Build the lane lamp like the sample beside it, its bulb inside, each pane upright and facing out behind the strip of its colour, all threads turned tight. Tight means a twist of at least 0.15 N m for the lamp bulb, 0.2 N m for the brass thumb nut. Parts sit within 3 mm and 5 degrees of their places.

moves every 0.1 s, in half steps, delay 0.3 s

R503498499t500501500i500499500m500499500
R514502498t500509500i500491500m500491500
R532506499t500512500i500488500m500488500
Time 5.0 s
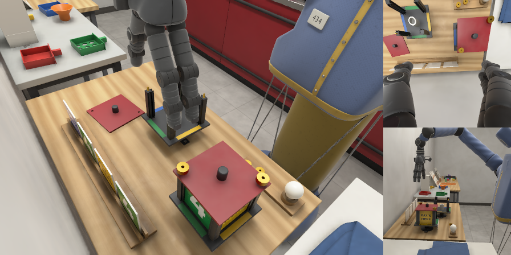C545 R489560335501600501551500414152t500408677i515590678m485590678e495455445

R556516497t500511499i500489499m500489499
R576522497t500508499i500490499m500490499
R597534496t500506500i500489500m500489500e496512482
R609540494t500506500i500488500m500488500e498514474
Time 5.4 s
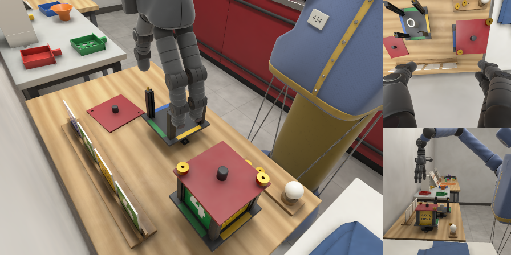C545 R493561335501600500551500414138t500419677i515579679m485579679e495455445

R619548492500484500500t500507500i500488500m500488500e500516466
R623552494500462500500t500507500i500488500m500488500e505516460
R620556495501440498500t500508500i500488500m500488500e512510455
R617558496501424498500t500508500i500488500m500488500e519508451
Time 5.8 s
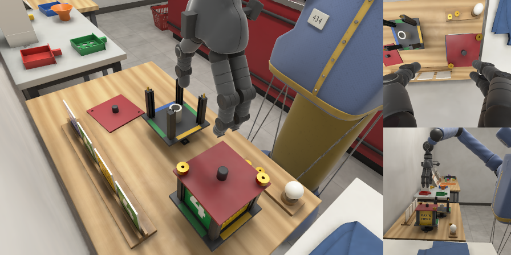C545 R513569334500600501552501414115t500428677i515565678m485565678e495457442

R614562494498416499500t500509500i500488500m500488500e522510446
R611568495498414499500t500509500i500488500m500488500e524514440
R607576495501414498500t500510500i500488500m500488500e526518432
R602582495501414498500t500510500i500495500m500495500e529522427
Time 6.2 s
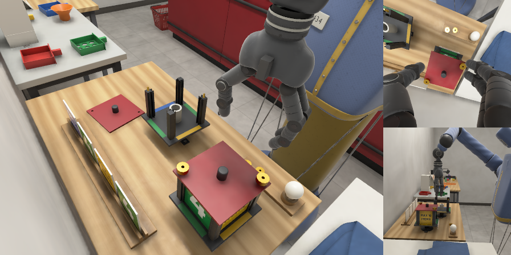C545 R537581333499600501584501446091t500437677i515551678m485551678e498458432

R590588495498416499500t500511500i500495500m500495500e526528428
R578594498498418499500t500512500e524536429
R559594499498434499500t500502500i500499500m500499500e516542434
R537584499498458499500t500505499i500494499m500494499e507544447
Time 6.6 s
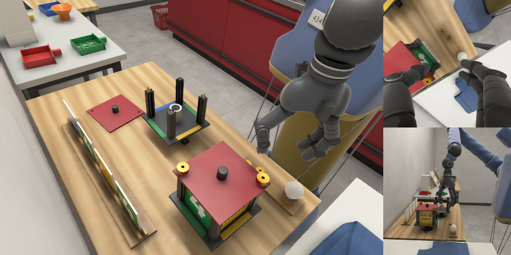C545 R559598332499600501600501506067t500450677i515539678m485539678e505461417

R518566500498478499500t500505500i500499500m500499500e499540463
R506548501t500506499i500496499m500496499
R502526501500498500500t500512498i500492499m500492499
Rt500501500i500502500m500502500
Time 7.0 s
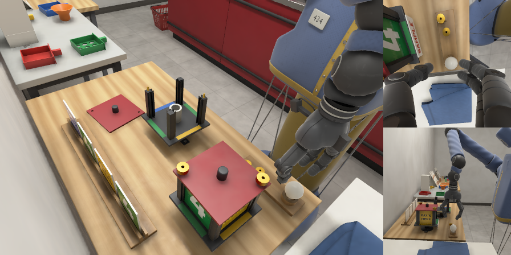C545 R569617332499600500589500546055t500458676i515535678m485535678e510468403

hold
hold
hold
hold
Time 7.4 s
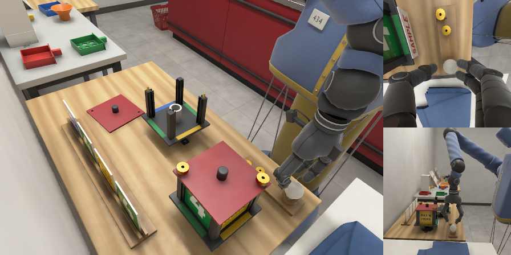C545 R570623332500600500588500548045t500465676i515533677m485533677e510472399

hold
hold
R503498499
hold
R504496500
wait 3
R512510495
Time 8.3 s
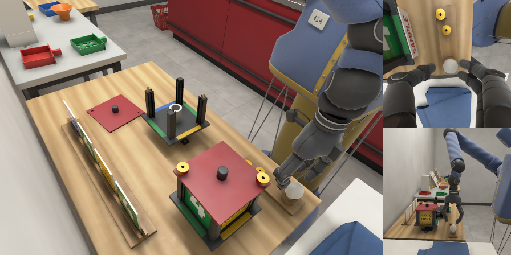C545 R570622332500600500588500548052t500462676i515536678m485536678e510472399

R521522491t500503500i500497500m500497500
R521536491t500502500i500499500m500499500
R513542493t500502500i500498500m500498500
R507538499498500499500t500504500i500496500m500496500e496528482
R504526500t500504500e497518489
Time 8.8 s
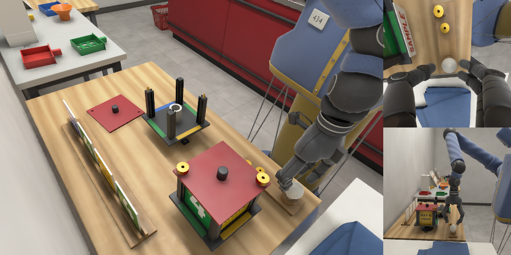C545 R572624331500600500588500548051t500463676i515536678m485536678e511474397

R502512501t500504500i500496500m500496500
Rt500504500i500496500m500496500
Rt500504500m500496500
Rt500499500i500501500m500496500
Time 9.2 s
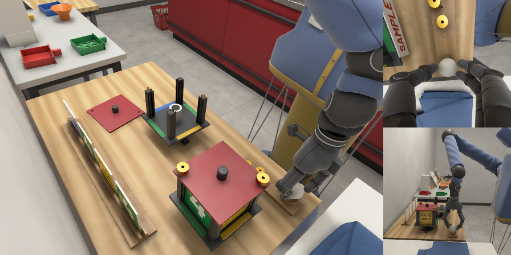C545 R573632330500600500588500548042t500467676i515532678m485532678e511479393

Rt500502500i500499500m500499500
Rt500506498i500496499m500497499
Rt500508498i500495499
Rt500506498i500496499
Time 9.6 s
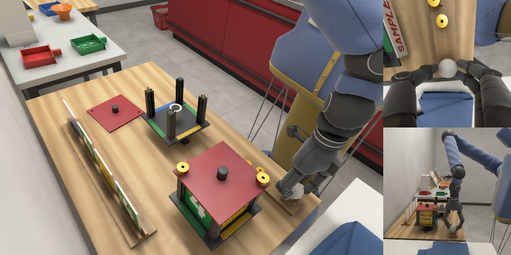C545 R573633330500600500588500548039t500468677i515531678m485529678e511480392

R503494499i500495499m500496499
R503478499t500506499
R502460501i500494499m500495499
R497436505500494500500t500507499
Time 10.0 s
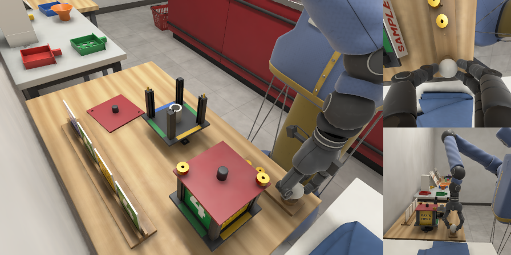C545 R573633330500600500588500548037t500470676i515530678m485529678e511480392

R490416511500484500500t500507498m500494499e502442548
R474402525502462501500t500508498i500494499e501422571
R461398536502440501500t500509497i500493498m500493498e498416587
R447402545500424500500t500510497i500492498e494418598
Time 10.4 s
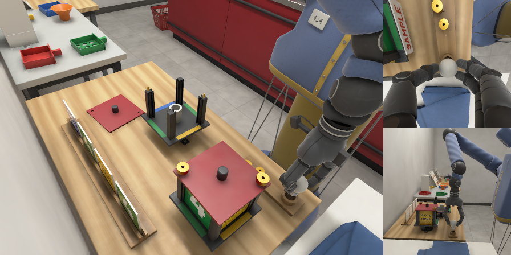C545 R573623331500600499586500551037t500470677i515530678m485529678e511475396

R440414550500416500500e495426601
R436426553502416501500m500493498e496436599
R436432554502416501500e497442600
R433438555502416501500e498448598
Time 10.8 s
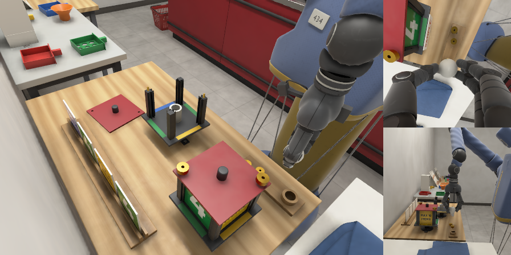C545 R563603338500600499555501583036t500471676i515529678m485529678e511457414

R432442557502416501500e501454598
R429448558502418501500e501460593
R428452560502420501500e504464592
R428458560502420501500e506470589
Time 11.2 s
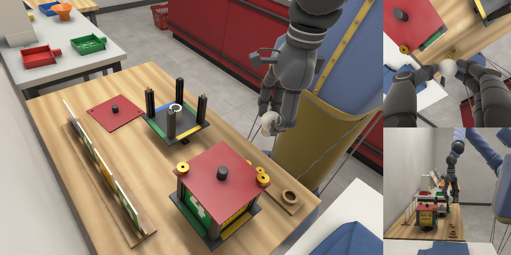C545 R549589350501600499497501600036t500471676i515529678m485529678e511444436

R429464558501420503500e506474584
R428468560501422503500e506478580
R427472561501422503500e508482576
R427480561502422501500e508486572
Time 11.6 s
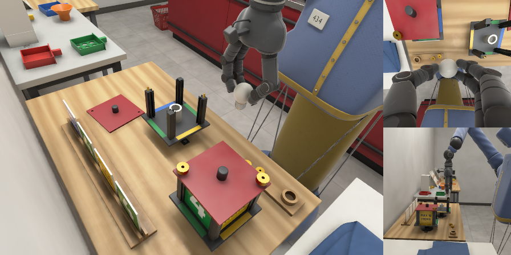C545 R533580363501600500442501582036t500471676i515529678m485529678e511436456

R426488560502422501500e505490564
R426496560501422503500e502494557
R426508560501424503500e496500550
R432524557501430503500e481514540
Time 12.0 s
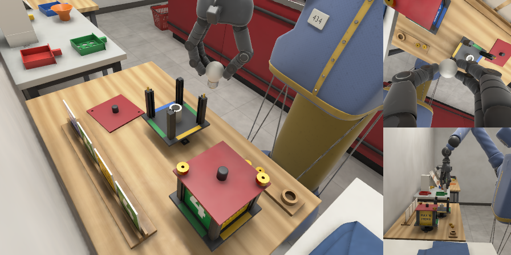C545 R517575376501600500407501538036t500471676i515529678m485529678e513432473

R444540547501444503500e448540534
R460556533501462503500e415568528
R476574519502478501500e395596515
R489584508502490501500e401598500
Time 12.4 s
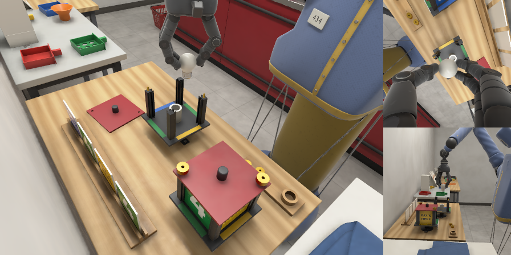C545 R501579389500600500401500486036t500471676i515529678m485529678e511433485

R499584502e413594490
R505572498e433576485
R505554498499500502500e458550485
R504532500e480524490
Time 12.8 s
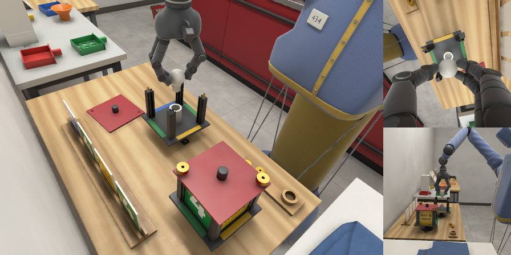C545 R496595393501600500404501472036t500471676i515529678m485529678e493450489

R504516500e489514494
hold
hold
hold
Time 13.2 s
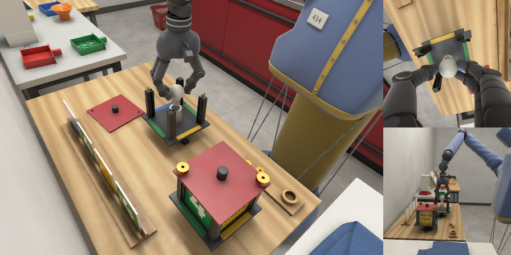C545 R496606393500600500404500472036t500471676i515529678m485529678e483460486

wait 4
R504496497
hold
hold
hold
R502506501
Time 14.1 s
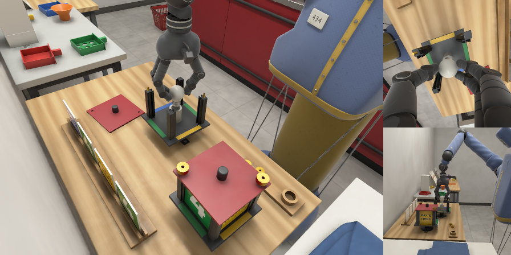C545 R496606392500600500404500472036t500471676i515529678m485529678e483461485

R500514500
R500518500
R501518498
R503516499
R503510499
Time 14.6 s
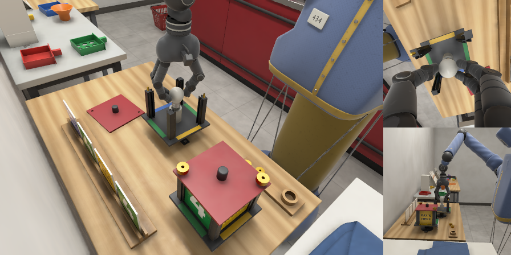C545 R496608392500600500404500472036t500471676i515529678m485529678e482462485

R503504499
hold
hold
R504498497500516500500e486522509
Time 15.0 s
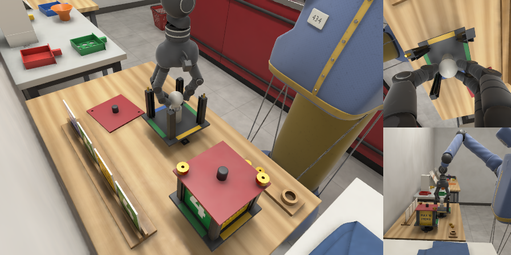C545 R496611392500600500404500472036t500471676i515530678m485529678e480464483

R504496497500534500500e474540516
R504498497500562500500
R504498497500586500500
R504498497500598500500
R502498496500600500500e487520507
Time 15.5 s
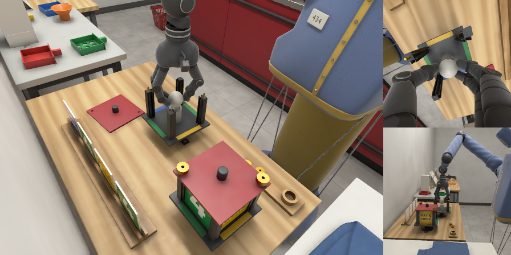C545 R496611392500600500402500482036t500471676i515530678m485529678e478467485

R501498498500602500500
R501498498500600500500e489518508
R501498498500602500500
R501498498500600500500e489518508
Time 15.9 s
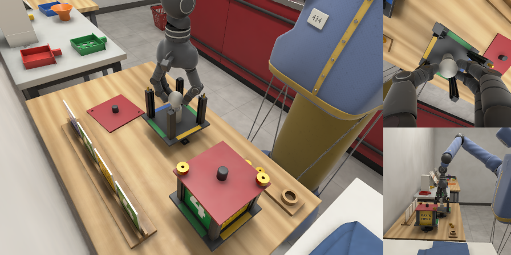C545 R496611392500600500412500547036t500471676i515530678m485529678e475472486

R501498498500600500500
R503498499500598500500e489520508
R502498501500600500500e491518509
R502498501500600500500
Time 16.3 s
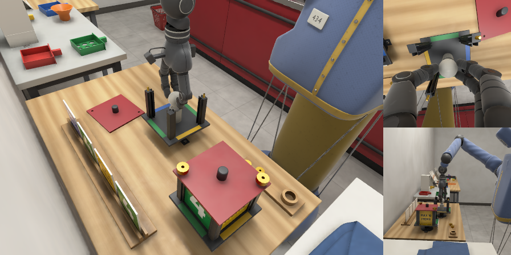C545 R495611392500600500466500594036t500471676i515529678m485529678e473475487

R502498501500600500500e489520508
R502498501501600498500e491516509
R502498501501600498500
R502498501500600500500e491518509
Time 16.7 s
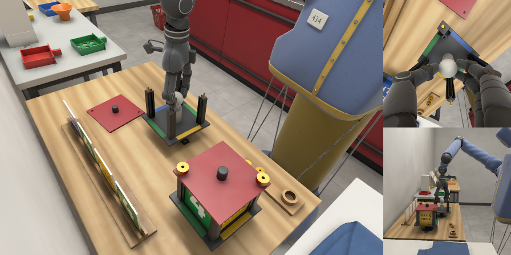C545 R495611392500600500536500593036t500471676i515529678m485529678e471479488

R504498502500600500500
R504498502500600500500e492516507
R504498502500600500500
R504498502500600500500e492516507
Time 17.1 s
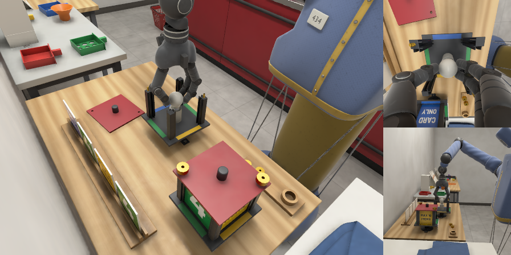C545 R495612392500600500589500545036t500471676i515529678m485529678e470482489

R504498502499600497500
R504498500499598497500e497508505
R504498500500596500500e502494501
R504496500500594500500e502496501
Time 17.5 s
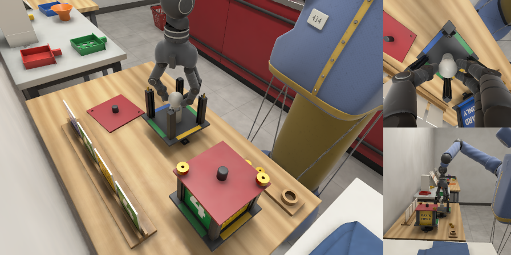C545 R495612392499600500597500474036t500470676i515529678m485528678e468485490

R504498500500594500500
R504498500499596497500e493520505
R504498500498598499500
R505498498498600499500e493516510
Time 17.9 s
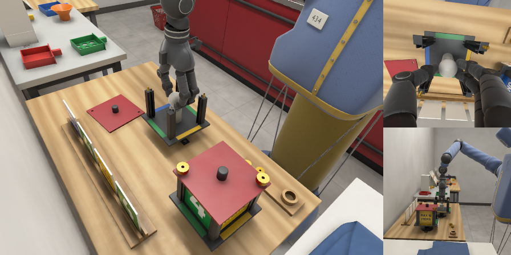C545 R495612393499600500557500418036t500470676i515529678m485528678e468484490

R505498498500600500500t500506498i500495499m500495499
R505498498500600500500t500502500i500499500m500499500e493516505
R505496498498592499500t500499500i500501500m500501500
R503490499498544499500t500498500i500502500m500502500
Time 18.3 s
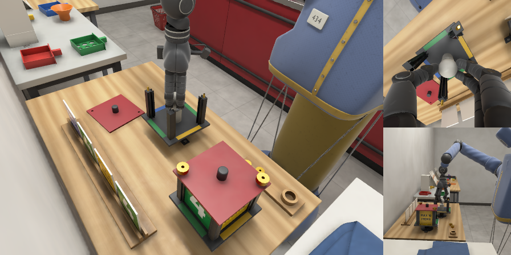C545 R495612393500600500490500401036t500471676i515529678m485528678e467487491

R503486499500490500500e503492506
R503486499500442500500e507484504
R503492499500414500500t500499500e505488503
R502498501502404501500e501496503
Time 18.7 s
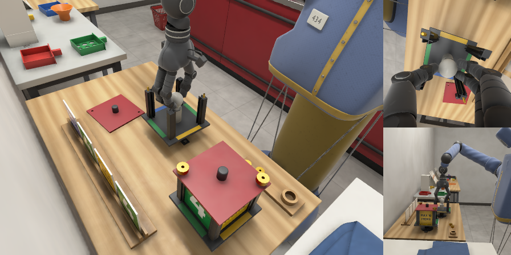C545 R495611393500600500437500422039t500469677i515531678m485530678e466489491

R500498500501404503500
R501498498499402502500m500501500e504492505
R501498498500402500500
R503496499500402500500e505490503
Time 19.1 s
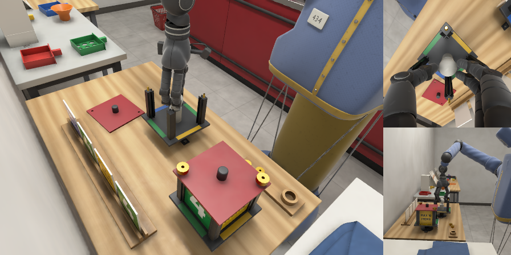C545 R495610393500600500486500401041t500468676i515531678m485531678e468486491

R501496498500402500500
R501498498499402502500e506488501
R501500498501402503500
R504496497501402503500
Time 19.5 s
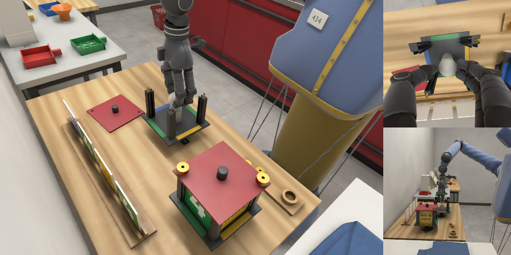C545 R495610393500600500554500416041t500467676i515531678m485532678e469484491

R504496497500402500500e504492500
R503498499500402500500
R503498499499402502500
R504498497499402502500e506490497
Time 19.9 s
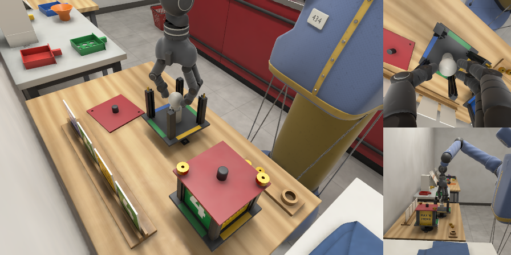C545 R495610392500600500596500472042t500467676i515531678m485532678e470481490

R504496497501402503500
R504496497501402503500e507486495
R504498497500400500500
R504498497500402500500e505490498
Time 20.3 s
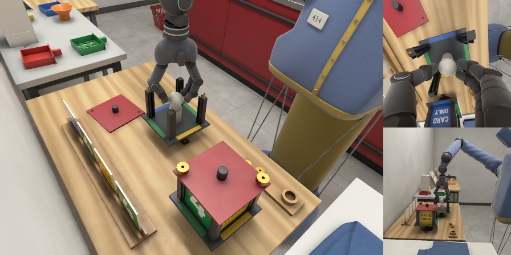C545 R495610392500600500591500541042t500467676i515531678m485532678e471479489

R503498499500404500500
R504496500499402502500e509486500
R505496498499402502500
R505496498501404503500
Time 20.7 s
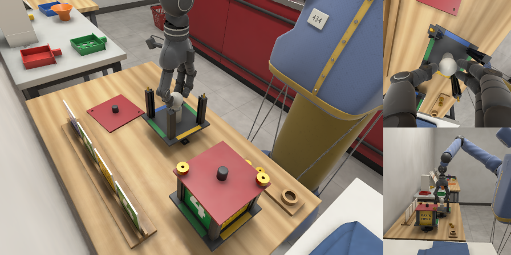C545 R495610392501600500541500591042t500467676i515531678m485532678e473475488

R504498500502404501500e505490494
R504498502500404500500
R504498500500402500500e509486500
R504498502500402500500
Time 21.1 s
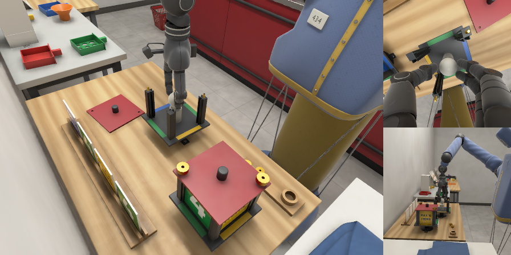C545 R495610392500600500471500596042t500467676i515531678m485532678e475472487

R504496500500402500500e509486496
R504498500499404502500
R504498500499402502500
R504500502500410500500t500505500i500495500m500495500e508490497
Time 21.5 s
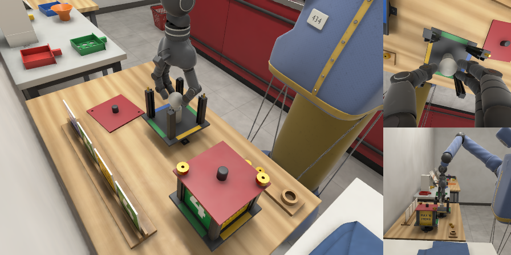C545 R496610392500600500416500554042t500467676i515531678m485532678e477469486

R502504501502430501500
R502506501502454501500t500505500i500495500
R503506499500478500500t500501500i500499500m500500501
Rt500503499i500497499m500498499
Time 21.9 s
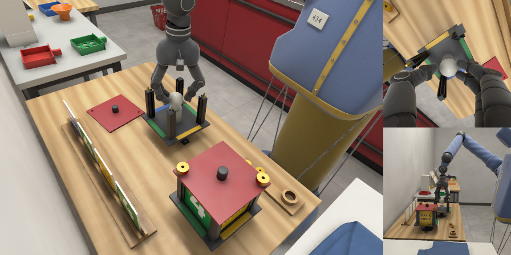C545 R496610392500600500401500488040t500469676i515530678m485531678e479466485

Rt500507498i500494499m500494499
Rt500510497i500492498m500492498
R504502500500506500500
R504502500500520500500
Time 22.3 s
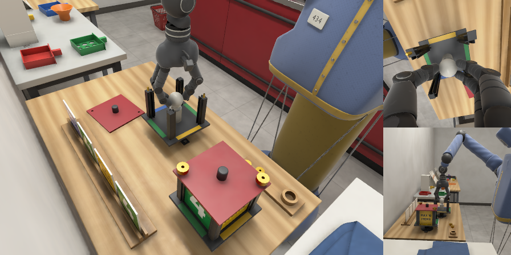C545 R496611392500600500406500467035t500471676i515528678m485529678e480465484

R503502499500540500500e482526509
R504502497500568500500e467550516
R504502497500588500500
R503504499501598498500
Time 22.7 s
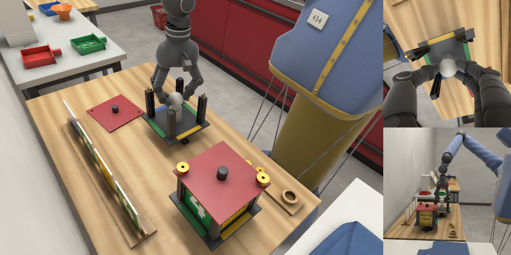C545 R496611392500600500403500475033t500472676i515528678m485528678e479466484

R504502497501602498500
R503502499500604500500e487522507
R503502499500604500500
R503502499500604500500e487522507
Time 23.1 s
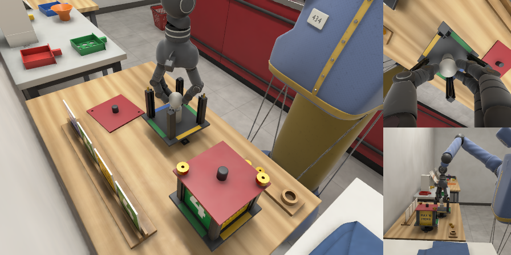C545 R496611392500600500407500537033t500472676i515528678m485528678e475473486

R501504498498604499500
R503502499498602499500e489520508
R503502499501604498500
R503504499501604498500
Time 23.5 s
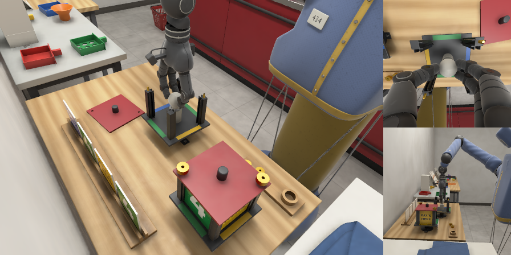C545 R495611392500600500455500589033t500472676i515528678m485528678e473476487

R502502501500604500500e488522510
R502502501498604499500
R503504499498604499500e491520509
R502502501500604500500
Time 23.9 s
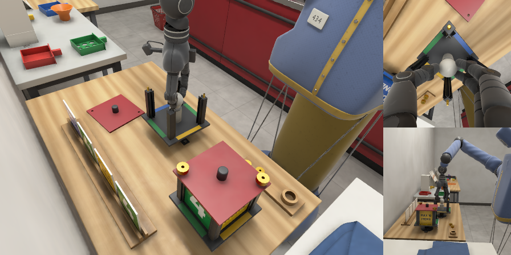C545 R495611392500600500527500596033t500472676i515528678m485528678e471480488

R503502499501602498500
R503504499501604498500e489522508
R504502502500606500500
R504502502500604500500e492518507
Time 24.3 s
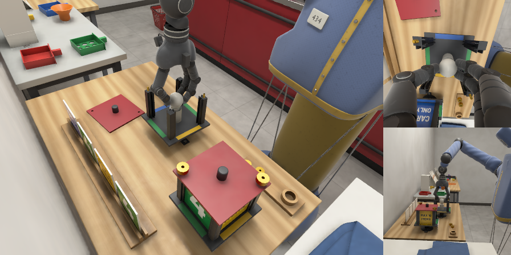C545 R495611392500600500584500554033t500472676i515527678m485528678e469482489

R504504500498602499500e497506505
R504502500500600500500e498502504
R504502500500598500500e496508503
R504504500500596500500
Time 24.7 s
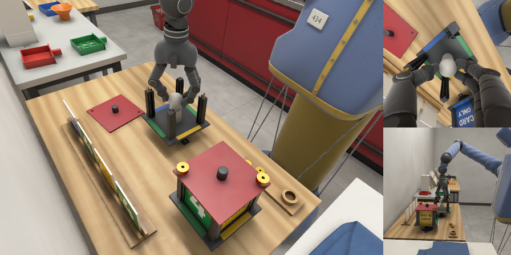C545 R495611392500600500599500484033t500472676i515527678m485527678e468485490

R504502500498598499500e493520505
R504502500498600499500
R504504500498598499500e492518507
R504504500501598498500
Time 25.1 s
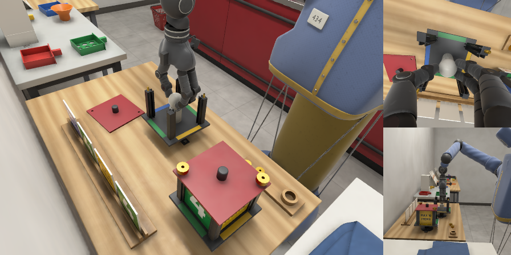C545 R495612393500600500565500424033t500472676i515527678m485527678e468485490

R504502500501600498500e492518503
R503502499500598500500t500507498i500495499m500495499
R505502498500600500500t500502500i500498500m500498500e493518505
R505502498498598499500t500499500i500501500m500501500
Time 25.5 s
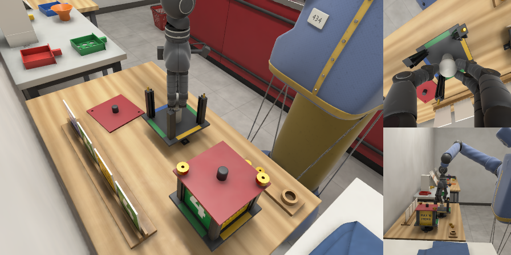C545 R495612393500600500501500400033t500472676i515527678m485527678e467488490

R503496499498560499500t500498500i500502500m500502500
R503488499500508500500t500497500i500503500m500503500
R503486499502458501500e505486503
R503490499502424501500e505484503
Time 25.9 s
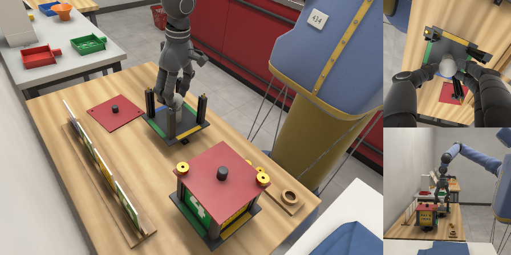C545 R496612393500600500439500421036t500470676i515528678m485529678e466491491

R502494501500408500500t500499500e503490506
R500496500499402502500
R500498500499402502500e503494506
R501500498500402500500i500501500
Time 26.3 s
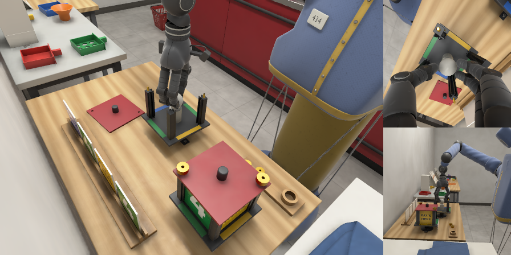C545 R496610393500600500471500404040t500468676i515531678m485531678e467488491

R501498498502404501500e504492500
R501498498501402503500
R504496497499402502500e505488503
R503496499500404500500
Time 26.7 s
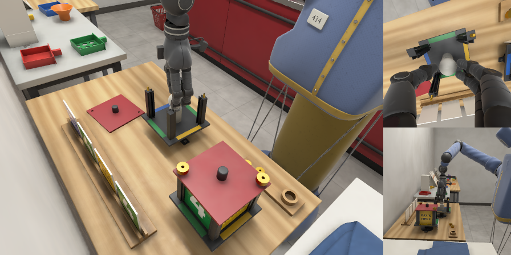C545 R495610393500600500540500409041t500467676i515531678m485531678e467487492

R501496498502402501500e504490497
R501500498502402501500
R502498496499402502500e505490498
R504498497499400502500
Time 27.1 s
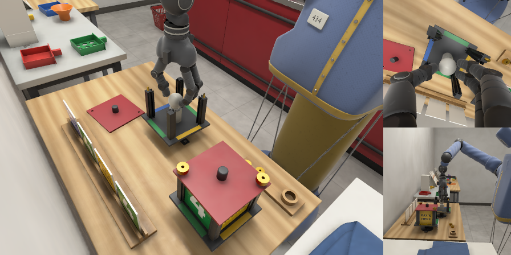C545 R495610392500600500590500457042t500467676i515532678m485531678e469484491

R504496497499402502500e507488499
R504498497500404500500
R504498497500402500500e506490497
R505498498502402501500
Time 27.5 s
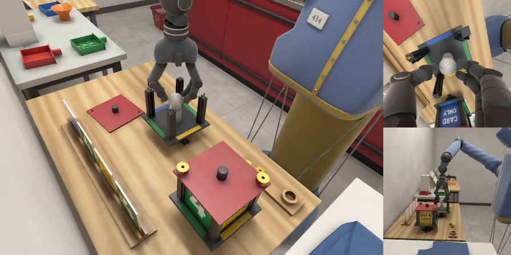C545 R495610392500600500596500527042t500467676i515532678m485531678e470481490

R505496498501402503500
R503496499499402502500e506490501
R503498499500402500500
R504498500500402500500e507488499
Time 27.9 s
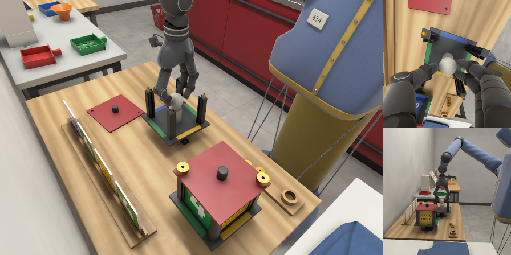C545 R495610392500600500555499584042t500467676i515532678m485531678e472478488

R504498500500404500500
R504496500499402502500e507488499
R505496498499402502500
R504498500500402500500e508488497
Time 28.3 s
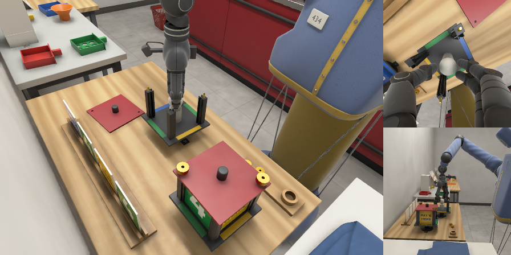C545 R495610392500600500487500599042t500467676i515532678m485531678e473475487

R504500502500402500500
R504498502500402500500
R504496500499402502500e508486497
R504496500499402502500
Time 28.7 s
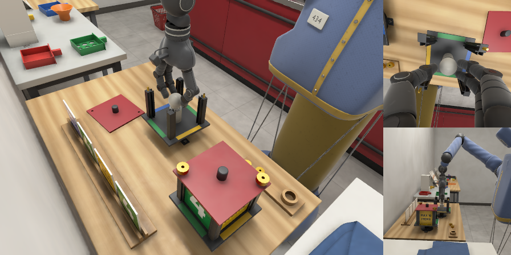C545 R496610392500600500425500566042t500467676i515532678m485531678e475472487

R504498500501406503500t500503500i500497500m500496500
R504504502502424501500t500505500i500495500m500495500e503496495
R502508501500448500500i500495500m500495500
R502506501500474500500t500505500i500495500m500499500
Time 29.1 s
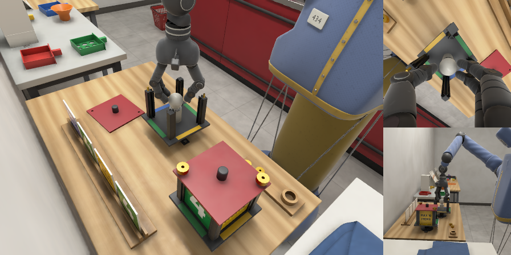C545 R496610392500600500400500501041t500468676i515532678m485531678e477469486

R503502499500490500500t500500501i500499500
Rt500503499i500497499m500497499
Rt500507497i500494498m500493498
R503500499500504500500t500510497i500492498m500492498
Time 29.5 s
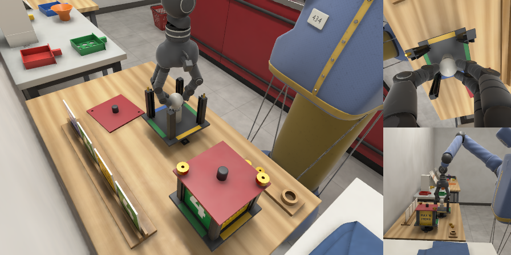C545 R496611392500600500405500469033t500472677i515528678m485528678e478468485

R503500499500516500500
R504500497500532500500
R504500497500560500500e492512503
R504500497500586500500t500509497
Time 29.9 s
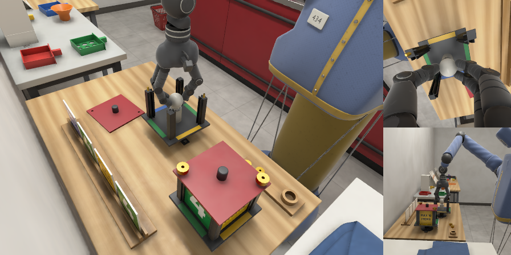C545 R496611392500600500405500470032t500473676i515527678m485527678e478468485

R504500497500600500500e487520507
R504500497501604498500
R503500499499604497500e488520510
R501500498498604499500
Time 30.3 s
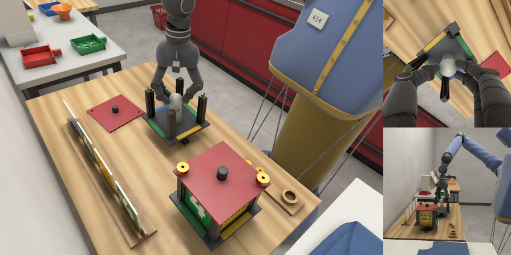C545 R496611392500600500401500516031t500473676i515527678m485527678e477469485

R503500499500604500500
R503502499500602500500e486522509
R501502498500602500500
R501500498500604500500e487522507
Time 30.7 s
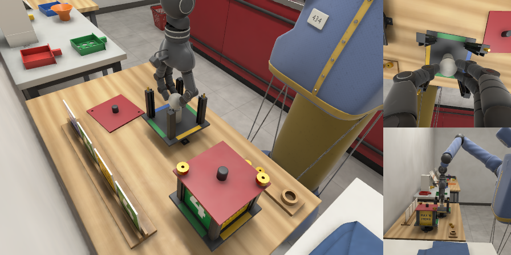C545 R495611392500600500438500578031t500473676i515527678m485527678e475473486

R503500499499604497500
R502500501498604499500e490520511
R502500501500602500500
R503500499500604500500e490518506
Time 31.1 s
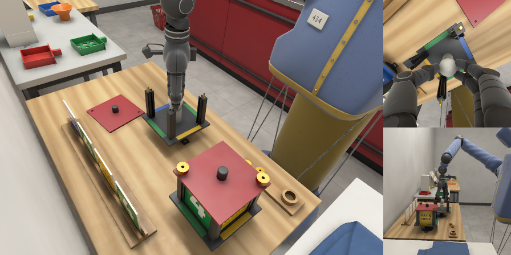C545 R495611392500600500506500600031t500473676i515527678m485526678e473476487

R503500499500602500500
R502500501500600500500e490520506
R502500501498602499500
R502500501498604499500e492518511
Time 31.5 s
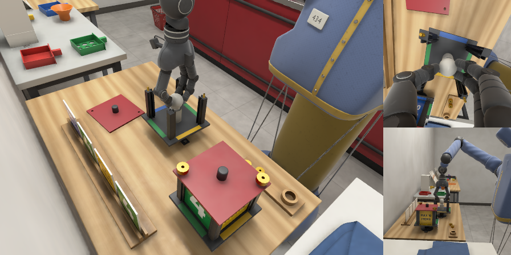C545 R495612392500600500572500570031t500472676i515526678m485526678e471479488

R502500501500602500500
R504500500501602498500
R504500500500602500500e489522508
R504502502500602500500e492516507
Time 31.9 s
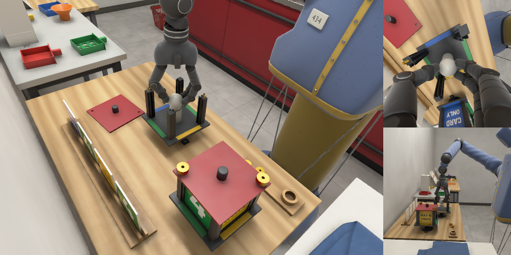C545 R495612392500600500600500504031t500472676i515526678m485526678e469483490

R504500500500602500500
R504500500500602500500e492518507
R504500500498602499500
R504500500498600499500e494516508
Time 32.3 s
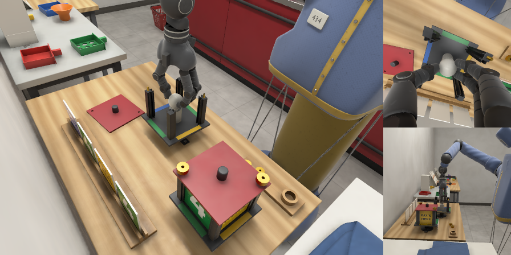C545 R495612392500600500577500436031t500472676i515526678m485526678e468485490

R504500500501600498500
R505500498501602498500e493514501
R505500498500602500500t500506498i500496499m500496499
R504500500500602500500t500501500i500499500m500499500e493516505
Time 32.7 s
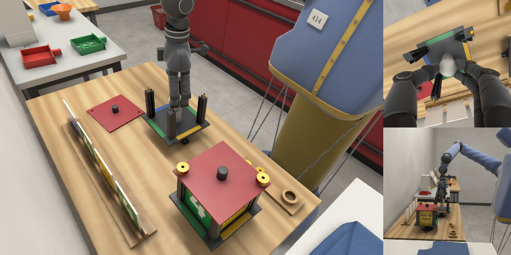C545 R495612393500600500515500401031t500473676i515526678m485526678e467488491

R504498500500590500500t500499500i500501500m500501500
R503490499500538500500t500497500i500502500m500502500
R503484499500484500500t500496500i500503500m500503500
R503486499500440500500t500497500i500503500e506488505
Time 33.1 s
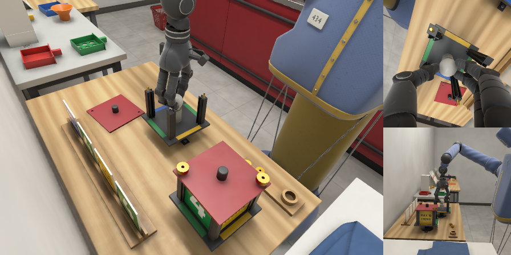C545 R495612393500600500445500416033t500472676i515527678m485527678e466490491

R503492499500416500500m500503500e506488505
R501496498499406502500t500499500e504492505
R500498500499404502500i500501500
R500498500502404501500e503490504
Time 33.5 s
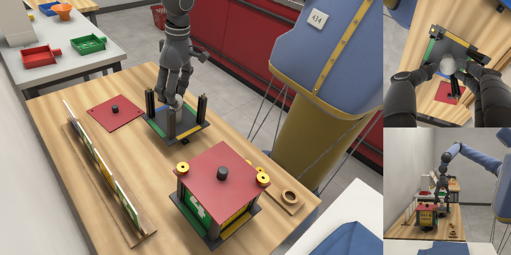C545 R496610393500600500460500408040t500468676i515530678m485530678e466489491

R501498498502404501500
R502496496499404502500e505490503
R503498499500406500500
R502498501500402500500e505490503
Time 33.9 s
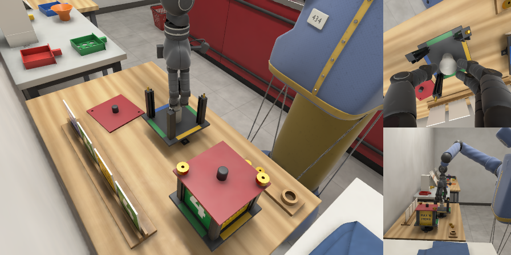C545 R495610393500600500529500404041t500467676i515531678m485531678e467487491

R501498498499400502500
R502496496499400502500
R504498497502398501500e503494495
R504498497502400501500e506484497
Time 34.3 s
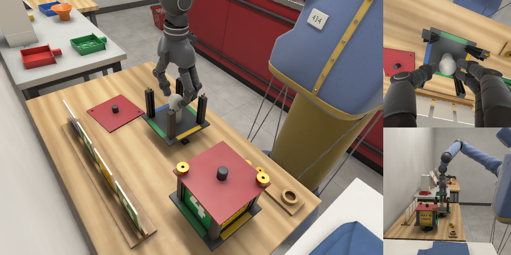C545 R495610393500600500584499446042t500467676i515531678m485531678e468484491

R504498497499400502500t500501500i500498500m500498500
R504502497499418502500t500504500i500495500m500495500
R503510499499442502500i500495500m500495500e500502496
R501510498500468500500t500504500i500495500m500495500
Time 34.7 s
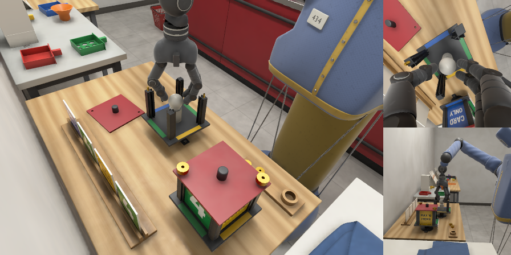C545 R495610392501600500599499516042t500467676i515531678m485531678e470482490

R503504499t500504500i500495500m500495500
Rt500501500i500498500m500499500
Rt500505498i500495498m500496498
Rt500509497i500493498m500494498
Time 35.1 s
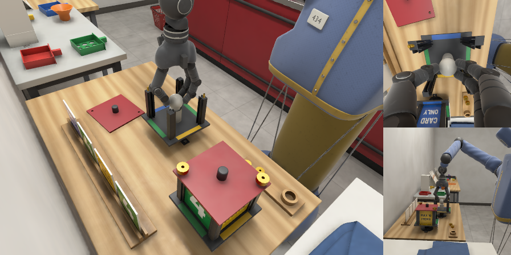C545 R495612392501600500586500551033t500471676i515527678m485527678e470481489

R503500499500512500500t500514496i500489497m500490497
R503498499500528500500t500514496i500489497
R502498501500554500500i500488497m500489497
R502500501500582500500e493514505
R502500501500598500500
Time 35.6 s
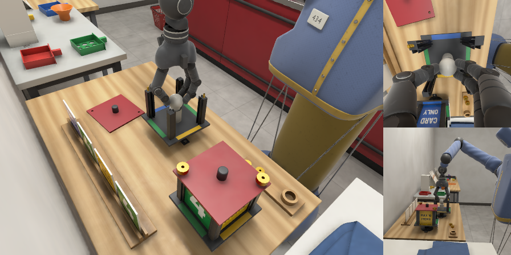C545 R495612392501600500587500549031t500472676i515526678m485525678e470481489

R504500502500600500500i500488496
R504500502500602500500e493518505
R504500502500602500500
R504500502500600500500e493516505
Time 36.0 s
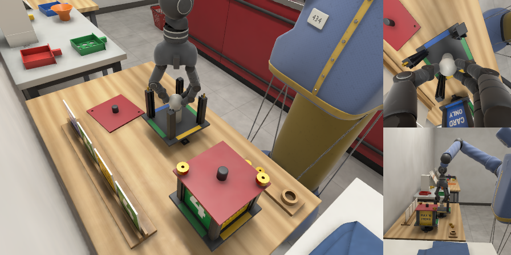C545 R495612392500600499600500499030t500473676i515526678m485525678e469483490

R504500502501600498500
R504500500501596498500e493516505
R504500500500582500500
R504500500500560500500
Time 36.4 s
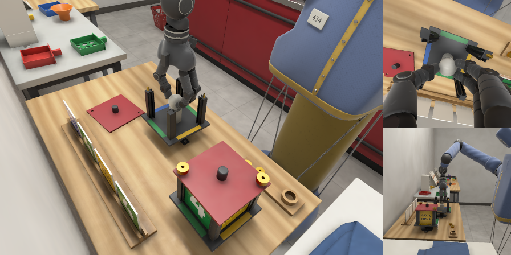C545 R495612392500600499573500432030t500473676i515526678m485525678e468486490

R504500500500550500500e495510506
R504500500500550500500
R504500500500548500500
R503500499500546500500
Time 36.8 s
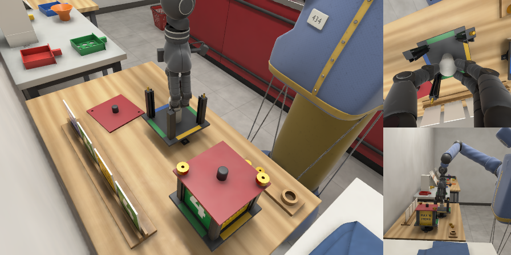C545 R495612392500600500524500403030t500473676i515525678m485525678e467488491

R502500501498534499500e498508508
Rt500514496i500491498
R502502501500504500500
hold
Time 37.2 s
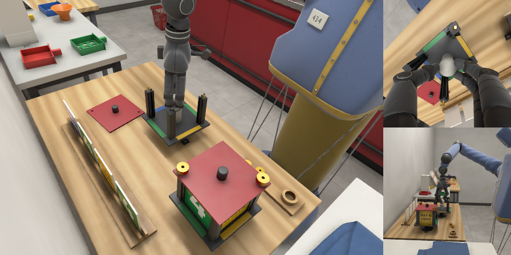C545 R495612393499600500490500401029t500473676i515524677m485525678e466490490

R503498499
hold
hold
hold
R503498499
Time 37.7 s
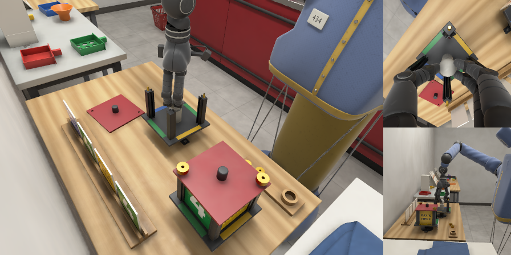C545 R496612393500600500483500401028t500474676i515524678m485525678e466489491

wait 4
R503500499500498500500t500507498i500495499m500493498
R500502500500496500500t500501500i500499500m500499500
R500502500500496500500t500499500i500501500m500501500
Rt500498500i500503500m500503500
Rt500496500i500504500m500504500
R501496498i500504500m500504500
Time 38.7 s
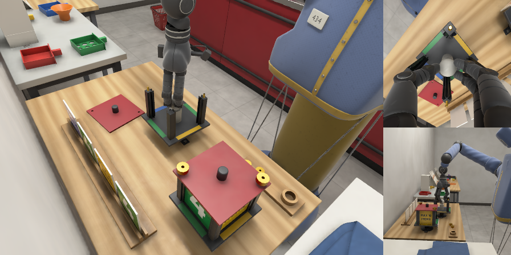C545 R496612393500600500485500401029t500473676i515524678m485526678e466489491

R503480499500504500500t500497500
R503458499500506500500t500504500i500501500m500495500
R503432499500502500500m500495500
R501414498502490501500t500505500m500495500e524454519
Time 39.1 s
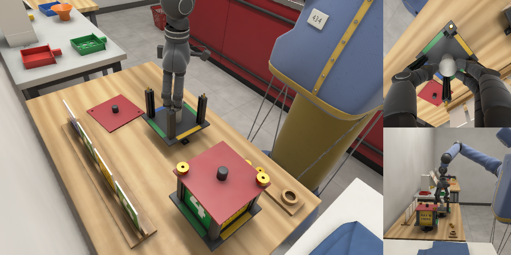C545 R495612393500600500486500401037t500469676i515528678m485530678e466489491

R492410494501464503500t500505500m500495500e527448517
R481418488502438501500t500505500m500495500e525452513
R471434482500422500500t500502500i500498500m500498500e521464507
R463452481500416500500t500506498i500493499m500495498e518472500
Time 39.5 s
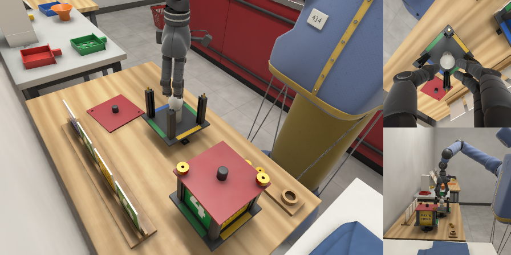C545 R495600393500600500486500401032t500473676i515529678m485526678e470483494

R459466479502414501500t500501500i500496500m500498500e519468490
R458472476501414503500i500496500e530450482
R455480474501414503500i500497501m500501501e526454480
R452486475499414502500t500501500i500500501m500499500e516474479
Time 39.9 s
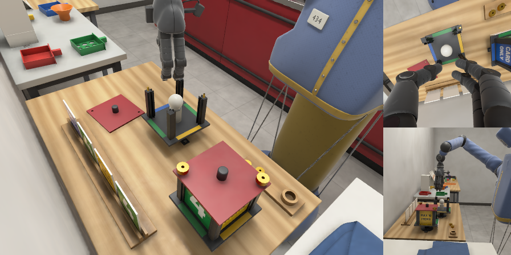C545 R489586390500600499537499407023t500478676i515527678m485521678e475474496

R449492476499416502500t500506499i500497499m500496499e502496479
R449496476499418502500t500499500i500498500m500501500e496508478
R450500474499416502500i500498500m500501500
R453504473501416503500
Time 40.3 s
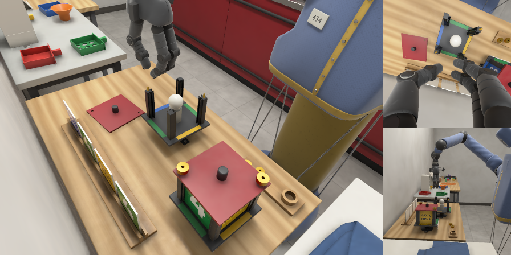C545 R479582384501600500584500446021t500479676i515523678m485520678e480465491

R453506473501414503500e503492463
R453510473499412502500e506492463
R450512474499412502500e505494464
R452516475499414502500e504498462
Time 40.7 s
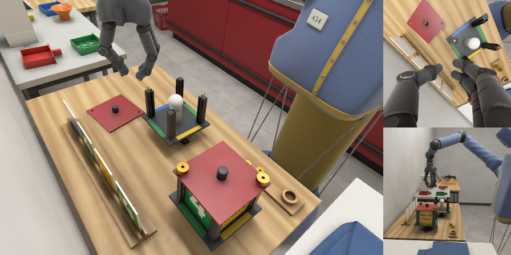C545 R468582379501600500600499504020t500478676i515521678m485520678e480465486

R452518475499414502500e503498459
R454520476499412502500e504498457
R454520476498412504500e505498455
R456524477498414504500e506502454
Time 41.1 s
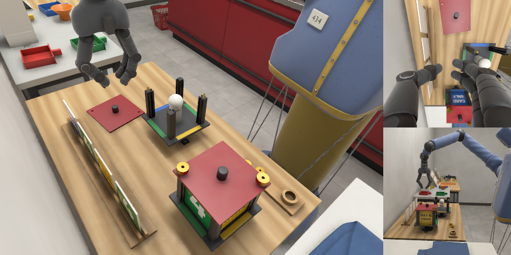C545 R457585374501600500578499563020t500478676i515521678m485520678e481463477

R456528477499412502500e504506450
R456532477499412502500e503508447
R457540478499422502500e487528455
R459550479499438502500e468556470
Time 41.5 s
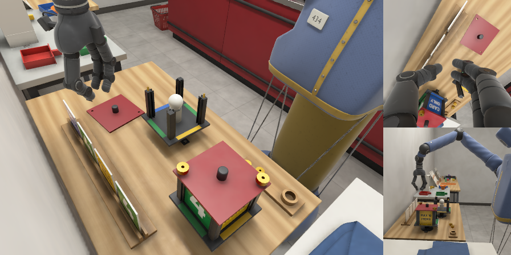C545 R446590369501600500525500597020t500478676i515521678m485520678e483462467

R472550485499460502500e457568487
R488542494499482502500e459562501
R501522498e471542508
R504506500
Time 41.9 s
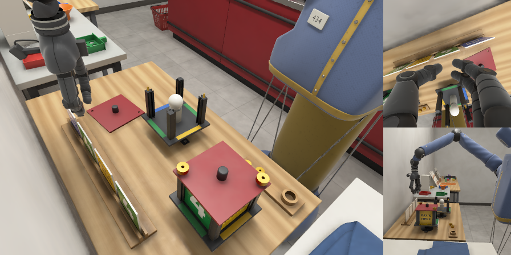C545 R437599364501600501470500595020t500478676i515521678m485520678e481467458

hold
hold
hold
hold
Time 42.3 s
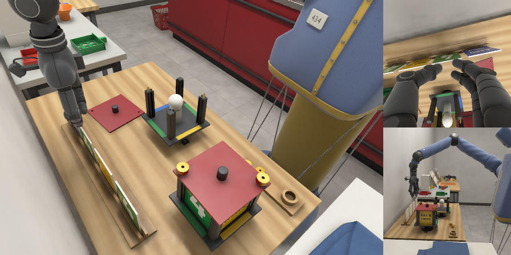C545 R435606363501600500462500593020t500478676i515521678m485520678e476475459

hold
R503498499500510500500e487524504
R503500499500522500500e473544513
R503502499500534500500e463562519
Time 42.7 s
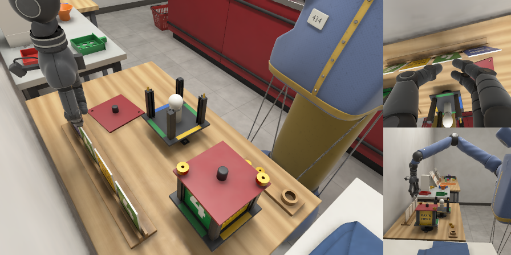C545 R435606363501600500463500593020t500478676i515521678m485520678e476475459

R503502499500540500500
R503504499500544500500
R505504496502546501500
R506504497502548501500
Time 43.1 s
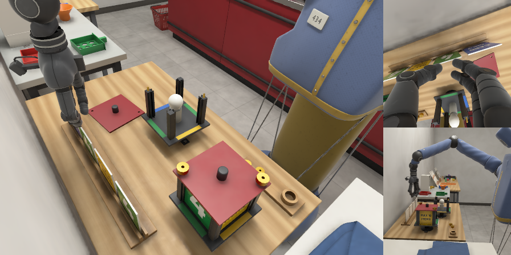C545 R435606363501600500476500597020t500478676i515521678m485520678e472482462

R504506497500546500500
R502506501499546502500
R502506501499548502500
R503508499500548500500e492520498
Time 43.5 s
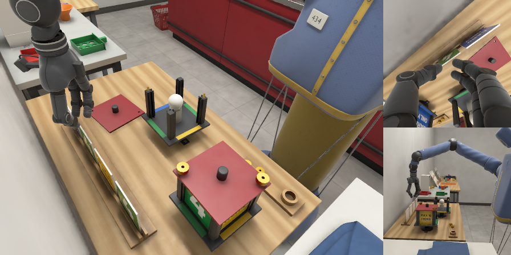C545 R435608363500600500510499600020t500478676i515521678m485520678e469487463

R505510498500546500500e495514493
R504510497500546500500
R503510499500546500500
R502514501500546500500
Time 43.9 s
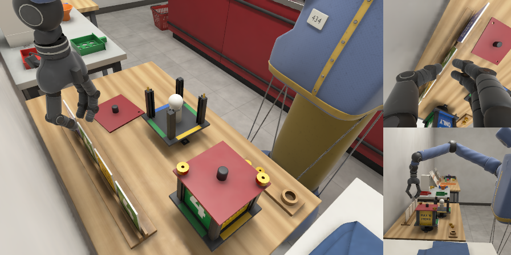C545 R435610363500600500543500590020t500478676i515521678m485520678e467491465

R503520499500542500500t500503500i500496500m500497500
R505532498500528500500t500502500i500498500m500499500
R504538497500514500500t500506498i500495498m500496498
R503534499t500504500i500495500m500496500
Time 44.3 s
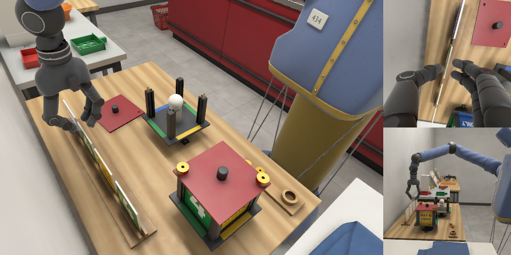C545 R435613363500600500570500571020t500478676i515521678m485520678e465495465

R503522499
R504510500t500502501i500497501
Rt500503500i500496500m500496500
Rt500504500i500495500m500496500
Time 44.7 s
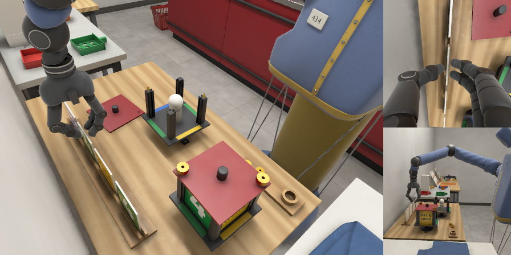C545 R435620363500600500580499561011t500483675i515516677m485516677e463501464

Rt500504500i500495500m500496500
Rt500504500i500495500m500496500
Rt500499500i500500499m500495500
Rt500503498i500496498m500498499
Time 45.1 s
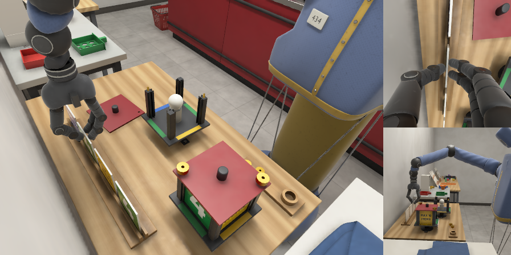C545 R435622363500600500579500561004t500486676i515511678m485513678e463502464

Rt500509496i500493497m500495497
R503496499t500515494i500489496m500492496
R503480499t500515494m500491496e505490496
R503458499i500489495
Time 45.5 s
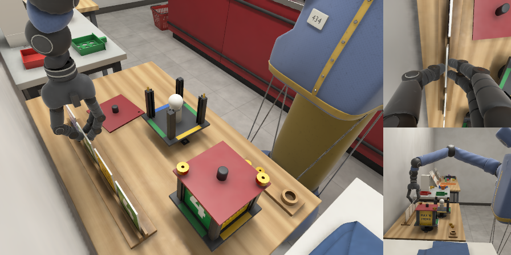C545 R435622363500600500579500561001t500486677i515510678m485510678e463502464

R510434503t500513494
R521418507502500501500
R542408515504500500500m500490496
R563402522504498500500e522442518
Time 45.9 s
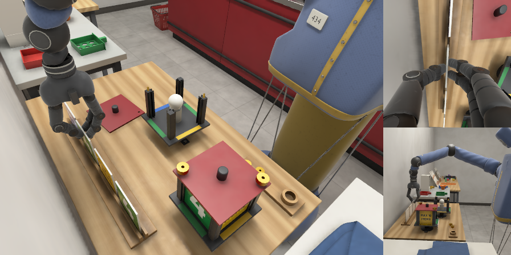C545 R435619363500600500579500561000t500488676i515509678m485510678e464499464

R582404529505498498500e525440526
R592412532507498499500e524444528
R599422536507498499500e522452527
R602430538507500499500e525450526
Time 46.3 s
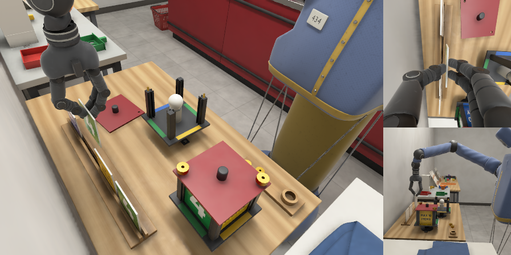C545 R443601366500600502579499561000t500488676i515509678m485510678e467488469

R607440538508500497500e543426522
R602450538e561406514
R592464532505498498500e564408511
R576478528504498497500e546438511
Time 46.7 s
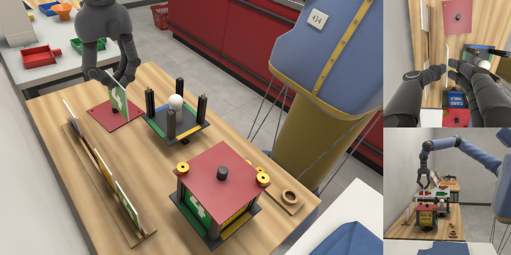C545 R462584373499600505579498562000t500488676i515509678m485510678e473476476

R555498520e517478507
R534512513502500496500e498502504
R518524505
R509526500
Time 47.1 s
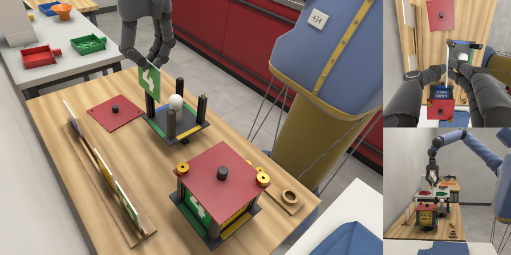C545 R481576380499600508578496562000t500488676i515509678m485510678e485458480

R505514498
hold
R504498500
hold
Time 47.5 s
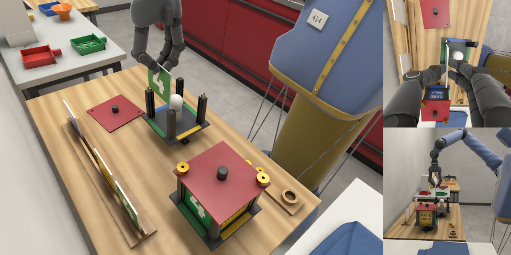C545 R485580382500600509578494562000t500488676i515509678m485510678e484459480

hold
hold
R503500499500502500500
R502502501501508503500
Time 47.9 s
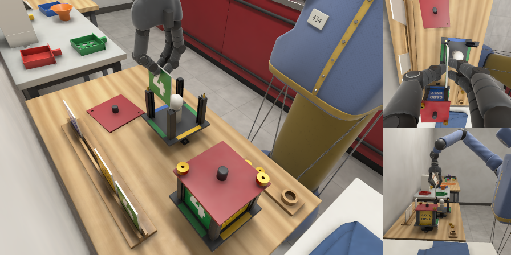C545 R485581382500600509578494562000t500488676i515509678m485510678e484460480

R501506503501508503500
R504508502
R504508500
R505506496
R505506496
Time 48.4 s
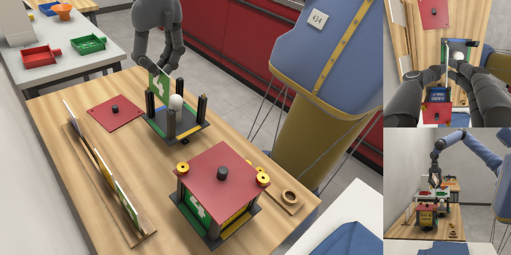C545 R485582383500600509580495559000t500488676i515509678m485510678e483460480

R504506497498500499500
R502508501
R500508504496502498500
R501506503496502498500
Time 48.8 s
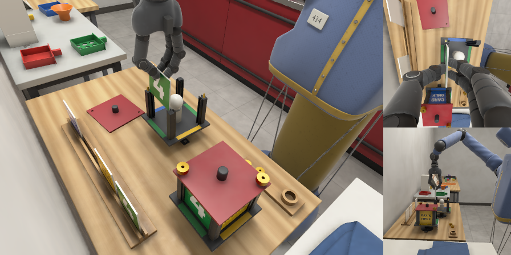C545 R485584382500600509581495559000t500488676i515509678m485510678e482461479

hold
hold
hold
hold
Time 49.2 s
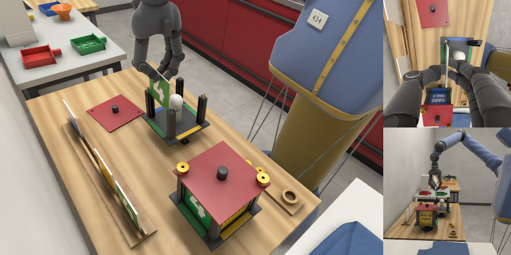C545 R485587383501600507581495558000t500488676i515509678m485510678e481464481

R501506503497500496500
R498518508494500495500
R496536507e479528518
R498548504496500498500e480530503
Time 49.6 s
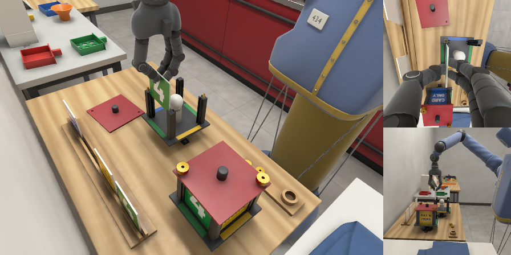C545 R485587383501600507581495558000t500488676i515509678m485510678e481464481

R504558497e477536492
R505560498e478538491
R503554499
R502546501
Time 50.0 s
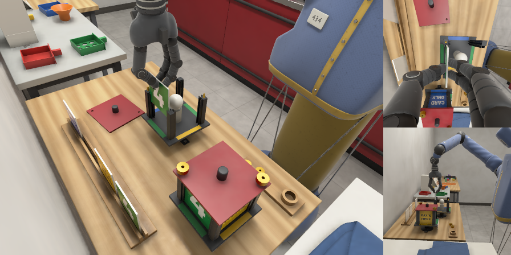C545 R484594384504600504581494559000t500488676i515509678m485510678e477469484

R502530501
R504520500
R503508499
R503504499
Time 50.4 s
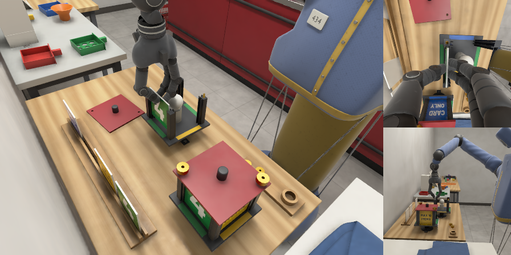C545 R484606384504600504581494559000t500488676i515509678m485510678e473475482

R503500499
hold
hold
R503498499500496500500t500506497i500495498m500495498
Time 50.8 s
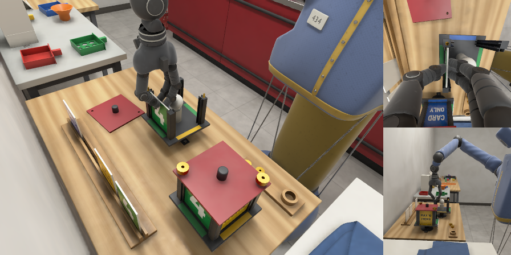C545 R484609384504600504581494559000t500488676i515509678m485510678e472477481

R503496499500494500500t500501500i500499500m500499500
Rt500499500i500501500m500502500
Rt500498500i500503500m500503500
Rt500497499i500504499m500504499
R503494499t500495500i500506500m500505500
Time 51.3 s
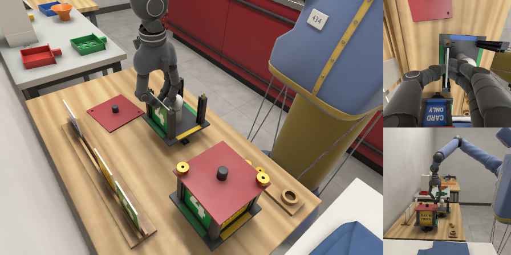C545 R484609384504600504579494561000t500488676i515510678m485510678e472477481

R503478499500502500500i500505500
R503460499500504500500t500496500i500505500m500504500
R500448500500504500500t500496500i500504500m500504500e514474512
R493448501
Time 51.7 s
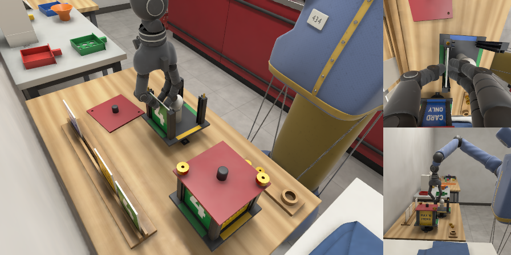C545 R484609384504600504579494561008t500484676i515514678m485515677e472477481

R475454500i500502500
R448462500499500502500
R416474501m500501500
R392484504501500503500e500500504
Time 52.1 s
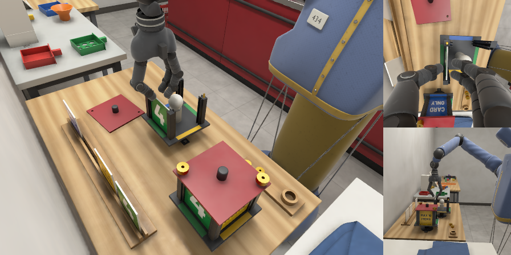C545 R483600384505600503580494559018t500479676i515519678m485519678e475472484

R376492505500498504500e496506498
R369498504497498505500e492514494
R367510505e486522488
R371518505497500505500e473544486
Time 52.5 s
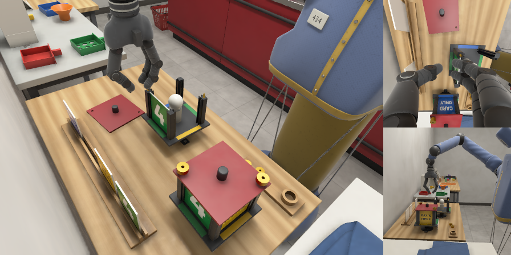C545 R467595384504600503581495559019t500478676i515520678m485520678e476471486

R376528503499498506500e464562486
R385538503499498506500e470558480
R413544502
R441546501
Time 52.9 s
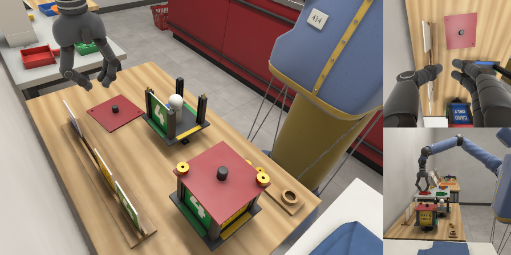C545 R439596385503600501580497560020t500478676i515520678m485521678e473476484

R470542500498500504500e478548495
R489534499498500504500e476554508
R500520500e483540507
hold
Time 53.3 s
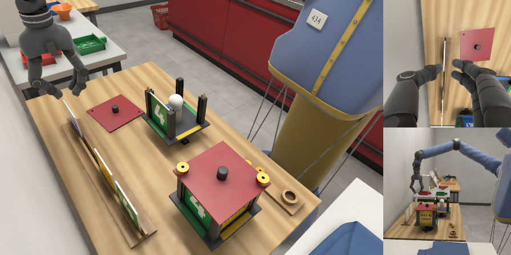C545 R419606386501600501580498561020t500478676i515520678m485521678e468485480

hold
hold
hold
hold
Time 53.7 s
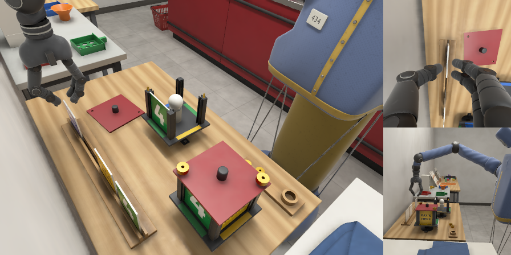C545 R417611386500600500580500561020t500478676i515520678m485521678e465492481

R503512499
R504528500t500503500i500497500m500496500
R504540500t500503499i500498499m500498499
R504544500t500502500i500497500m500498500
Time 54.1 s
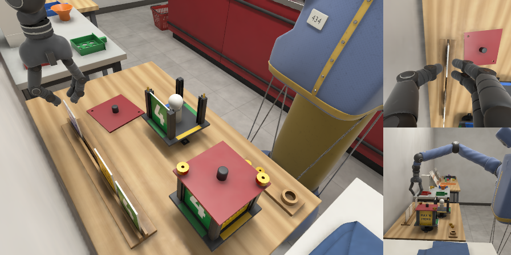C545 R417611386500600500580500561020t500478676i515520678m485521678e465492481

R504536500t500504500i500496500m500496500
R503524499t500503501
R503510499t500504500i500496500m500496500
Rt500504500i500496500m500496500
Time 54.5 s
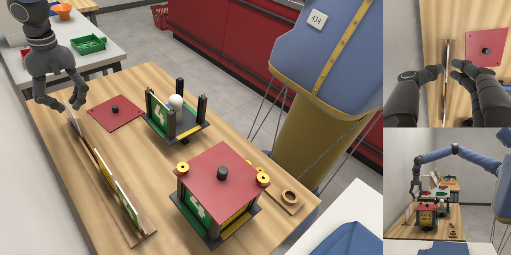C545 R418619386500600500580500561015t500481676i515518677m485518677e463496481

Rt500505500i500496500m500496500
Rt500504500i500496500m500496500
Rt500501500i500496500m500496500
Rt500502499i500498499m500498499
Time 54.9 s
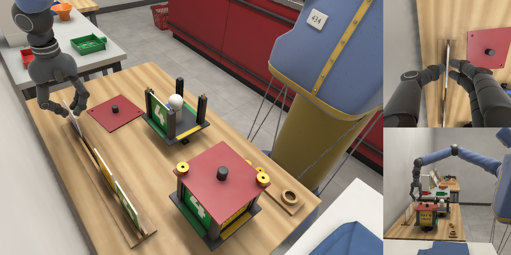C545 R418622386500600500580500561006t500485676i515514678m485514678e463498481

Rt500508496i500495497m500495497
Rt500514494i500492496m500492496
R503494499t500514494i500491496m500491496
R504478500
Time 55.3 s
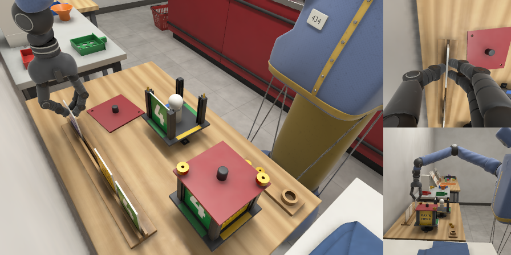C545 R418622386500600500580500561001t500487677i515511678m485511678e463498481

R504458500i500490496m500490496
R512438502500506500500
R525424504500514500500e513464509
R547412509502536501500
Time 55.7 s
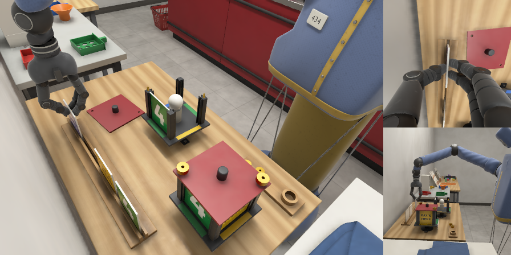C545 R418621386500600500580500561000t500489676i515511677m485511677e463498481

R570408514504556500500
R587414519504570497500
R597420521505576496500e513476536
R605430523505578496500e513478536
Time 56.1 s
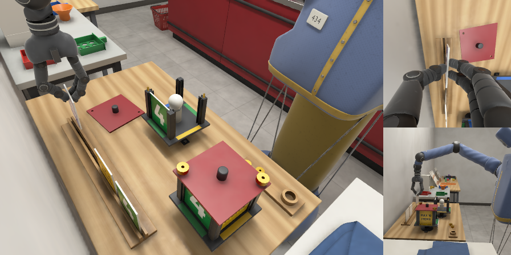C545 R422606387500600500587500550000t500489676i515511677m485511677e466490485

R608434522505578496500e518468534
R610444523504576493500e525460534
R607450524504572493500e522468536
R609456525502572492500e526464541
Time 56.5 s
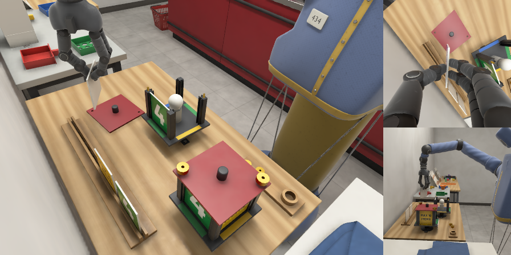C545 R441590392501600502600499500000t500489676i515511677m485511677e469483494

R609462525502572492500e523470542
R605472523501562494500e524472540
R591484520501546494500e523474534
R571498515501530494500e514486525
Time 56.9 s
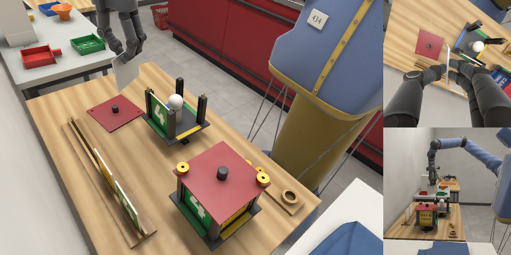C545 R463579397505600502586497449000t500489676i515511677m485511677e475475503

R549512510500516496500
R528524503
R513528500501502498500
R505522498
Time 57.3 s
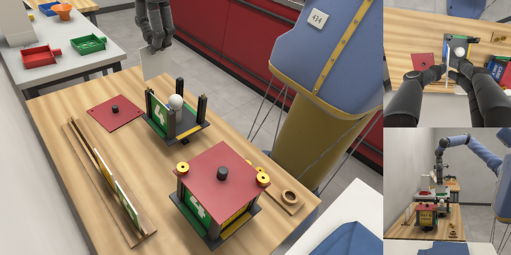C545 R482576402508600500563495422000t500489676i515511677m485511677e480469510

R503508499
hold
R504496500
hold
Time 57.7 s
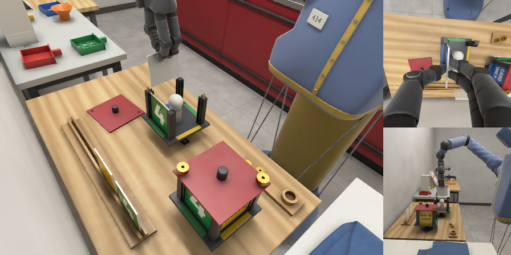C545 R485582402509600501560495420000t500489676i515511677m485511677e478472509

hold
R503498499
R504502502
R505506503502500501500
R505508503
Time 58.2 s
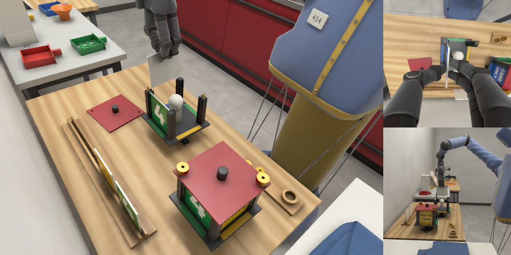C545 R485582402509600501560495420000t500489676i515511677m485511677e478472510

R503508499
R501506498
R499506497
R501506498499500502500
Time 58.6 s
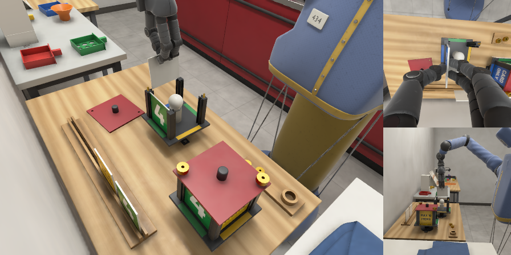C545 R486583403509600501560496420000t500489676i515511677m485511677e478472509

R503506499
R506506501498500504500
R508506502497500505500
hold
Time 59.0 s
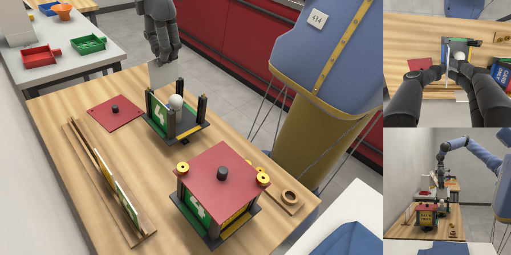C545 R485585402508600501560496420000t500489676i515511677m485511677e477473509

R504498500
hold
hold
R506508501498500504500e499504511
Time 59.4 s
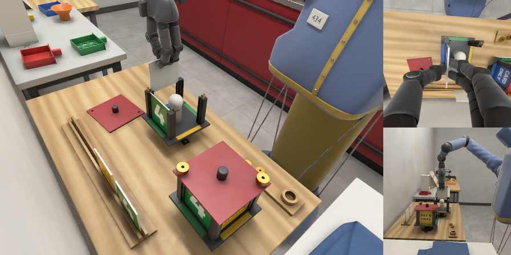C545 R486587403506600500560496420000t500489676i515511677m485511677e476474510

R509520505495500506500e497512514
R509534505e489522512
R506548501496500503500e483530502
R504558500
R504560500
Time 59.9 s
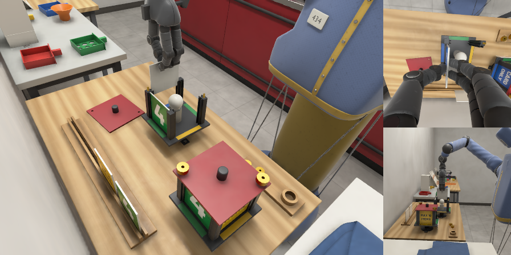C545 R486590403503600498561496421000t500489676i515511677m485511677e476475511

R503554499
R503546499
R504530500e491518495
R504518500
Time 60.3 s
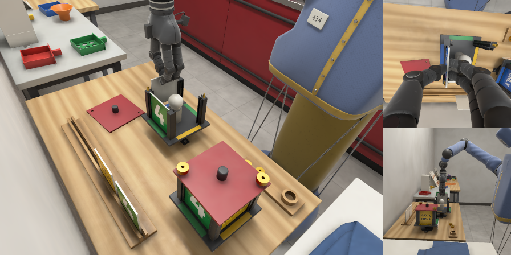C545 R487602404503600497561496421000t500489676i515511677m485511677e473481510

R503508499
R503504499
R503502499
hold
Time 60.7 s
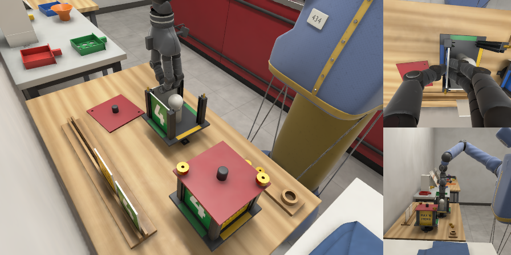C545 R487609404503600497561496421000t500489676i515511677m485511677e470485508

hold
hold
R503496499500496500500t500506497i500495498m500495498
R503496499500494500500t500501500i500499500m500499500
Rt500499500i500501500m500502500
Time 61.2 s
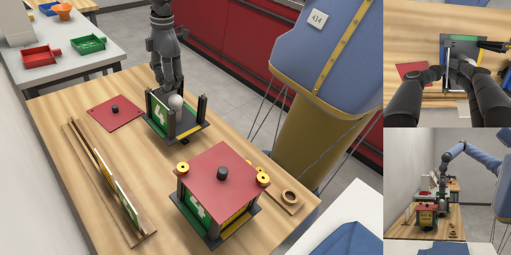C545 R487610403503600497561496421000t500489676i515511677m485511677e470485508

Rt500498500i500503500m500503500
R503496499t500497500i500504500m500504500
R503492499t500496500
R503478499502502501500t500496500
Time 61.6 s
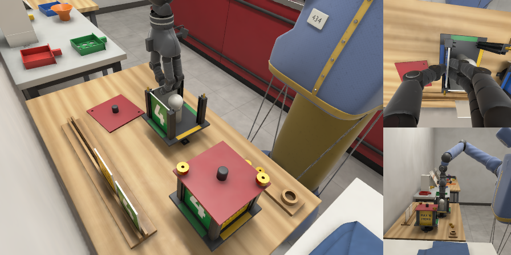C545 R487610403503600497563496422002t500487676i515512678m485512678e470485508

R503462499502506501500t500496500i500503500m500503500
R502446496500506500500t500495500i500505500m500505500
R499436493500506500500t500496500e519472512
R492438480500512500500t500497500e517468498
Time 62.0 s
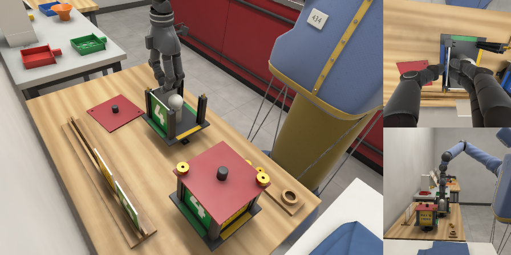C545 R486607404503600497562496422010t500483676i515516678m485516678e470485508

R483446459502524501500
R471460435502542501500
R458470412502560501500
R450482397502572501500e490500407
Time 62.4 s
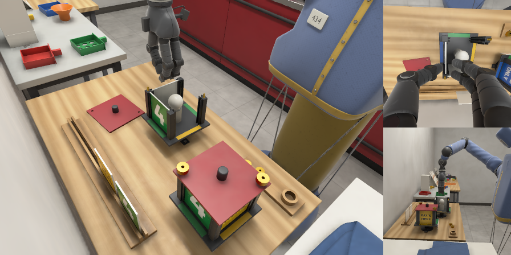C545 R485595401502600497556496417019t500478676i515520678m485520678e474478509

R447494389502578501500e489506395
R447506389502580501500e487520392
R446516388499580502500e485532391
R445526390499580502500e488538390
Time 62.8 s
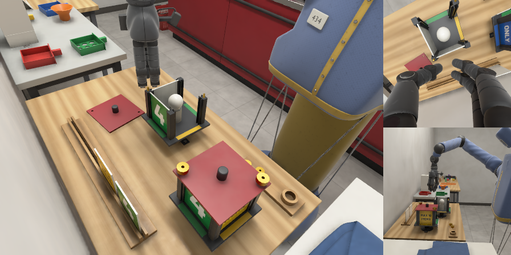C545 R475590382501600498514498401020t500478676i515520678m485520678e473476493

R446532391502580501500e503524382
R451542400502576501500e506528388
R456546407499568502500e502542402
R465552430498550504500
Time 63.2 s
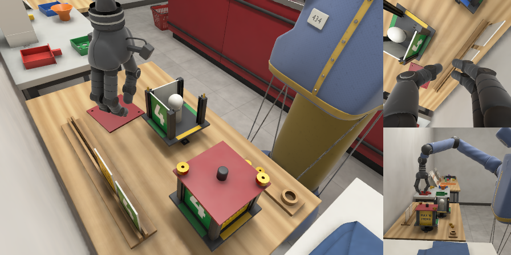C545 R464594359501600500457500410020t500478676i515520678m485520678e471480469

R475550453498530504500
R488544476
R497532492
R503518499499500502500
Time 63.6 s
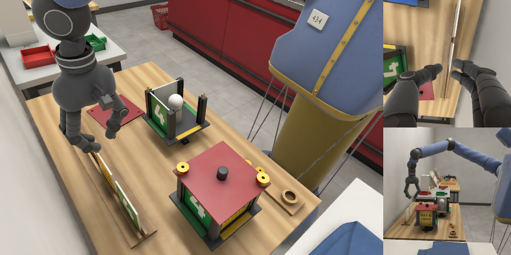C545 R455605341501600501423501436020t500478676i515520678m485520678e472487448

hold
hold
hold
hold
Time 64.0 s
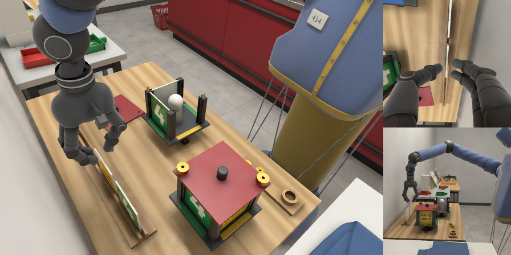C545 R454611339500600500421500439020t500478676i515520678m485520678e471493444

R503512499
R505526498t500503500i500497500m500497500
R505540498498502499500t500503499i500498499m500498499e492526494
R505542498t500503500i500497500m500498500e491526495
R503534499500500500500t500504500i500496500m500496500e492526494
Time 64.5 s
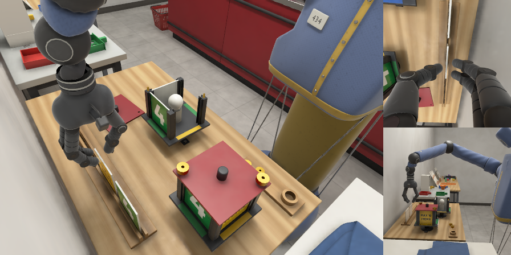C545 R454613339500600500421500439020t500478676i515520678m485520678e471494444

R502524501m500497501
R502512501t500504500i500496500m500496500
Rt500504500i500496500m500495500
Rt500504500i500496500m500495500
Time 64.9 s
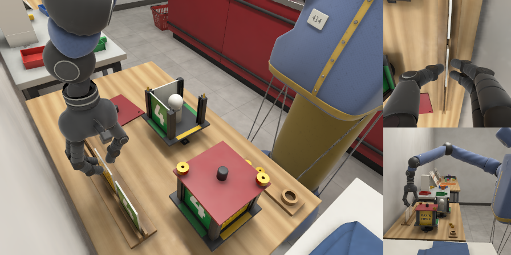C545 R454621339500600500421500439011t500483676i515516678m485517678e469498443

Rt500504500i500495500m500495500
Rt500501500i500495500m500495500
Rt500502499i500499499m500498499
Rt500508496i500496497m500495497
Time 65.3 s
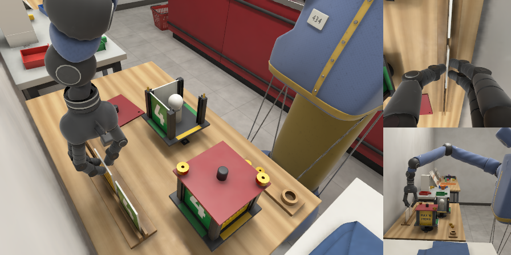C545 R454622339500600500421500439002t500487676i515512678m485512678e469499443

Rt500513494i500492496m500492496
R503494499t500514494i500490496m500490496
R504476500m500490496
R504454500500498500500
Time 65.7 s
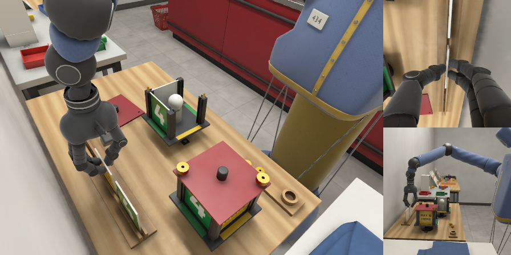C545 R454622339500600500421500439000t500488676i515511677m485510678e469499443

R511426506499490502500
R520406513499476502500e517442523
R541394530498452499500e523424543
R559392547496428498500e523418559
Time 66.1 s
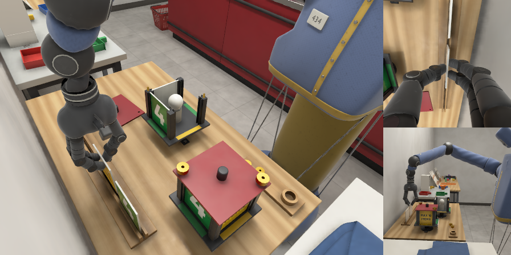C545 R454616339500600500421500438000t500489676i515510677m485510678e469497444

R574398561496416498500e524420576
R584412569497414496500e524430576
R591426572500412496500e525438576
R595434577500412496500e526442575
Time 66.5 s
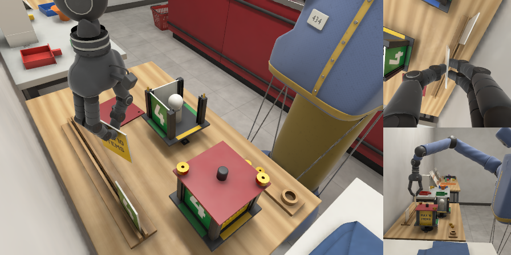C545 R463595347500600497451498413000t500489676i515510677m485510678e474482454

R599446579500412496500e526450575
R601456580501416494500e525458569
R592472575501428494500e520470558
R581486565503444495500e513480545
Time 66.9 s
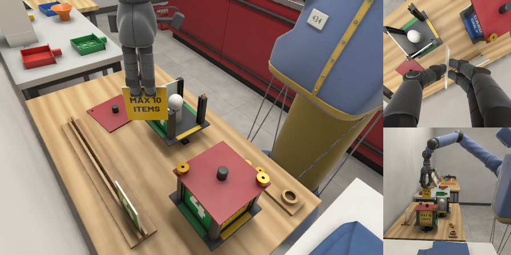C545 R482580363504600497513496401000t500489676i515510677m485510678e479467471

R560506545503464495500e503496529
R542520528502482496500
R522530514
R509530505501498498500
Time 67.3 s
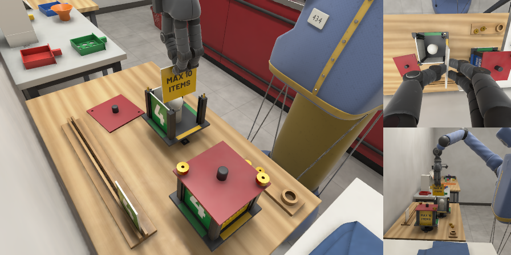C545 R499575378507600499556495418000t500489676i515510677m485510678e484459485

R504518500
hold
hold
hold
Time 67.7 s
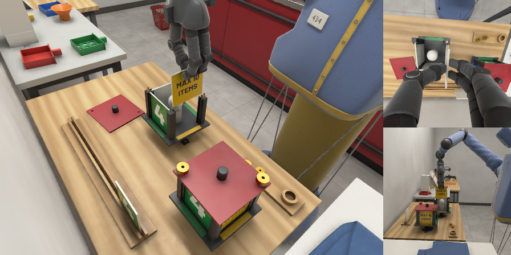C545 R503581380509600500561495421000t500489676i515510677m485510678e483461486

R503498499
hold
hold
hold
R503498499
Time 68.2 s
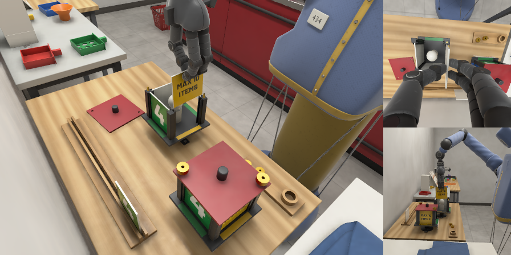C545 R503581380509600500561495421000t500489676i515510677m485510678e482461486

R504502500
R504506502500498500500
R504510502
R503510499
R502508496
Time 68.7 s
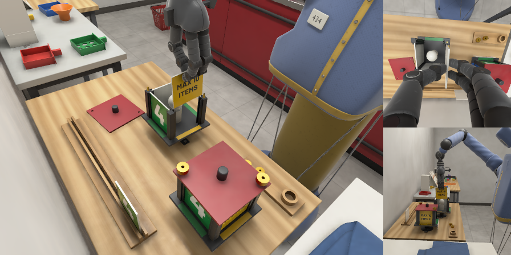C545 R503582381509600500561495421000t500489676i515510677m485510678e482462486

R500504496
R501504498499500502500
R504506500
R506508501498500504500
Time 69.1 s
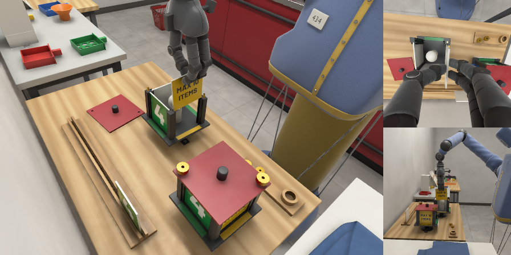C545 R503584380509600500561495421000t500489676i515510677m485510678e481463485

R506508501497500505500
R506504501
hold
hold
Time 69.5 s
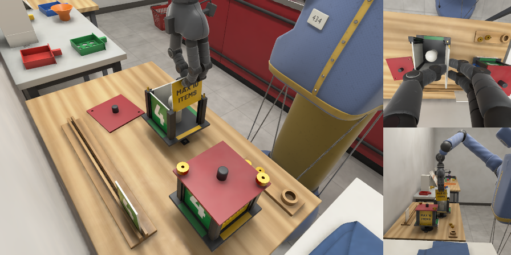C545 R503586380507600499561495421000t500489676i515510677m485510678e481464485

R505508503496500503500
R509520505495500504500e494508508
R509536505497500505500
R508548502498500504500
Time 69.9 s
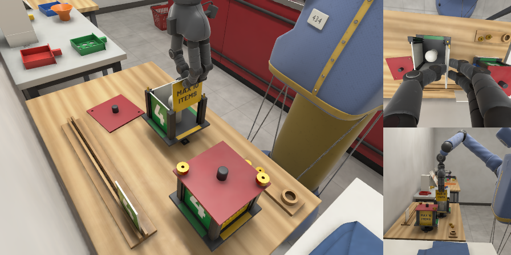C545 R503587381506600499561495421000t500489676i515510677m485510678e480464485

R504558500
R502560501e478536486
R503554499e482530484
R504544500
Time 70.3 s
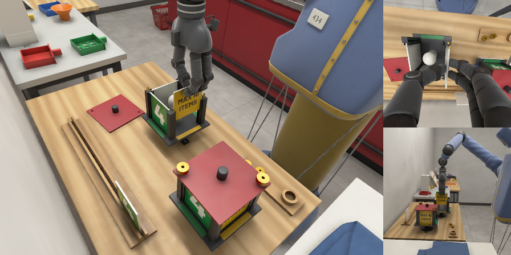C545 R504596381504600496562495421000t500489676i515510677m485510678e478467484

R504530500
R503520499
R503510499
R503504499
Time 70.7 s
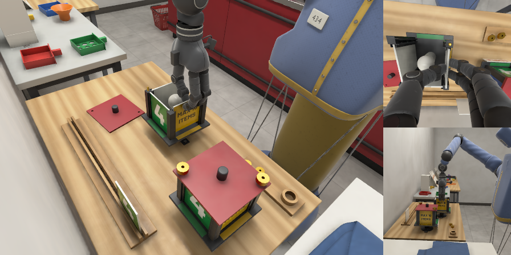C545 R504607382504600497562495421000t500489676i515510677m485510678e474473481

hold
R503498499
hold
hold
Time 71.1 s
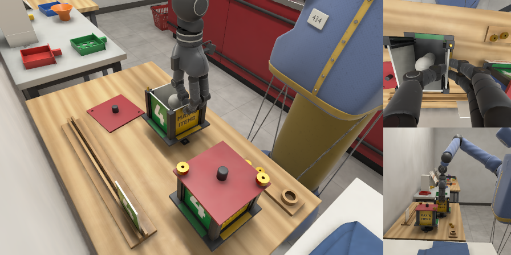C545 R504609382504600496562495421000t500489676i515510677m485510678e473475480

R503498499499496502500t500509496i500492497m500492496
R503498499499494502500t500503499i500497499m500497499
R503498499500496500500t500499500i500501500m500501500
Rt500498500i500502500m500502500
R503496499t500497500i500503500m500504500
R503492499t500496500i500504500m500504500
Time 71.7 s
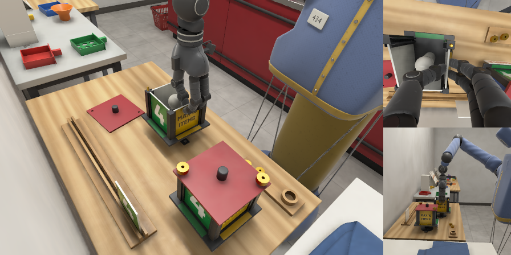C545 R504609382503600496564495423000t500488676i515511678m485511678e473475480

R503478499500502500500t500496500i500504500m500505500
R503464499500506500500t500496500i500504500m500504500e511482513
R502446496500506500500t500495500i500505500m500505500
R500436491502506501500
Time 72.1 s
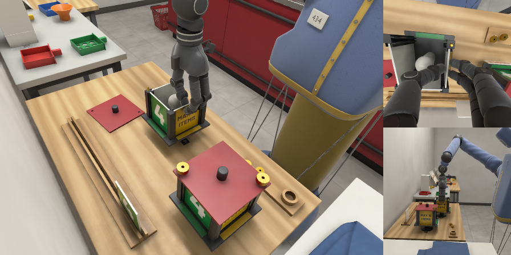C545 R504609382504600496564495423008t500484676i515515678m485515678e473475480

R491436477502512501500
R483448459502524501500e514480482
R470460432502544501500t500499500e510488455
R461470410502560501500e505498430
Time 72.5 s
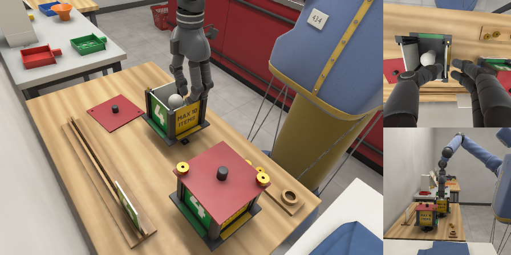C545 R504597380503600496560495420018t500479676i515520678m485520678e477470483

R454484395502572501500e501512412
R448496387502578501500e499524402
R447508386502582501500e496536394
R447516386502582501500e497544393
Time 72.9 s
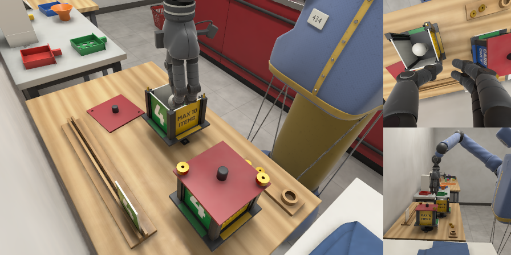C545 R496590365502600497529496404020t500478676i515520678m485520678e479467473

R447526386501582503500e499552389
R447534389501580503500e501560390
R451540395502578501500e501568394
R456548407500570500500e503572404
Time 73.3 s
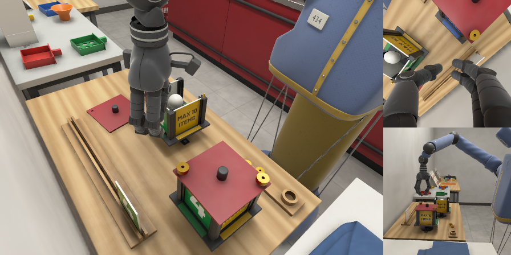C545 R485592341501600499471499404020t500478676i515520678m485520678e479472451

R465552428499550502500
R477552450498530504500
R489544474
R497534492499504502500
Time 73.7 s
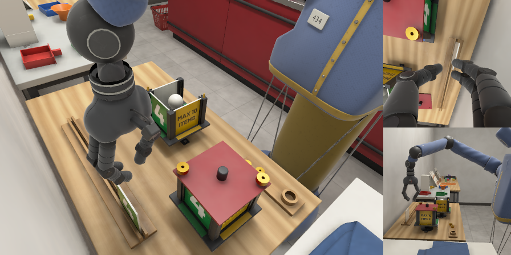C545 R474602320502600501426502433020t500478676i515520678m485520678e480485429

R503518499
hold
hold
hold
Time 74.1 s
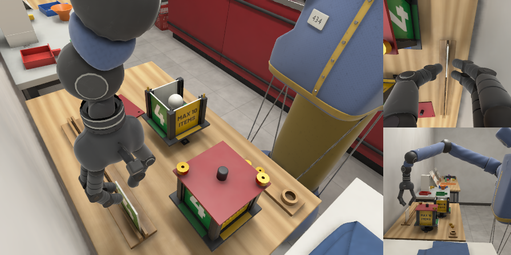C545 R472610316501600501420501440020t500478676i515520678m485520678e480493422

hold
R503512499499498502500
R503528499t500503500i500497500m500497500
R503540499t500501500i500499500m500499500e493526492
R503542499t500505499i500496499m500496499e494526490
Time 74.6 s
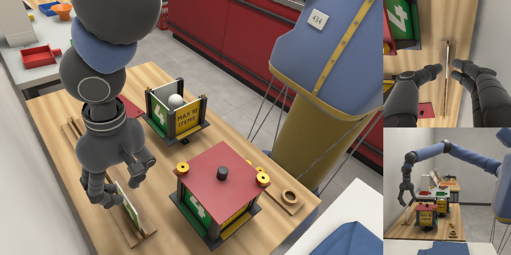C545 R472611315500600500420501439020t500478676i515520678m485520678e480494422

R504536500t500504500i500496500m500495500e495524493
R504526500
R502510501t500503501i500497501m500496501
Rt500503500i500496500m500496500
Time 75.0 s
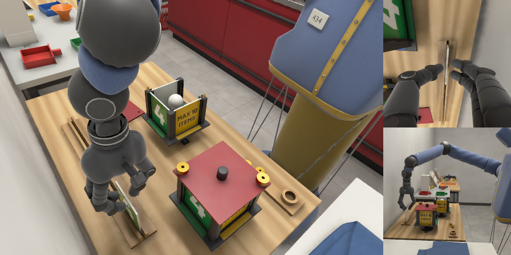C545 R472620315500600500421500439014t500481676i515518677m485518678e479498421

Rt500504500i500495500m500495500
Rt500504500i500495500m500495500
Rt500504500i500495500m500495500
Rt500501499i500499499m500498499
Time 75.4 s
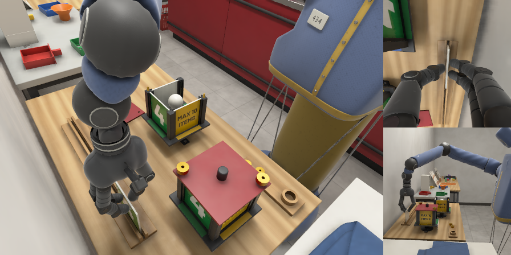C545 R472622316500600500421500439005t500485676i515513678m485512678e478500421

Rt500506497i500496498m500495497
Rt500512494i500492496m500491495
R503494499t500514493i500490495m500489495
R503478499t500513494i500490496
R503458499
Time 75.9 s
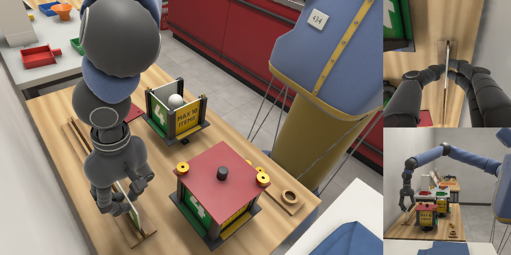C545 R472622316500600500421500439000t500487676i515510678m485510678e478500421

R505432503499492502500
R507414508499480502500e515448515
R511400522500456500500e520428526
R518398534500434500500e522420541
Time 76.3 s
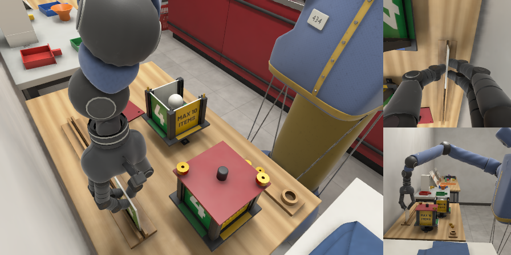C545 R472617316500600500421500439000t500488676i515510677m485509678e478498421

R523404546498420499500e521418551
R526416554499416497500e519426555
R527426561501414498500e519430559
R529436565501414498500e519436562
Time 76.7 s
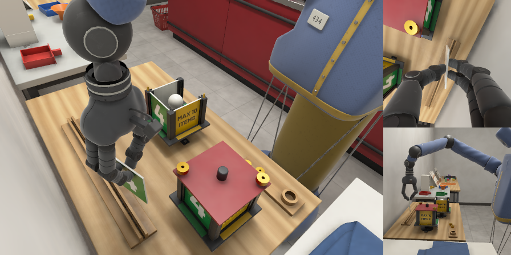C545 R474597321499600498448498415000t500488676i515510678m485509678e482483428

R533440571501414498500e519438567
R535446575502412496500e521440567
R535452579502414496500e524444567
R537458580502414496500e527448566
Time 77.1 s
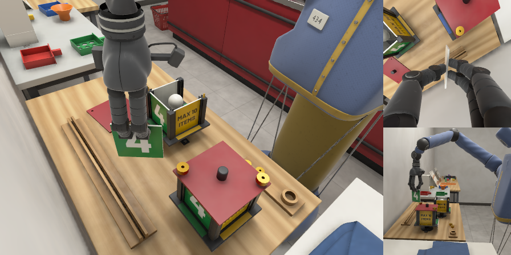C545 R480582334502600498508498400000t500488676i515510678m485509678e486467442

R536466582502414496500e527452566
R538470583502414496500e528454562
R539476586504416497500e531456561
R541478587503414499500e534458561
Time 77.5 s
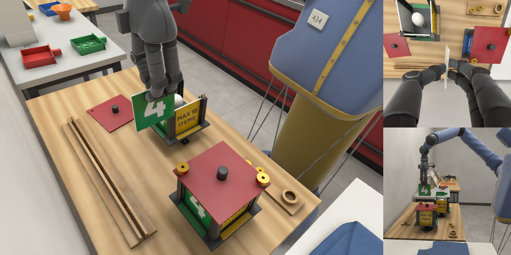C545 R487572351504600500566497425000t500488676i515510678m485509678e492454458

R541486587503414499500e535462559
R541490589504414497500e517480563
R540498591505414498500e501496564
R540506588505416498500e497500562
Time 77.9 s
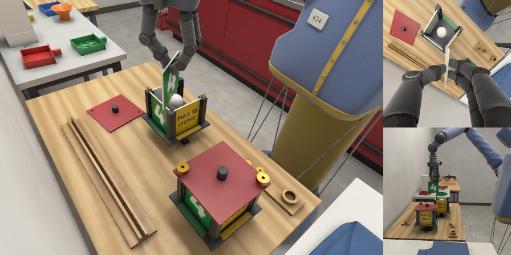C545 R494568369504600503597497477000t500488676i515510678m485509678e499444472

R540520584504424500500e483518559
R538530578504436500500e476524555
R528542560503458499500e477524535
R520546535503478499500
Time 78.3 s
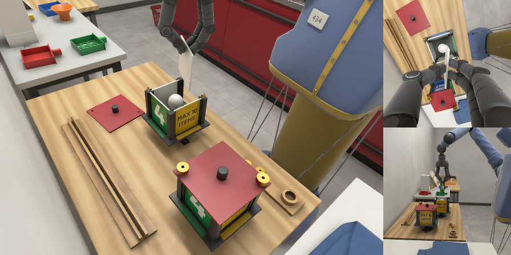C545 R502568388502600507593495537000t500488676i515510678m485509678e501441486

R510544514
R505534503
R503520499500500500500
hold
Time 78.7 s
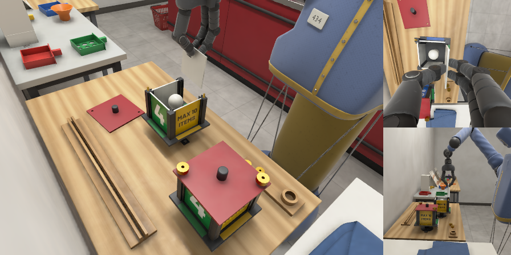C545 R507578400500600509579495561000t500488676i515510678m485509678e497445494

hold
hold
hold
hold
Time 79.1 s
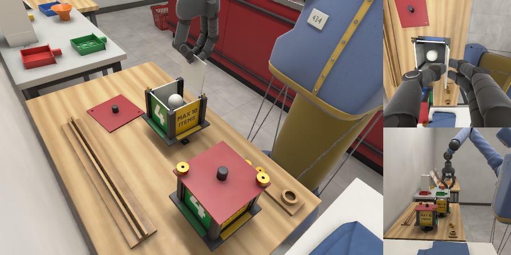C545 R507582400500600509579495561000t500488676i515510678m485509678e495447493

hold
hold
R502500501500498500500
R501504503
R501508503503498499500
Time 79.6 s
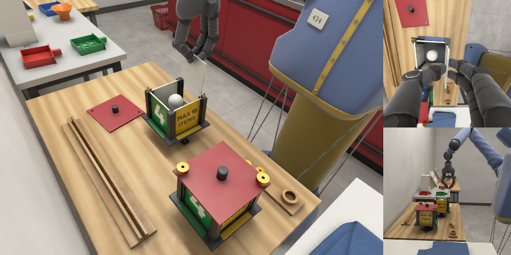C545 R507581400500600509579495561000t500488676i515510678m485509678e495447493

R503508499
R505508496
R507506495
R505506498
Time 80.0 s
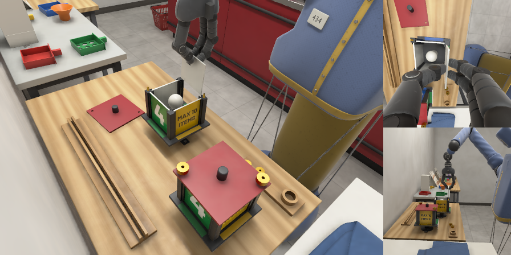C545 R506583400501600510578493562000t500488676i515510678m485509678e494448492

R503506499498500499500
R501508503496500498500e492510516
R500506504495500497500
R502502501
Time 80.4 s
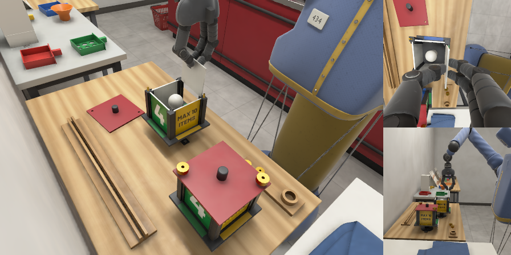C545 R507585400501600510578493562000t500488676i515510678m485509678e493449490

hold
R504498497
hold
R502500501
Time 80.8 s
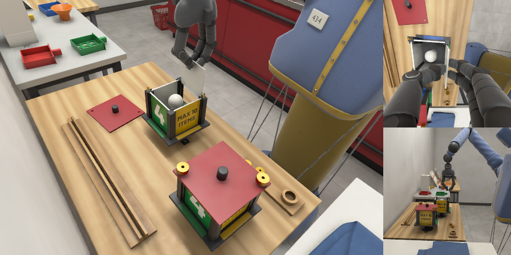C545 R506586400502600507578494562000t500488676i515510678m485509678e492451493

R500508504496500498500
R499518506496500495500
R499534506496500495500
R501550503496500498500
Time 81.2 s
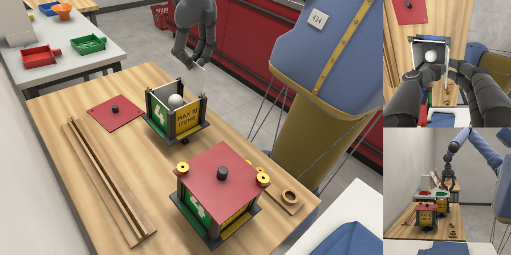C545 R506587400502600507578494562000t500488676i515510678m485509678e492451493

R503558499e451560495
R503560499e447568490
R503554499e458554489
R503546499e475536487
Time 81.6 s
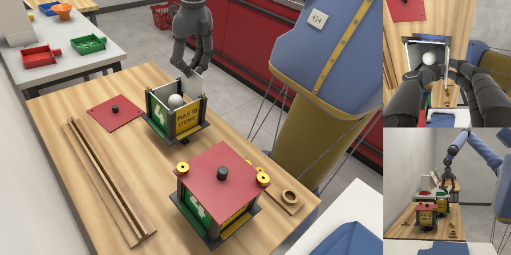C545 R506596401505600504578494562000t500488676i515510678m485509678e487457495

R504532500e484524492
R503518499e488516496
R503508499e493510501
R503504499e495508502
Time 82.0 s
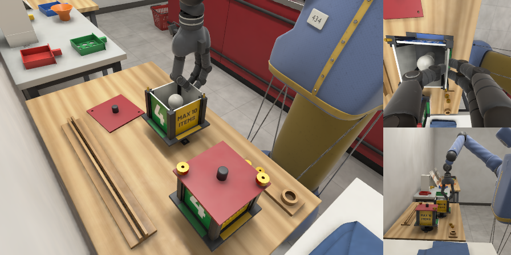C545 R506607401505600504578494562000t500488676i515510678m485509678e479467492

Re496506503
R503498499
hold
hold
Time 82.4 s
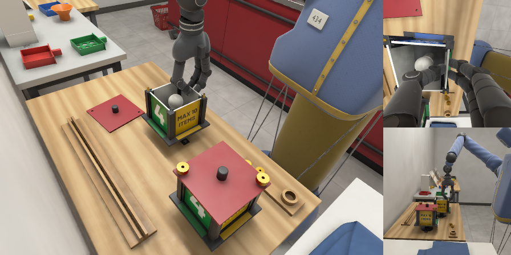C545 R506609401505600504578494562000t500488676i515510678m485509678e477469491

R503496499500498500500t500509496i500492497m500492497
R503496499500494500500t500503499i500497499m500497499
Rt500499500i500501500m500501500
Rt500498500i500502500m500502500
Rt500497500i500503500m500503500
R503494499t500496500i500504500m500504500
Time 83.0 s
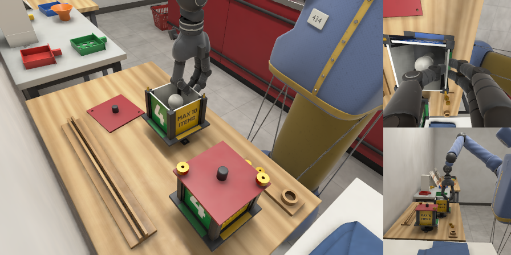C545 R506609401505600504577494564000t500488676i515510678m485510678e477469491

R503478499500504500500i500504500m500505500
R503464499500506500500i500504500m500505500
R500454500t500492500i500510500m500510500e517478523
R497452501
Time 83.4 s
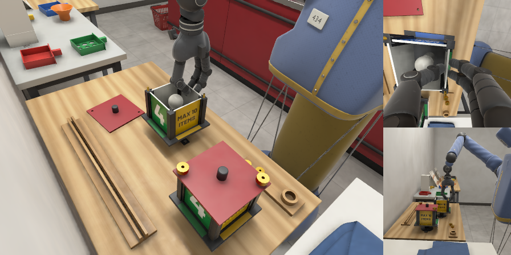C545 R506609401505600504576494564007t500484676i515513678m485513678e477469491

R480456503t500494500
R461468506
R433482512499500502500
R410492516e483532545
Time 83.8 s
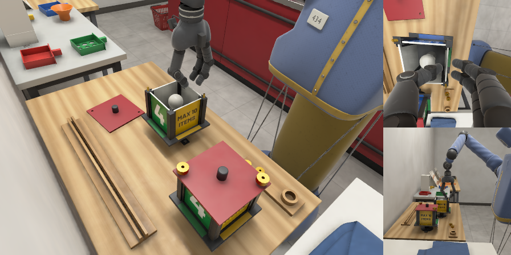C545 R505600401505600504578494562023t500477676i515522678m485522678e481464495

R394506521498498504500e471554548
R381518524e472552540
R380530523498498504500e479542527
R383538520e481536519
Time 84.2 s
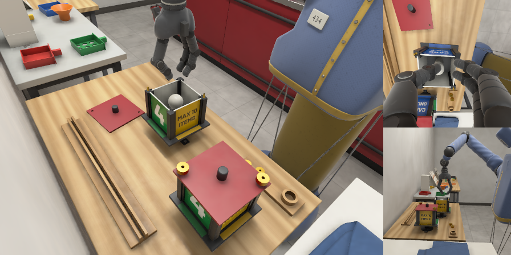C545 R492596404504600503578495562027t500475676i515525678m485524678e480466503

R388548520499500506500e480538512
R392558520498500508500
R404570520
R416578517497498505500
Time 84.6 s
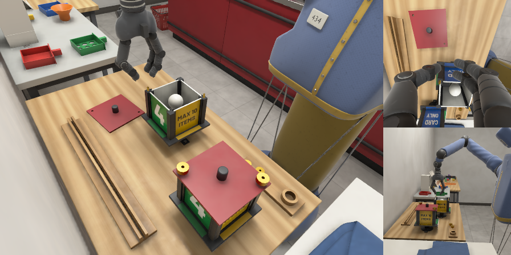C545 R466602409504600502577496563027t500475676i515525678m485524678e476475509

R443578509e466574505
R466574505e462592512
R487558502e468586513
R497538501e481554506
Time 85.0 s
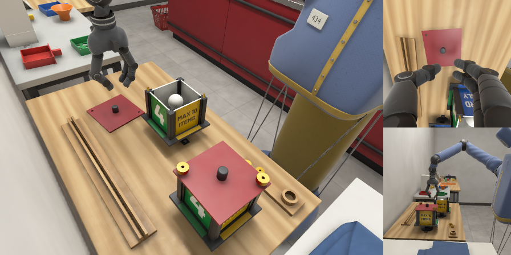C545 R446617413502600500577498564027t500475676i515525678m485524678e471485510

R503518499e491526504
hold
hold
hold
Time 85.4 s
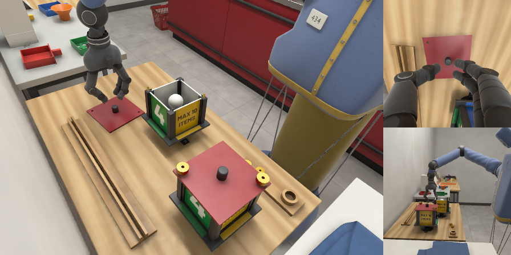C545 R440630414501600500577499564027t500475676i515525678m485524678e465500512

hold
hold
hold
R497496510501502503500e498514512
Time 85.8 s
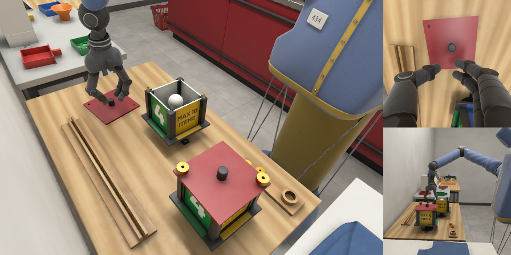C545 R441631414500600500577500564027t500475676i515525678m485524678e465501512

R492498520501504503500e497524523
R491498522500504500500e497528528
R491498518500504500500e497526523
R495498509e498518512
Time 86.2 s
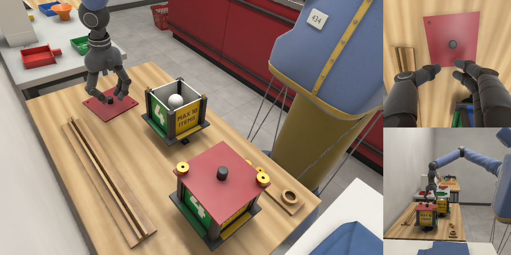C545 R440630415499600500577500563027t500475676i515525678m485524678e464501513

hold
R503496499
hold
hold
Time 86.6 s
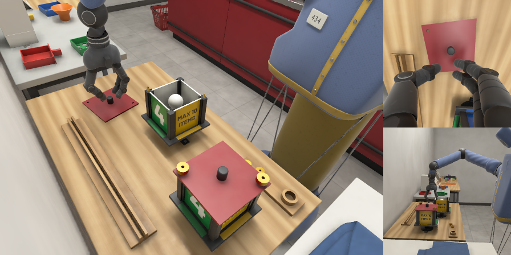C545 R438631418500600500579500562027t500475676i515525678m485524678e464506517

hold
R493496517
R483494532500498500500
R481494537500496500500
R486496531
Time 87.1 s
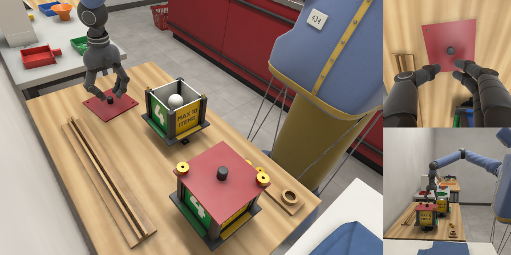C545 R438631419499600500579500562027t500475676i515525678m485524678e464506517

R493496519500498500500
hold
hold
hold
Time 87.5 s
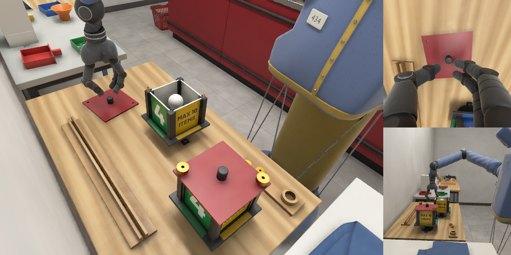C545 R434630425500600500578500563027t500475676i515525678m485524678e466506523

hold
R503512499
R503528499t500503500i500496500m500497500
R503540499t500504499i500497499m500497499
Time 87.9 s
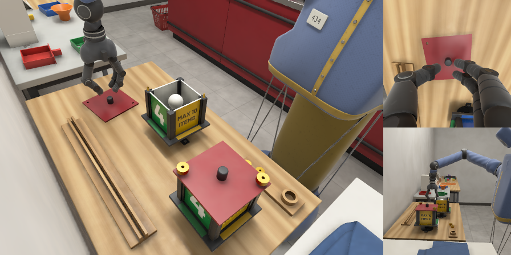C545 R434630426500600500577500564027t500475676i515525678m485524678e466507524

R503542499t500502500i500497500m500497500e490520488
R503536499t500503500i500496500m500496500
R503522499t500503501
R503510499t500503500i500496500m500496500
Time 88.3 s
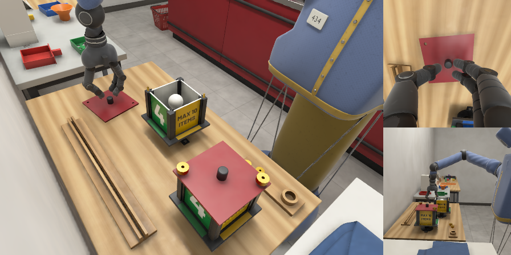C545 R434636426500600500577500564023t500477676i515522678m485522678e465509523

R503500499t500504500i500496500m500496500
Rt500504500i500496500m500496500
Rt500499500i500495500m500495500
Rt500501500i500499500m500499500
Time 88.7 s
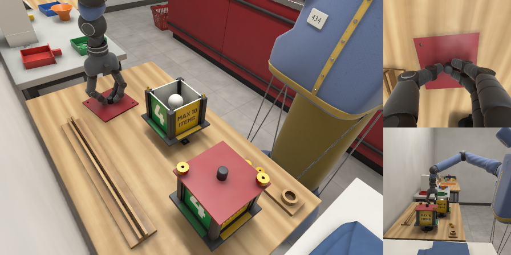C545 R434642426500600500577500564016t500480676i515518678m485518678e464512522

Rt500509497i500495498m500495498
Rt500517493i500490495m500490495
Rt500520491i500487494m500486494
R503494499t500518492
R503478499t500518492i500486495m500486495
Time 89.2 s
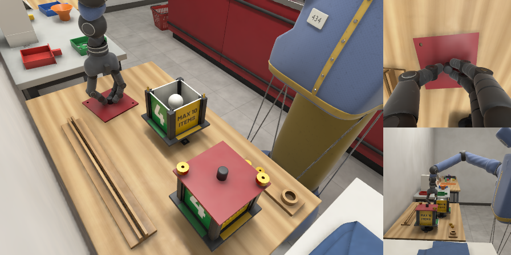C545 R434642426500600500577500564011t500481677i515515678m485516678e464512522

R503456499
R508430497500502500500
R514412494e513462505
R526394484503504499500e515450497
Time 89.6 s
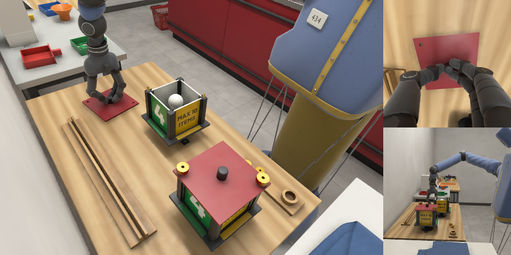C545 R434641426500600500577500563008t500484676i515514677m485515678e464511522

R539386477503506499500e517444493
R557388469501508498500
R570396462502508496500
R583406453502506496500
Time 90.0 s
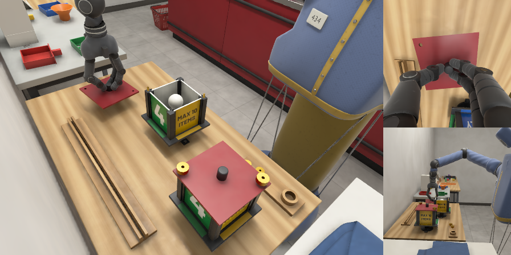C545 R436624425500600500578500562008t500484676i515514678m485515678e467503524

R593418447504506497500e512446459
R599432444504508497500e521426450
R605444442502508496500e521430448
R611456438502508496500e515444445
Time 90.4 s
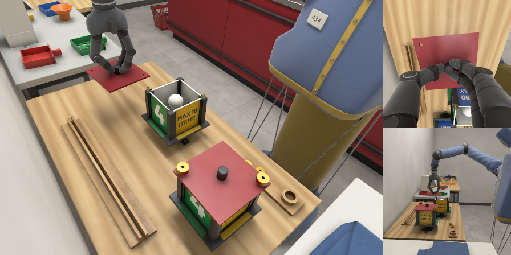C545 R449602417501600500582499558008t500484676i515514678m485515678e470492521

R611470438502506496500e521440439
R607482438500506496500e517452437
R598496445499506497500e505478444
R581510457499504497500e494500452
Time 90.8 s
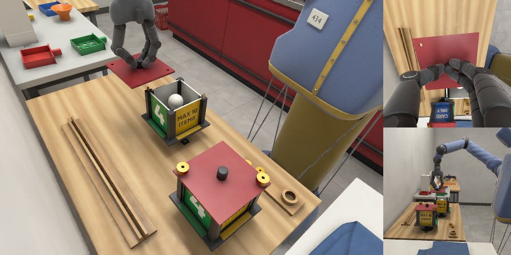C545 R470591406501600502585498553008t500484676i515514678m485515678e474478510

R560522468e489510460
R535526480
R518528491
R508516497
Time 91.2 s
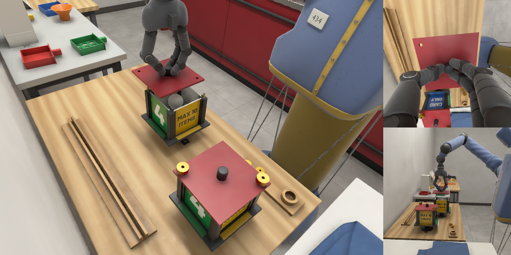C545 R490590395502600502587497550008t500484676i515514678m485515678e477470497

hold
hold
R503498499
hold
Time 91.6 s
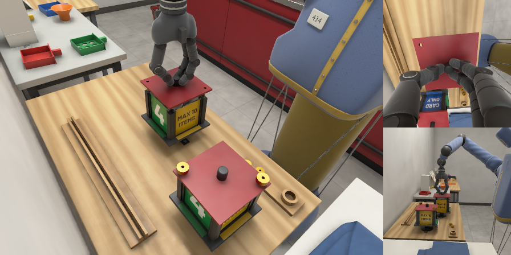C545 R494595392503600502587496550008t500484676i515514678m485515678e475473493

hold
R503496499
hold
hold
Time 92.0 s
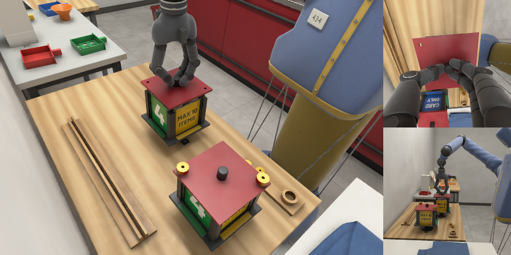C545 R494595392503600502587496550008t500484676i515514678m485515678e475473493

R503500499500502500500
R503504499499502502500
R503506499499502502500
R503506499
R503506499
R503508499
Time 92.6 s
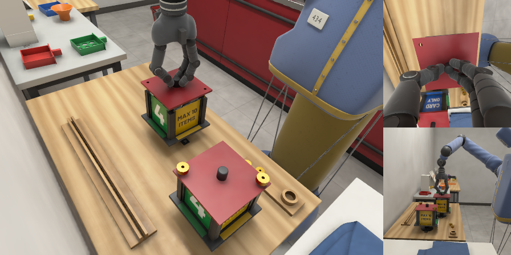C545 R494596392503600502587497549008t500484676i515514678m485515678e474473493

R503508499
R503508499
R503506499
R503506499
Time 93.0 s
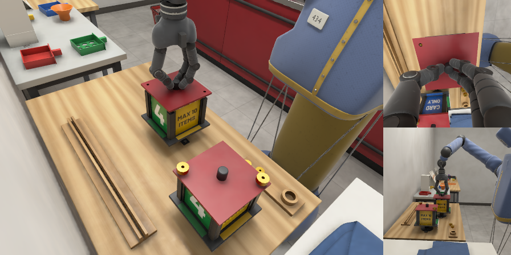C545 R494598392503600501587497549008t500484676i515514678m485515678e474475492

R504506497
R504506497
R503504499
hold
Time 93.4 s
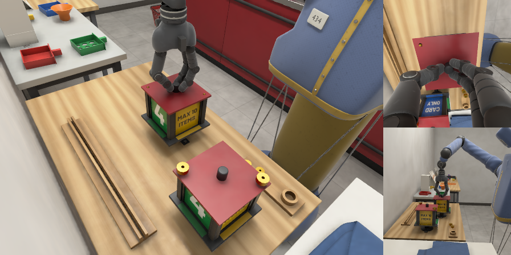C545 R494600392503600501587497549008t500484676i515514678m485515678e473476492

hold
R504500500499498502500t500509496i500492497m500492497
R504498500499494502500t500501500i500499500m500499500
Rt500499500i500501500m500501500
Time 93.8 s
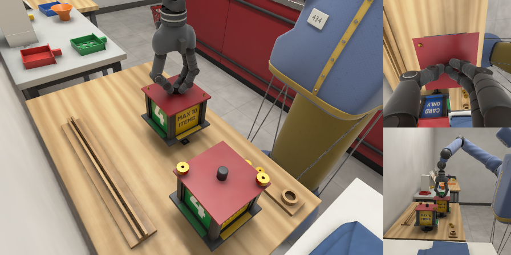C545 R494602392503600501587497549008t500484676i515514678m485515678e472477491

Rt500498500i500503500m500503500
R503498499t500497500i500504500m500504500
R503494499t500495500i500507500m500507500
R503480499500504500500t500495500i500506500m500506500e507490508
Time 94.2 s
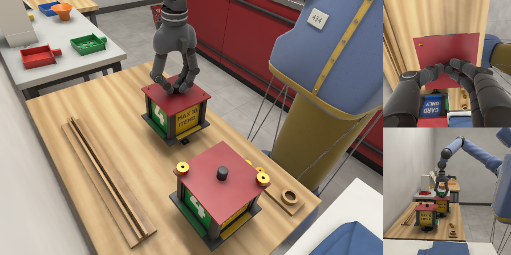C545 R494602392502600501586498551011t500482676i515516678m485516678e473477492

R503466499500506500500
R506460497t500497500i500504500m500503500
R514462491500500500500m500502500
R530472482500494500500t500498500
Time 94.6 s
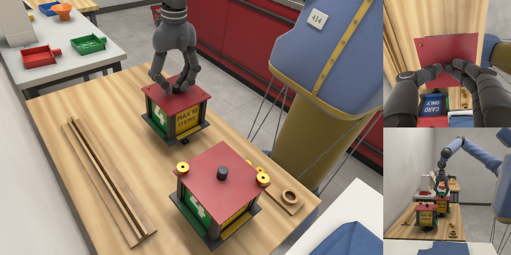C545 R494599392502600501587498549023t500476676i515522678m485522678e473476492

R544484471500486500500
R565500457498470499500e504490448
R581514448496456498500e505492430
R594526441496444498500e502500415
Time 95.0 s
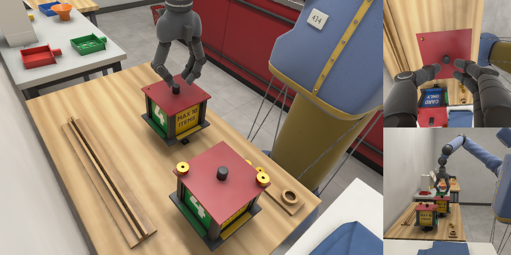C545 R498593389502600501586498551028t500474676i515525678m485525678e476472492

R599536436496438498500e501510403
R600546435497436496500e500518396
R597550436496436495500e503524395
R595558439496436495500e505530392
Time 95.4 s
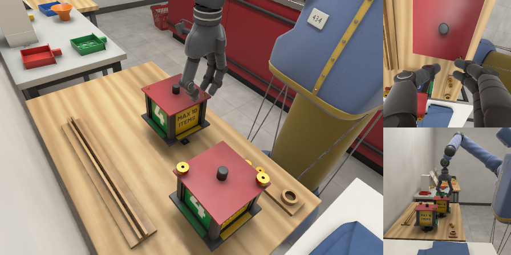C545 R515597378503600500564498577029t500474676i515525678m485525678e477469477

R589564442496438495500e508536394
R585572445497440494500e509544392
R572574452498444495500
R553572464497458496500
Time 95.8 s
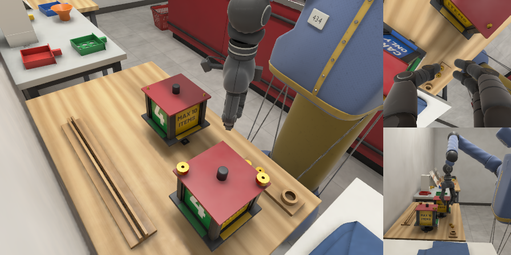C545 R535609365506600500523498597029t500474676i515525678m485525678e479472453

R534566477496476498500
R519552490498490499500
R506534497
R503518499
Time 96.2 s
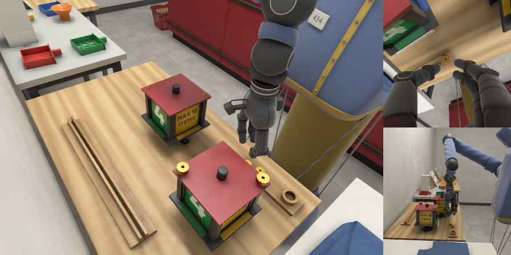C545 R548624356508600502488499599029t500474676i515525678m485525678e482481431

hold
hold
hold
hold
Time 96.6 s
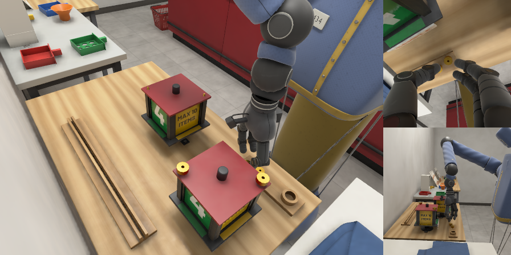C545 R549631355509600502485499599029t500474676i515525678m485525678e481488425

R501512498
R498524499498498499500
R500534500t500503499i500497499m500497499e492526494
R501536498t500503500i500497500m500497500e495526488
R503530499t500504500i500496500m500495500e498522486
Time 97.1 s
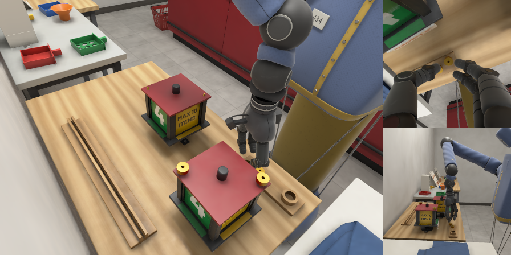C545 R549633355509600502485500599029t500474676i515525678m485525678e481489425

R503520499t500503501i500496501e497516492
R503510499499500502500t500504500i500496500m500495500e497512496
Rt500504500i500495500m500495500
Rt500505500i500495500m500495500
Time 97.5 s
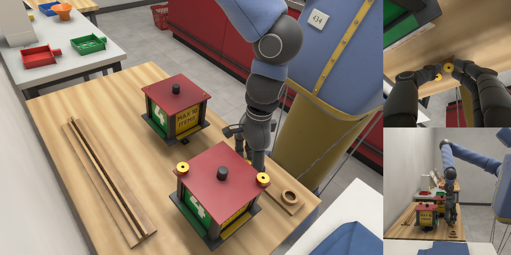C545 R549640355509600501485500599022t500477676i515522678m485521678e480493422

Rt500499500i500495500m500501500
Rt500502499i500498499m500498499
Rt500507497i500496498m500494498
Rt500512496i500493497m500491497
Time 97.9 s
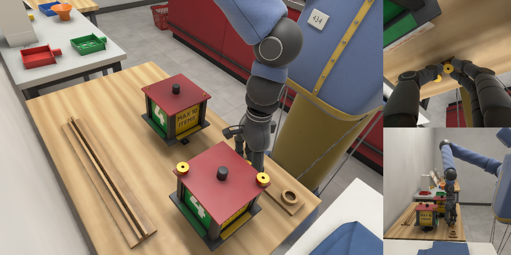C545 R549640355508600501485500599015t500480677i515518678m485517678e480494422

Rt500510497i500494498m500493498
R503496499t500509497i500493498m500492498
R503480499m500492497
R501458503500498500500
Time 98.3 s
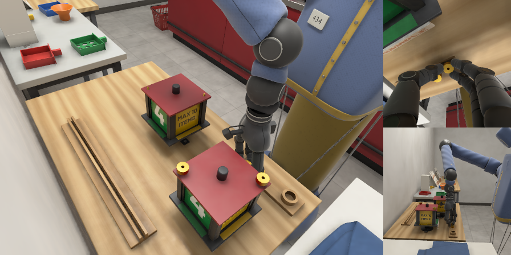C545 R549641355508600501485500599013t500481676i515517678m485516678e480494422

R493434510500482500500t500510496
R483420520500462500500m500492497e508436549
R470418532500440500500i500492497m500491497e514422559
R463422541502422501500
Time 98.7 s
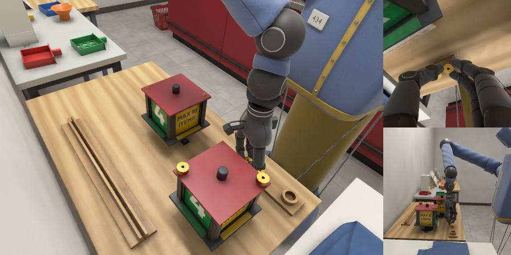C545 R549635356509600501483501599013t500482676i515517678m485516678e480492424

R456426549502412501500
R453430552502412501500
R449434555502412501500e519434575
R448438556502412501500e524434576
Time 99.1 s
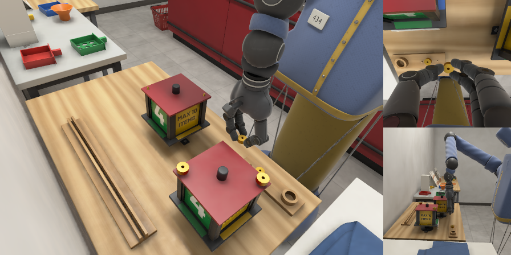C545 R541618363507600505440501580013t500482676i515517678m485516678e483476435

R448440556502412501500e523440577
R448442556502414501500e522448579
R450446557502418501500e521454581
R450448557501424503500e521460581
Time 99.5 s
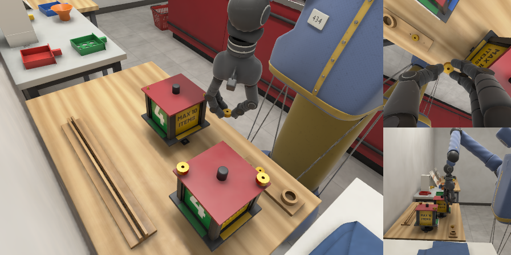C545 R530605375503600507404501528013t500482676i515517678m485516678e487462452

R458456546501446503500e516472569
R469468533502472501500e509484552
R484486518
R494500508502496501500
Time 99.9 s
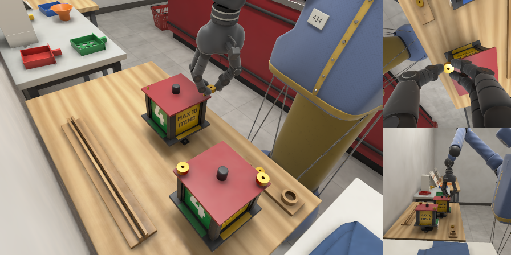C545 R519594387498600507404500473013t500482676i515517678m485516678e492451470

R499506502
hold
hold
R504498500
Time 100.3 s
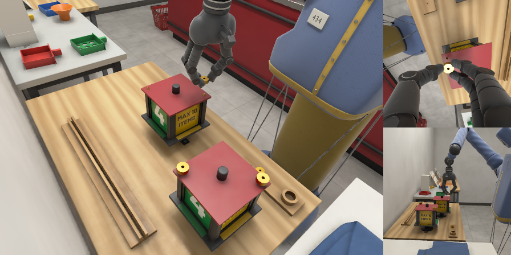C545 R515592391498600508407500464013t500482676i515517678m485516678e493449477

hold
hold
hold
R506504497
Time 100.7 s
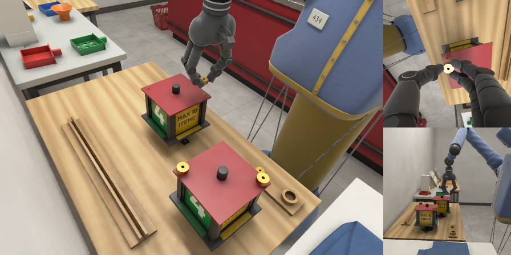C545 R515593391497600508406500465013t500482676i515517678m485516678e493449477

R508510493500502500500
R508512493
R507512495
R507514495
R506514497
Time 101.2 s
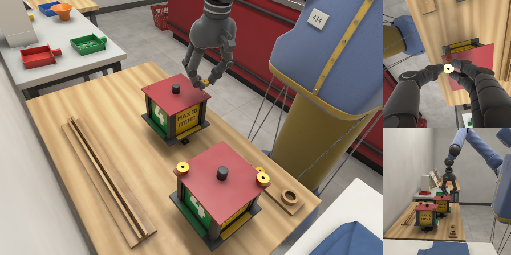C545 R515594390497600508406500465013t500482676i515517678m485516678e492450475

R504514497
R503514499
R503512499
R504508497499502502500
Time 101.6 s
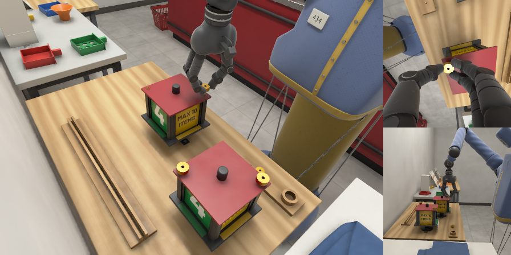C545 R516598389497600508406500465013t500482676i515517678m485516678e491452472

R504504497499518502500e498506495
R504502497500534500500
R503500499500542500500
R503500499500542500500
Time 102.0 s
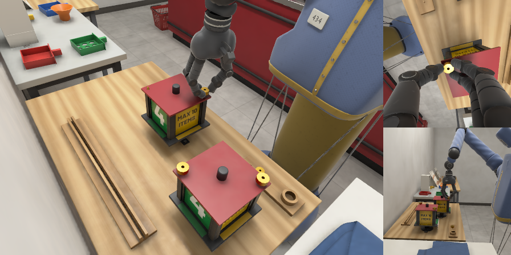C545 R516600389497600508406500467012t500482676i515517678m485516678e489454471

R503500499500540500500
R503498499500536500500e490510506
R503494499500524500500
R503492499
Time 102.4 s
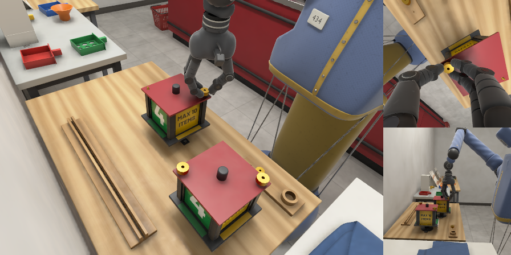C545 R516601389499600509400500496012t500482676i515517677m485516678e488455471

R503492499
hold
hold
R504496497500516500500
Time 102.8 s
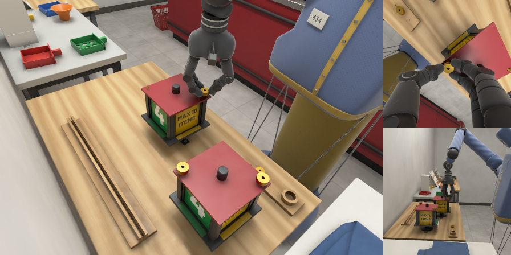C545 R516601389501600509401500510013t500482676i515517678m485516678e487456472

R502500496500536500500t500509496i500494498
R502500496500564500500e484520514
R502498496500588500500
R499498497501600498500e474530532
R499498497499602497500
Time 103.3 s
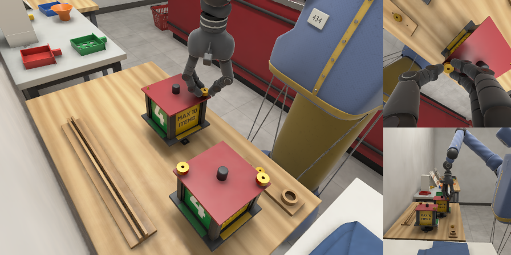C545 R516601389502600508404500527013t500482676i515517678m485516678e486457472

R501498498498602499500e476530537
R500498500500600500500t500508497
R500498500500600500500
R500498500500598500500m500492497e481528535
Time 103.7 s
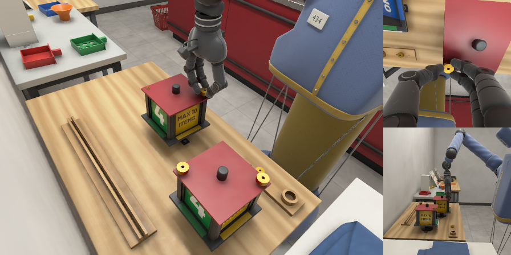C545 R516601389508600505445500584013t500482676i515517678m485516678e482463478

R500498500500598500500
R502498501498598499500e489520530
R502498501498598499500
R502498501500598500500e493514521
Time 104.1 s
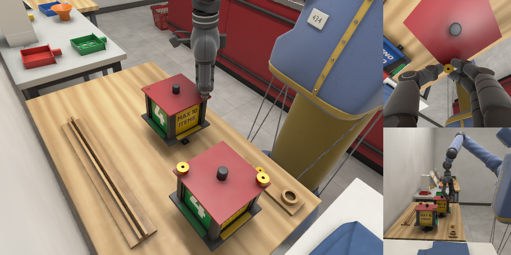C545 R515601389509600499514500599013t500481676i515517678m485516678e478468484

R502498501501596498500
R504498502500594500500e496508512
R504498502500596500500
R504498500500596500500e498500499
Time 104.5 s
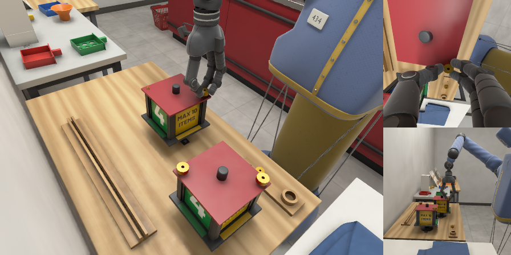C545 R515601389506600493575500566013t500482676i515517678m485516678e476471489

R504498500500594500500
R506498501500594500500e501496489
R506498501500594500500
R504498500500596500500e503494481
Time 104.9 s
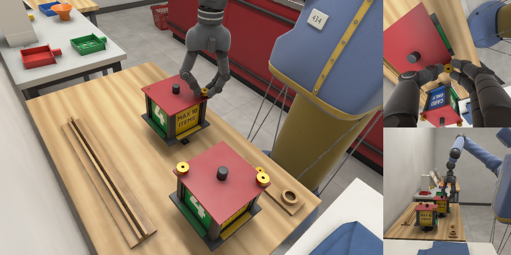C545 R515601389500600491600500503013t500481676i515517678m485516678e476472490

R504498500500594500500
R506498501500592500500e502494479
R505498498500594500500
R505498498501596498500e504496475
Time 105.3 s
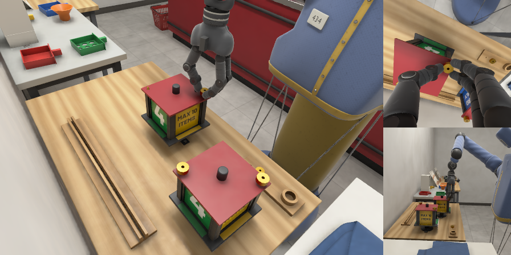C545 R515601390494600493579500439013t500481676i515517677m485516678e476470486

R505498498499598497500
R505498498500598500500t500505498i500498499m500496498e500500478
R505498498500600500500t500501500i500499500m500499500
R506498497500586500500t500499500i500501500m500501500e498504483
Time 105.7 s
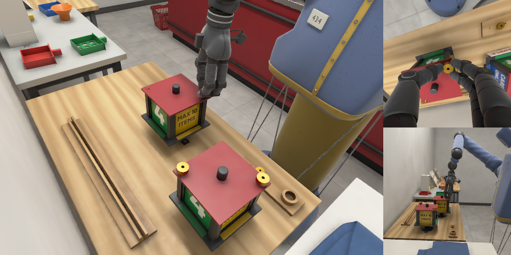C545 R515601390492600498523500403013t500481676i515516677m485516678e478468480

R504498497500538500500t500497500i500503500m500502500
R503496499500484500500t500496500i500504500m500504500
R502496501499440497500i500504500e497504523
R501496503499414497500i500503500m500504500
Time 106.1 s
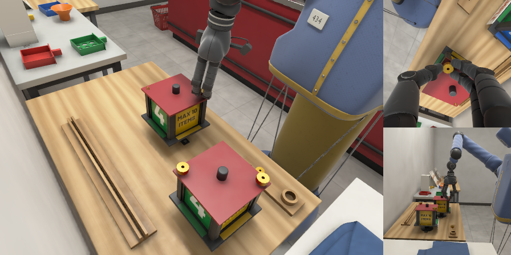C545 R516601390492600503460500408016t500479677i515517678m485517678e478468475

R499498502501406498500t500499500i500502500m500503500e492508532
R500498500501406498500i500502500
R501498498501406498500t500499500e495506527
R501498498501406498500m500501500
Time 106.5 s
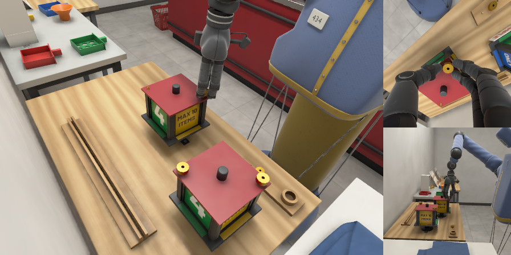C545 R516601390493600500505500400023t500476676i515522678m485522678e478468478

R499496497503406499500e497504519
R499496497503408499500
R502498496503406499500e500500509
R502498496503406499500
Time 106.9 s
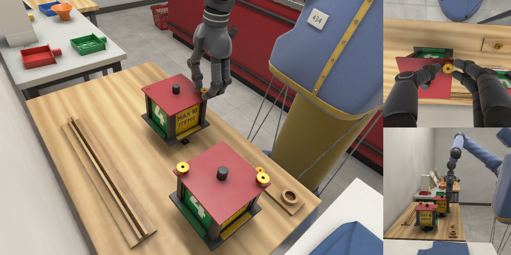C545 R515601390496600497567500426026t500475677i515523678m485523678e477469483

R502498496504404500500e503494499
R502498496504402502500
R505498496504400502500e505490491
R504496497504402502500
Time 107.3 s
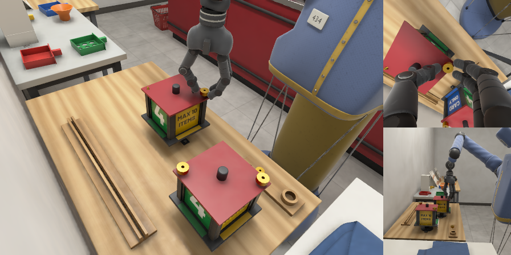C545 R515601389500600497599500485026t500475677i515523678m485524678e477469484

R504496497502402501500e507490495
R504498497499402502500
R504498497499402502500e505492498
R505498498499404502500
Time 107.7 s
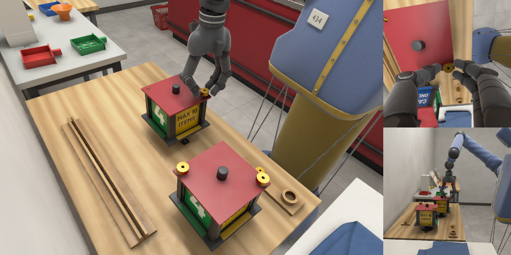C545 R515601389500600500584500554026t500475677i515523678m485524678e479467481

R505498498502402501500e506490497
R505498498502404501500
R505496498499402502500e506492501
R506498501499402502500
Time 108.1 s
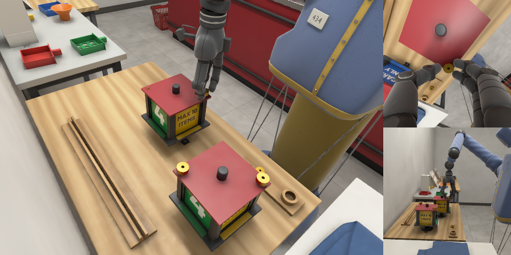C545 R515601389500600500529500596026t500475677i515523678m485524678e480464480

R505498503500400500500e505492503
R504498500500402500500
R504498500500402500500e506492501
R504498500499402502500
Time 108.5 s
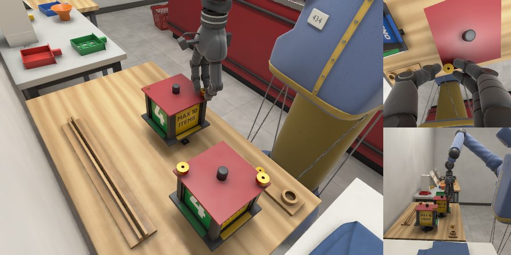C545 R516601389500600500460500592026t500475677i515523678m485524678e482462480

R504498500499402502500e506492501
R504498502500402500500
R504498502502402501500e506492501
R504498502502406501500t500503500i500498500m500496500
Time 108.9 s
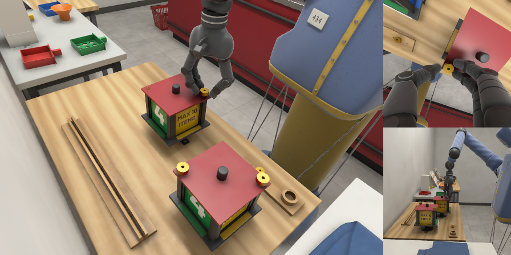C545 R516601389500600500410500543026t500475677i515523678m485524678e483460479

R504498502500424500500t500505500i500496500m500495500e505494503
R502498501500448500500t500505500m500495500
R502500501499472502500t500505500i500496500m500495500
Rt500505500i500496500m500498500
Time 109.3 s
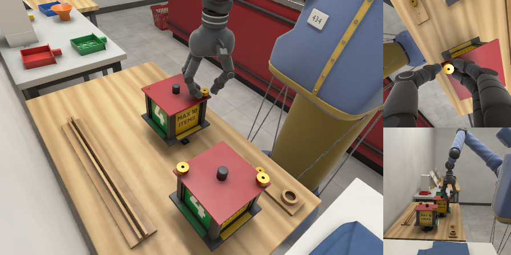C545 R516601389500600501403500476023t500477677i515522678m485522678e485458479

R503498499500500500500t500499500i500496501m500500499
Rt500502499i500499500m500497499
R503498499500502500500t500506497i500498498m500494498
R504498497500514500500t500508497i500497498m500493498
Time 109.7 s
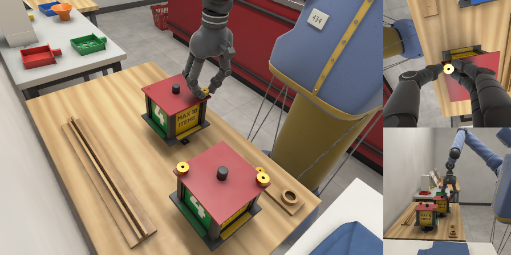C545 R516601390500600500409500459015t500481677i515519678m485519679e486457479

R504498497500532500500
R504498497500558500500
R502498496500582500500t500507498i500496499e491510504
R502498496500596500500t500508497i500495498m500493498
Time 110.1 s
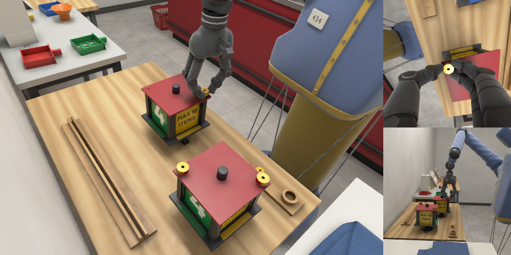C545 R516601390500600500406500466014t500481676i515518677m485518678e486457479

R502496496500600500500t500509497m500492498e491512504
R502498496500598500500i500495498
R502498496500600500500e490512506
R501498498500600500500m500492497
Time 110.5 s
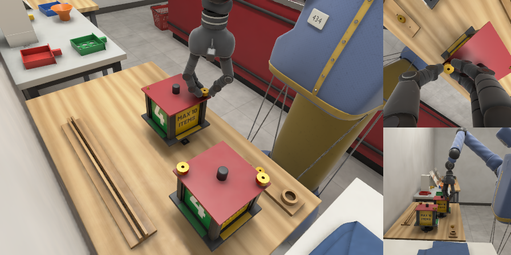C545 R516601389500600500403500524013t500482676i515517677m485518678e484459479

R501498498500600500500e490512506
R501498498500600500500
R501498498500598500500e487514507
R501498498500598500500
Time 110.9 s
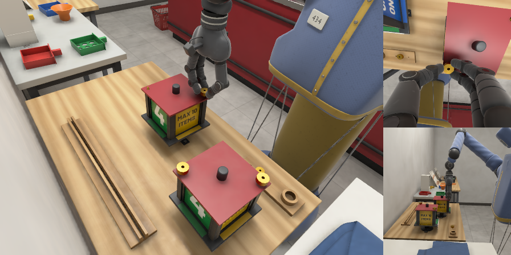C545 R516601389500600500443500582013t500482676i515517677m485517678e483461479

R502498501500600500500e491512509
R502498501500598500500
R502498501500598500500e491512509
R502498501500598500500
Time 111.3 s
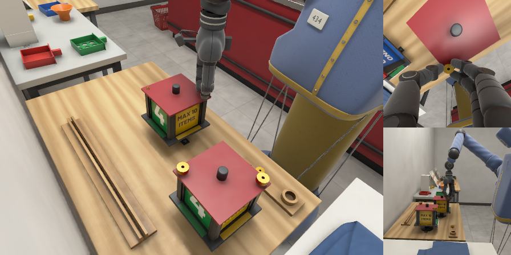C545 R515601389500600500512500599013t500482676i515517677m485517678e481464479

R502498501500600500500e489512508
R502498501500598500500
R504498502500600500500e491512509
R504498500500598500500
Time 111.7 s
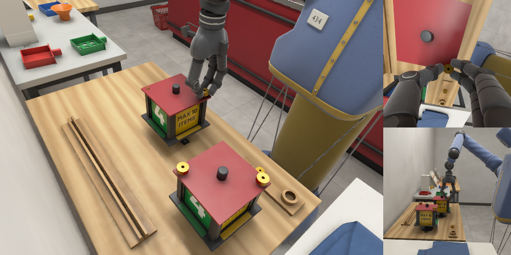C545 R515601389500600500574500567013t500482676i515517677m485517678e479466480

R504496500500600500500e491512509
R504498500498600499500
R504498500498598499500e491512509
R504498500501598498500
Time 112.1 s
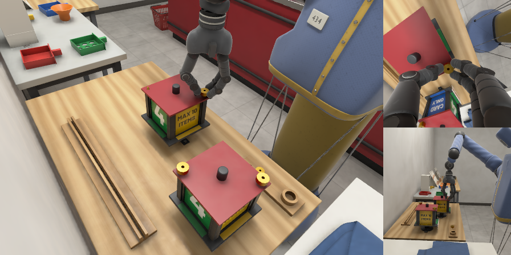C545 R515601389500600500600500501013t500482677i515517677m485517678e478468481

R504498500501600498500e494510503
R504498500500600500500
R505496498500600500500
R505498498500598500500e490512506
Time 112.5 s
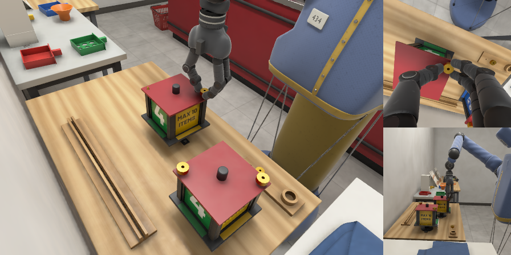C545 R515601390500600500577500436013t500482677i515517677m485517678e476470482

R505498498498600499500
R505496498498598499500t500506498i500498500m500496499e495510506
R505498498501598498500t500501500i500499500m500499500
R504498497500586500500t500499500i500501500m500501500e495510502
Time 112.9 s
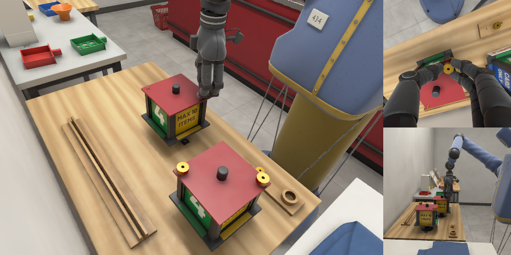C545 R515601390500600500515500401013t500481677i515517677m485517678e475472482

R504496497500538500500t500497500i500502500m500502500
R503494499500484500500t500497500i500504500m500504500
R502496501500438500500t500497500i500504500m500504500e501498507
R502498501500414500500t500497500i500502500m500504500
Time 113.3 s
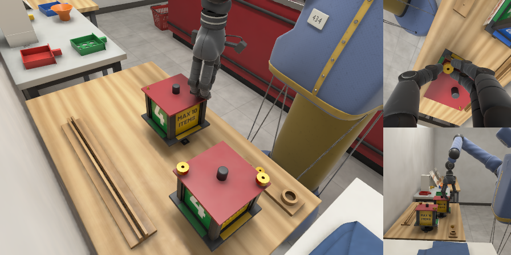C545 R516601390500600500453500412016t500479677i515518677m485518678e474473482

R501498498499404502500i500502500e503494506
R501498498499402502500
R501496498502402501500e503492504
R500498500502402501500i500501501
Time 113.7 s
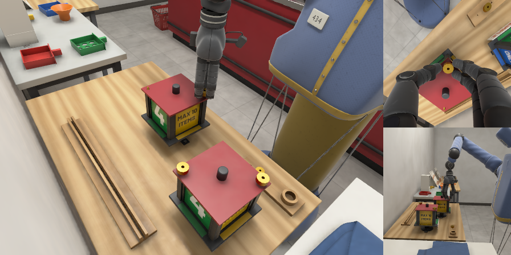C545 R516601390500600500498500400024t500476677i515521677m485523678e475473482

R501498498499402502500e505494503
R501498498499402502500
R502496496500402500500e506492501
R502498496502404501500
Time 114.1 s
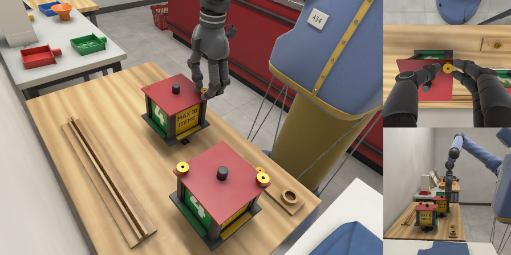C545 R515601390500600500564500423026t500475677i515523678m485523678e476471482

R502498496501402503500
R502498496499402502500e504494502
R504498497500402500500
R504496497500402500500e504492500
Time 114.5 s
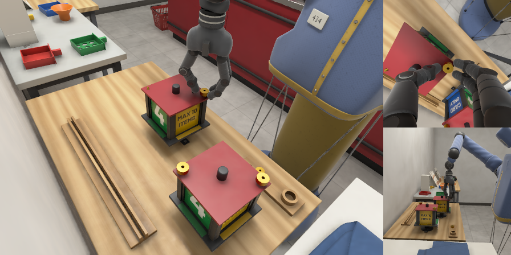C545 R515601389500600500599500483026t500475677i515523678m485523678e477469482

R504498497500400500500
R504498497499404502500e507492499
R505498498499402502500
R505496498499402502500e507492499
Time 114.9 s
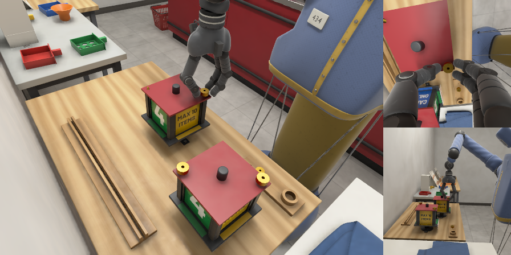C545 R515601389501600500585500552026t500475677i515523678m485523678e479467481

R505496498500402500500
R505498498500402500500e505494498
R504500500499402502500
R504498500499404502500e507492499
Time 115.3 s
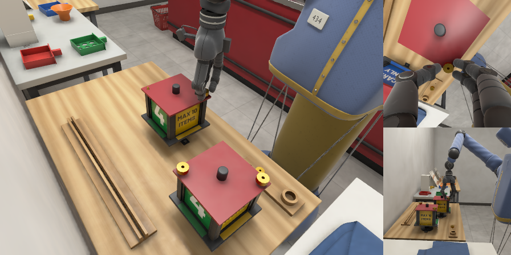C545 R515601389500600500530500595026t500475677i515523678m485523678e480464480

R506498501499402502500
R505496498502402501500e505492498
R504498500502402501500
R504498500500404500500e506492501
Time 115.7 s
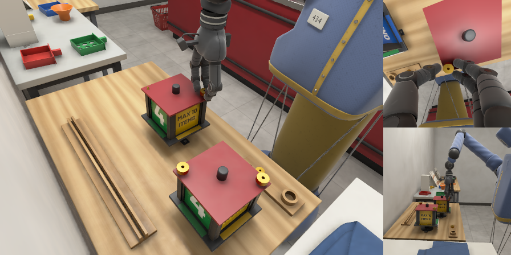C545 R516601389500600500461500592026t500475677i515523678m485523678e482462480

R504498502500402500500
R504496502499402502500e507490504
R504498502499402502500
R504498502500402500500e505494503
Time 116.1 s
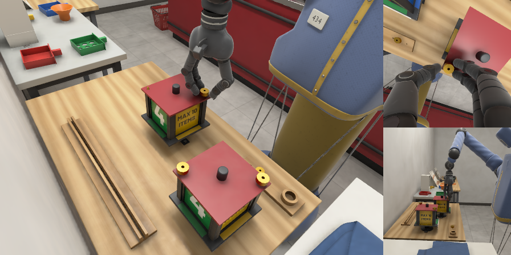C545 R516601389500600500410500544026t500475677i515523678m485523678e483460479

R504498502500410500500t500506500i500494500m500494500
R502498501500434500500
R502500501500460500500t500506500i500494500m500494500
R503500499500482500500t500506500i500494500m500499500
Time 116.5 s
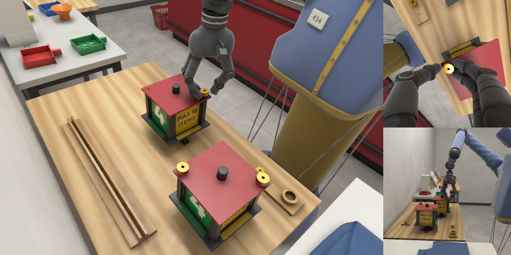C545 R516601389500600500403500474025t500475677i515523678m485523678e485458479

Rt500502499i500498499m500498499
Rt500506497i500496498m500495498
Rt500509496i500493497m500492497
R503498499t500511496i500492497m500491497
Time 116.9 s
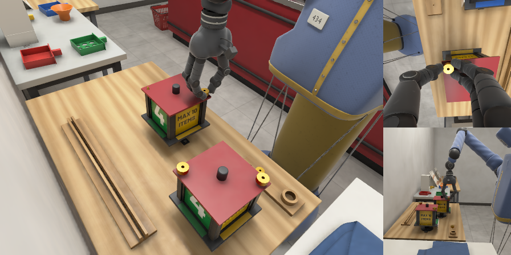C545 R516601390500600500413500450015t500481678i515517679m485519679e485458479

Rt500510496
R503498499500512500500t500509497m500493498e502498501
R503498499500528500500t500507497i500495498m500494498
R504498497500556500500
R504498497500582500500
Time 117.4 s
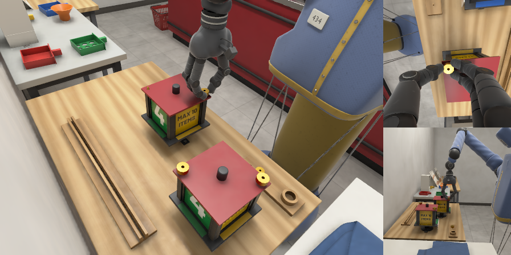C545 R516601390500600500413500451013t500482677i515517678m485518678e485458479

R502498496500598500500i500494498e490512502
R502498496500600500500t500508497m500493498
R502498496500600500500t500510496i500493497m500492497e492512503
R502498496500600500500
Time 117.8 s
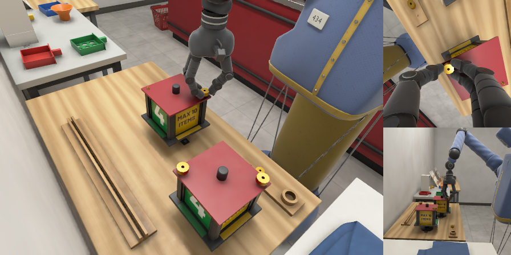C545 R516601389500600500400500496013t500482676i515517678m485518678e484459479

R501498498500600500500
R501498498500602500500i500493498m500492498e488514505
R501496498500602500500
R503496499500600500500e491512504
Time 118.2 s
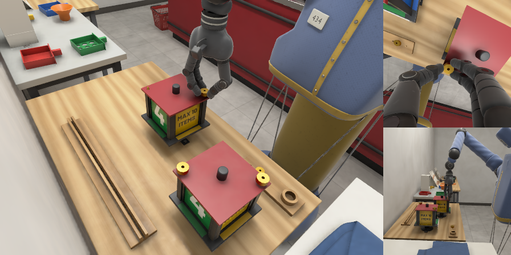C545 R516601389500600500423500563013t500482676i515516678m485518678e483460479

R501498498501602498500
R503498499501600498500e489514508
R502498501500602500500
R502498501500602500500e491512509
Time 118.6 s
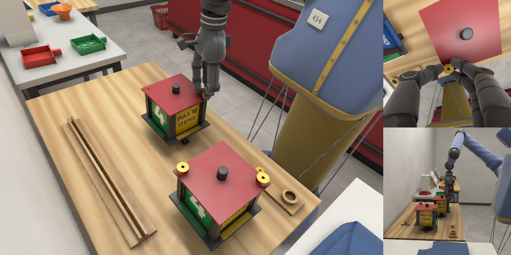C545 R515601389500600500485500599013t500482676i515516678m485517678e481463479

R502498501500600500500
R503498499500600500500e489512508
R503498499500600500500
R502498501500602500500e491512509
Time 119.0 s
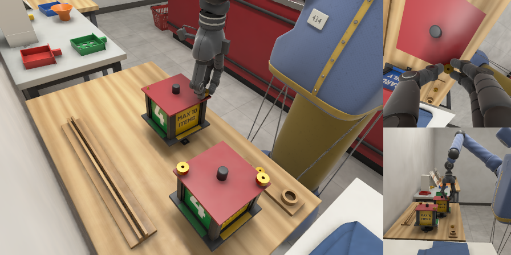C545 R515601389500600500555500583012t500482676i515516678m485517678e480465480

R504498502500600500500
R504498500500600500500e491512509
R504498500500600500500
R504496500500600500500e492512507
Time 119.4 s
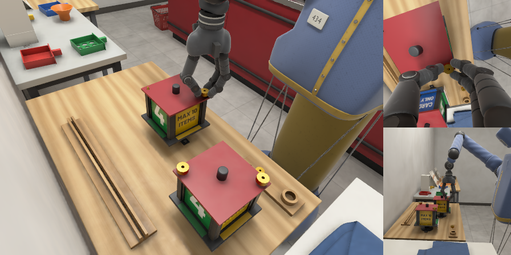C545 R515601389500600500597500525012t500482676i515516678m485517678e478467481

R504498500500598500500
R504498500500596500500e492512507
R504498500500598500500
R504498500498596499500e494510508
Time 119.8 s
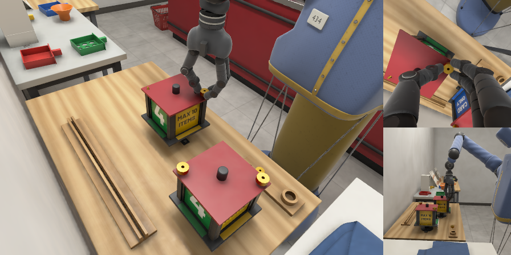C545 R515601390500600500589500454012t500481676i515516678m485517678e477469482

R505498498498596499500
R505498498500598500500
R504498497501596498500t500508497i500495498m500494498e494512503
R504498497500596500500t500503499i500498499m500498499
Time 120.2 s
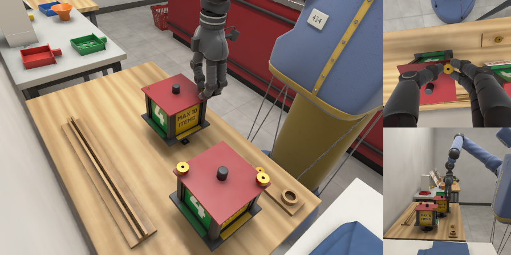C545 R515602390500600500538500408012t500482676i515516678m485517678e476471482

R505496498500596500500t500499500i500501500m500501500e493510505
R504496500500562500500t500498500i500502500m500502500
R503494499500510500500t500497500i500504500m500503500
R503494499500460500500t500497500i500505500m500504500e501498507
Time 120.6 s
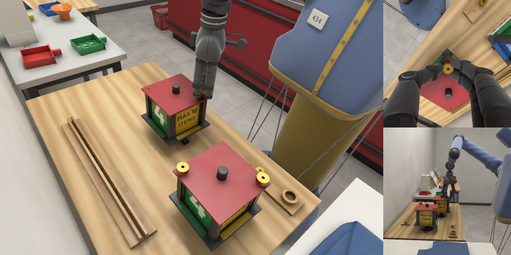C545 R516602390500600500470500405014t500480677i515516678m485517678e475473482

R500496500500424500500t500496500i500506500m500505500
R500498500500408500500t500498500i500504500e503496506
R500498500500402500500m500502500
R501498498499402502500e505492503
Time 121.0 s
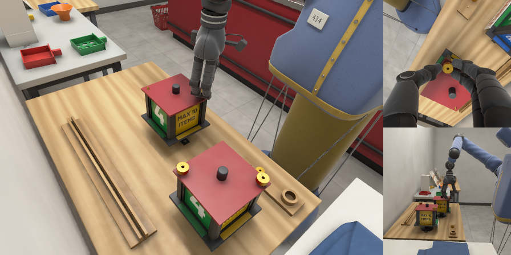C545 R516601390500600500471500404022t500477677i515521678m485521678e474473482

R501498498499400502500
R501496498501402503500e504494500
R501498498502404501500e504494502
R502498496500402500500
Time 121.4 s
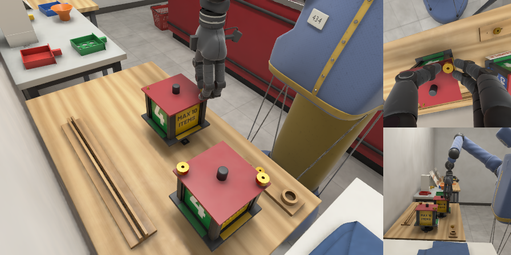C545 R515601390500600500541500409026t500475677i515524678m485524678e475472483

R504498497500400500500e504494502
R501498498499402502500
R502498496499402502500e504492500
R504498497499404502500
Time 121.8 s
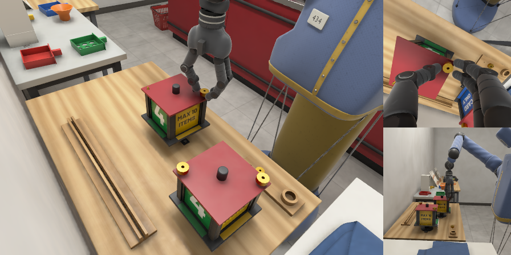C545 R515601389501600500591499458026t500475677i515524678m485524678e477470482

R505496496501402503500e505492498
R504496497502402501500
R504498497500400500500e507492499
R504498497500402500500
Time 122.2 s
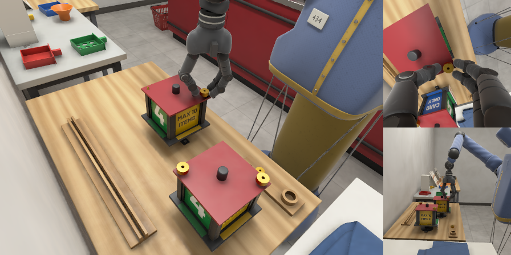C545 R515601389500600500596500527026t500475677i515524678m485524678e478468482

R505498498499402502500
R505498498499402502500e504494500
R505498498499402502500
R505496498500402500500e507490499
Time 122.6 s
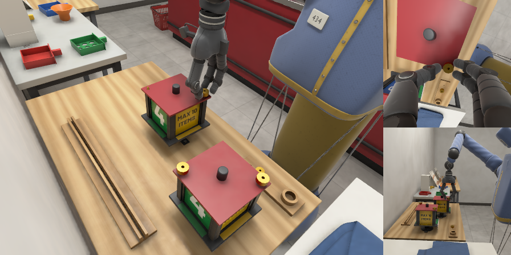C545 R515601389501600500555500584026t500475677i515524678m485524678e480465481

R504498500500402500500
R504498500499402502500e506492501
R506498501499400502500
R506496501502402501500e505492498
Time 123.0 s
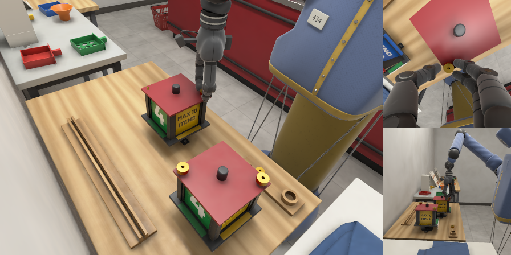C545 R516601389501600500487500599026t500475677i515524678m485524678e481463480

R504498500502404501500e505492498
R504498500500402500500
R504498502500402500500e506492505
R503498504499402502500
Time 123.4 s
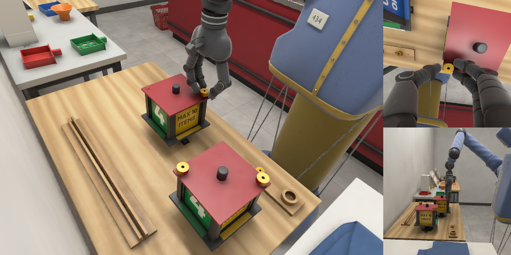C545 R516601389500600500425500566026t500475677i515524678m485524678e483461479

R504498502499402502500e505492503
R504498502500404500500t500503500i500497500m500497500
R502498501500422500500t500506500i500495500m500494500e504494502
R502500501500446500500i500495500
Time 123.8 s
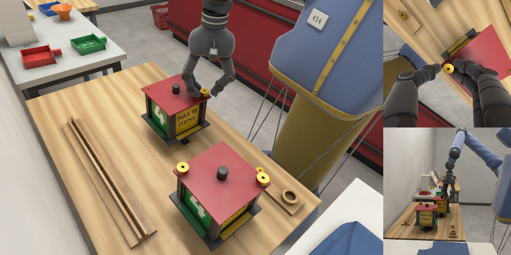C545 R516601389500600500400500501026t500475677i515524678m485524678e485459479

R503500499500470500500t500506500i500495500m500494500
Rt500501500i500495500m500499500
Rt500502499i500499499m500498499
R503498499t500506497i500497498m500495498
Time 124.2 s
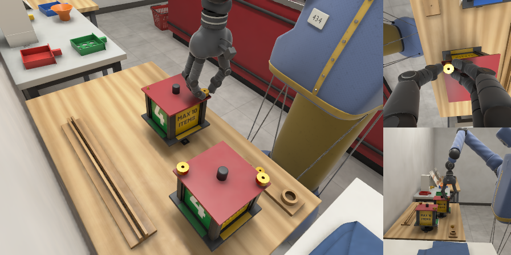C545 R516601390500600500412500452016t500480677i515519678m485519679e486457479

Rt500508497i500496498m500494498
R503498499499514502500
R504498497500530500500
R504498497500556500500e495508502
R502498496500582500500m500494498
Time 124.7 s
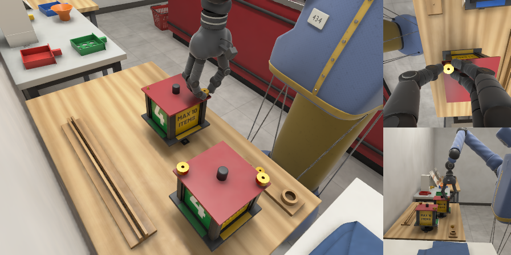C545 R516601390501600500413500450014t500481676i515518678m485518678e486457479

R502496496500598500500t500507497i500495498e492512503
R502498496500600500500t500508497i500494498m500493497
R502498496500600500500t500509496m500492497e489514503
R502498496500602500500
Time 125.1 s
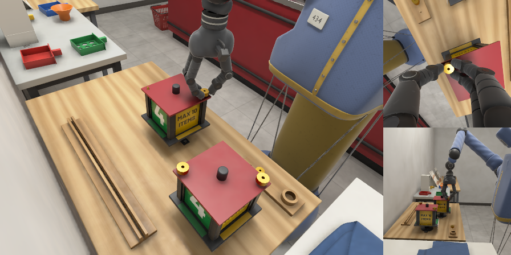C545 R516602389500600500401500487014t500482676i515518678m485518678e485458479

R501496498500600500500e490514506
R501496498500600500500
R501498498500602500500e490512506
R501496498500600500500
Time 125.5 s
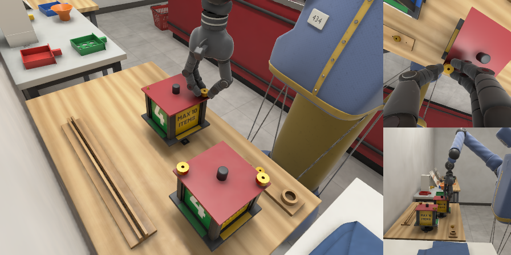C545 R516602389500600500418500557013t500482676i515517678m485517678e483461479

R501496498500600500500e489512508
R500498500498600499500
R500496500500600500500e491512509
R502496501501600498500
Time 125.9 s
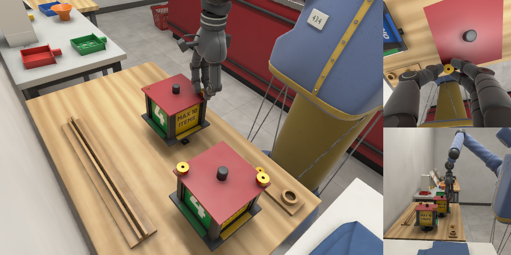C545 R516602389500600500476500597013t500482676i515517678m485517678e481463479

R503498499500602500500e490512506
R502496501500600500500
R502496501500600500500e492510507
R502498501500602500500
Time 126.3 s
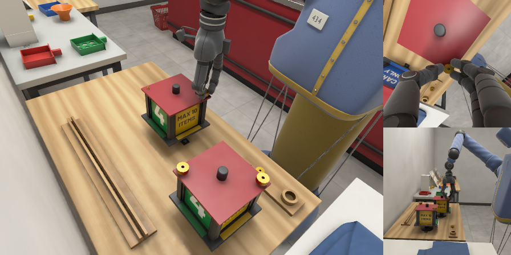C545 R515602389500600500547500588013t500482676i515517677m485517678e479466480

R504496502500602500500e492512507
R504496502500602500500
R504496500500598500500e492510507
R504498500498598499500
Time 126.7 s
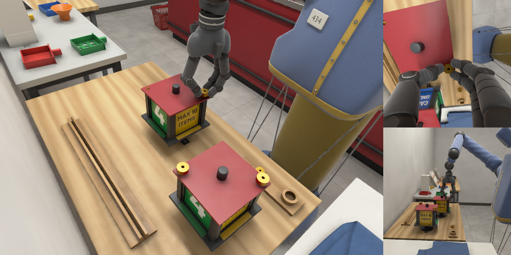C545 R515602389500600500594500534013t500482676i515517678m485517678e478468481

R504498500498596499500e494510508
R504496500501596498500
R504496500501598498500e494510503
R505498498500598500500
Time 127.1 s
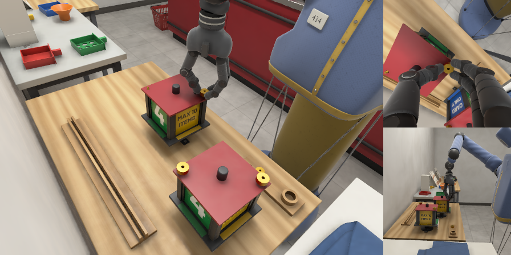C545 R515602390500600500593500463013t500482676i515517677m485517678e476470482

R505496498500594500500e493512505
R505496498500594500500
R505496498500596500500t500508497m500495498e492512507
R505498498498598499500t500503499i500498499m500498499e495510506
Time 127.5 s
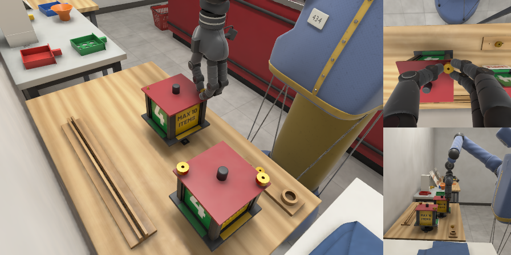C545 R515602390500600500547500412013t500481676i515517677m485517678e475471482

R505498498498598499500t500499500i500501500m500501500
R505496498500568500500t500498500i500502500m500502500
R503494499500514500500t500497500i500503500m500503500
R501492498500464500500t500496500i500504500m500503500e503496508
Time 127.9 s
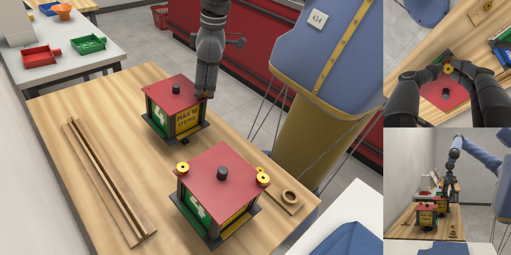C545 R516602390500600500480500402013t500481676i515516677m485517678e475473482

R502494501500426500500e505492507
R502496501502408501500i500503500m500503500
R500498500499402502500e504496505
R499498497499402502500
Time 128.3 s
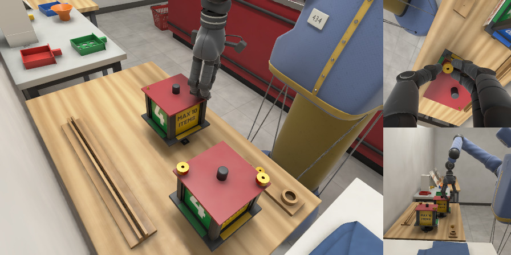C545 R516601390500600500463500407020t500477676i515520677m485520678e474473482

R501498498500402500500i500501500m500501500e503496504
R501498498502400501500
R501498498501402503500e504494502
R502498496499402502500
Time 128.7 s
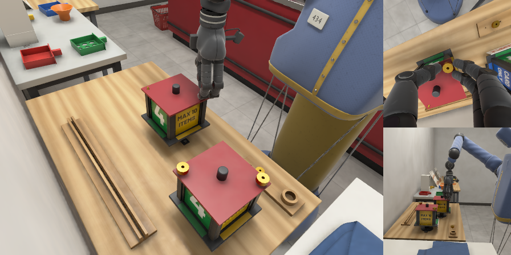C545 R515601390500600500530500405025t500476676i515522677m485523678e475471483

R504498497500402500500e504494505
R503498499500404500500
R501496498501404503500e504492500
R502496496499402502500e505492498
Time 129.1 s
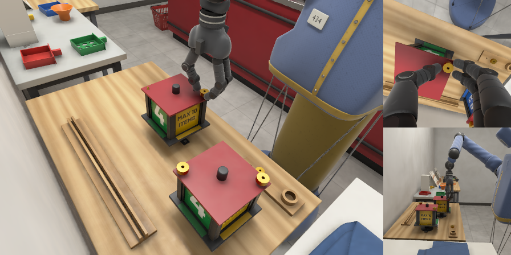C545 R515601389500600500586500448025t500476676i515523678m485523678e476470482

R505498496500400500500
R505498496500402500500e504494500
R504498497499402502500
R504496497499402502500e507492499
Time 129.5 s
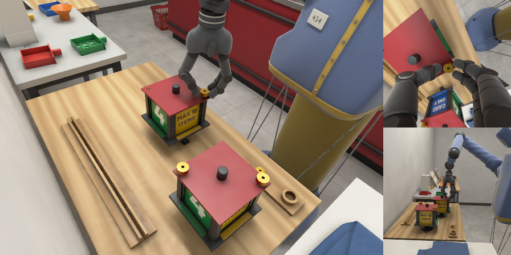C545 R515601389500600500599500516025t500476676i515523678m485523678e478468482

R505498498501402503500
R505498498501402503500e506492497
R505498498500402500500
R504496500500402500500e505492503
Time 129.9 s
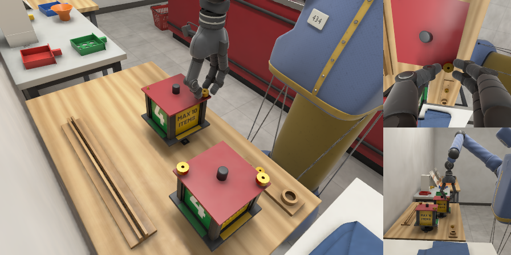C545 R515601389500600500564500577025t500476676i515523678m485523678e479466481

R504498500500402500500
R504498500499404502500e506490501
R504500500500402500500
R504496500500400500500e506492501
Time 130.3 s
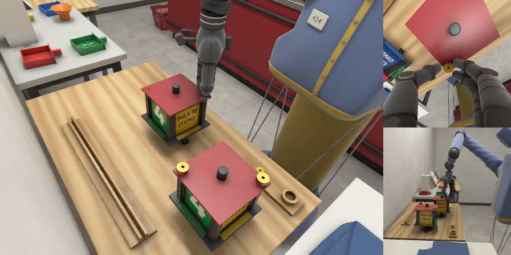C545 R515601389500600500497500600025t500476676i515523678m485523678e481464480

R504498500500402500500
R506498501499402502500e508492502
R505498503499402502500
R504496502499404502500e508492502
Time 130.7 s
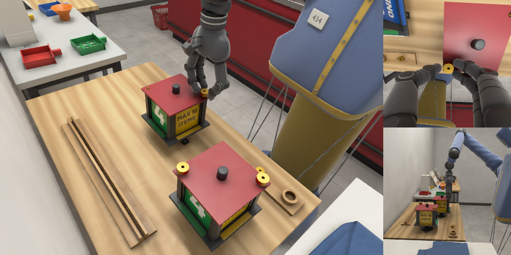C545 R516601389501600500433500574025t500476676i515523678m485523678e483461479

R502496501500402500500
R502498501502402501500t500501500m500499500e504492500
R502500501502418501500t500505500i500496500m500495500
R504500502500442500500
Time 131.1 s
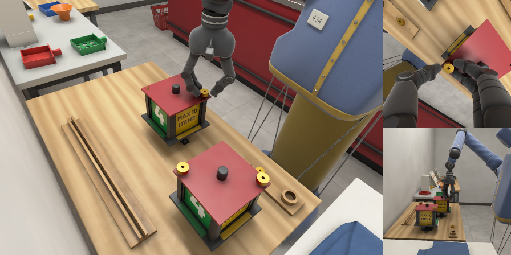C545 R516601389500600500401500512025t500476676i515523678m485523678e484459479

R504500500500470500500t500505500m500495500
Rt500505500i500496500m500501500
R503498499500498500500t500499500m500501500
Rt500501500i500501501m500499500
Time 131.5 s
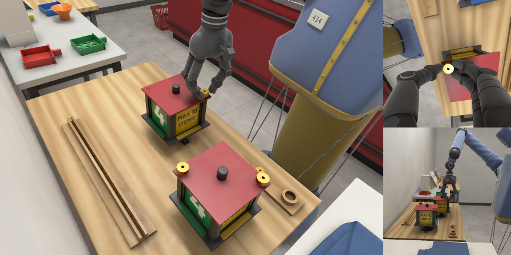C545 R516601390500600500410500455018t500479676i515520678m485520678e485458479

Rt500505498i500499499m500495499
Rt500508497i500497498m500494498
R503498499499512502500t500511496i500493497m500492497e500500500
R504498497499528502500t500515494i500490497m500488496
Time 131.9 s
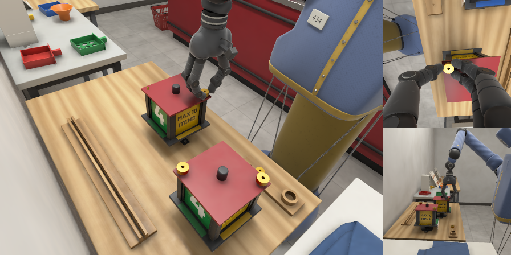C545 R516601390500600500413500451017t500480677i515519678m485520678e485458479

R502498496500552500500t500515494i500490497
R502498496500578500500e491512504
R502498496500594500500t500517493i500489496m500487496
R502498496500596500500t500519491i500487495m500486494e491512504
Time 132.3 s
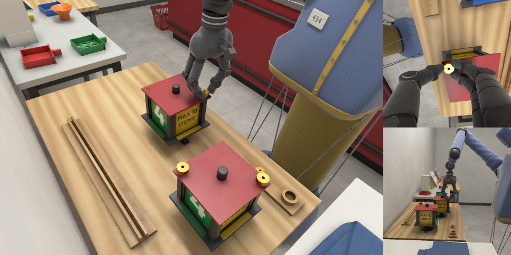C545 R516602390500600500409500459013t500483676i515518677m485518678e485457479

R502498496500598500500m500485494
R501496498500598500500t500520491e490512506
R501496498500598500500
R501498498500596500500e488512505
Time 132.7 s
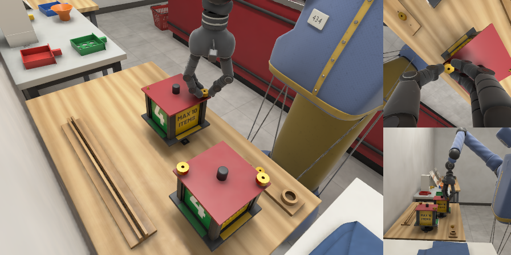C545 R516602389500600500402500520012t500483676i515517677m485517678e484460479

R501498498500596500500
R500496500500598500500e489512508
R500496500498598499500
R502498501500598500500e491512509
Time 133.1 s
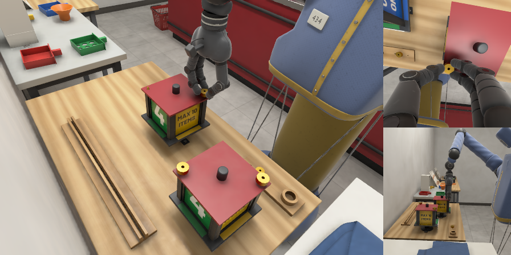C545 R516602389500600500438500579011t500483676i515517677m485517677e482462479

R502498501500598500500
R502496501500596500500e493510505
R502496501501598498500
R502498501501598498500e489512508
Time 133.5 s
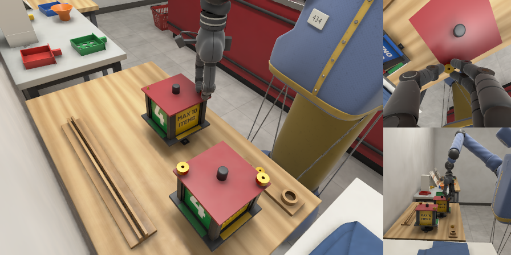C545 R515602388500600500505500600011t500483676i515517677m485517677e480464480

R504498502500598500500
R504496502500598500500e492512507
R504498502500598500500
R504498502500598500500e492512507
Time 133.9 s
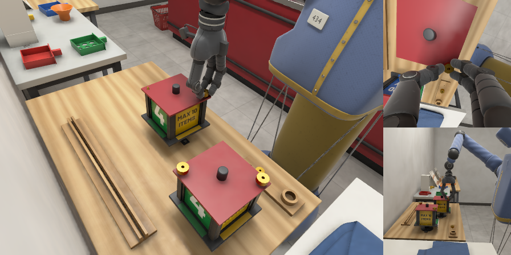C545 R515602389501600500569500573011t500483676i515517677m485517677e479466480

R506496501500596500500
R506496501500596500500e492512507
R504498500498598499500e494512508
R506498501498598499500
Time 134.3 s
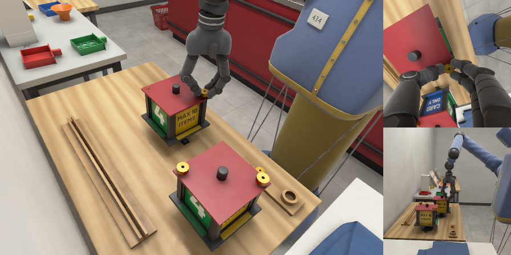C545 R514602389500600500600500510011t500483676i515517677m485517677e477468481

R507496499501598498500
R505498498501590498500e492512503
R505498498500574500500
R505496498500560500500
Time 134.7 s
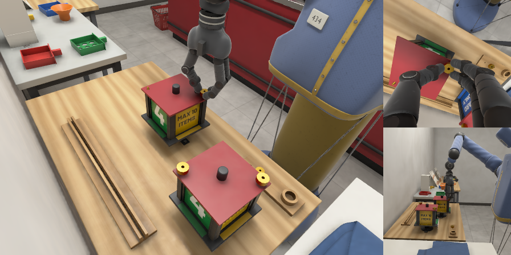C545 R515602390500600499582500443011t500483676i515517677m485517677e476470482

R505496498500556500500e495508506
R504498497500554500500
R504496497500554500500
R504496497500554500500e495508506
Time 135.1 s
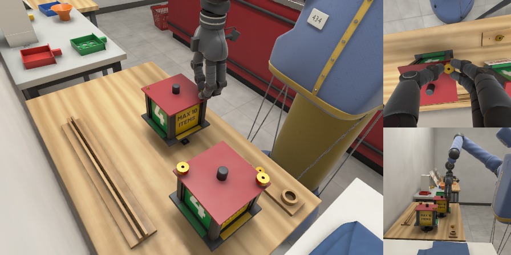C545 R515602390500600500540500408011t500483676i515516677m485517677e475472482

R504498497498556499500
R502498496498548499500
R502496496500526500500
hold
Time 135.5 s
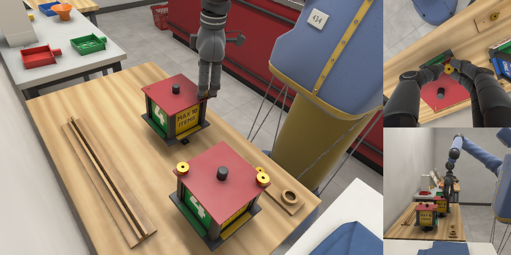C545 R516602390500600500503500400011t500483676i515515677m485518678e475473482

hold
Ri500491496m500482493
R503498499500500500500
hold
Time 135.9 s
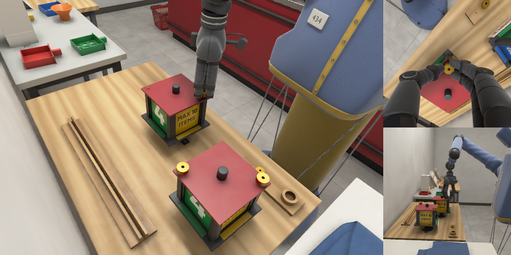C545 R516602390500600500482500402012t500483676i515514677m485519678e474474482

hold
hold
R503498499500500500500
hold
hold
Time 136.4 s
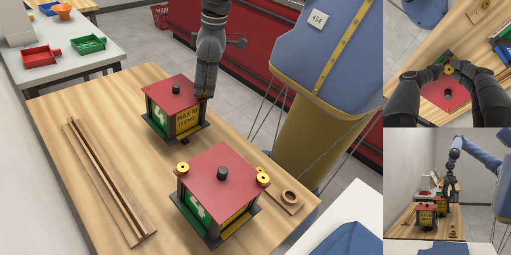C545 R516602390500600500483500401012t500483676i515515677m485519678e474474482

hold
R501496498500500500500t500515493i500493497m500486495
R500496496t500505498i500498499m500495499
Rt500499500i500501500m500501500
Rt500498500i500502500m500502500
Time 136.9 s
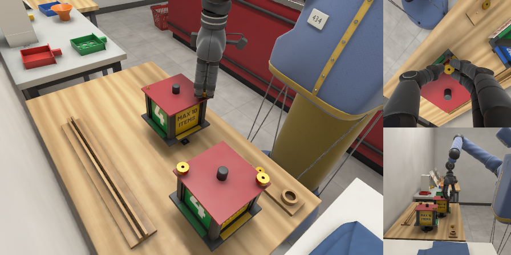C545 R516602390500600500484500401012t500483676i515515677m485519678e474474482

R499496497t500498500i500504500m500504500
R501492498t500501499i500501500m500501500
R503478499499504502500t500496499i500505500m500505500
R504460497t500495500i500507501m500502500
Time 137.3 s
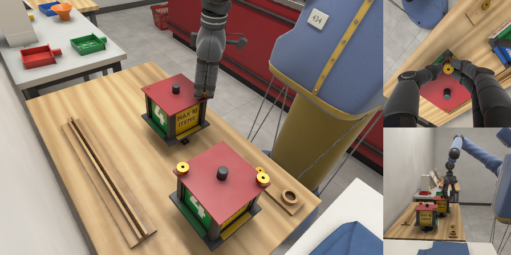C545 R516602390500600500484500401017t500479677i515516677m485521678e474474482

R511446492500494500500t500495500i500507501m500502500
R520442483500478500500i500504501e522466500
R535450467500454500500t500499500e526462475
R549462453502434501500e525466452
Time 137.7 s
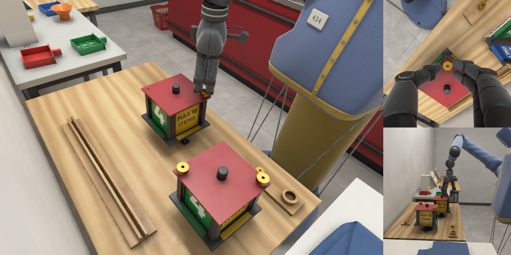C545 R516596390500600500483500401026t500475676i515522677m485525678e475472484

R556482446502420501500e520478436
R559494443500414500500e521482430
R558506445500412500500e518490426
R557514446500412500500e515496424
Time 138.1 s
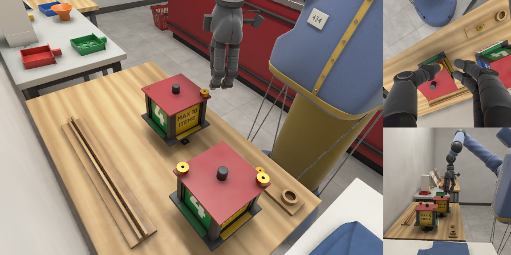C545 R523587382500600500520500402029t500473676i515525678m485525678e481464478

R557524446500410500500e514502422
R555530447498412499500e516504422
R554538449498410499500e516510422
R552540453500412500500e517512423
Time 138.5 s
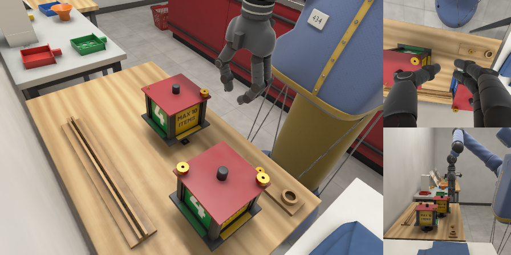C545 R535589371500600501575501433029t500473676i515525678m485525678e486460461

R548546455500412500500e517518423
R545552458497410501500e516520427
R539558464498412499500e514524430
R535562467498412499500e514528430
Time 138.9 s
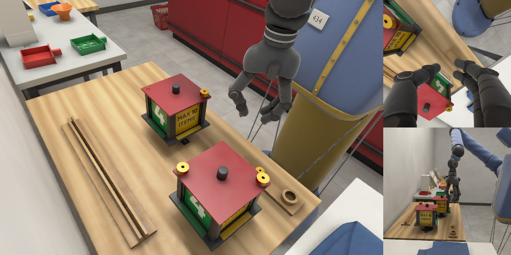C545 R546598360500600501600500493029t500473676i515525678m485525678e490461443

R531568471497412501500e513532432
R525574477499412502500e511536436
R520578483500426500500e506542440
R514574487498448499500e501544451
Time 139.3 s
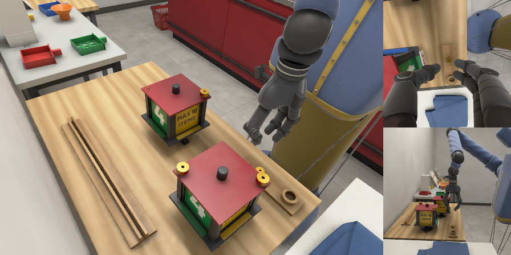C545 R553611352500600500584499554029t500473676i515525678m485525678e495465427

R510562494498472499500
R505542498497490501500
R502520501
hold
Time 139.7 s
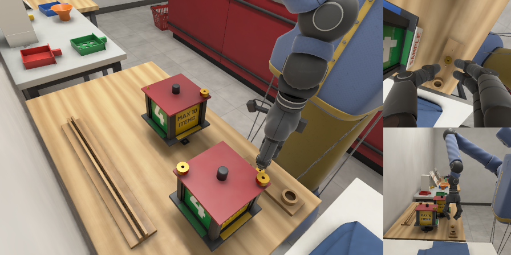C545 R557627349500600501550499587029t500473676i515525678m485525678e497473414

R503498499500500500500
hold
hold
hold
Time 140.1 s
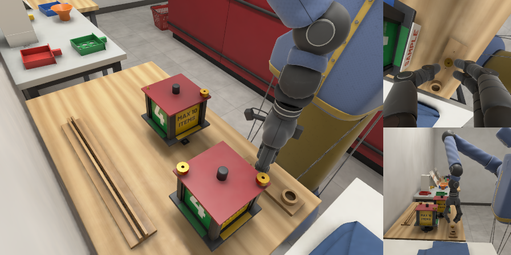C545 R557631349500600500548500588029t500473676i515525678m485525678e496477411

R504512502
R504524502t500502500i500498500m500498500
R504534500502500501500t500503499m500497499
R501534498t500502500i500497500m500497500
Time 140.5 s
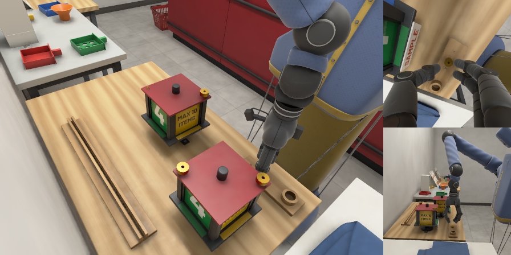C545 R557631349500600500548500588029t500473676i515525678m485525678e496477411

R501530498t500504500i500495500m500495500
R503520499t500503501
R504510500t500504500i500495500m500495500
Rt500504500i500495500m500495500e501500498
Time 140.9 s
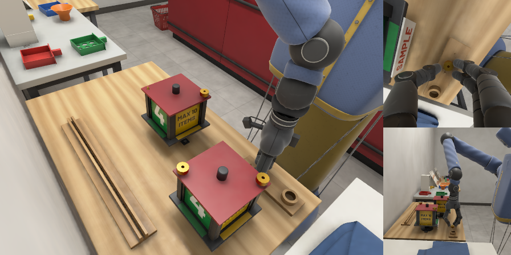C545 R557639349500600501548499588024t500476676i515522678m485522678e496482407

Rt500505500i500495500m500495500
Rt500501500i500499500m500499500
Rt500504498i500497498m500497498
Rt500509496i500493497m500494497
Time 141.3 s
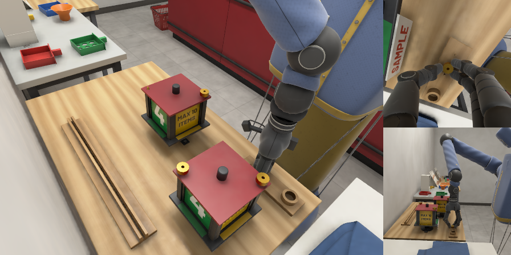C545 R557641349500600500548500588015t500480677i515518678m485517678e496484406

Rt500512495i500491496m500492496
Rt500511496m500492497
R502494501i500491497
R502478501
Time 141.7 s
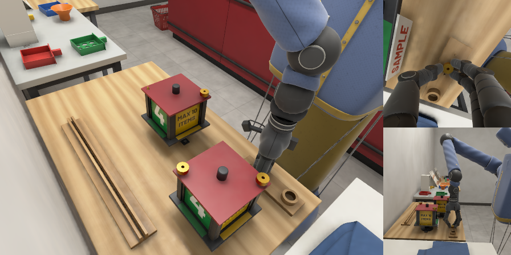C545 R557641349500600500548500588013t500481676i515517678m485516678e496484406

R500458500
R490436506500492500500
R478420516500480500500e499438563
R454410528500458500500e496424586
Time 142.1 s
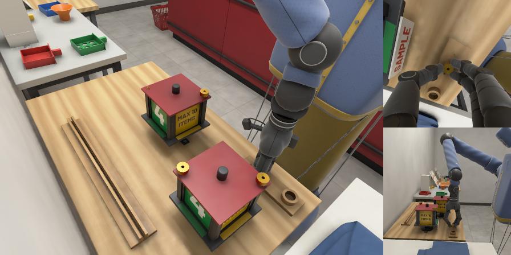C545 R557638349500600500548500588013t500481676i515517678m485516677e496483407

R435410538500438500500e490424605
R420418546500426500500e488434613
R415428550502422501500e491444613
R413436549502422501500e493450609
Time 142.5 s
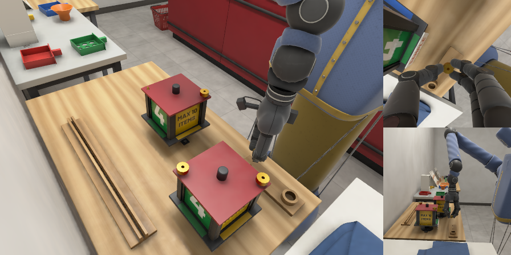C545 R550621354500600500528500596013t500481676i515517678m485516677e496470419

R416444549502424501500e496458602
R413446549501424503500e499464601
R412450551501424503500e501468598
R410454552502424501500e504472592
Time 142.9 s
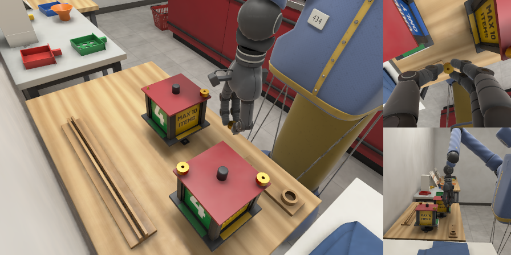C545 R531607364500600500473500596013t500481676i515517678m485516677e494457443

R410458552502426501500e505476586
R412462551501428503500e507482578
R411466550501428503500e509482573
R411470553501428503500e511486565
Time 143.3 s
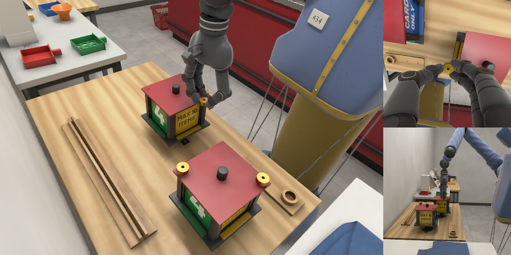C545 R512597375501600500427501568012t500481676i515517678m485516677e494449465

R410474552501430503500e494504567
R411478550501438503500e465538576
R417490547502452501500e446562573
R435502538502470501500e449564555
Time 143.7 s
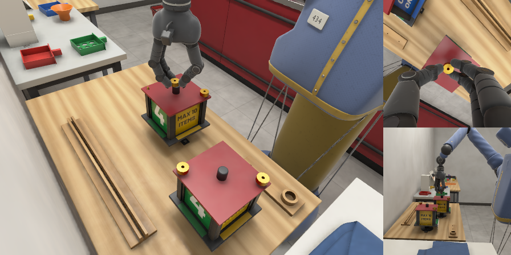C545 R493591387500600499403500523012t500481676i515517678m485516677e496446481

R458512523501486503500e458554532
R483520511e466544514
R497518501501498503500e474532502
Re485518499
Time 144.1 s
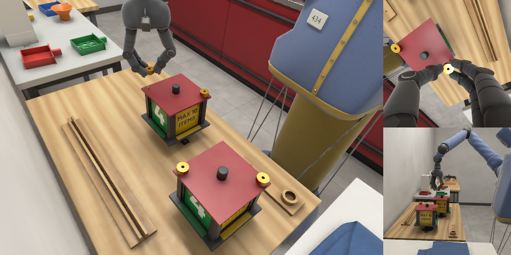C545 R476590396501600499400501493012t500481676i515517678m485516677e488455497

R503500499502500501500
hold
hold
hold
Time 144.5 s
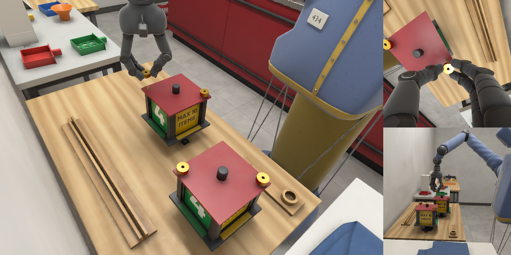C545 R475593397500600500400500491012t500481676i515517678m485516677e483462499

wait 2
R505504496
R504510493
R505514491
R504514493
R505514494
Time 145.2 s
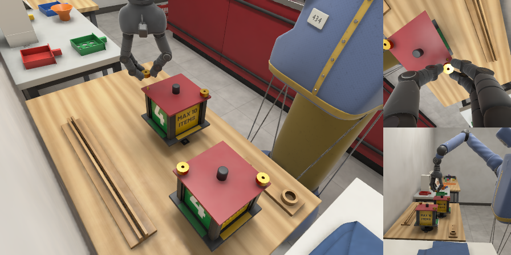C545 R475593397500600500400500491012t500481676i515517678m485516677e483461498

R505514496
R504514497
R503512499
R503510499
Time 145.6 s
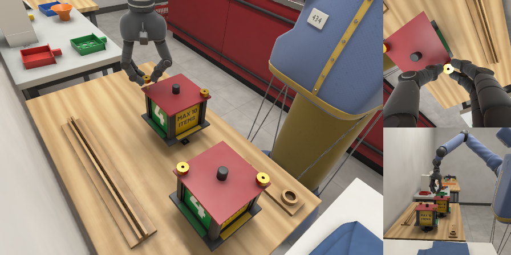C545 R475597395500600500400500491012t500481676i515517678m485516677e481463495

R503508499498502499500
R503506499498516499500
R503504499500534500500e483530507
R501502498500542500500e474544511
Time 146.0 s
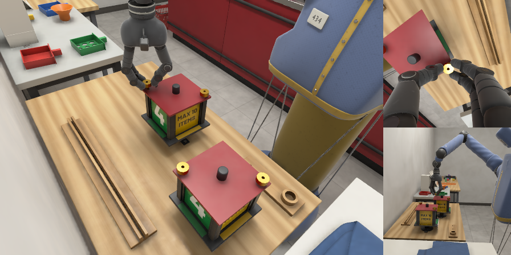C545 R475600395500600500400500491012t500481676i515517678m485516677e480465494

R500500500500542500500
R500500500500542500500
R501500498502538501500
R501496498502524501500
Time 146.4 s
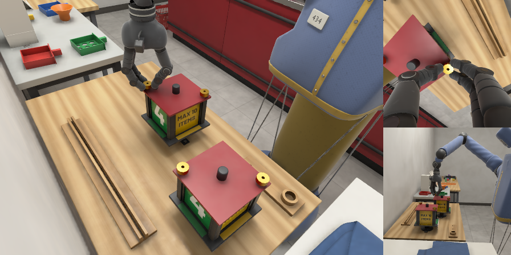C545 R475601395500600500401500511012t500481676i515515677m485516677e477470496

R501492498
R501492498
hold
hold
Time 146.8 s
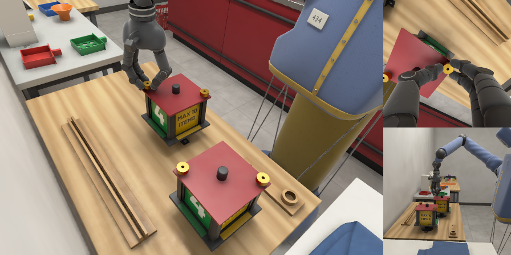C545 R475601395500600500406500535012t500480676i515515677m485515677e476472496

R503496499499516502500i500494498m500494498
R503500499499536502500
R501500498500562500500
R501500498500586500500t500510496i500494498m500494498e489520503
R501500498500598500500
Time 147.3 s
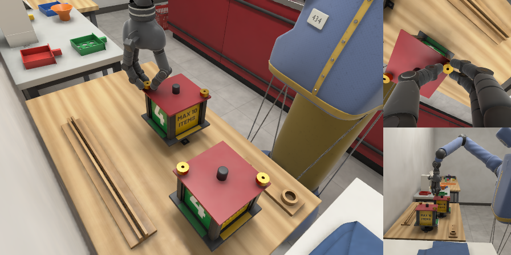C545 R475601395500600500408500539012t500480676i515515677m485516677e475472497

R501498498500600500500i500495498
R500498500498600499500e488522505
R500500500498600499500
R502498501500600500500e491520504
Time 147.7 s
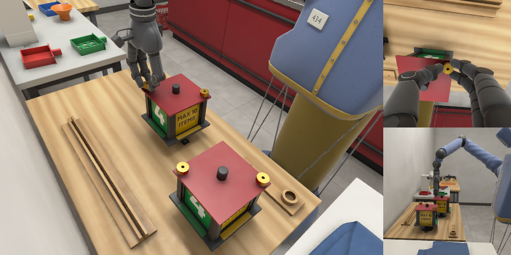C545 R475601395499600500443500582012t500481676i515515677m485516677e474476497

R502498501501600498500
R502500501500598500500e491518504
R502498501500600500500
R504498502500600500500
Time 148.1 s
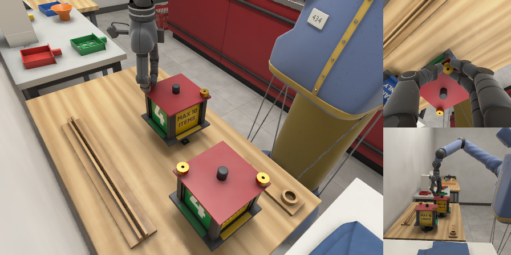C545 R475601394500600500512500599012t500481676i515516677m485516678e472479498

R504500502500600500500e490520506
R504498502500600500500
R504498502500600500500e493516505
R504498502499600497500
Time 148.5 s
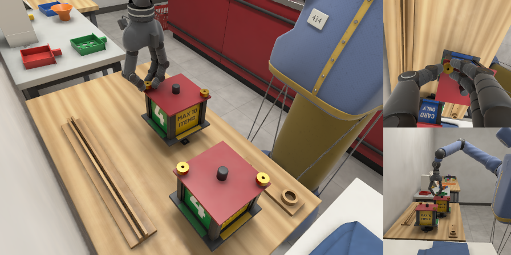C545 R474601395500600500574500567012t500481676i515516677m485516678e470483499

R504498500499600497500e494516508
R504500500500600500500
R506498501500598500500
R504498500500600500500e491522504
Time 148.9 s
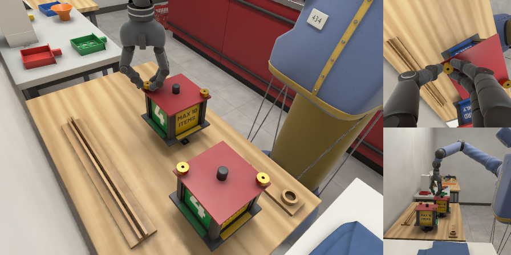C545 R474601395500600500600500501012t500481676i515516677m485516678e468486500

R504498500501598498500
R505498498500598500500e494516503
R505498498500600500500
R505498498500600500500e494516503
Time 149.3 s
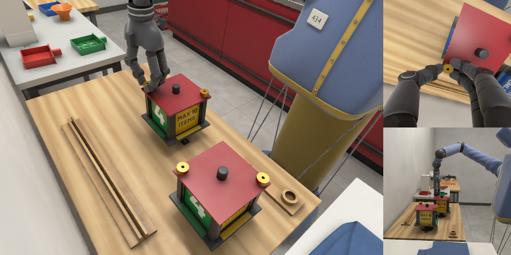C545 R474601395500600500575500434012t500481676i515516677m485516678e467489501

R504498497498598499500e495514504
R504498497498596499500e506486501
R504498497498598499500e507484499
R504498497500596500500t500505498i500497499m500497499
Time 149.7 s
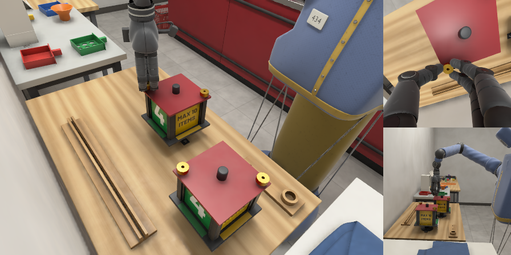C545 R475601395500600500513500401012t500481676i515516677m485516678e466492501

R504500497500598500500t500501500i500499500m500500501e494514503
R504498497500578500500t500498500i500502500m500501500e499504502
R504496500500526500500t500497500i500503500m500503500e508482502
R504496500500474500500t500497500i500504500m500504500e514468503
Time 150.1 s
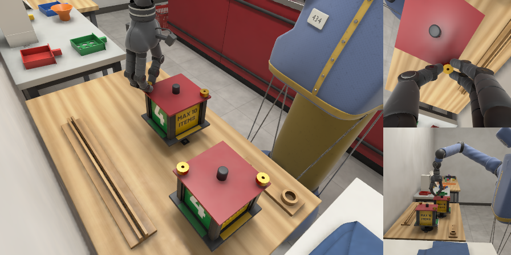C545 R475601395500600500446500416013t500481676i515516677m485516678e467490501

R504494502500434500500t500497500i500504500m500504500
R502496501500410500500t500499500e507484504
R499498502500402500500
R500496500499402502500e507488499
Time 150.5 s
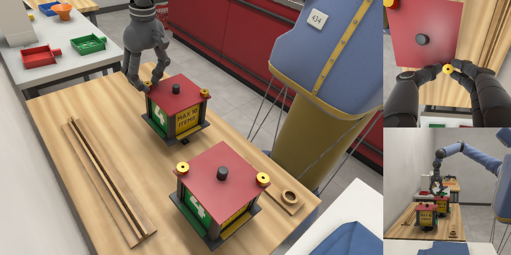C545 R475601395500600500428500431019t500477676i515519677m485519678e468487500

R500498500499402502500i500501500m500502500
R501496498500402500500t500499500i500502500e506486497
R501498498502402501500
R501496498501402503500m500501500e507486495
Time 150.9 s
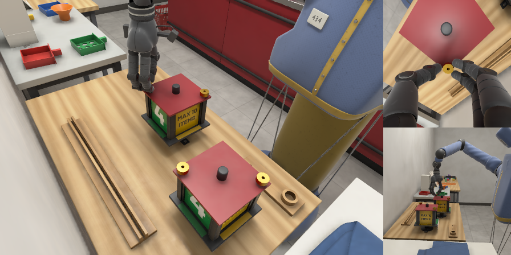C545 R475601396500600500486500401023t500476676i515521677m485521678e470483500

R501498498499402502500i500501501e500502500
R501496498500404500500
R501498498502406501500
R502498496501406503500
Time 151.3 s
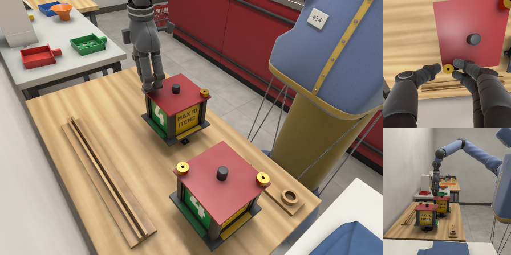C545 R474601395500600500555500416025t500475676i515523677m485523678e472480499

R505498496499404502500e507488495
R505498496500402500500
R504496497500402500500e508486493
R504496497500404500500
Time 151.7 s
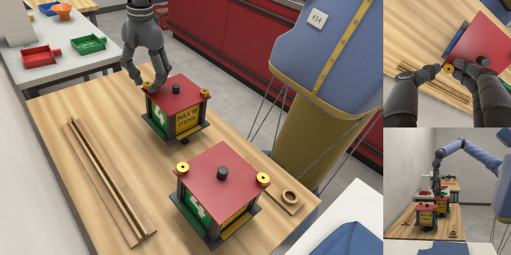C545 R474601395500600500596500471026t500475676i515524678m485523678e472479498

R504496497499402502500e510484494
R504498497501400503500
R505496498499398502500
R505496498500398500500e509484496
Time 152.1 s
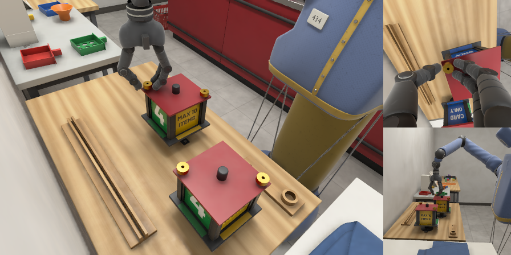C545 R474601394501600500591499541026t500475676i515524678m485523678e474475497

R504498500500398500500
R505498498499398502500e511482492
R505498498499398502500
R505496498499396502500
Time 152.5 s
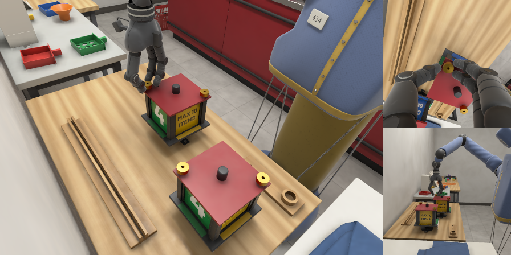C545 R475601394500600500541500591026t500475676i515524678m485523678e476471496

R504496500502398501500e512484495
R505498503502398501500
R506496501500396500500e514480494
R504498500500398500500
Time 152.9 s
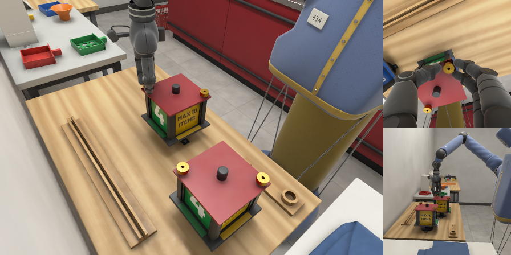C545 R475601394500600500468500595026t500475676i515524678m485523678e479467494

R504496502499400502500
R504498502499404502500t500503500i500496500m500497500e510486498
R504498502500424500500t500505500i500494500m500495500e498502504
R503500499500446500500i500494500m500495500e484522510
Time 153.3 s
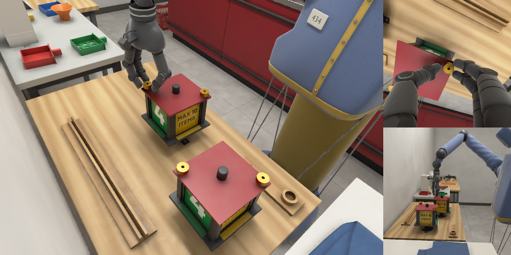C545 R476601394500600500412500548026t500475676i515524678m485523678e482462492

R502502501500474500500t500505500i500494500m500495500
Rt500505500i500499499m500501500
Rt500501499i500498499m500499499
R505498498500500500500t500504498i500495498m500496498
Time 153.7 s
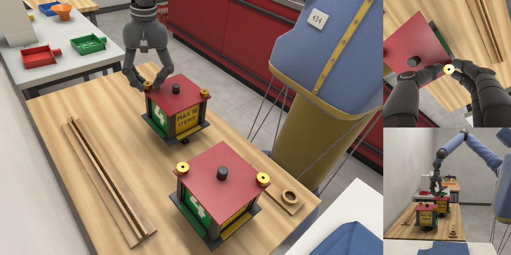C545 R476601395500600500400500494018t500479676i515519679m485520678e482462493

R503498499t500506497i500493498m500493498e492512503
R503496499500514500500i500492498e481528510
R503496499500532500500t500506498e474542516
R504496497500560500500t500507497i500493497m500494498
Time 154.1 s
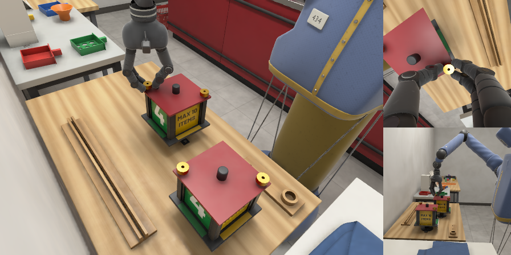C545 R476602395500600500401500490015t500481676i515519678m485519678e482463493

R502496496500584500500t500508497i500493497m500493498
R502496496500596500500
R502496496500600500500
R501496498500600500500e487522502
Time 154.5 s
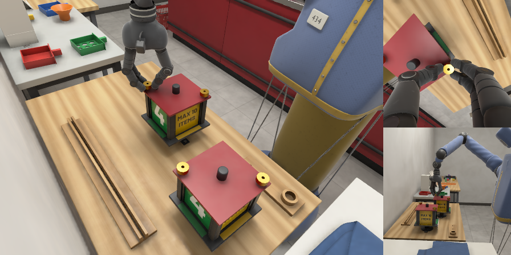C545 R475602395500600499401500513013t500481676i515517678m485517678e478469496

R501498498500600500500
R501496498500600500500e489520503
R501496498500600500500
R501496498500600500500e488520505
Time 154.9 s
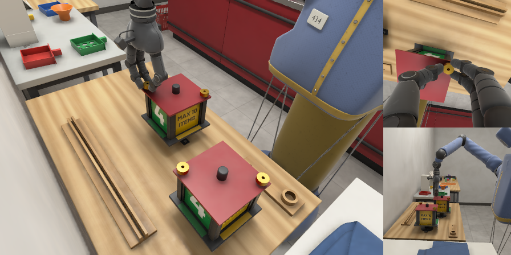C545 R475602394500600500433500574013t500481676i515517678m485517678e475473497

R500496500500600500500
R502496501498600499500e490520506
R502496501498596499500
R502496501500594500500e493514505
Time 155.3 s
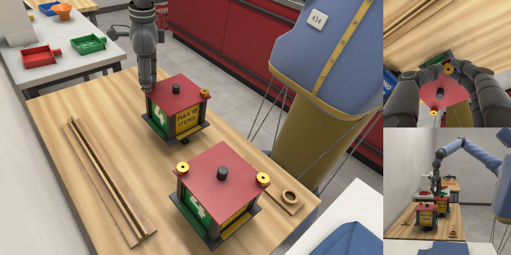C545 R475602394499600500499500600013t500481676i515517678m485517678e473477497

R502498501501594498500e498502499
R502496501501596498500
R502496501500598500500e494514503
R502498501500600500500
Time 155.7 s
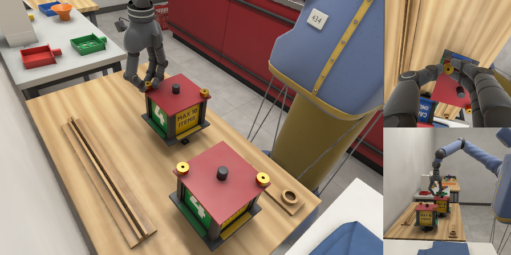C545 R474602394500600500565500576013t500481676i515516678m485517678e471480498

R504496502500600500500e492518507
R504496502500600500500
R504496502500598500500e492518507
R504496502500600500500
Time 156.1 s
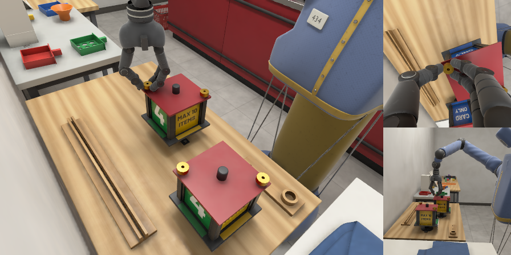C545 R474602395500600500599500515013t500481676i515516678m485517678e470482499

R504496500500600500500e492518507
R504496500498600499500
R504496500498598499500e494518508
R504498500501600498500
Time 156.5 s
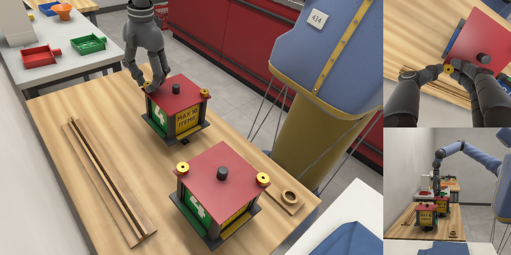C545 R474602395500600500584500446013t500481676i515516678m485517678e469485500

R505496498501600498500e494516503
R505496498500600500500
R504496500500600500500e494516503
R505496498500600500500t500506498i500496499m500496498
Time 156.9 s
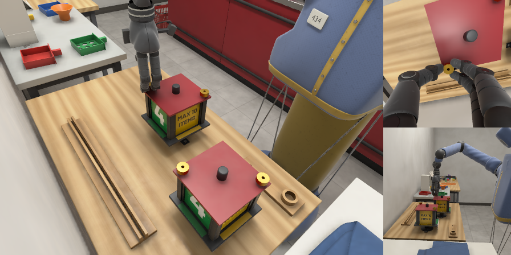C545 R475602396500600500527500404013t500481676i515516678m485517678e467488501

R505496498498600499500t500502500i500499500m500499500e495516506
R504496497498594499500t500499500i500501500m500501500
R503494499500548500500t500498500i500502500m500502500e504490502
R503494499500494500500t500497500i500503500m500503500e514466498
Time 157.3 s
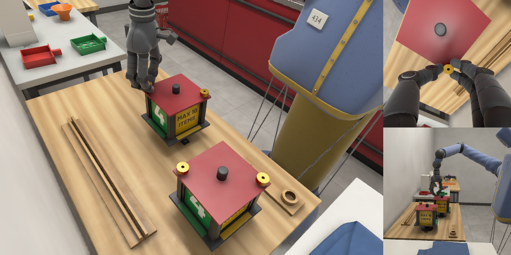C545 R475602395500600500456500410013t500481676i515517678m485517678e466491501

R503494499500446500500t500496500i500504500m500504500e516464499
R502496501500418500500
R500496500499404502500t500499500i500503500m500503500e506488501
R499498502501404503500t500499500
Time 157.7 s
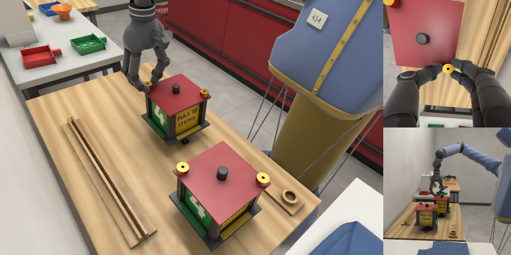C545 R475601395500600500427500431018t500478677i515519678m485519678e467489501

R502496501501402503500
R503496499500400500500i500501500e505490498
R501498498500400500500
R501498498502402501500e506486492
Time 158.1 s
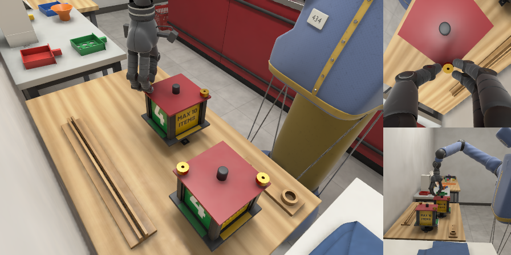C545 R475601396500600500483500401025t500476677i515522678m485523678e469485501

R501498498502402501500
R502496496499404502500e507486499
R502496496499406502500
R501496498499404502500e498504499
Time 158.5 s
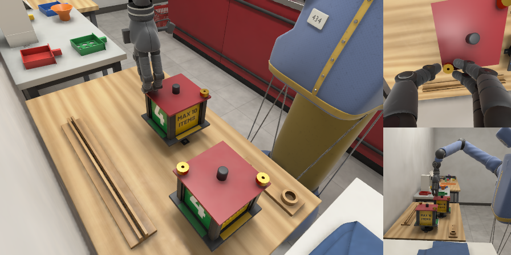C545 R475601396501600500552500415026t500475677i515523678m485523678e471482500

R502498496502404501500
R502498496502402501500
R504498497500404500500e507486495
R504498497500404500500
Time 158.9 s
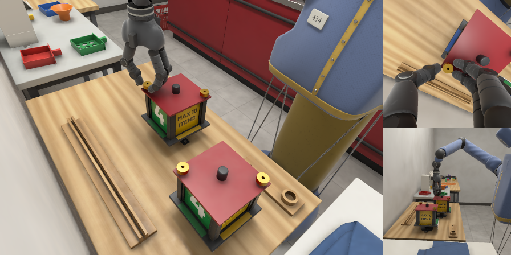C545 R474601395500600500595500468026t500475677i515523678m485523678e472479499

R505496498499400502500
R505496498499402502500e509486496
R504496497499400502500
R504496497502398501500e509482496
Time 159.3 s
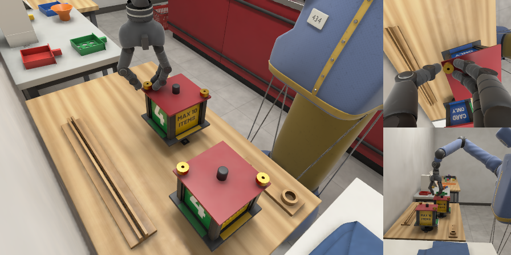C545 R474601395501600501593499538026t500475677i515523678m485523678e473477497

R505498498502398501500
R505498498500398500500e510482494
R507498499500398500500
R505496498499398502500
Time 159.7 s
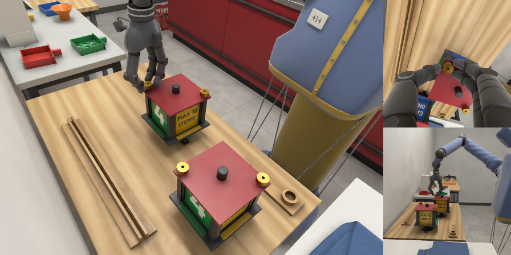C545 R474601394500600500544500590026t500475677i515523678m485523678e475473496

R504496500499398502500e510486498
R504498500500398500500
R506496501500400500500e513482498
R504498502499400502500
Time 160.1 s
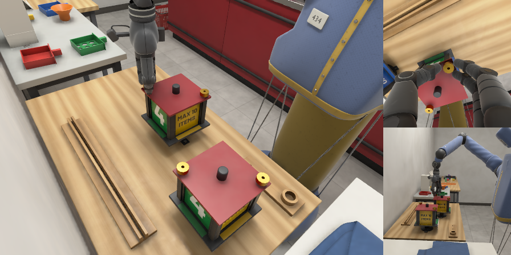C545 R475601394500600500471500596026t500475677i515523678m485523678e477469495

R504496502499402502500
R504498502500402500500e510484494
R504498502500412500500t500505500i500495500m500495500e506490497
R504498500500436500500e490514506
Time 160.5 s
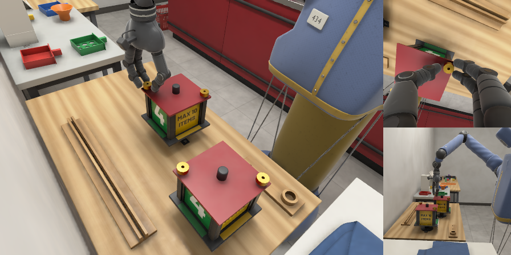C545 R475601394500600500414500552026t500475677i515523678m485523678e481465494

R502500501500462500500t500505500i500494500m500495500e480530512
Rt500505500i500494500m500499500
R503498499502496501500t500502500i500500499m500501500
Rt500504498i500498499m500498499
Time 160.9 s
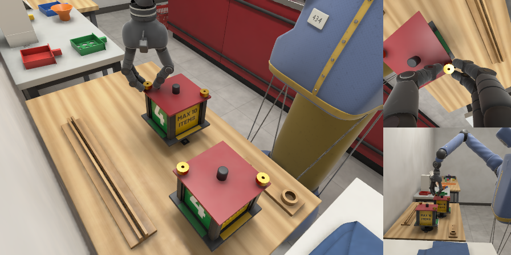C545 R476601395500600500400500493019t500479677i515520678m485520678e481463494

Rt500507497i500495498m500494498
R503498499499508502500i500494498
R503498499497522501500i500494498m500494498
R504498497500544500500i500494498e476538515
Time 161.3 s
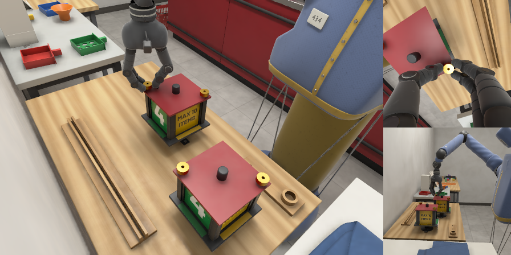C545 R476601395500600500401500485016t500481677i515519678m485519678e480465494

R502498496501572498500t500507497e467554516
R502498496500594500500
R502498496500602500500t500507497i500493498m500494498
R502498496500600500500t500509497m500493498
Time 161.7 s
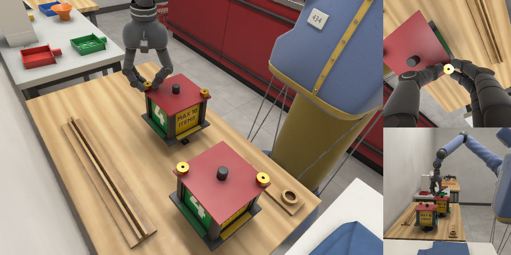C545 R476602395500600500400500501014t500482676i515518678m485518678e479467495

R501496498500600500500e488520505
R501498498500600500500
R501498498500600500500m500494498e489520503
R501498498500600500500
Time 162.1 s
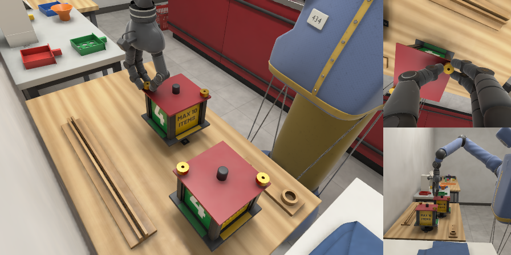C545 R475602394500600500425500566013t500482676i515517678m485517677e474475497

R500498500500602500500e489520503
R500498500498600499500
R502498501498600499500e497506505
R502498501500596500500
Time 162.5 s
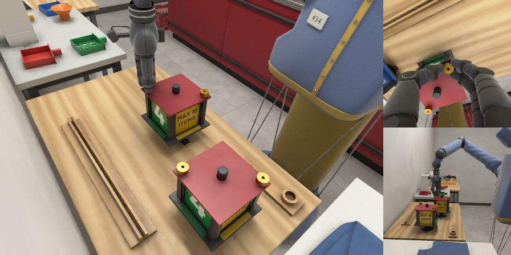C545 R475602394500600500488500599013t500482676i515517678m485517678e472478497

R502496501500594500500e497506501
R502498501501596498500
R502498501500598500500
R502498501500600500500e491520509
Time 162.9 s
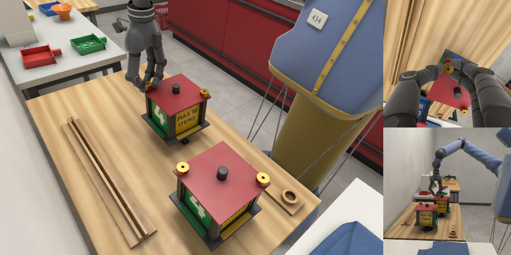C545 R474602394500600500556500583013t500481676i515517678m485517677e471480498

R504498502500602500500
R504496502500602500500e492518507
R504498502500600500500
R504498502498600499500e493518510
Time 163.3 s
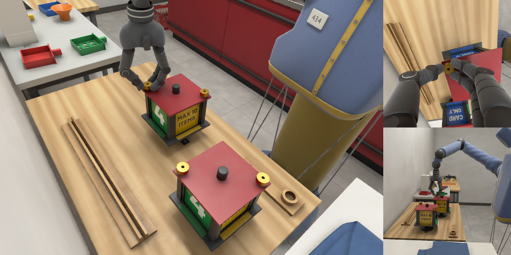C545 R474602395500600500597500526013t500482676i515517678m485517677e470483499

R504498502498600499500
R504498500500602500500
R504498500501602498500e493518505
R504496500498600499500
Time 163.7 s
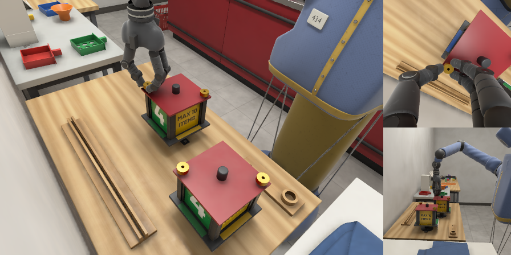C545 R474602395500600500589500455013t500482676i515517678m485517677e468486500

R504496500500600500500
R505498498500598500500e494514503
R505498498500596500500
R505496498500598500500
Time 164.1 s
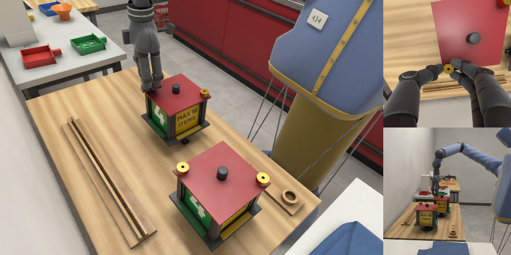C545 R475602396500600500536500407013t500482676i515517678m485517678e467489501

R504498497498598499500t500505498i500496499m500497499e493518505
R504498497498596499500t500501500i500499500m500499500
R504496497500584500500t500499500i500502500m500501500e497506505
R503496499500536500500t500498500i500503500m500503500e507484499
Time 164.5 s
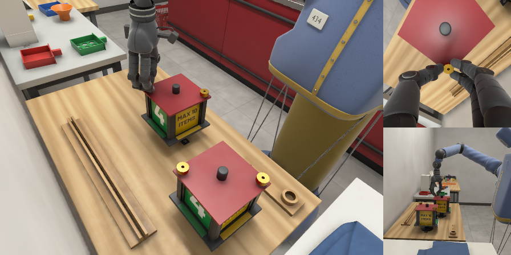C545 R475602396500600500466500406013t500482676i515517678m485517678e466493501

R503492499500482500500t500497500i500504500m500504500e516464499
R503492499500438500500t500497500i500504500m500504500e513470500
R502496501500414500500i500504500e508484502
R502498501500402500500t500498500m500502500
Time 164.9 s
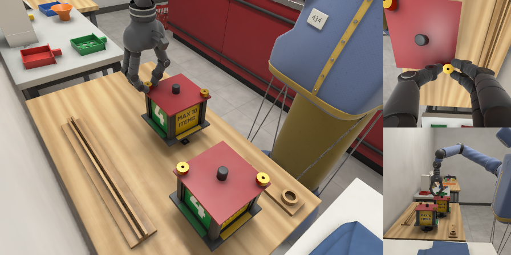C545 R475602395500600500423500436017t500479677i515519678m485518678e466492501

R500498500499402502500e504492500
R500498500501402503500m500501500
R503496499502402501500t500499500e505488498
R501496498500402500500
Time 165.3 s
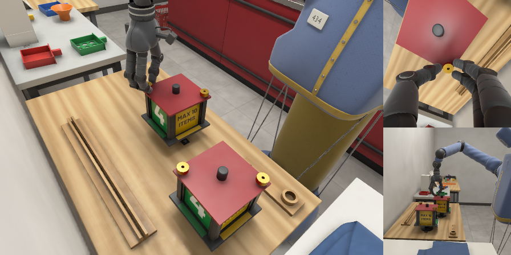C545 R475601395501600500468500405024t500476677i515523678m485522678e468487501

R501496498500402500500e505488498
R500498500499402502500
R502498496499402502500e507484495
R502498496501402503500
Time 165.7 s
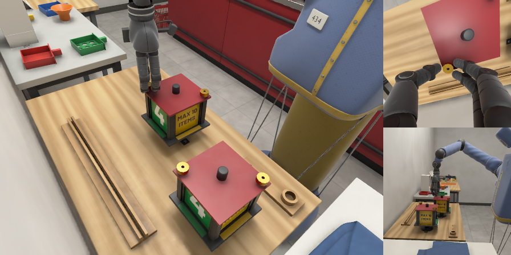C545 R475601395501600500538500407026t500475677i515524678m485523678e470484500

R502496496501404503500
R502496496500406500500
R501498498500406500500
R504498497502402501500
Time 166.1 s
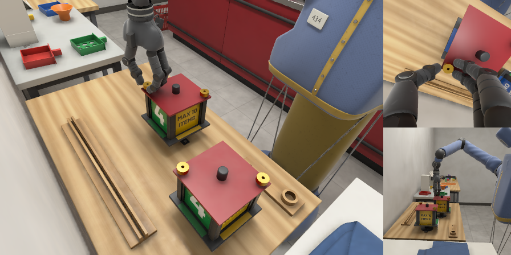C545 R474601395500600500589500455026t500475677i515524678m485523678e471480499

R505498498501402503500
R505496496499402502500
R504496497500400500500e507486499
R505496498500398500500
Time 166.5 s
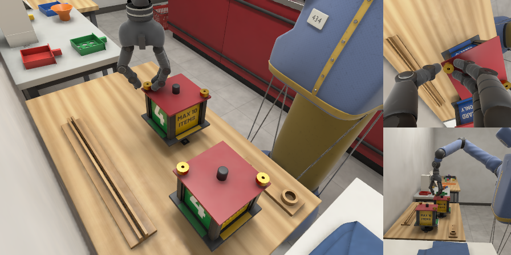C545 R474601395500600501597499523026t500475677i515524678m485523678e472479498

R505498498499398502500e510482494
R505498498499398502500
R505496498501398503500
R505496498502396501500e510486494
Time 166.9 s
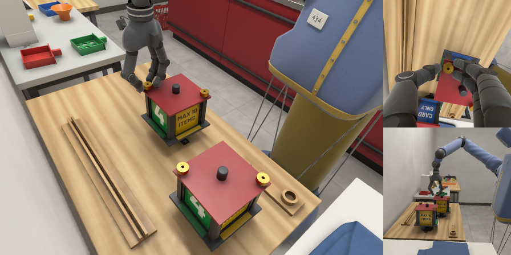C545 R474601394500600500558500582026t500475677i515524678m485523678e474476497

R504498500500398500500
R504498500500398500500e510484498
R504496500499398502500
R504496500499398502500e512482495
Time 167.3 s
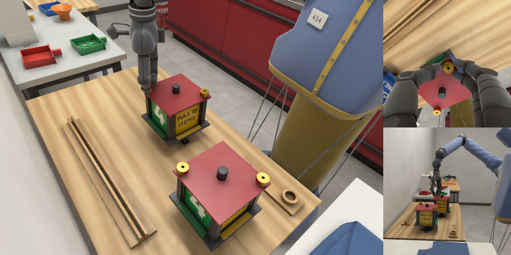C545 R475601394500600500487500599026t500475677i515524678m485523678e476471495

R505498503500402500500
R504496502500402500500
R504498502500402500500t500501500i500499500e510484494
R504498502501418503500t500506500i500494500m500496500e504496497
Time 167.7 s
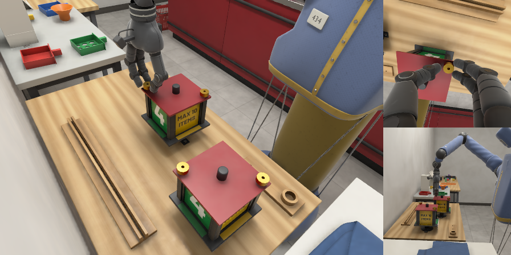C545 R475601394500600500423500564026t500475677i515524678m485523678e479467495

R504500500499440502500e487520507
R503500499500466500500t500506500i500494500m500496500e480528512
Rt500506500i500498500m500501500
Rt500502499i500498499m500499500
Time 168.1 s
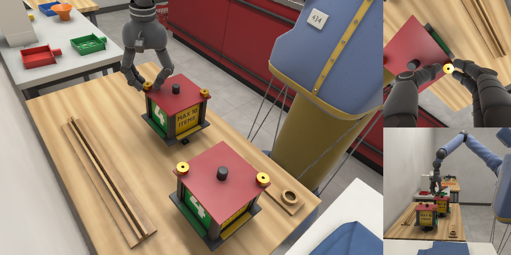C545 R475601395500600500400500502023t500477677i515522678m485522678e481464494

Rt500505497i500496498m500497499
Rt500508496i500493497m500493498
R503498499500510500500t500510496i500492497m500492497
R503498499500524500500m500493498
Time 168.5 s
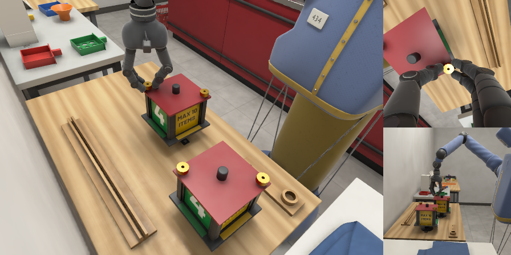C545 R476601395500600500401500487016t500481677i515519679m485520678e479467495

R503498499500550500500m500494498
R502496496500578500500
R502496496500596500500e488520505
R501498498500602500500
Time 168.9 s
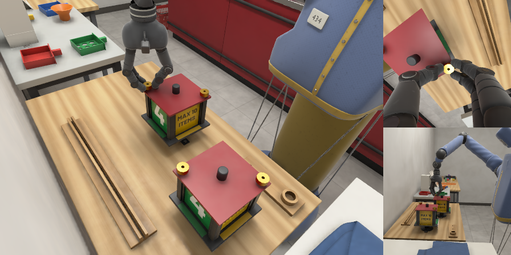C545 R476602395500600500400500495013t500482676i515517678m485518677e478468495

R501496498500600500500
R501496498500600500500e488520505
R501498498500602500500
R501496498500600500500e489520503
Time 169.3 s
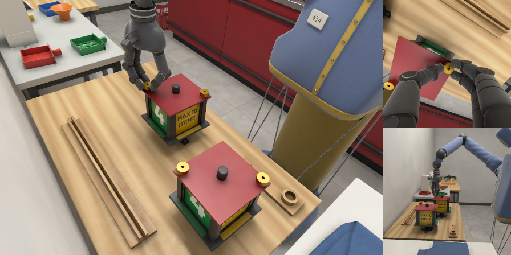C545 R475602394500600500417500555013t500482676i515517678m485518677e476471496

R500496500500602500500
R502498501500600500500e488520505
R502498501500600500500
R502496501500600500500e489520503
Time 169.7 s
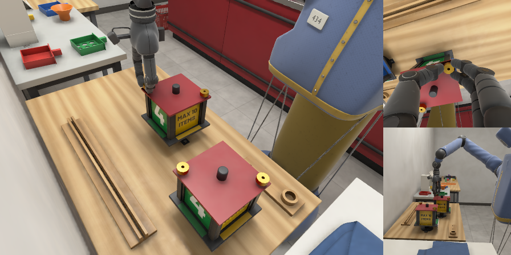C545 R475602394499600500475500597013t500482676i515517678m485518677e474475497

R502496501498602499500
R502498501498602499500e491520509
R502496501501600498500
R504496502501602498500
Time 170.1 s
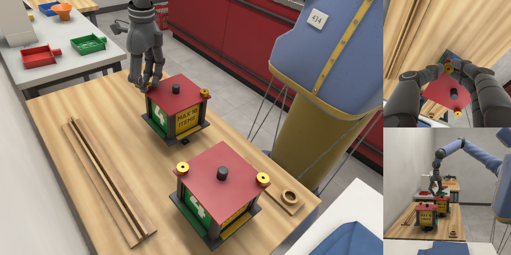C545 R474602394499600500545500589013t500482676i515517678m485518677e472479497

R504498502500600500500e491520509
R504496502500600500500
R504496502500600500500e492518507
R504498502500602500500
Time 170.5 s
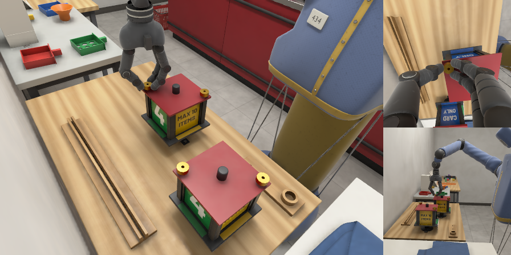C545 R474602395500600500594500535013t500482676i515517678m485518677e470483499

R504496500500602500500e492518507
R504498500498602499500
R504498500498602499500e494518508
R504496500500602500500
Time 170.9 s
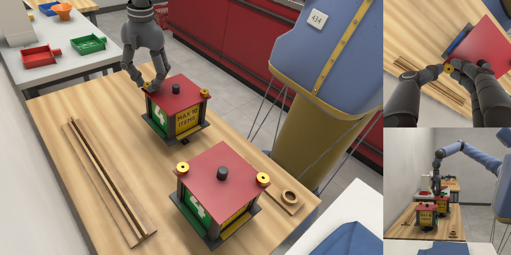C545 R474602395500600500593500464013t500482676i515517678m485518677e468486500

R505496498501600498500
R505498498498598499500e493518505
R505496498498596499500
R505496498500596500500e495512504
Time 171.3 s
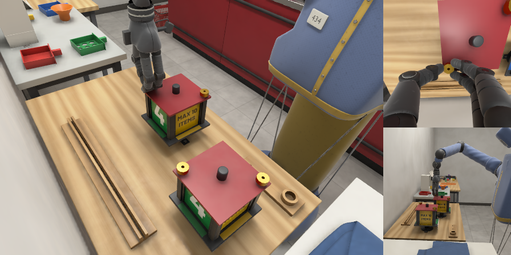C545 R474602396500600500545500411013t500482676i515517678m485518677e467489501

R504498497500596500500t500508497i500495499m500496499
R504496497500596500500t500503499i500498500m500498500
R504496497498596499500t500499500i500501500m500501500e495514504
R504496497498566499500t500498500i500502500m500502500e501498503
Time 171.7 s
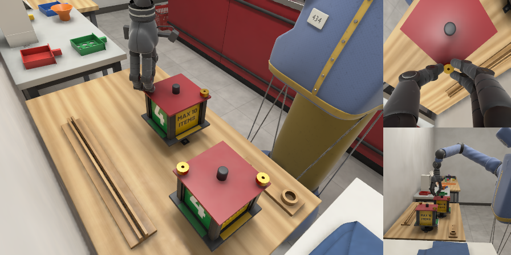C545 R475602396500600500476500403013t500482676i515517678m485518677e466492502

R503494499500516500500t500498500i500503500m500503500e511474501
R503494499500464500500t500497500i500504500m500504500e514466498
R502494501500426500500m500502500
R502496501502408501500t500497500m500501500e505486503
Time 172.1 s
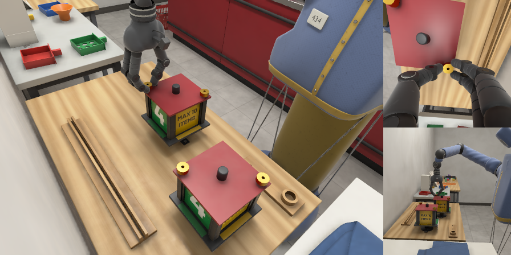C545 R475602395500600499424500435017t500479677i515518678m485519677e466493502

R500498500502400501500i500502500m500501500
R501496498499400502500e506488501
R500498500500402500500m500502501
R502498501500400500500e505490498
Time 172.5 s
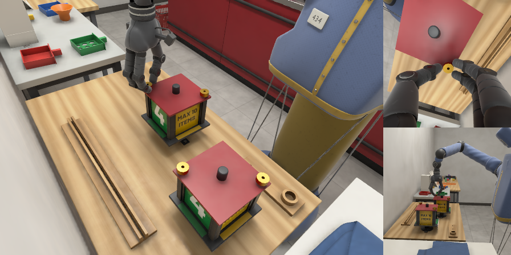C545 R475601396501600500458500409023t500476677i515522678m485522678e468487501

R501496498499400502500m500501500
R501496498499402502500e507486499
R501498498501402503500
R502498496502400501500
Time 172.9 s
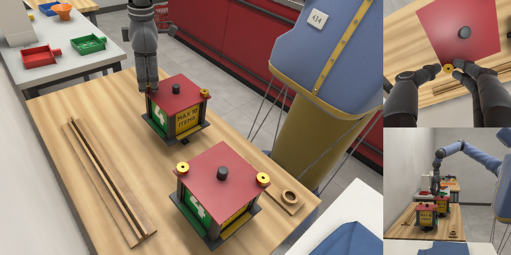C545 R475601396501600500530500404026t500475677i515523678m485523678e469484500

R502498496502402501500e505486494
R502496496500402500500
R504494497499406502500e500500500
R503498499499408502500
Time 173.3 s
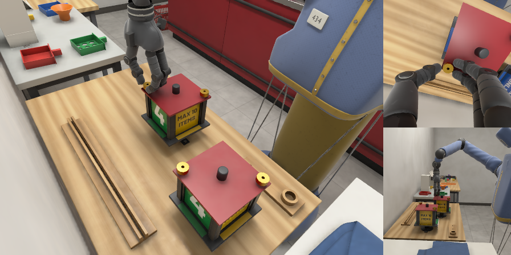C545 R474601395500600500585500447026t500475677i515523678m485523678e471481499

R503498499500404500500
R504498497502402501500e505488494
R505498496501402503500
R505496496499402502500e509484496
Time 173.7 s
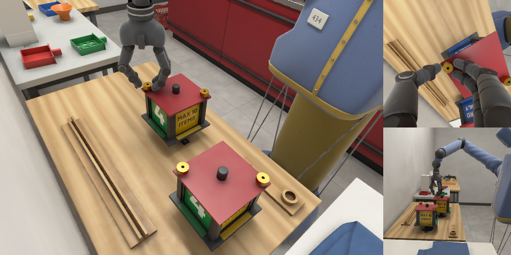C545 R474601395500600500599500514026t500475677i515523678m485524678e472480499

R505496498500400500500
R505496498500400500500
R505498498500402500500e509486496
R504498500499400502500
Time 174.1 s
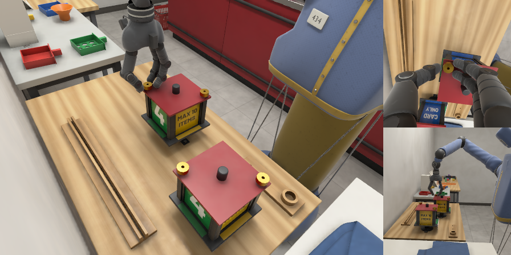C545 R474601394500600500565500576026t500475677i515523678m485524678e473476497

R505496498499402502500
R506496501499402502500e509484496
R504498500500400500500
R504496500500400500500
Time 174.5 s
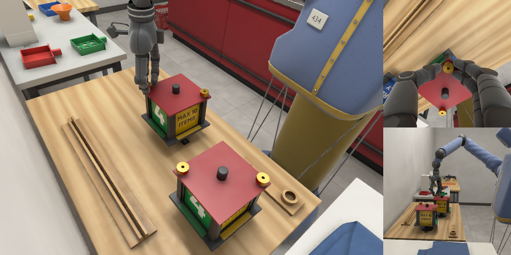C545 R475601394500600500498500600026t500475677i515523678m485524678e476472496

R504498500499400502500e511486497
R504498502499400502500
R504496502501402503500
R504498502502412501500t500505500i500495500m500496500
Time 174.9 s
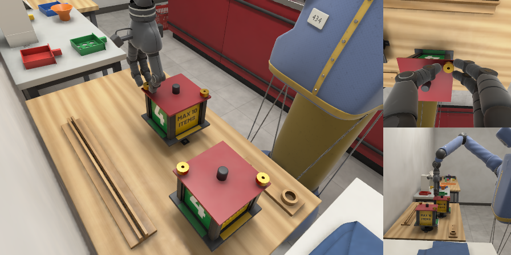C545 R475601394500600500433500574026t500475677i515523678m485524678e478469495

R504500500500434500500e491514504
R502500501500460500500t500505500i500495500m500496500e482528513
R502500501t500505500i500495500m500499500
R503498499500496500500t500502500i500500499m500501500
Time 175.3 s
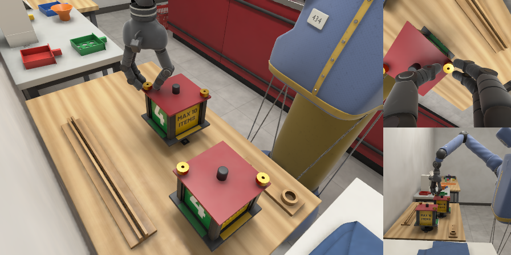C545 R476601395500600500401500514024t500476677i515522678m485523678e480465494

Rt500503498i500498499m500499499
Rt500506497i500495498m500495499
R503498499500508500500t500511495i500490497m500491497
R503498499500522500500t500516493i500486495m500488496
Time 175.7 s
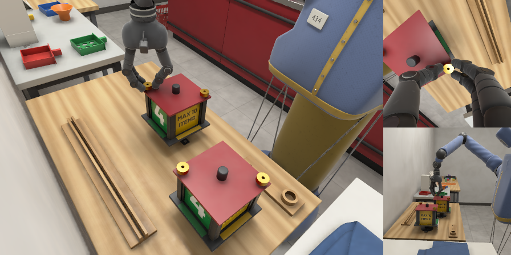C545 R476602395500600500400500496016t500481677i515518678m485520678e478468495

R503496499500544500500t500514495i500489496m500491497
R502496496500572500500
R502496496500592500500t500514494i500489496m500491497e489520503
R501496498500600500500t500516493i500487495m500489496
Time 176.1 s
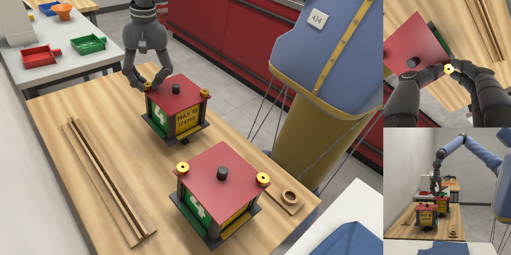C545 R476602395500600500400500502012t500482676i515517678m485517677e478469496

R501496498500600500500t500519491i500485494m500487495e489520503
R501496498500600500500
R500496500500600500500e487520504
R500496500500600500500
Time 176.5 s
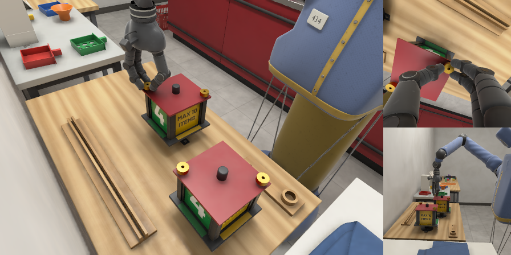C545 R475602394500600500419500559012t500483676i515517678m485517677e476472496

R500496500500600500500e488520505
R500496500500598500500
R502496501500600500500e490520506
R502496501500600500500
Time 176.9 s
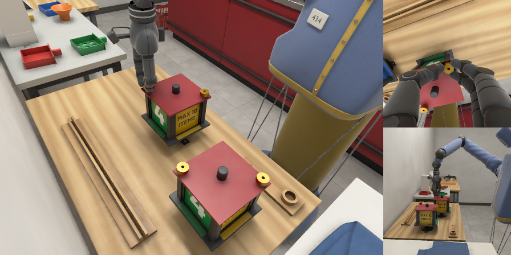C545 R475602394500600500479500598011t500483676i515516677m485517677e473476497

R502496501498600499500e491518509
R501496503498600499500
R503496504500600500500
R504496502501600498500e491520504
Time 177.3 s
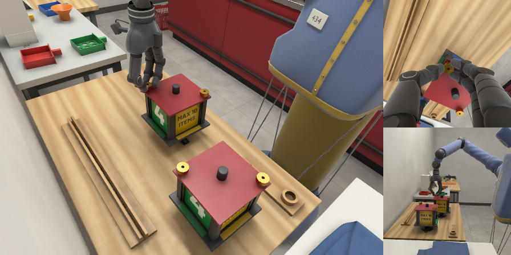C545 R474602394500600500549500587011t500483676i515516677m485517677e471480498

R504496502501600498500
R504496502500600500500e492518507
R504496502500600500500
R506496501500598500500e493518505
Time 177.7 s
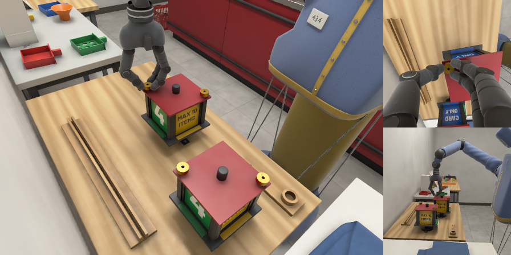C545 R474602395500600500595500533011t500483676i515516677m485517677e470483499

R506496501500600500500
R506496501500600500500e494516508
R504496500498600499500
R505496498498594499500e499506506
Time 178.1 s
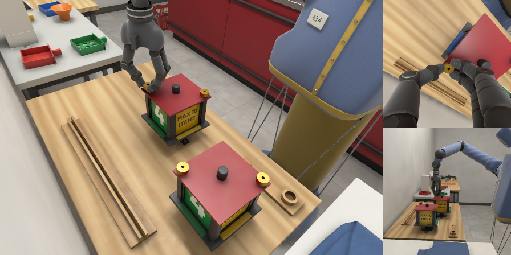C545 R474602395500600500592500462011t500483676i515516677m485517677e468487500

R505496498500574500500t500517493i500487495m500489496e509480500
R505496498500562500500t500519491i500485494m500487495e509480496
R505496498500556500500
R504496497500554500500i500486494e500498504
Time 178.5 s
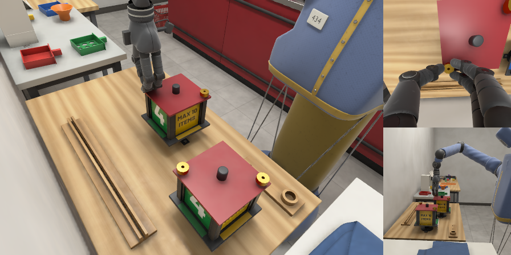C545 R474602396500600500545499411011t500483676i515516677m485517677e467489501

R504496497500554500500e510480498
R504496497500554500500e510480498
R504496497498556499500
R502496496498548499500
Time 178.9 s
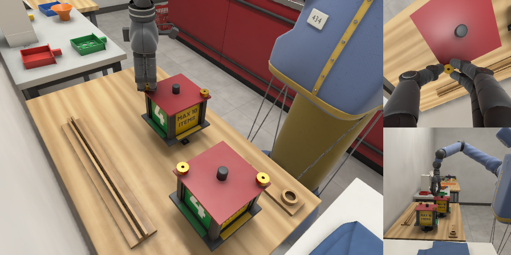C545 R475602396500600500505500400011t500483676i515515677m485517677e469486501

R501496498500528500500i500488495
hold
hold
R503498499500500500500
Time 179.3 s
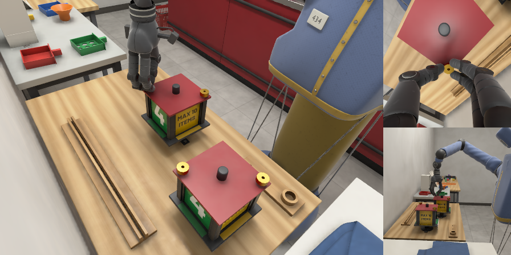C545 R475602396500600500469500405012t500482676i515515677m485518677e470484501

hold
hold
hold
R503498499500500500500
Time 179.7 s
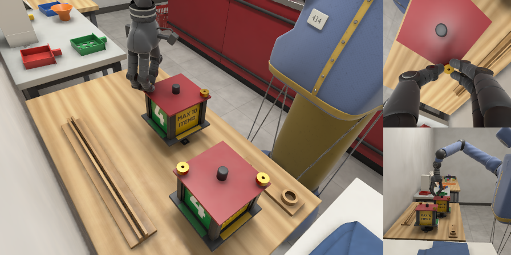C545 R475602396500600500466500406012t500482676i515514677m485519677e470484500

hold
hold
hold
hold
R501496498500500500500t500511496i500494498m500491497
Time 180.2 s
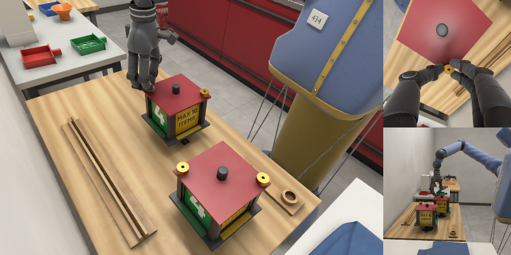C545 R475602396500600500467500406012t500483676i515515677m485519677e470484500

Rt500501500i500499500m500499500
R501496498t500499500i500501500m500501500
R501496498t500498500i500503500m500503500
Rt500497500i500504500m500504500
R500494500t500498499
R503484499t500498499i500503500m500501500
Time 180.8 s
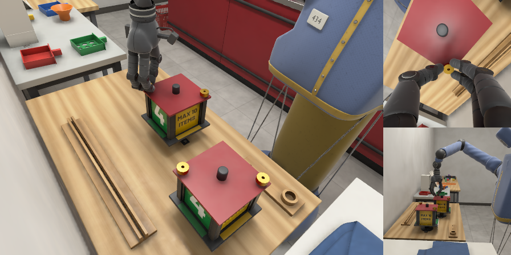C545 R475602396501600500468500405015t500481677i515515677m485520678e470484500

R503472499t500497500i500505500m500501500
R503452499t500488500i500514500m500509500
R503436499t500482500i500520500m500517500e527452509
R504422500t500485500e541428508
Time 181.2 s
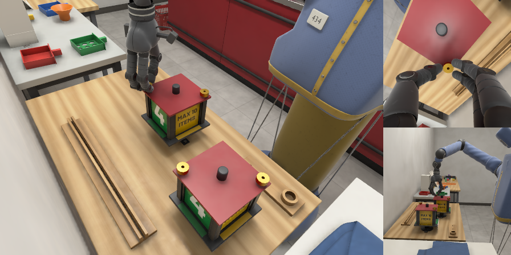C545 R475601396501600500467500406021t500478676i515520678m485523678e470484501

R505414498i500509500e540436510
R504412497e532454512
R503418499e526464511
R502432501e529460506
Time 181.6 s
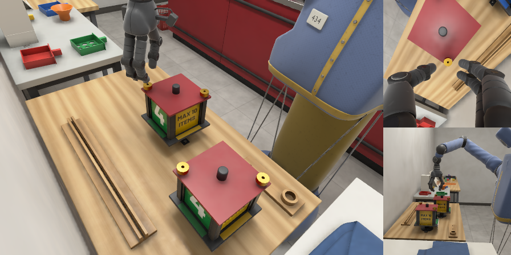C545 R475589396500600500467500406053t500461676i515537678m485537678e475474502

R503454499e533454501
R503474499e525468500
R504488497
hold
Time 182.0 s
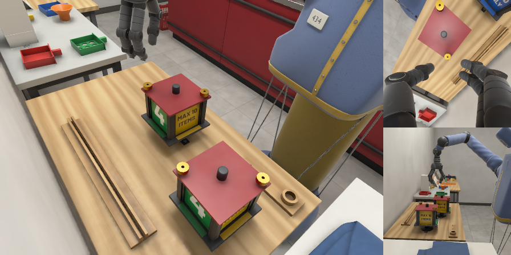C545 R475572396501600500467500406059t500459676i515540678m485540678e482464504

hold
hold
hold
hold
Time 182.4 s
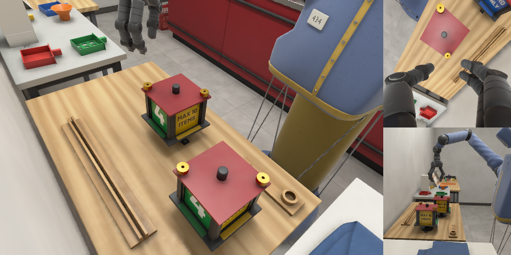C545 R475569395501600500467500406059t500459676i515540678m485540678e486459504

hold
hold
hold
hold
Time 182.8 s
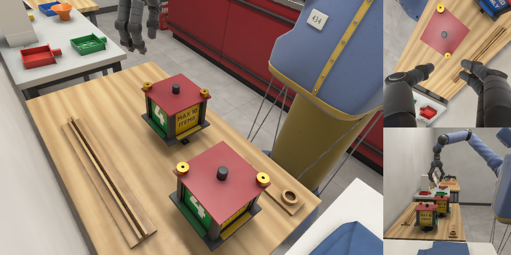C545 R475569396501600500467500406059t500459676i515540678m485540678e486459504

hold
hold
hold
hold
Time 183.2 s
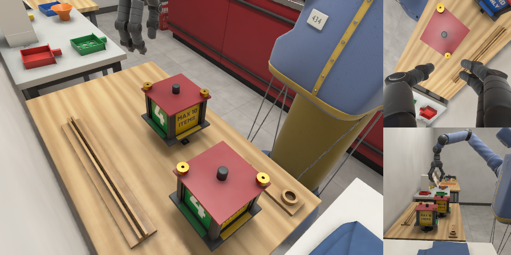C545 R475569396501600500467500406059t500459676i515540678m485540678e486459504

hold
hold
hold
hold
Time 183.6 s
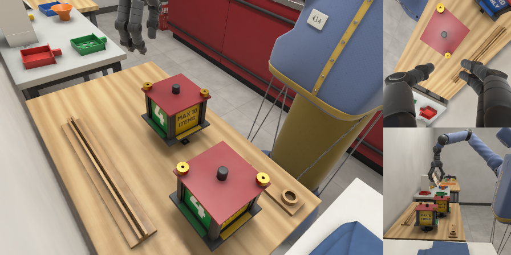C545 R475569396501600500467500406059t500459676i515540678m485540678e486459504

done
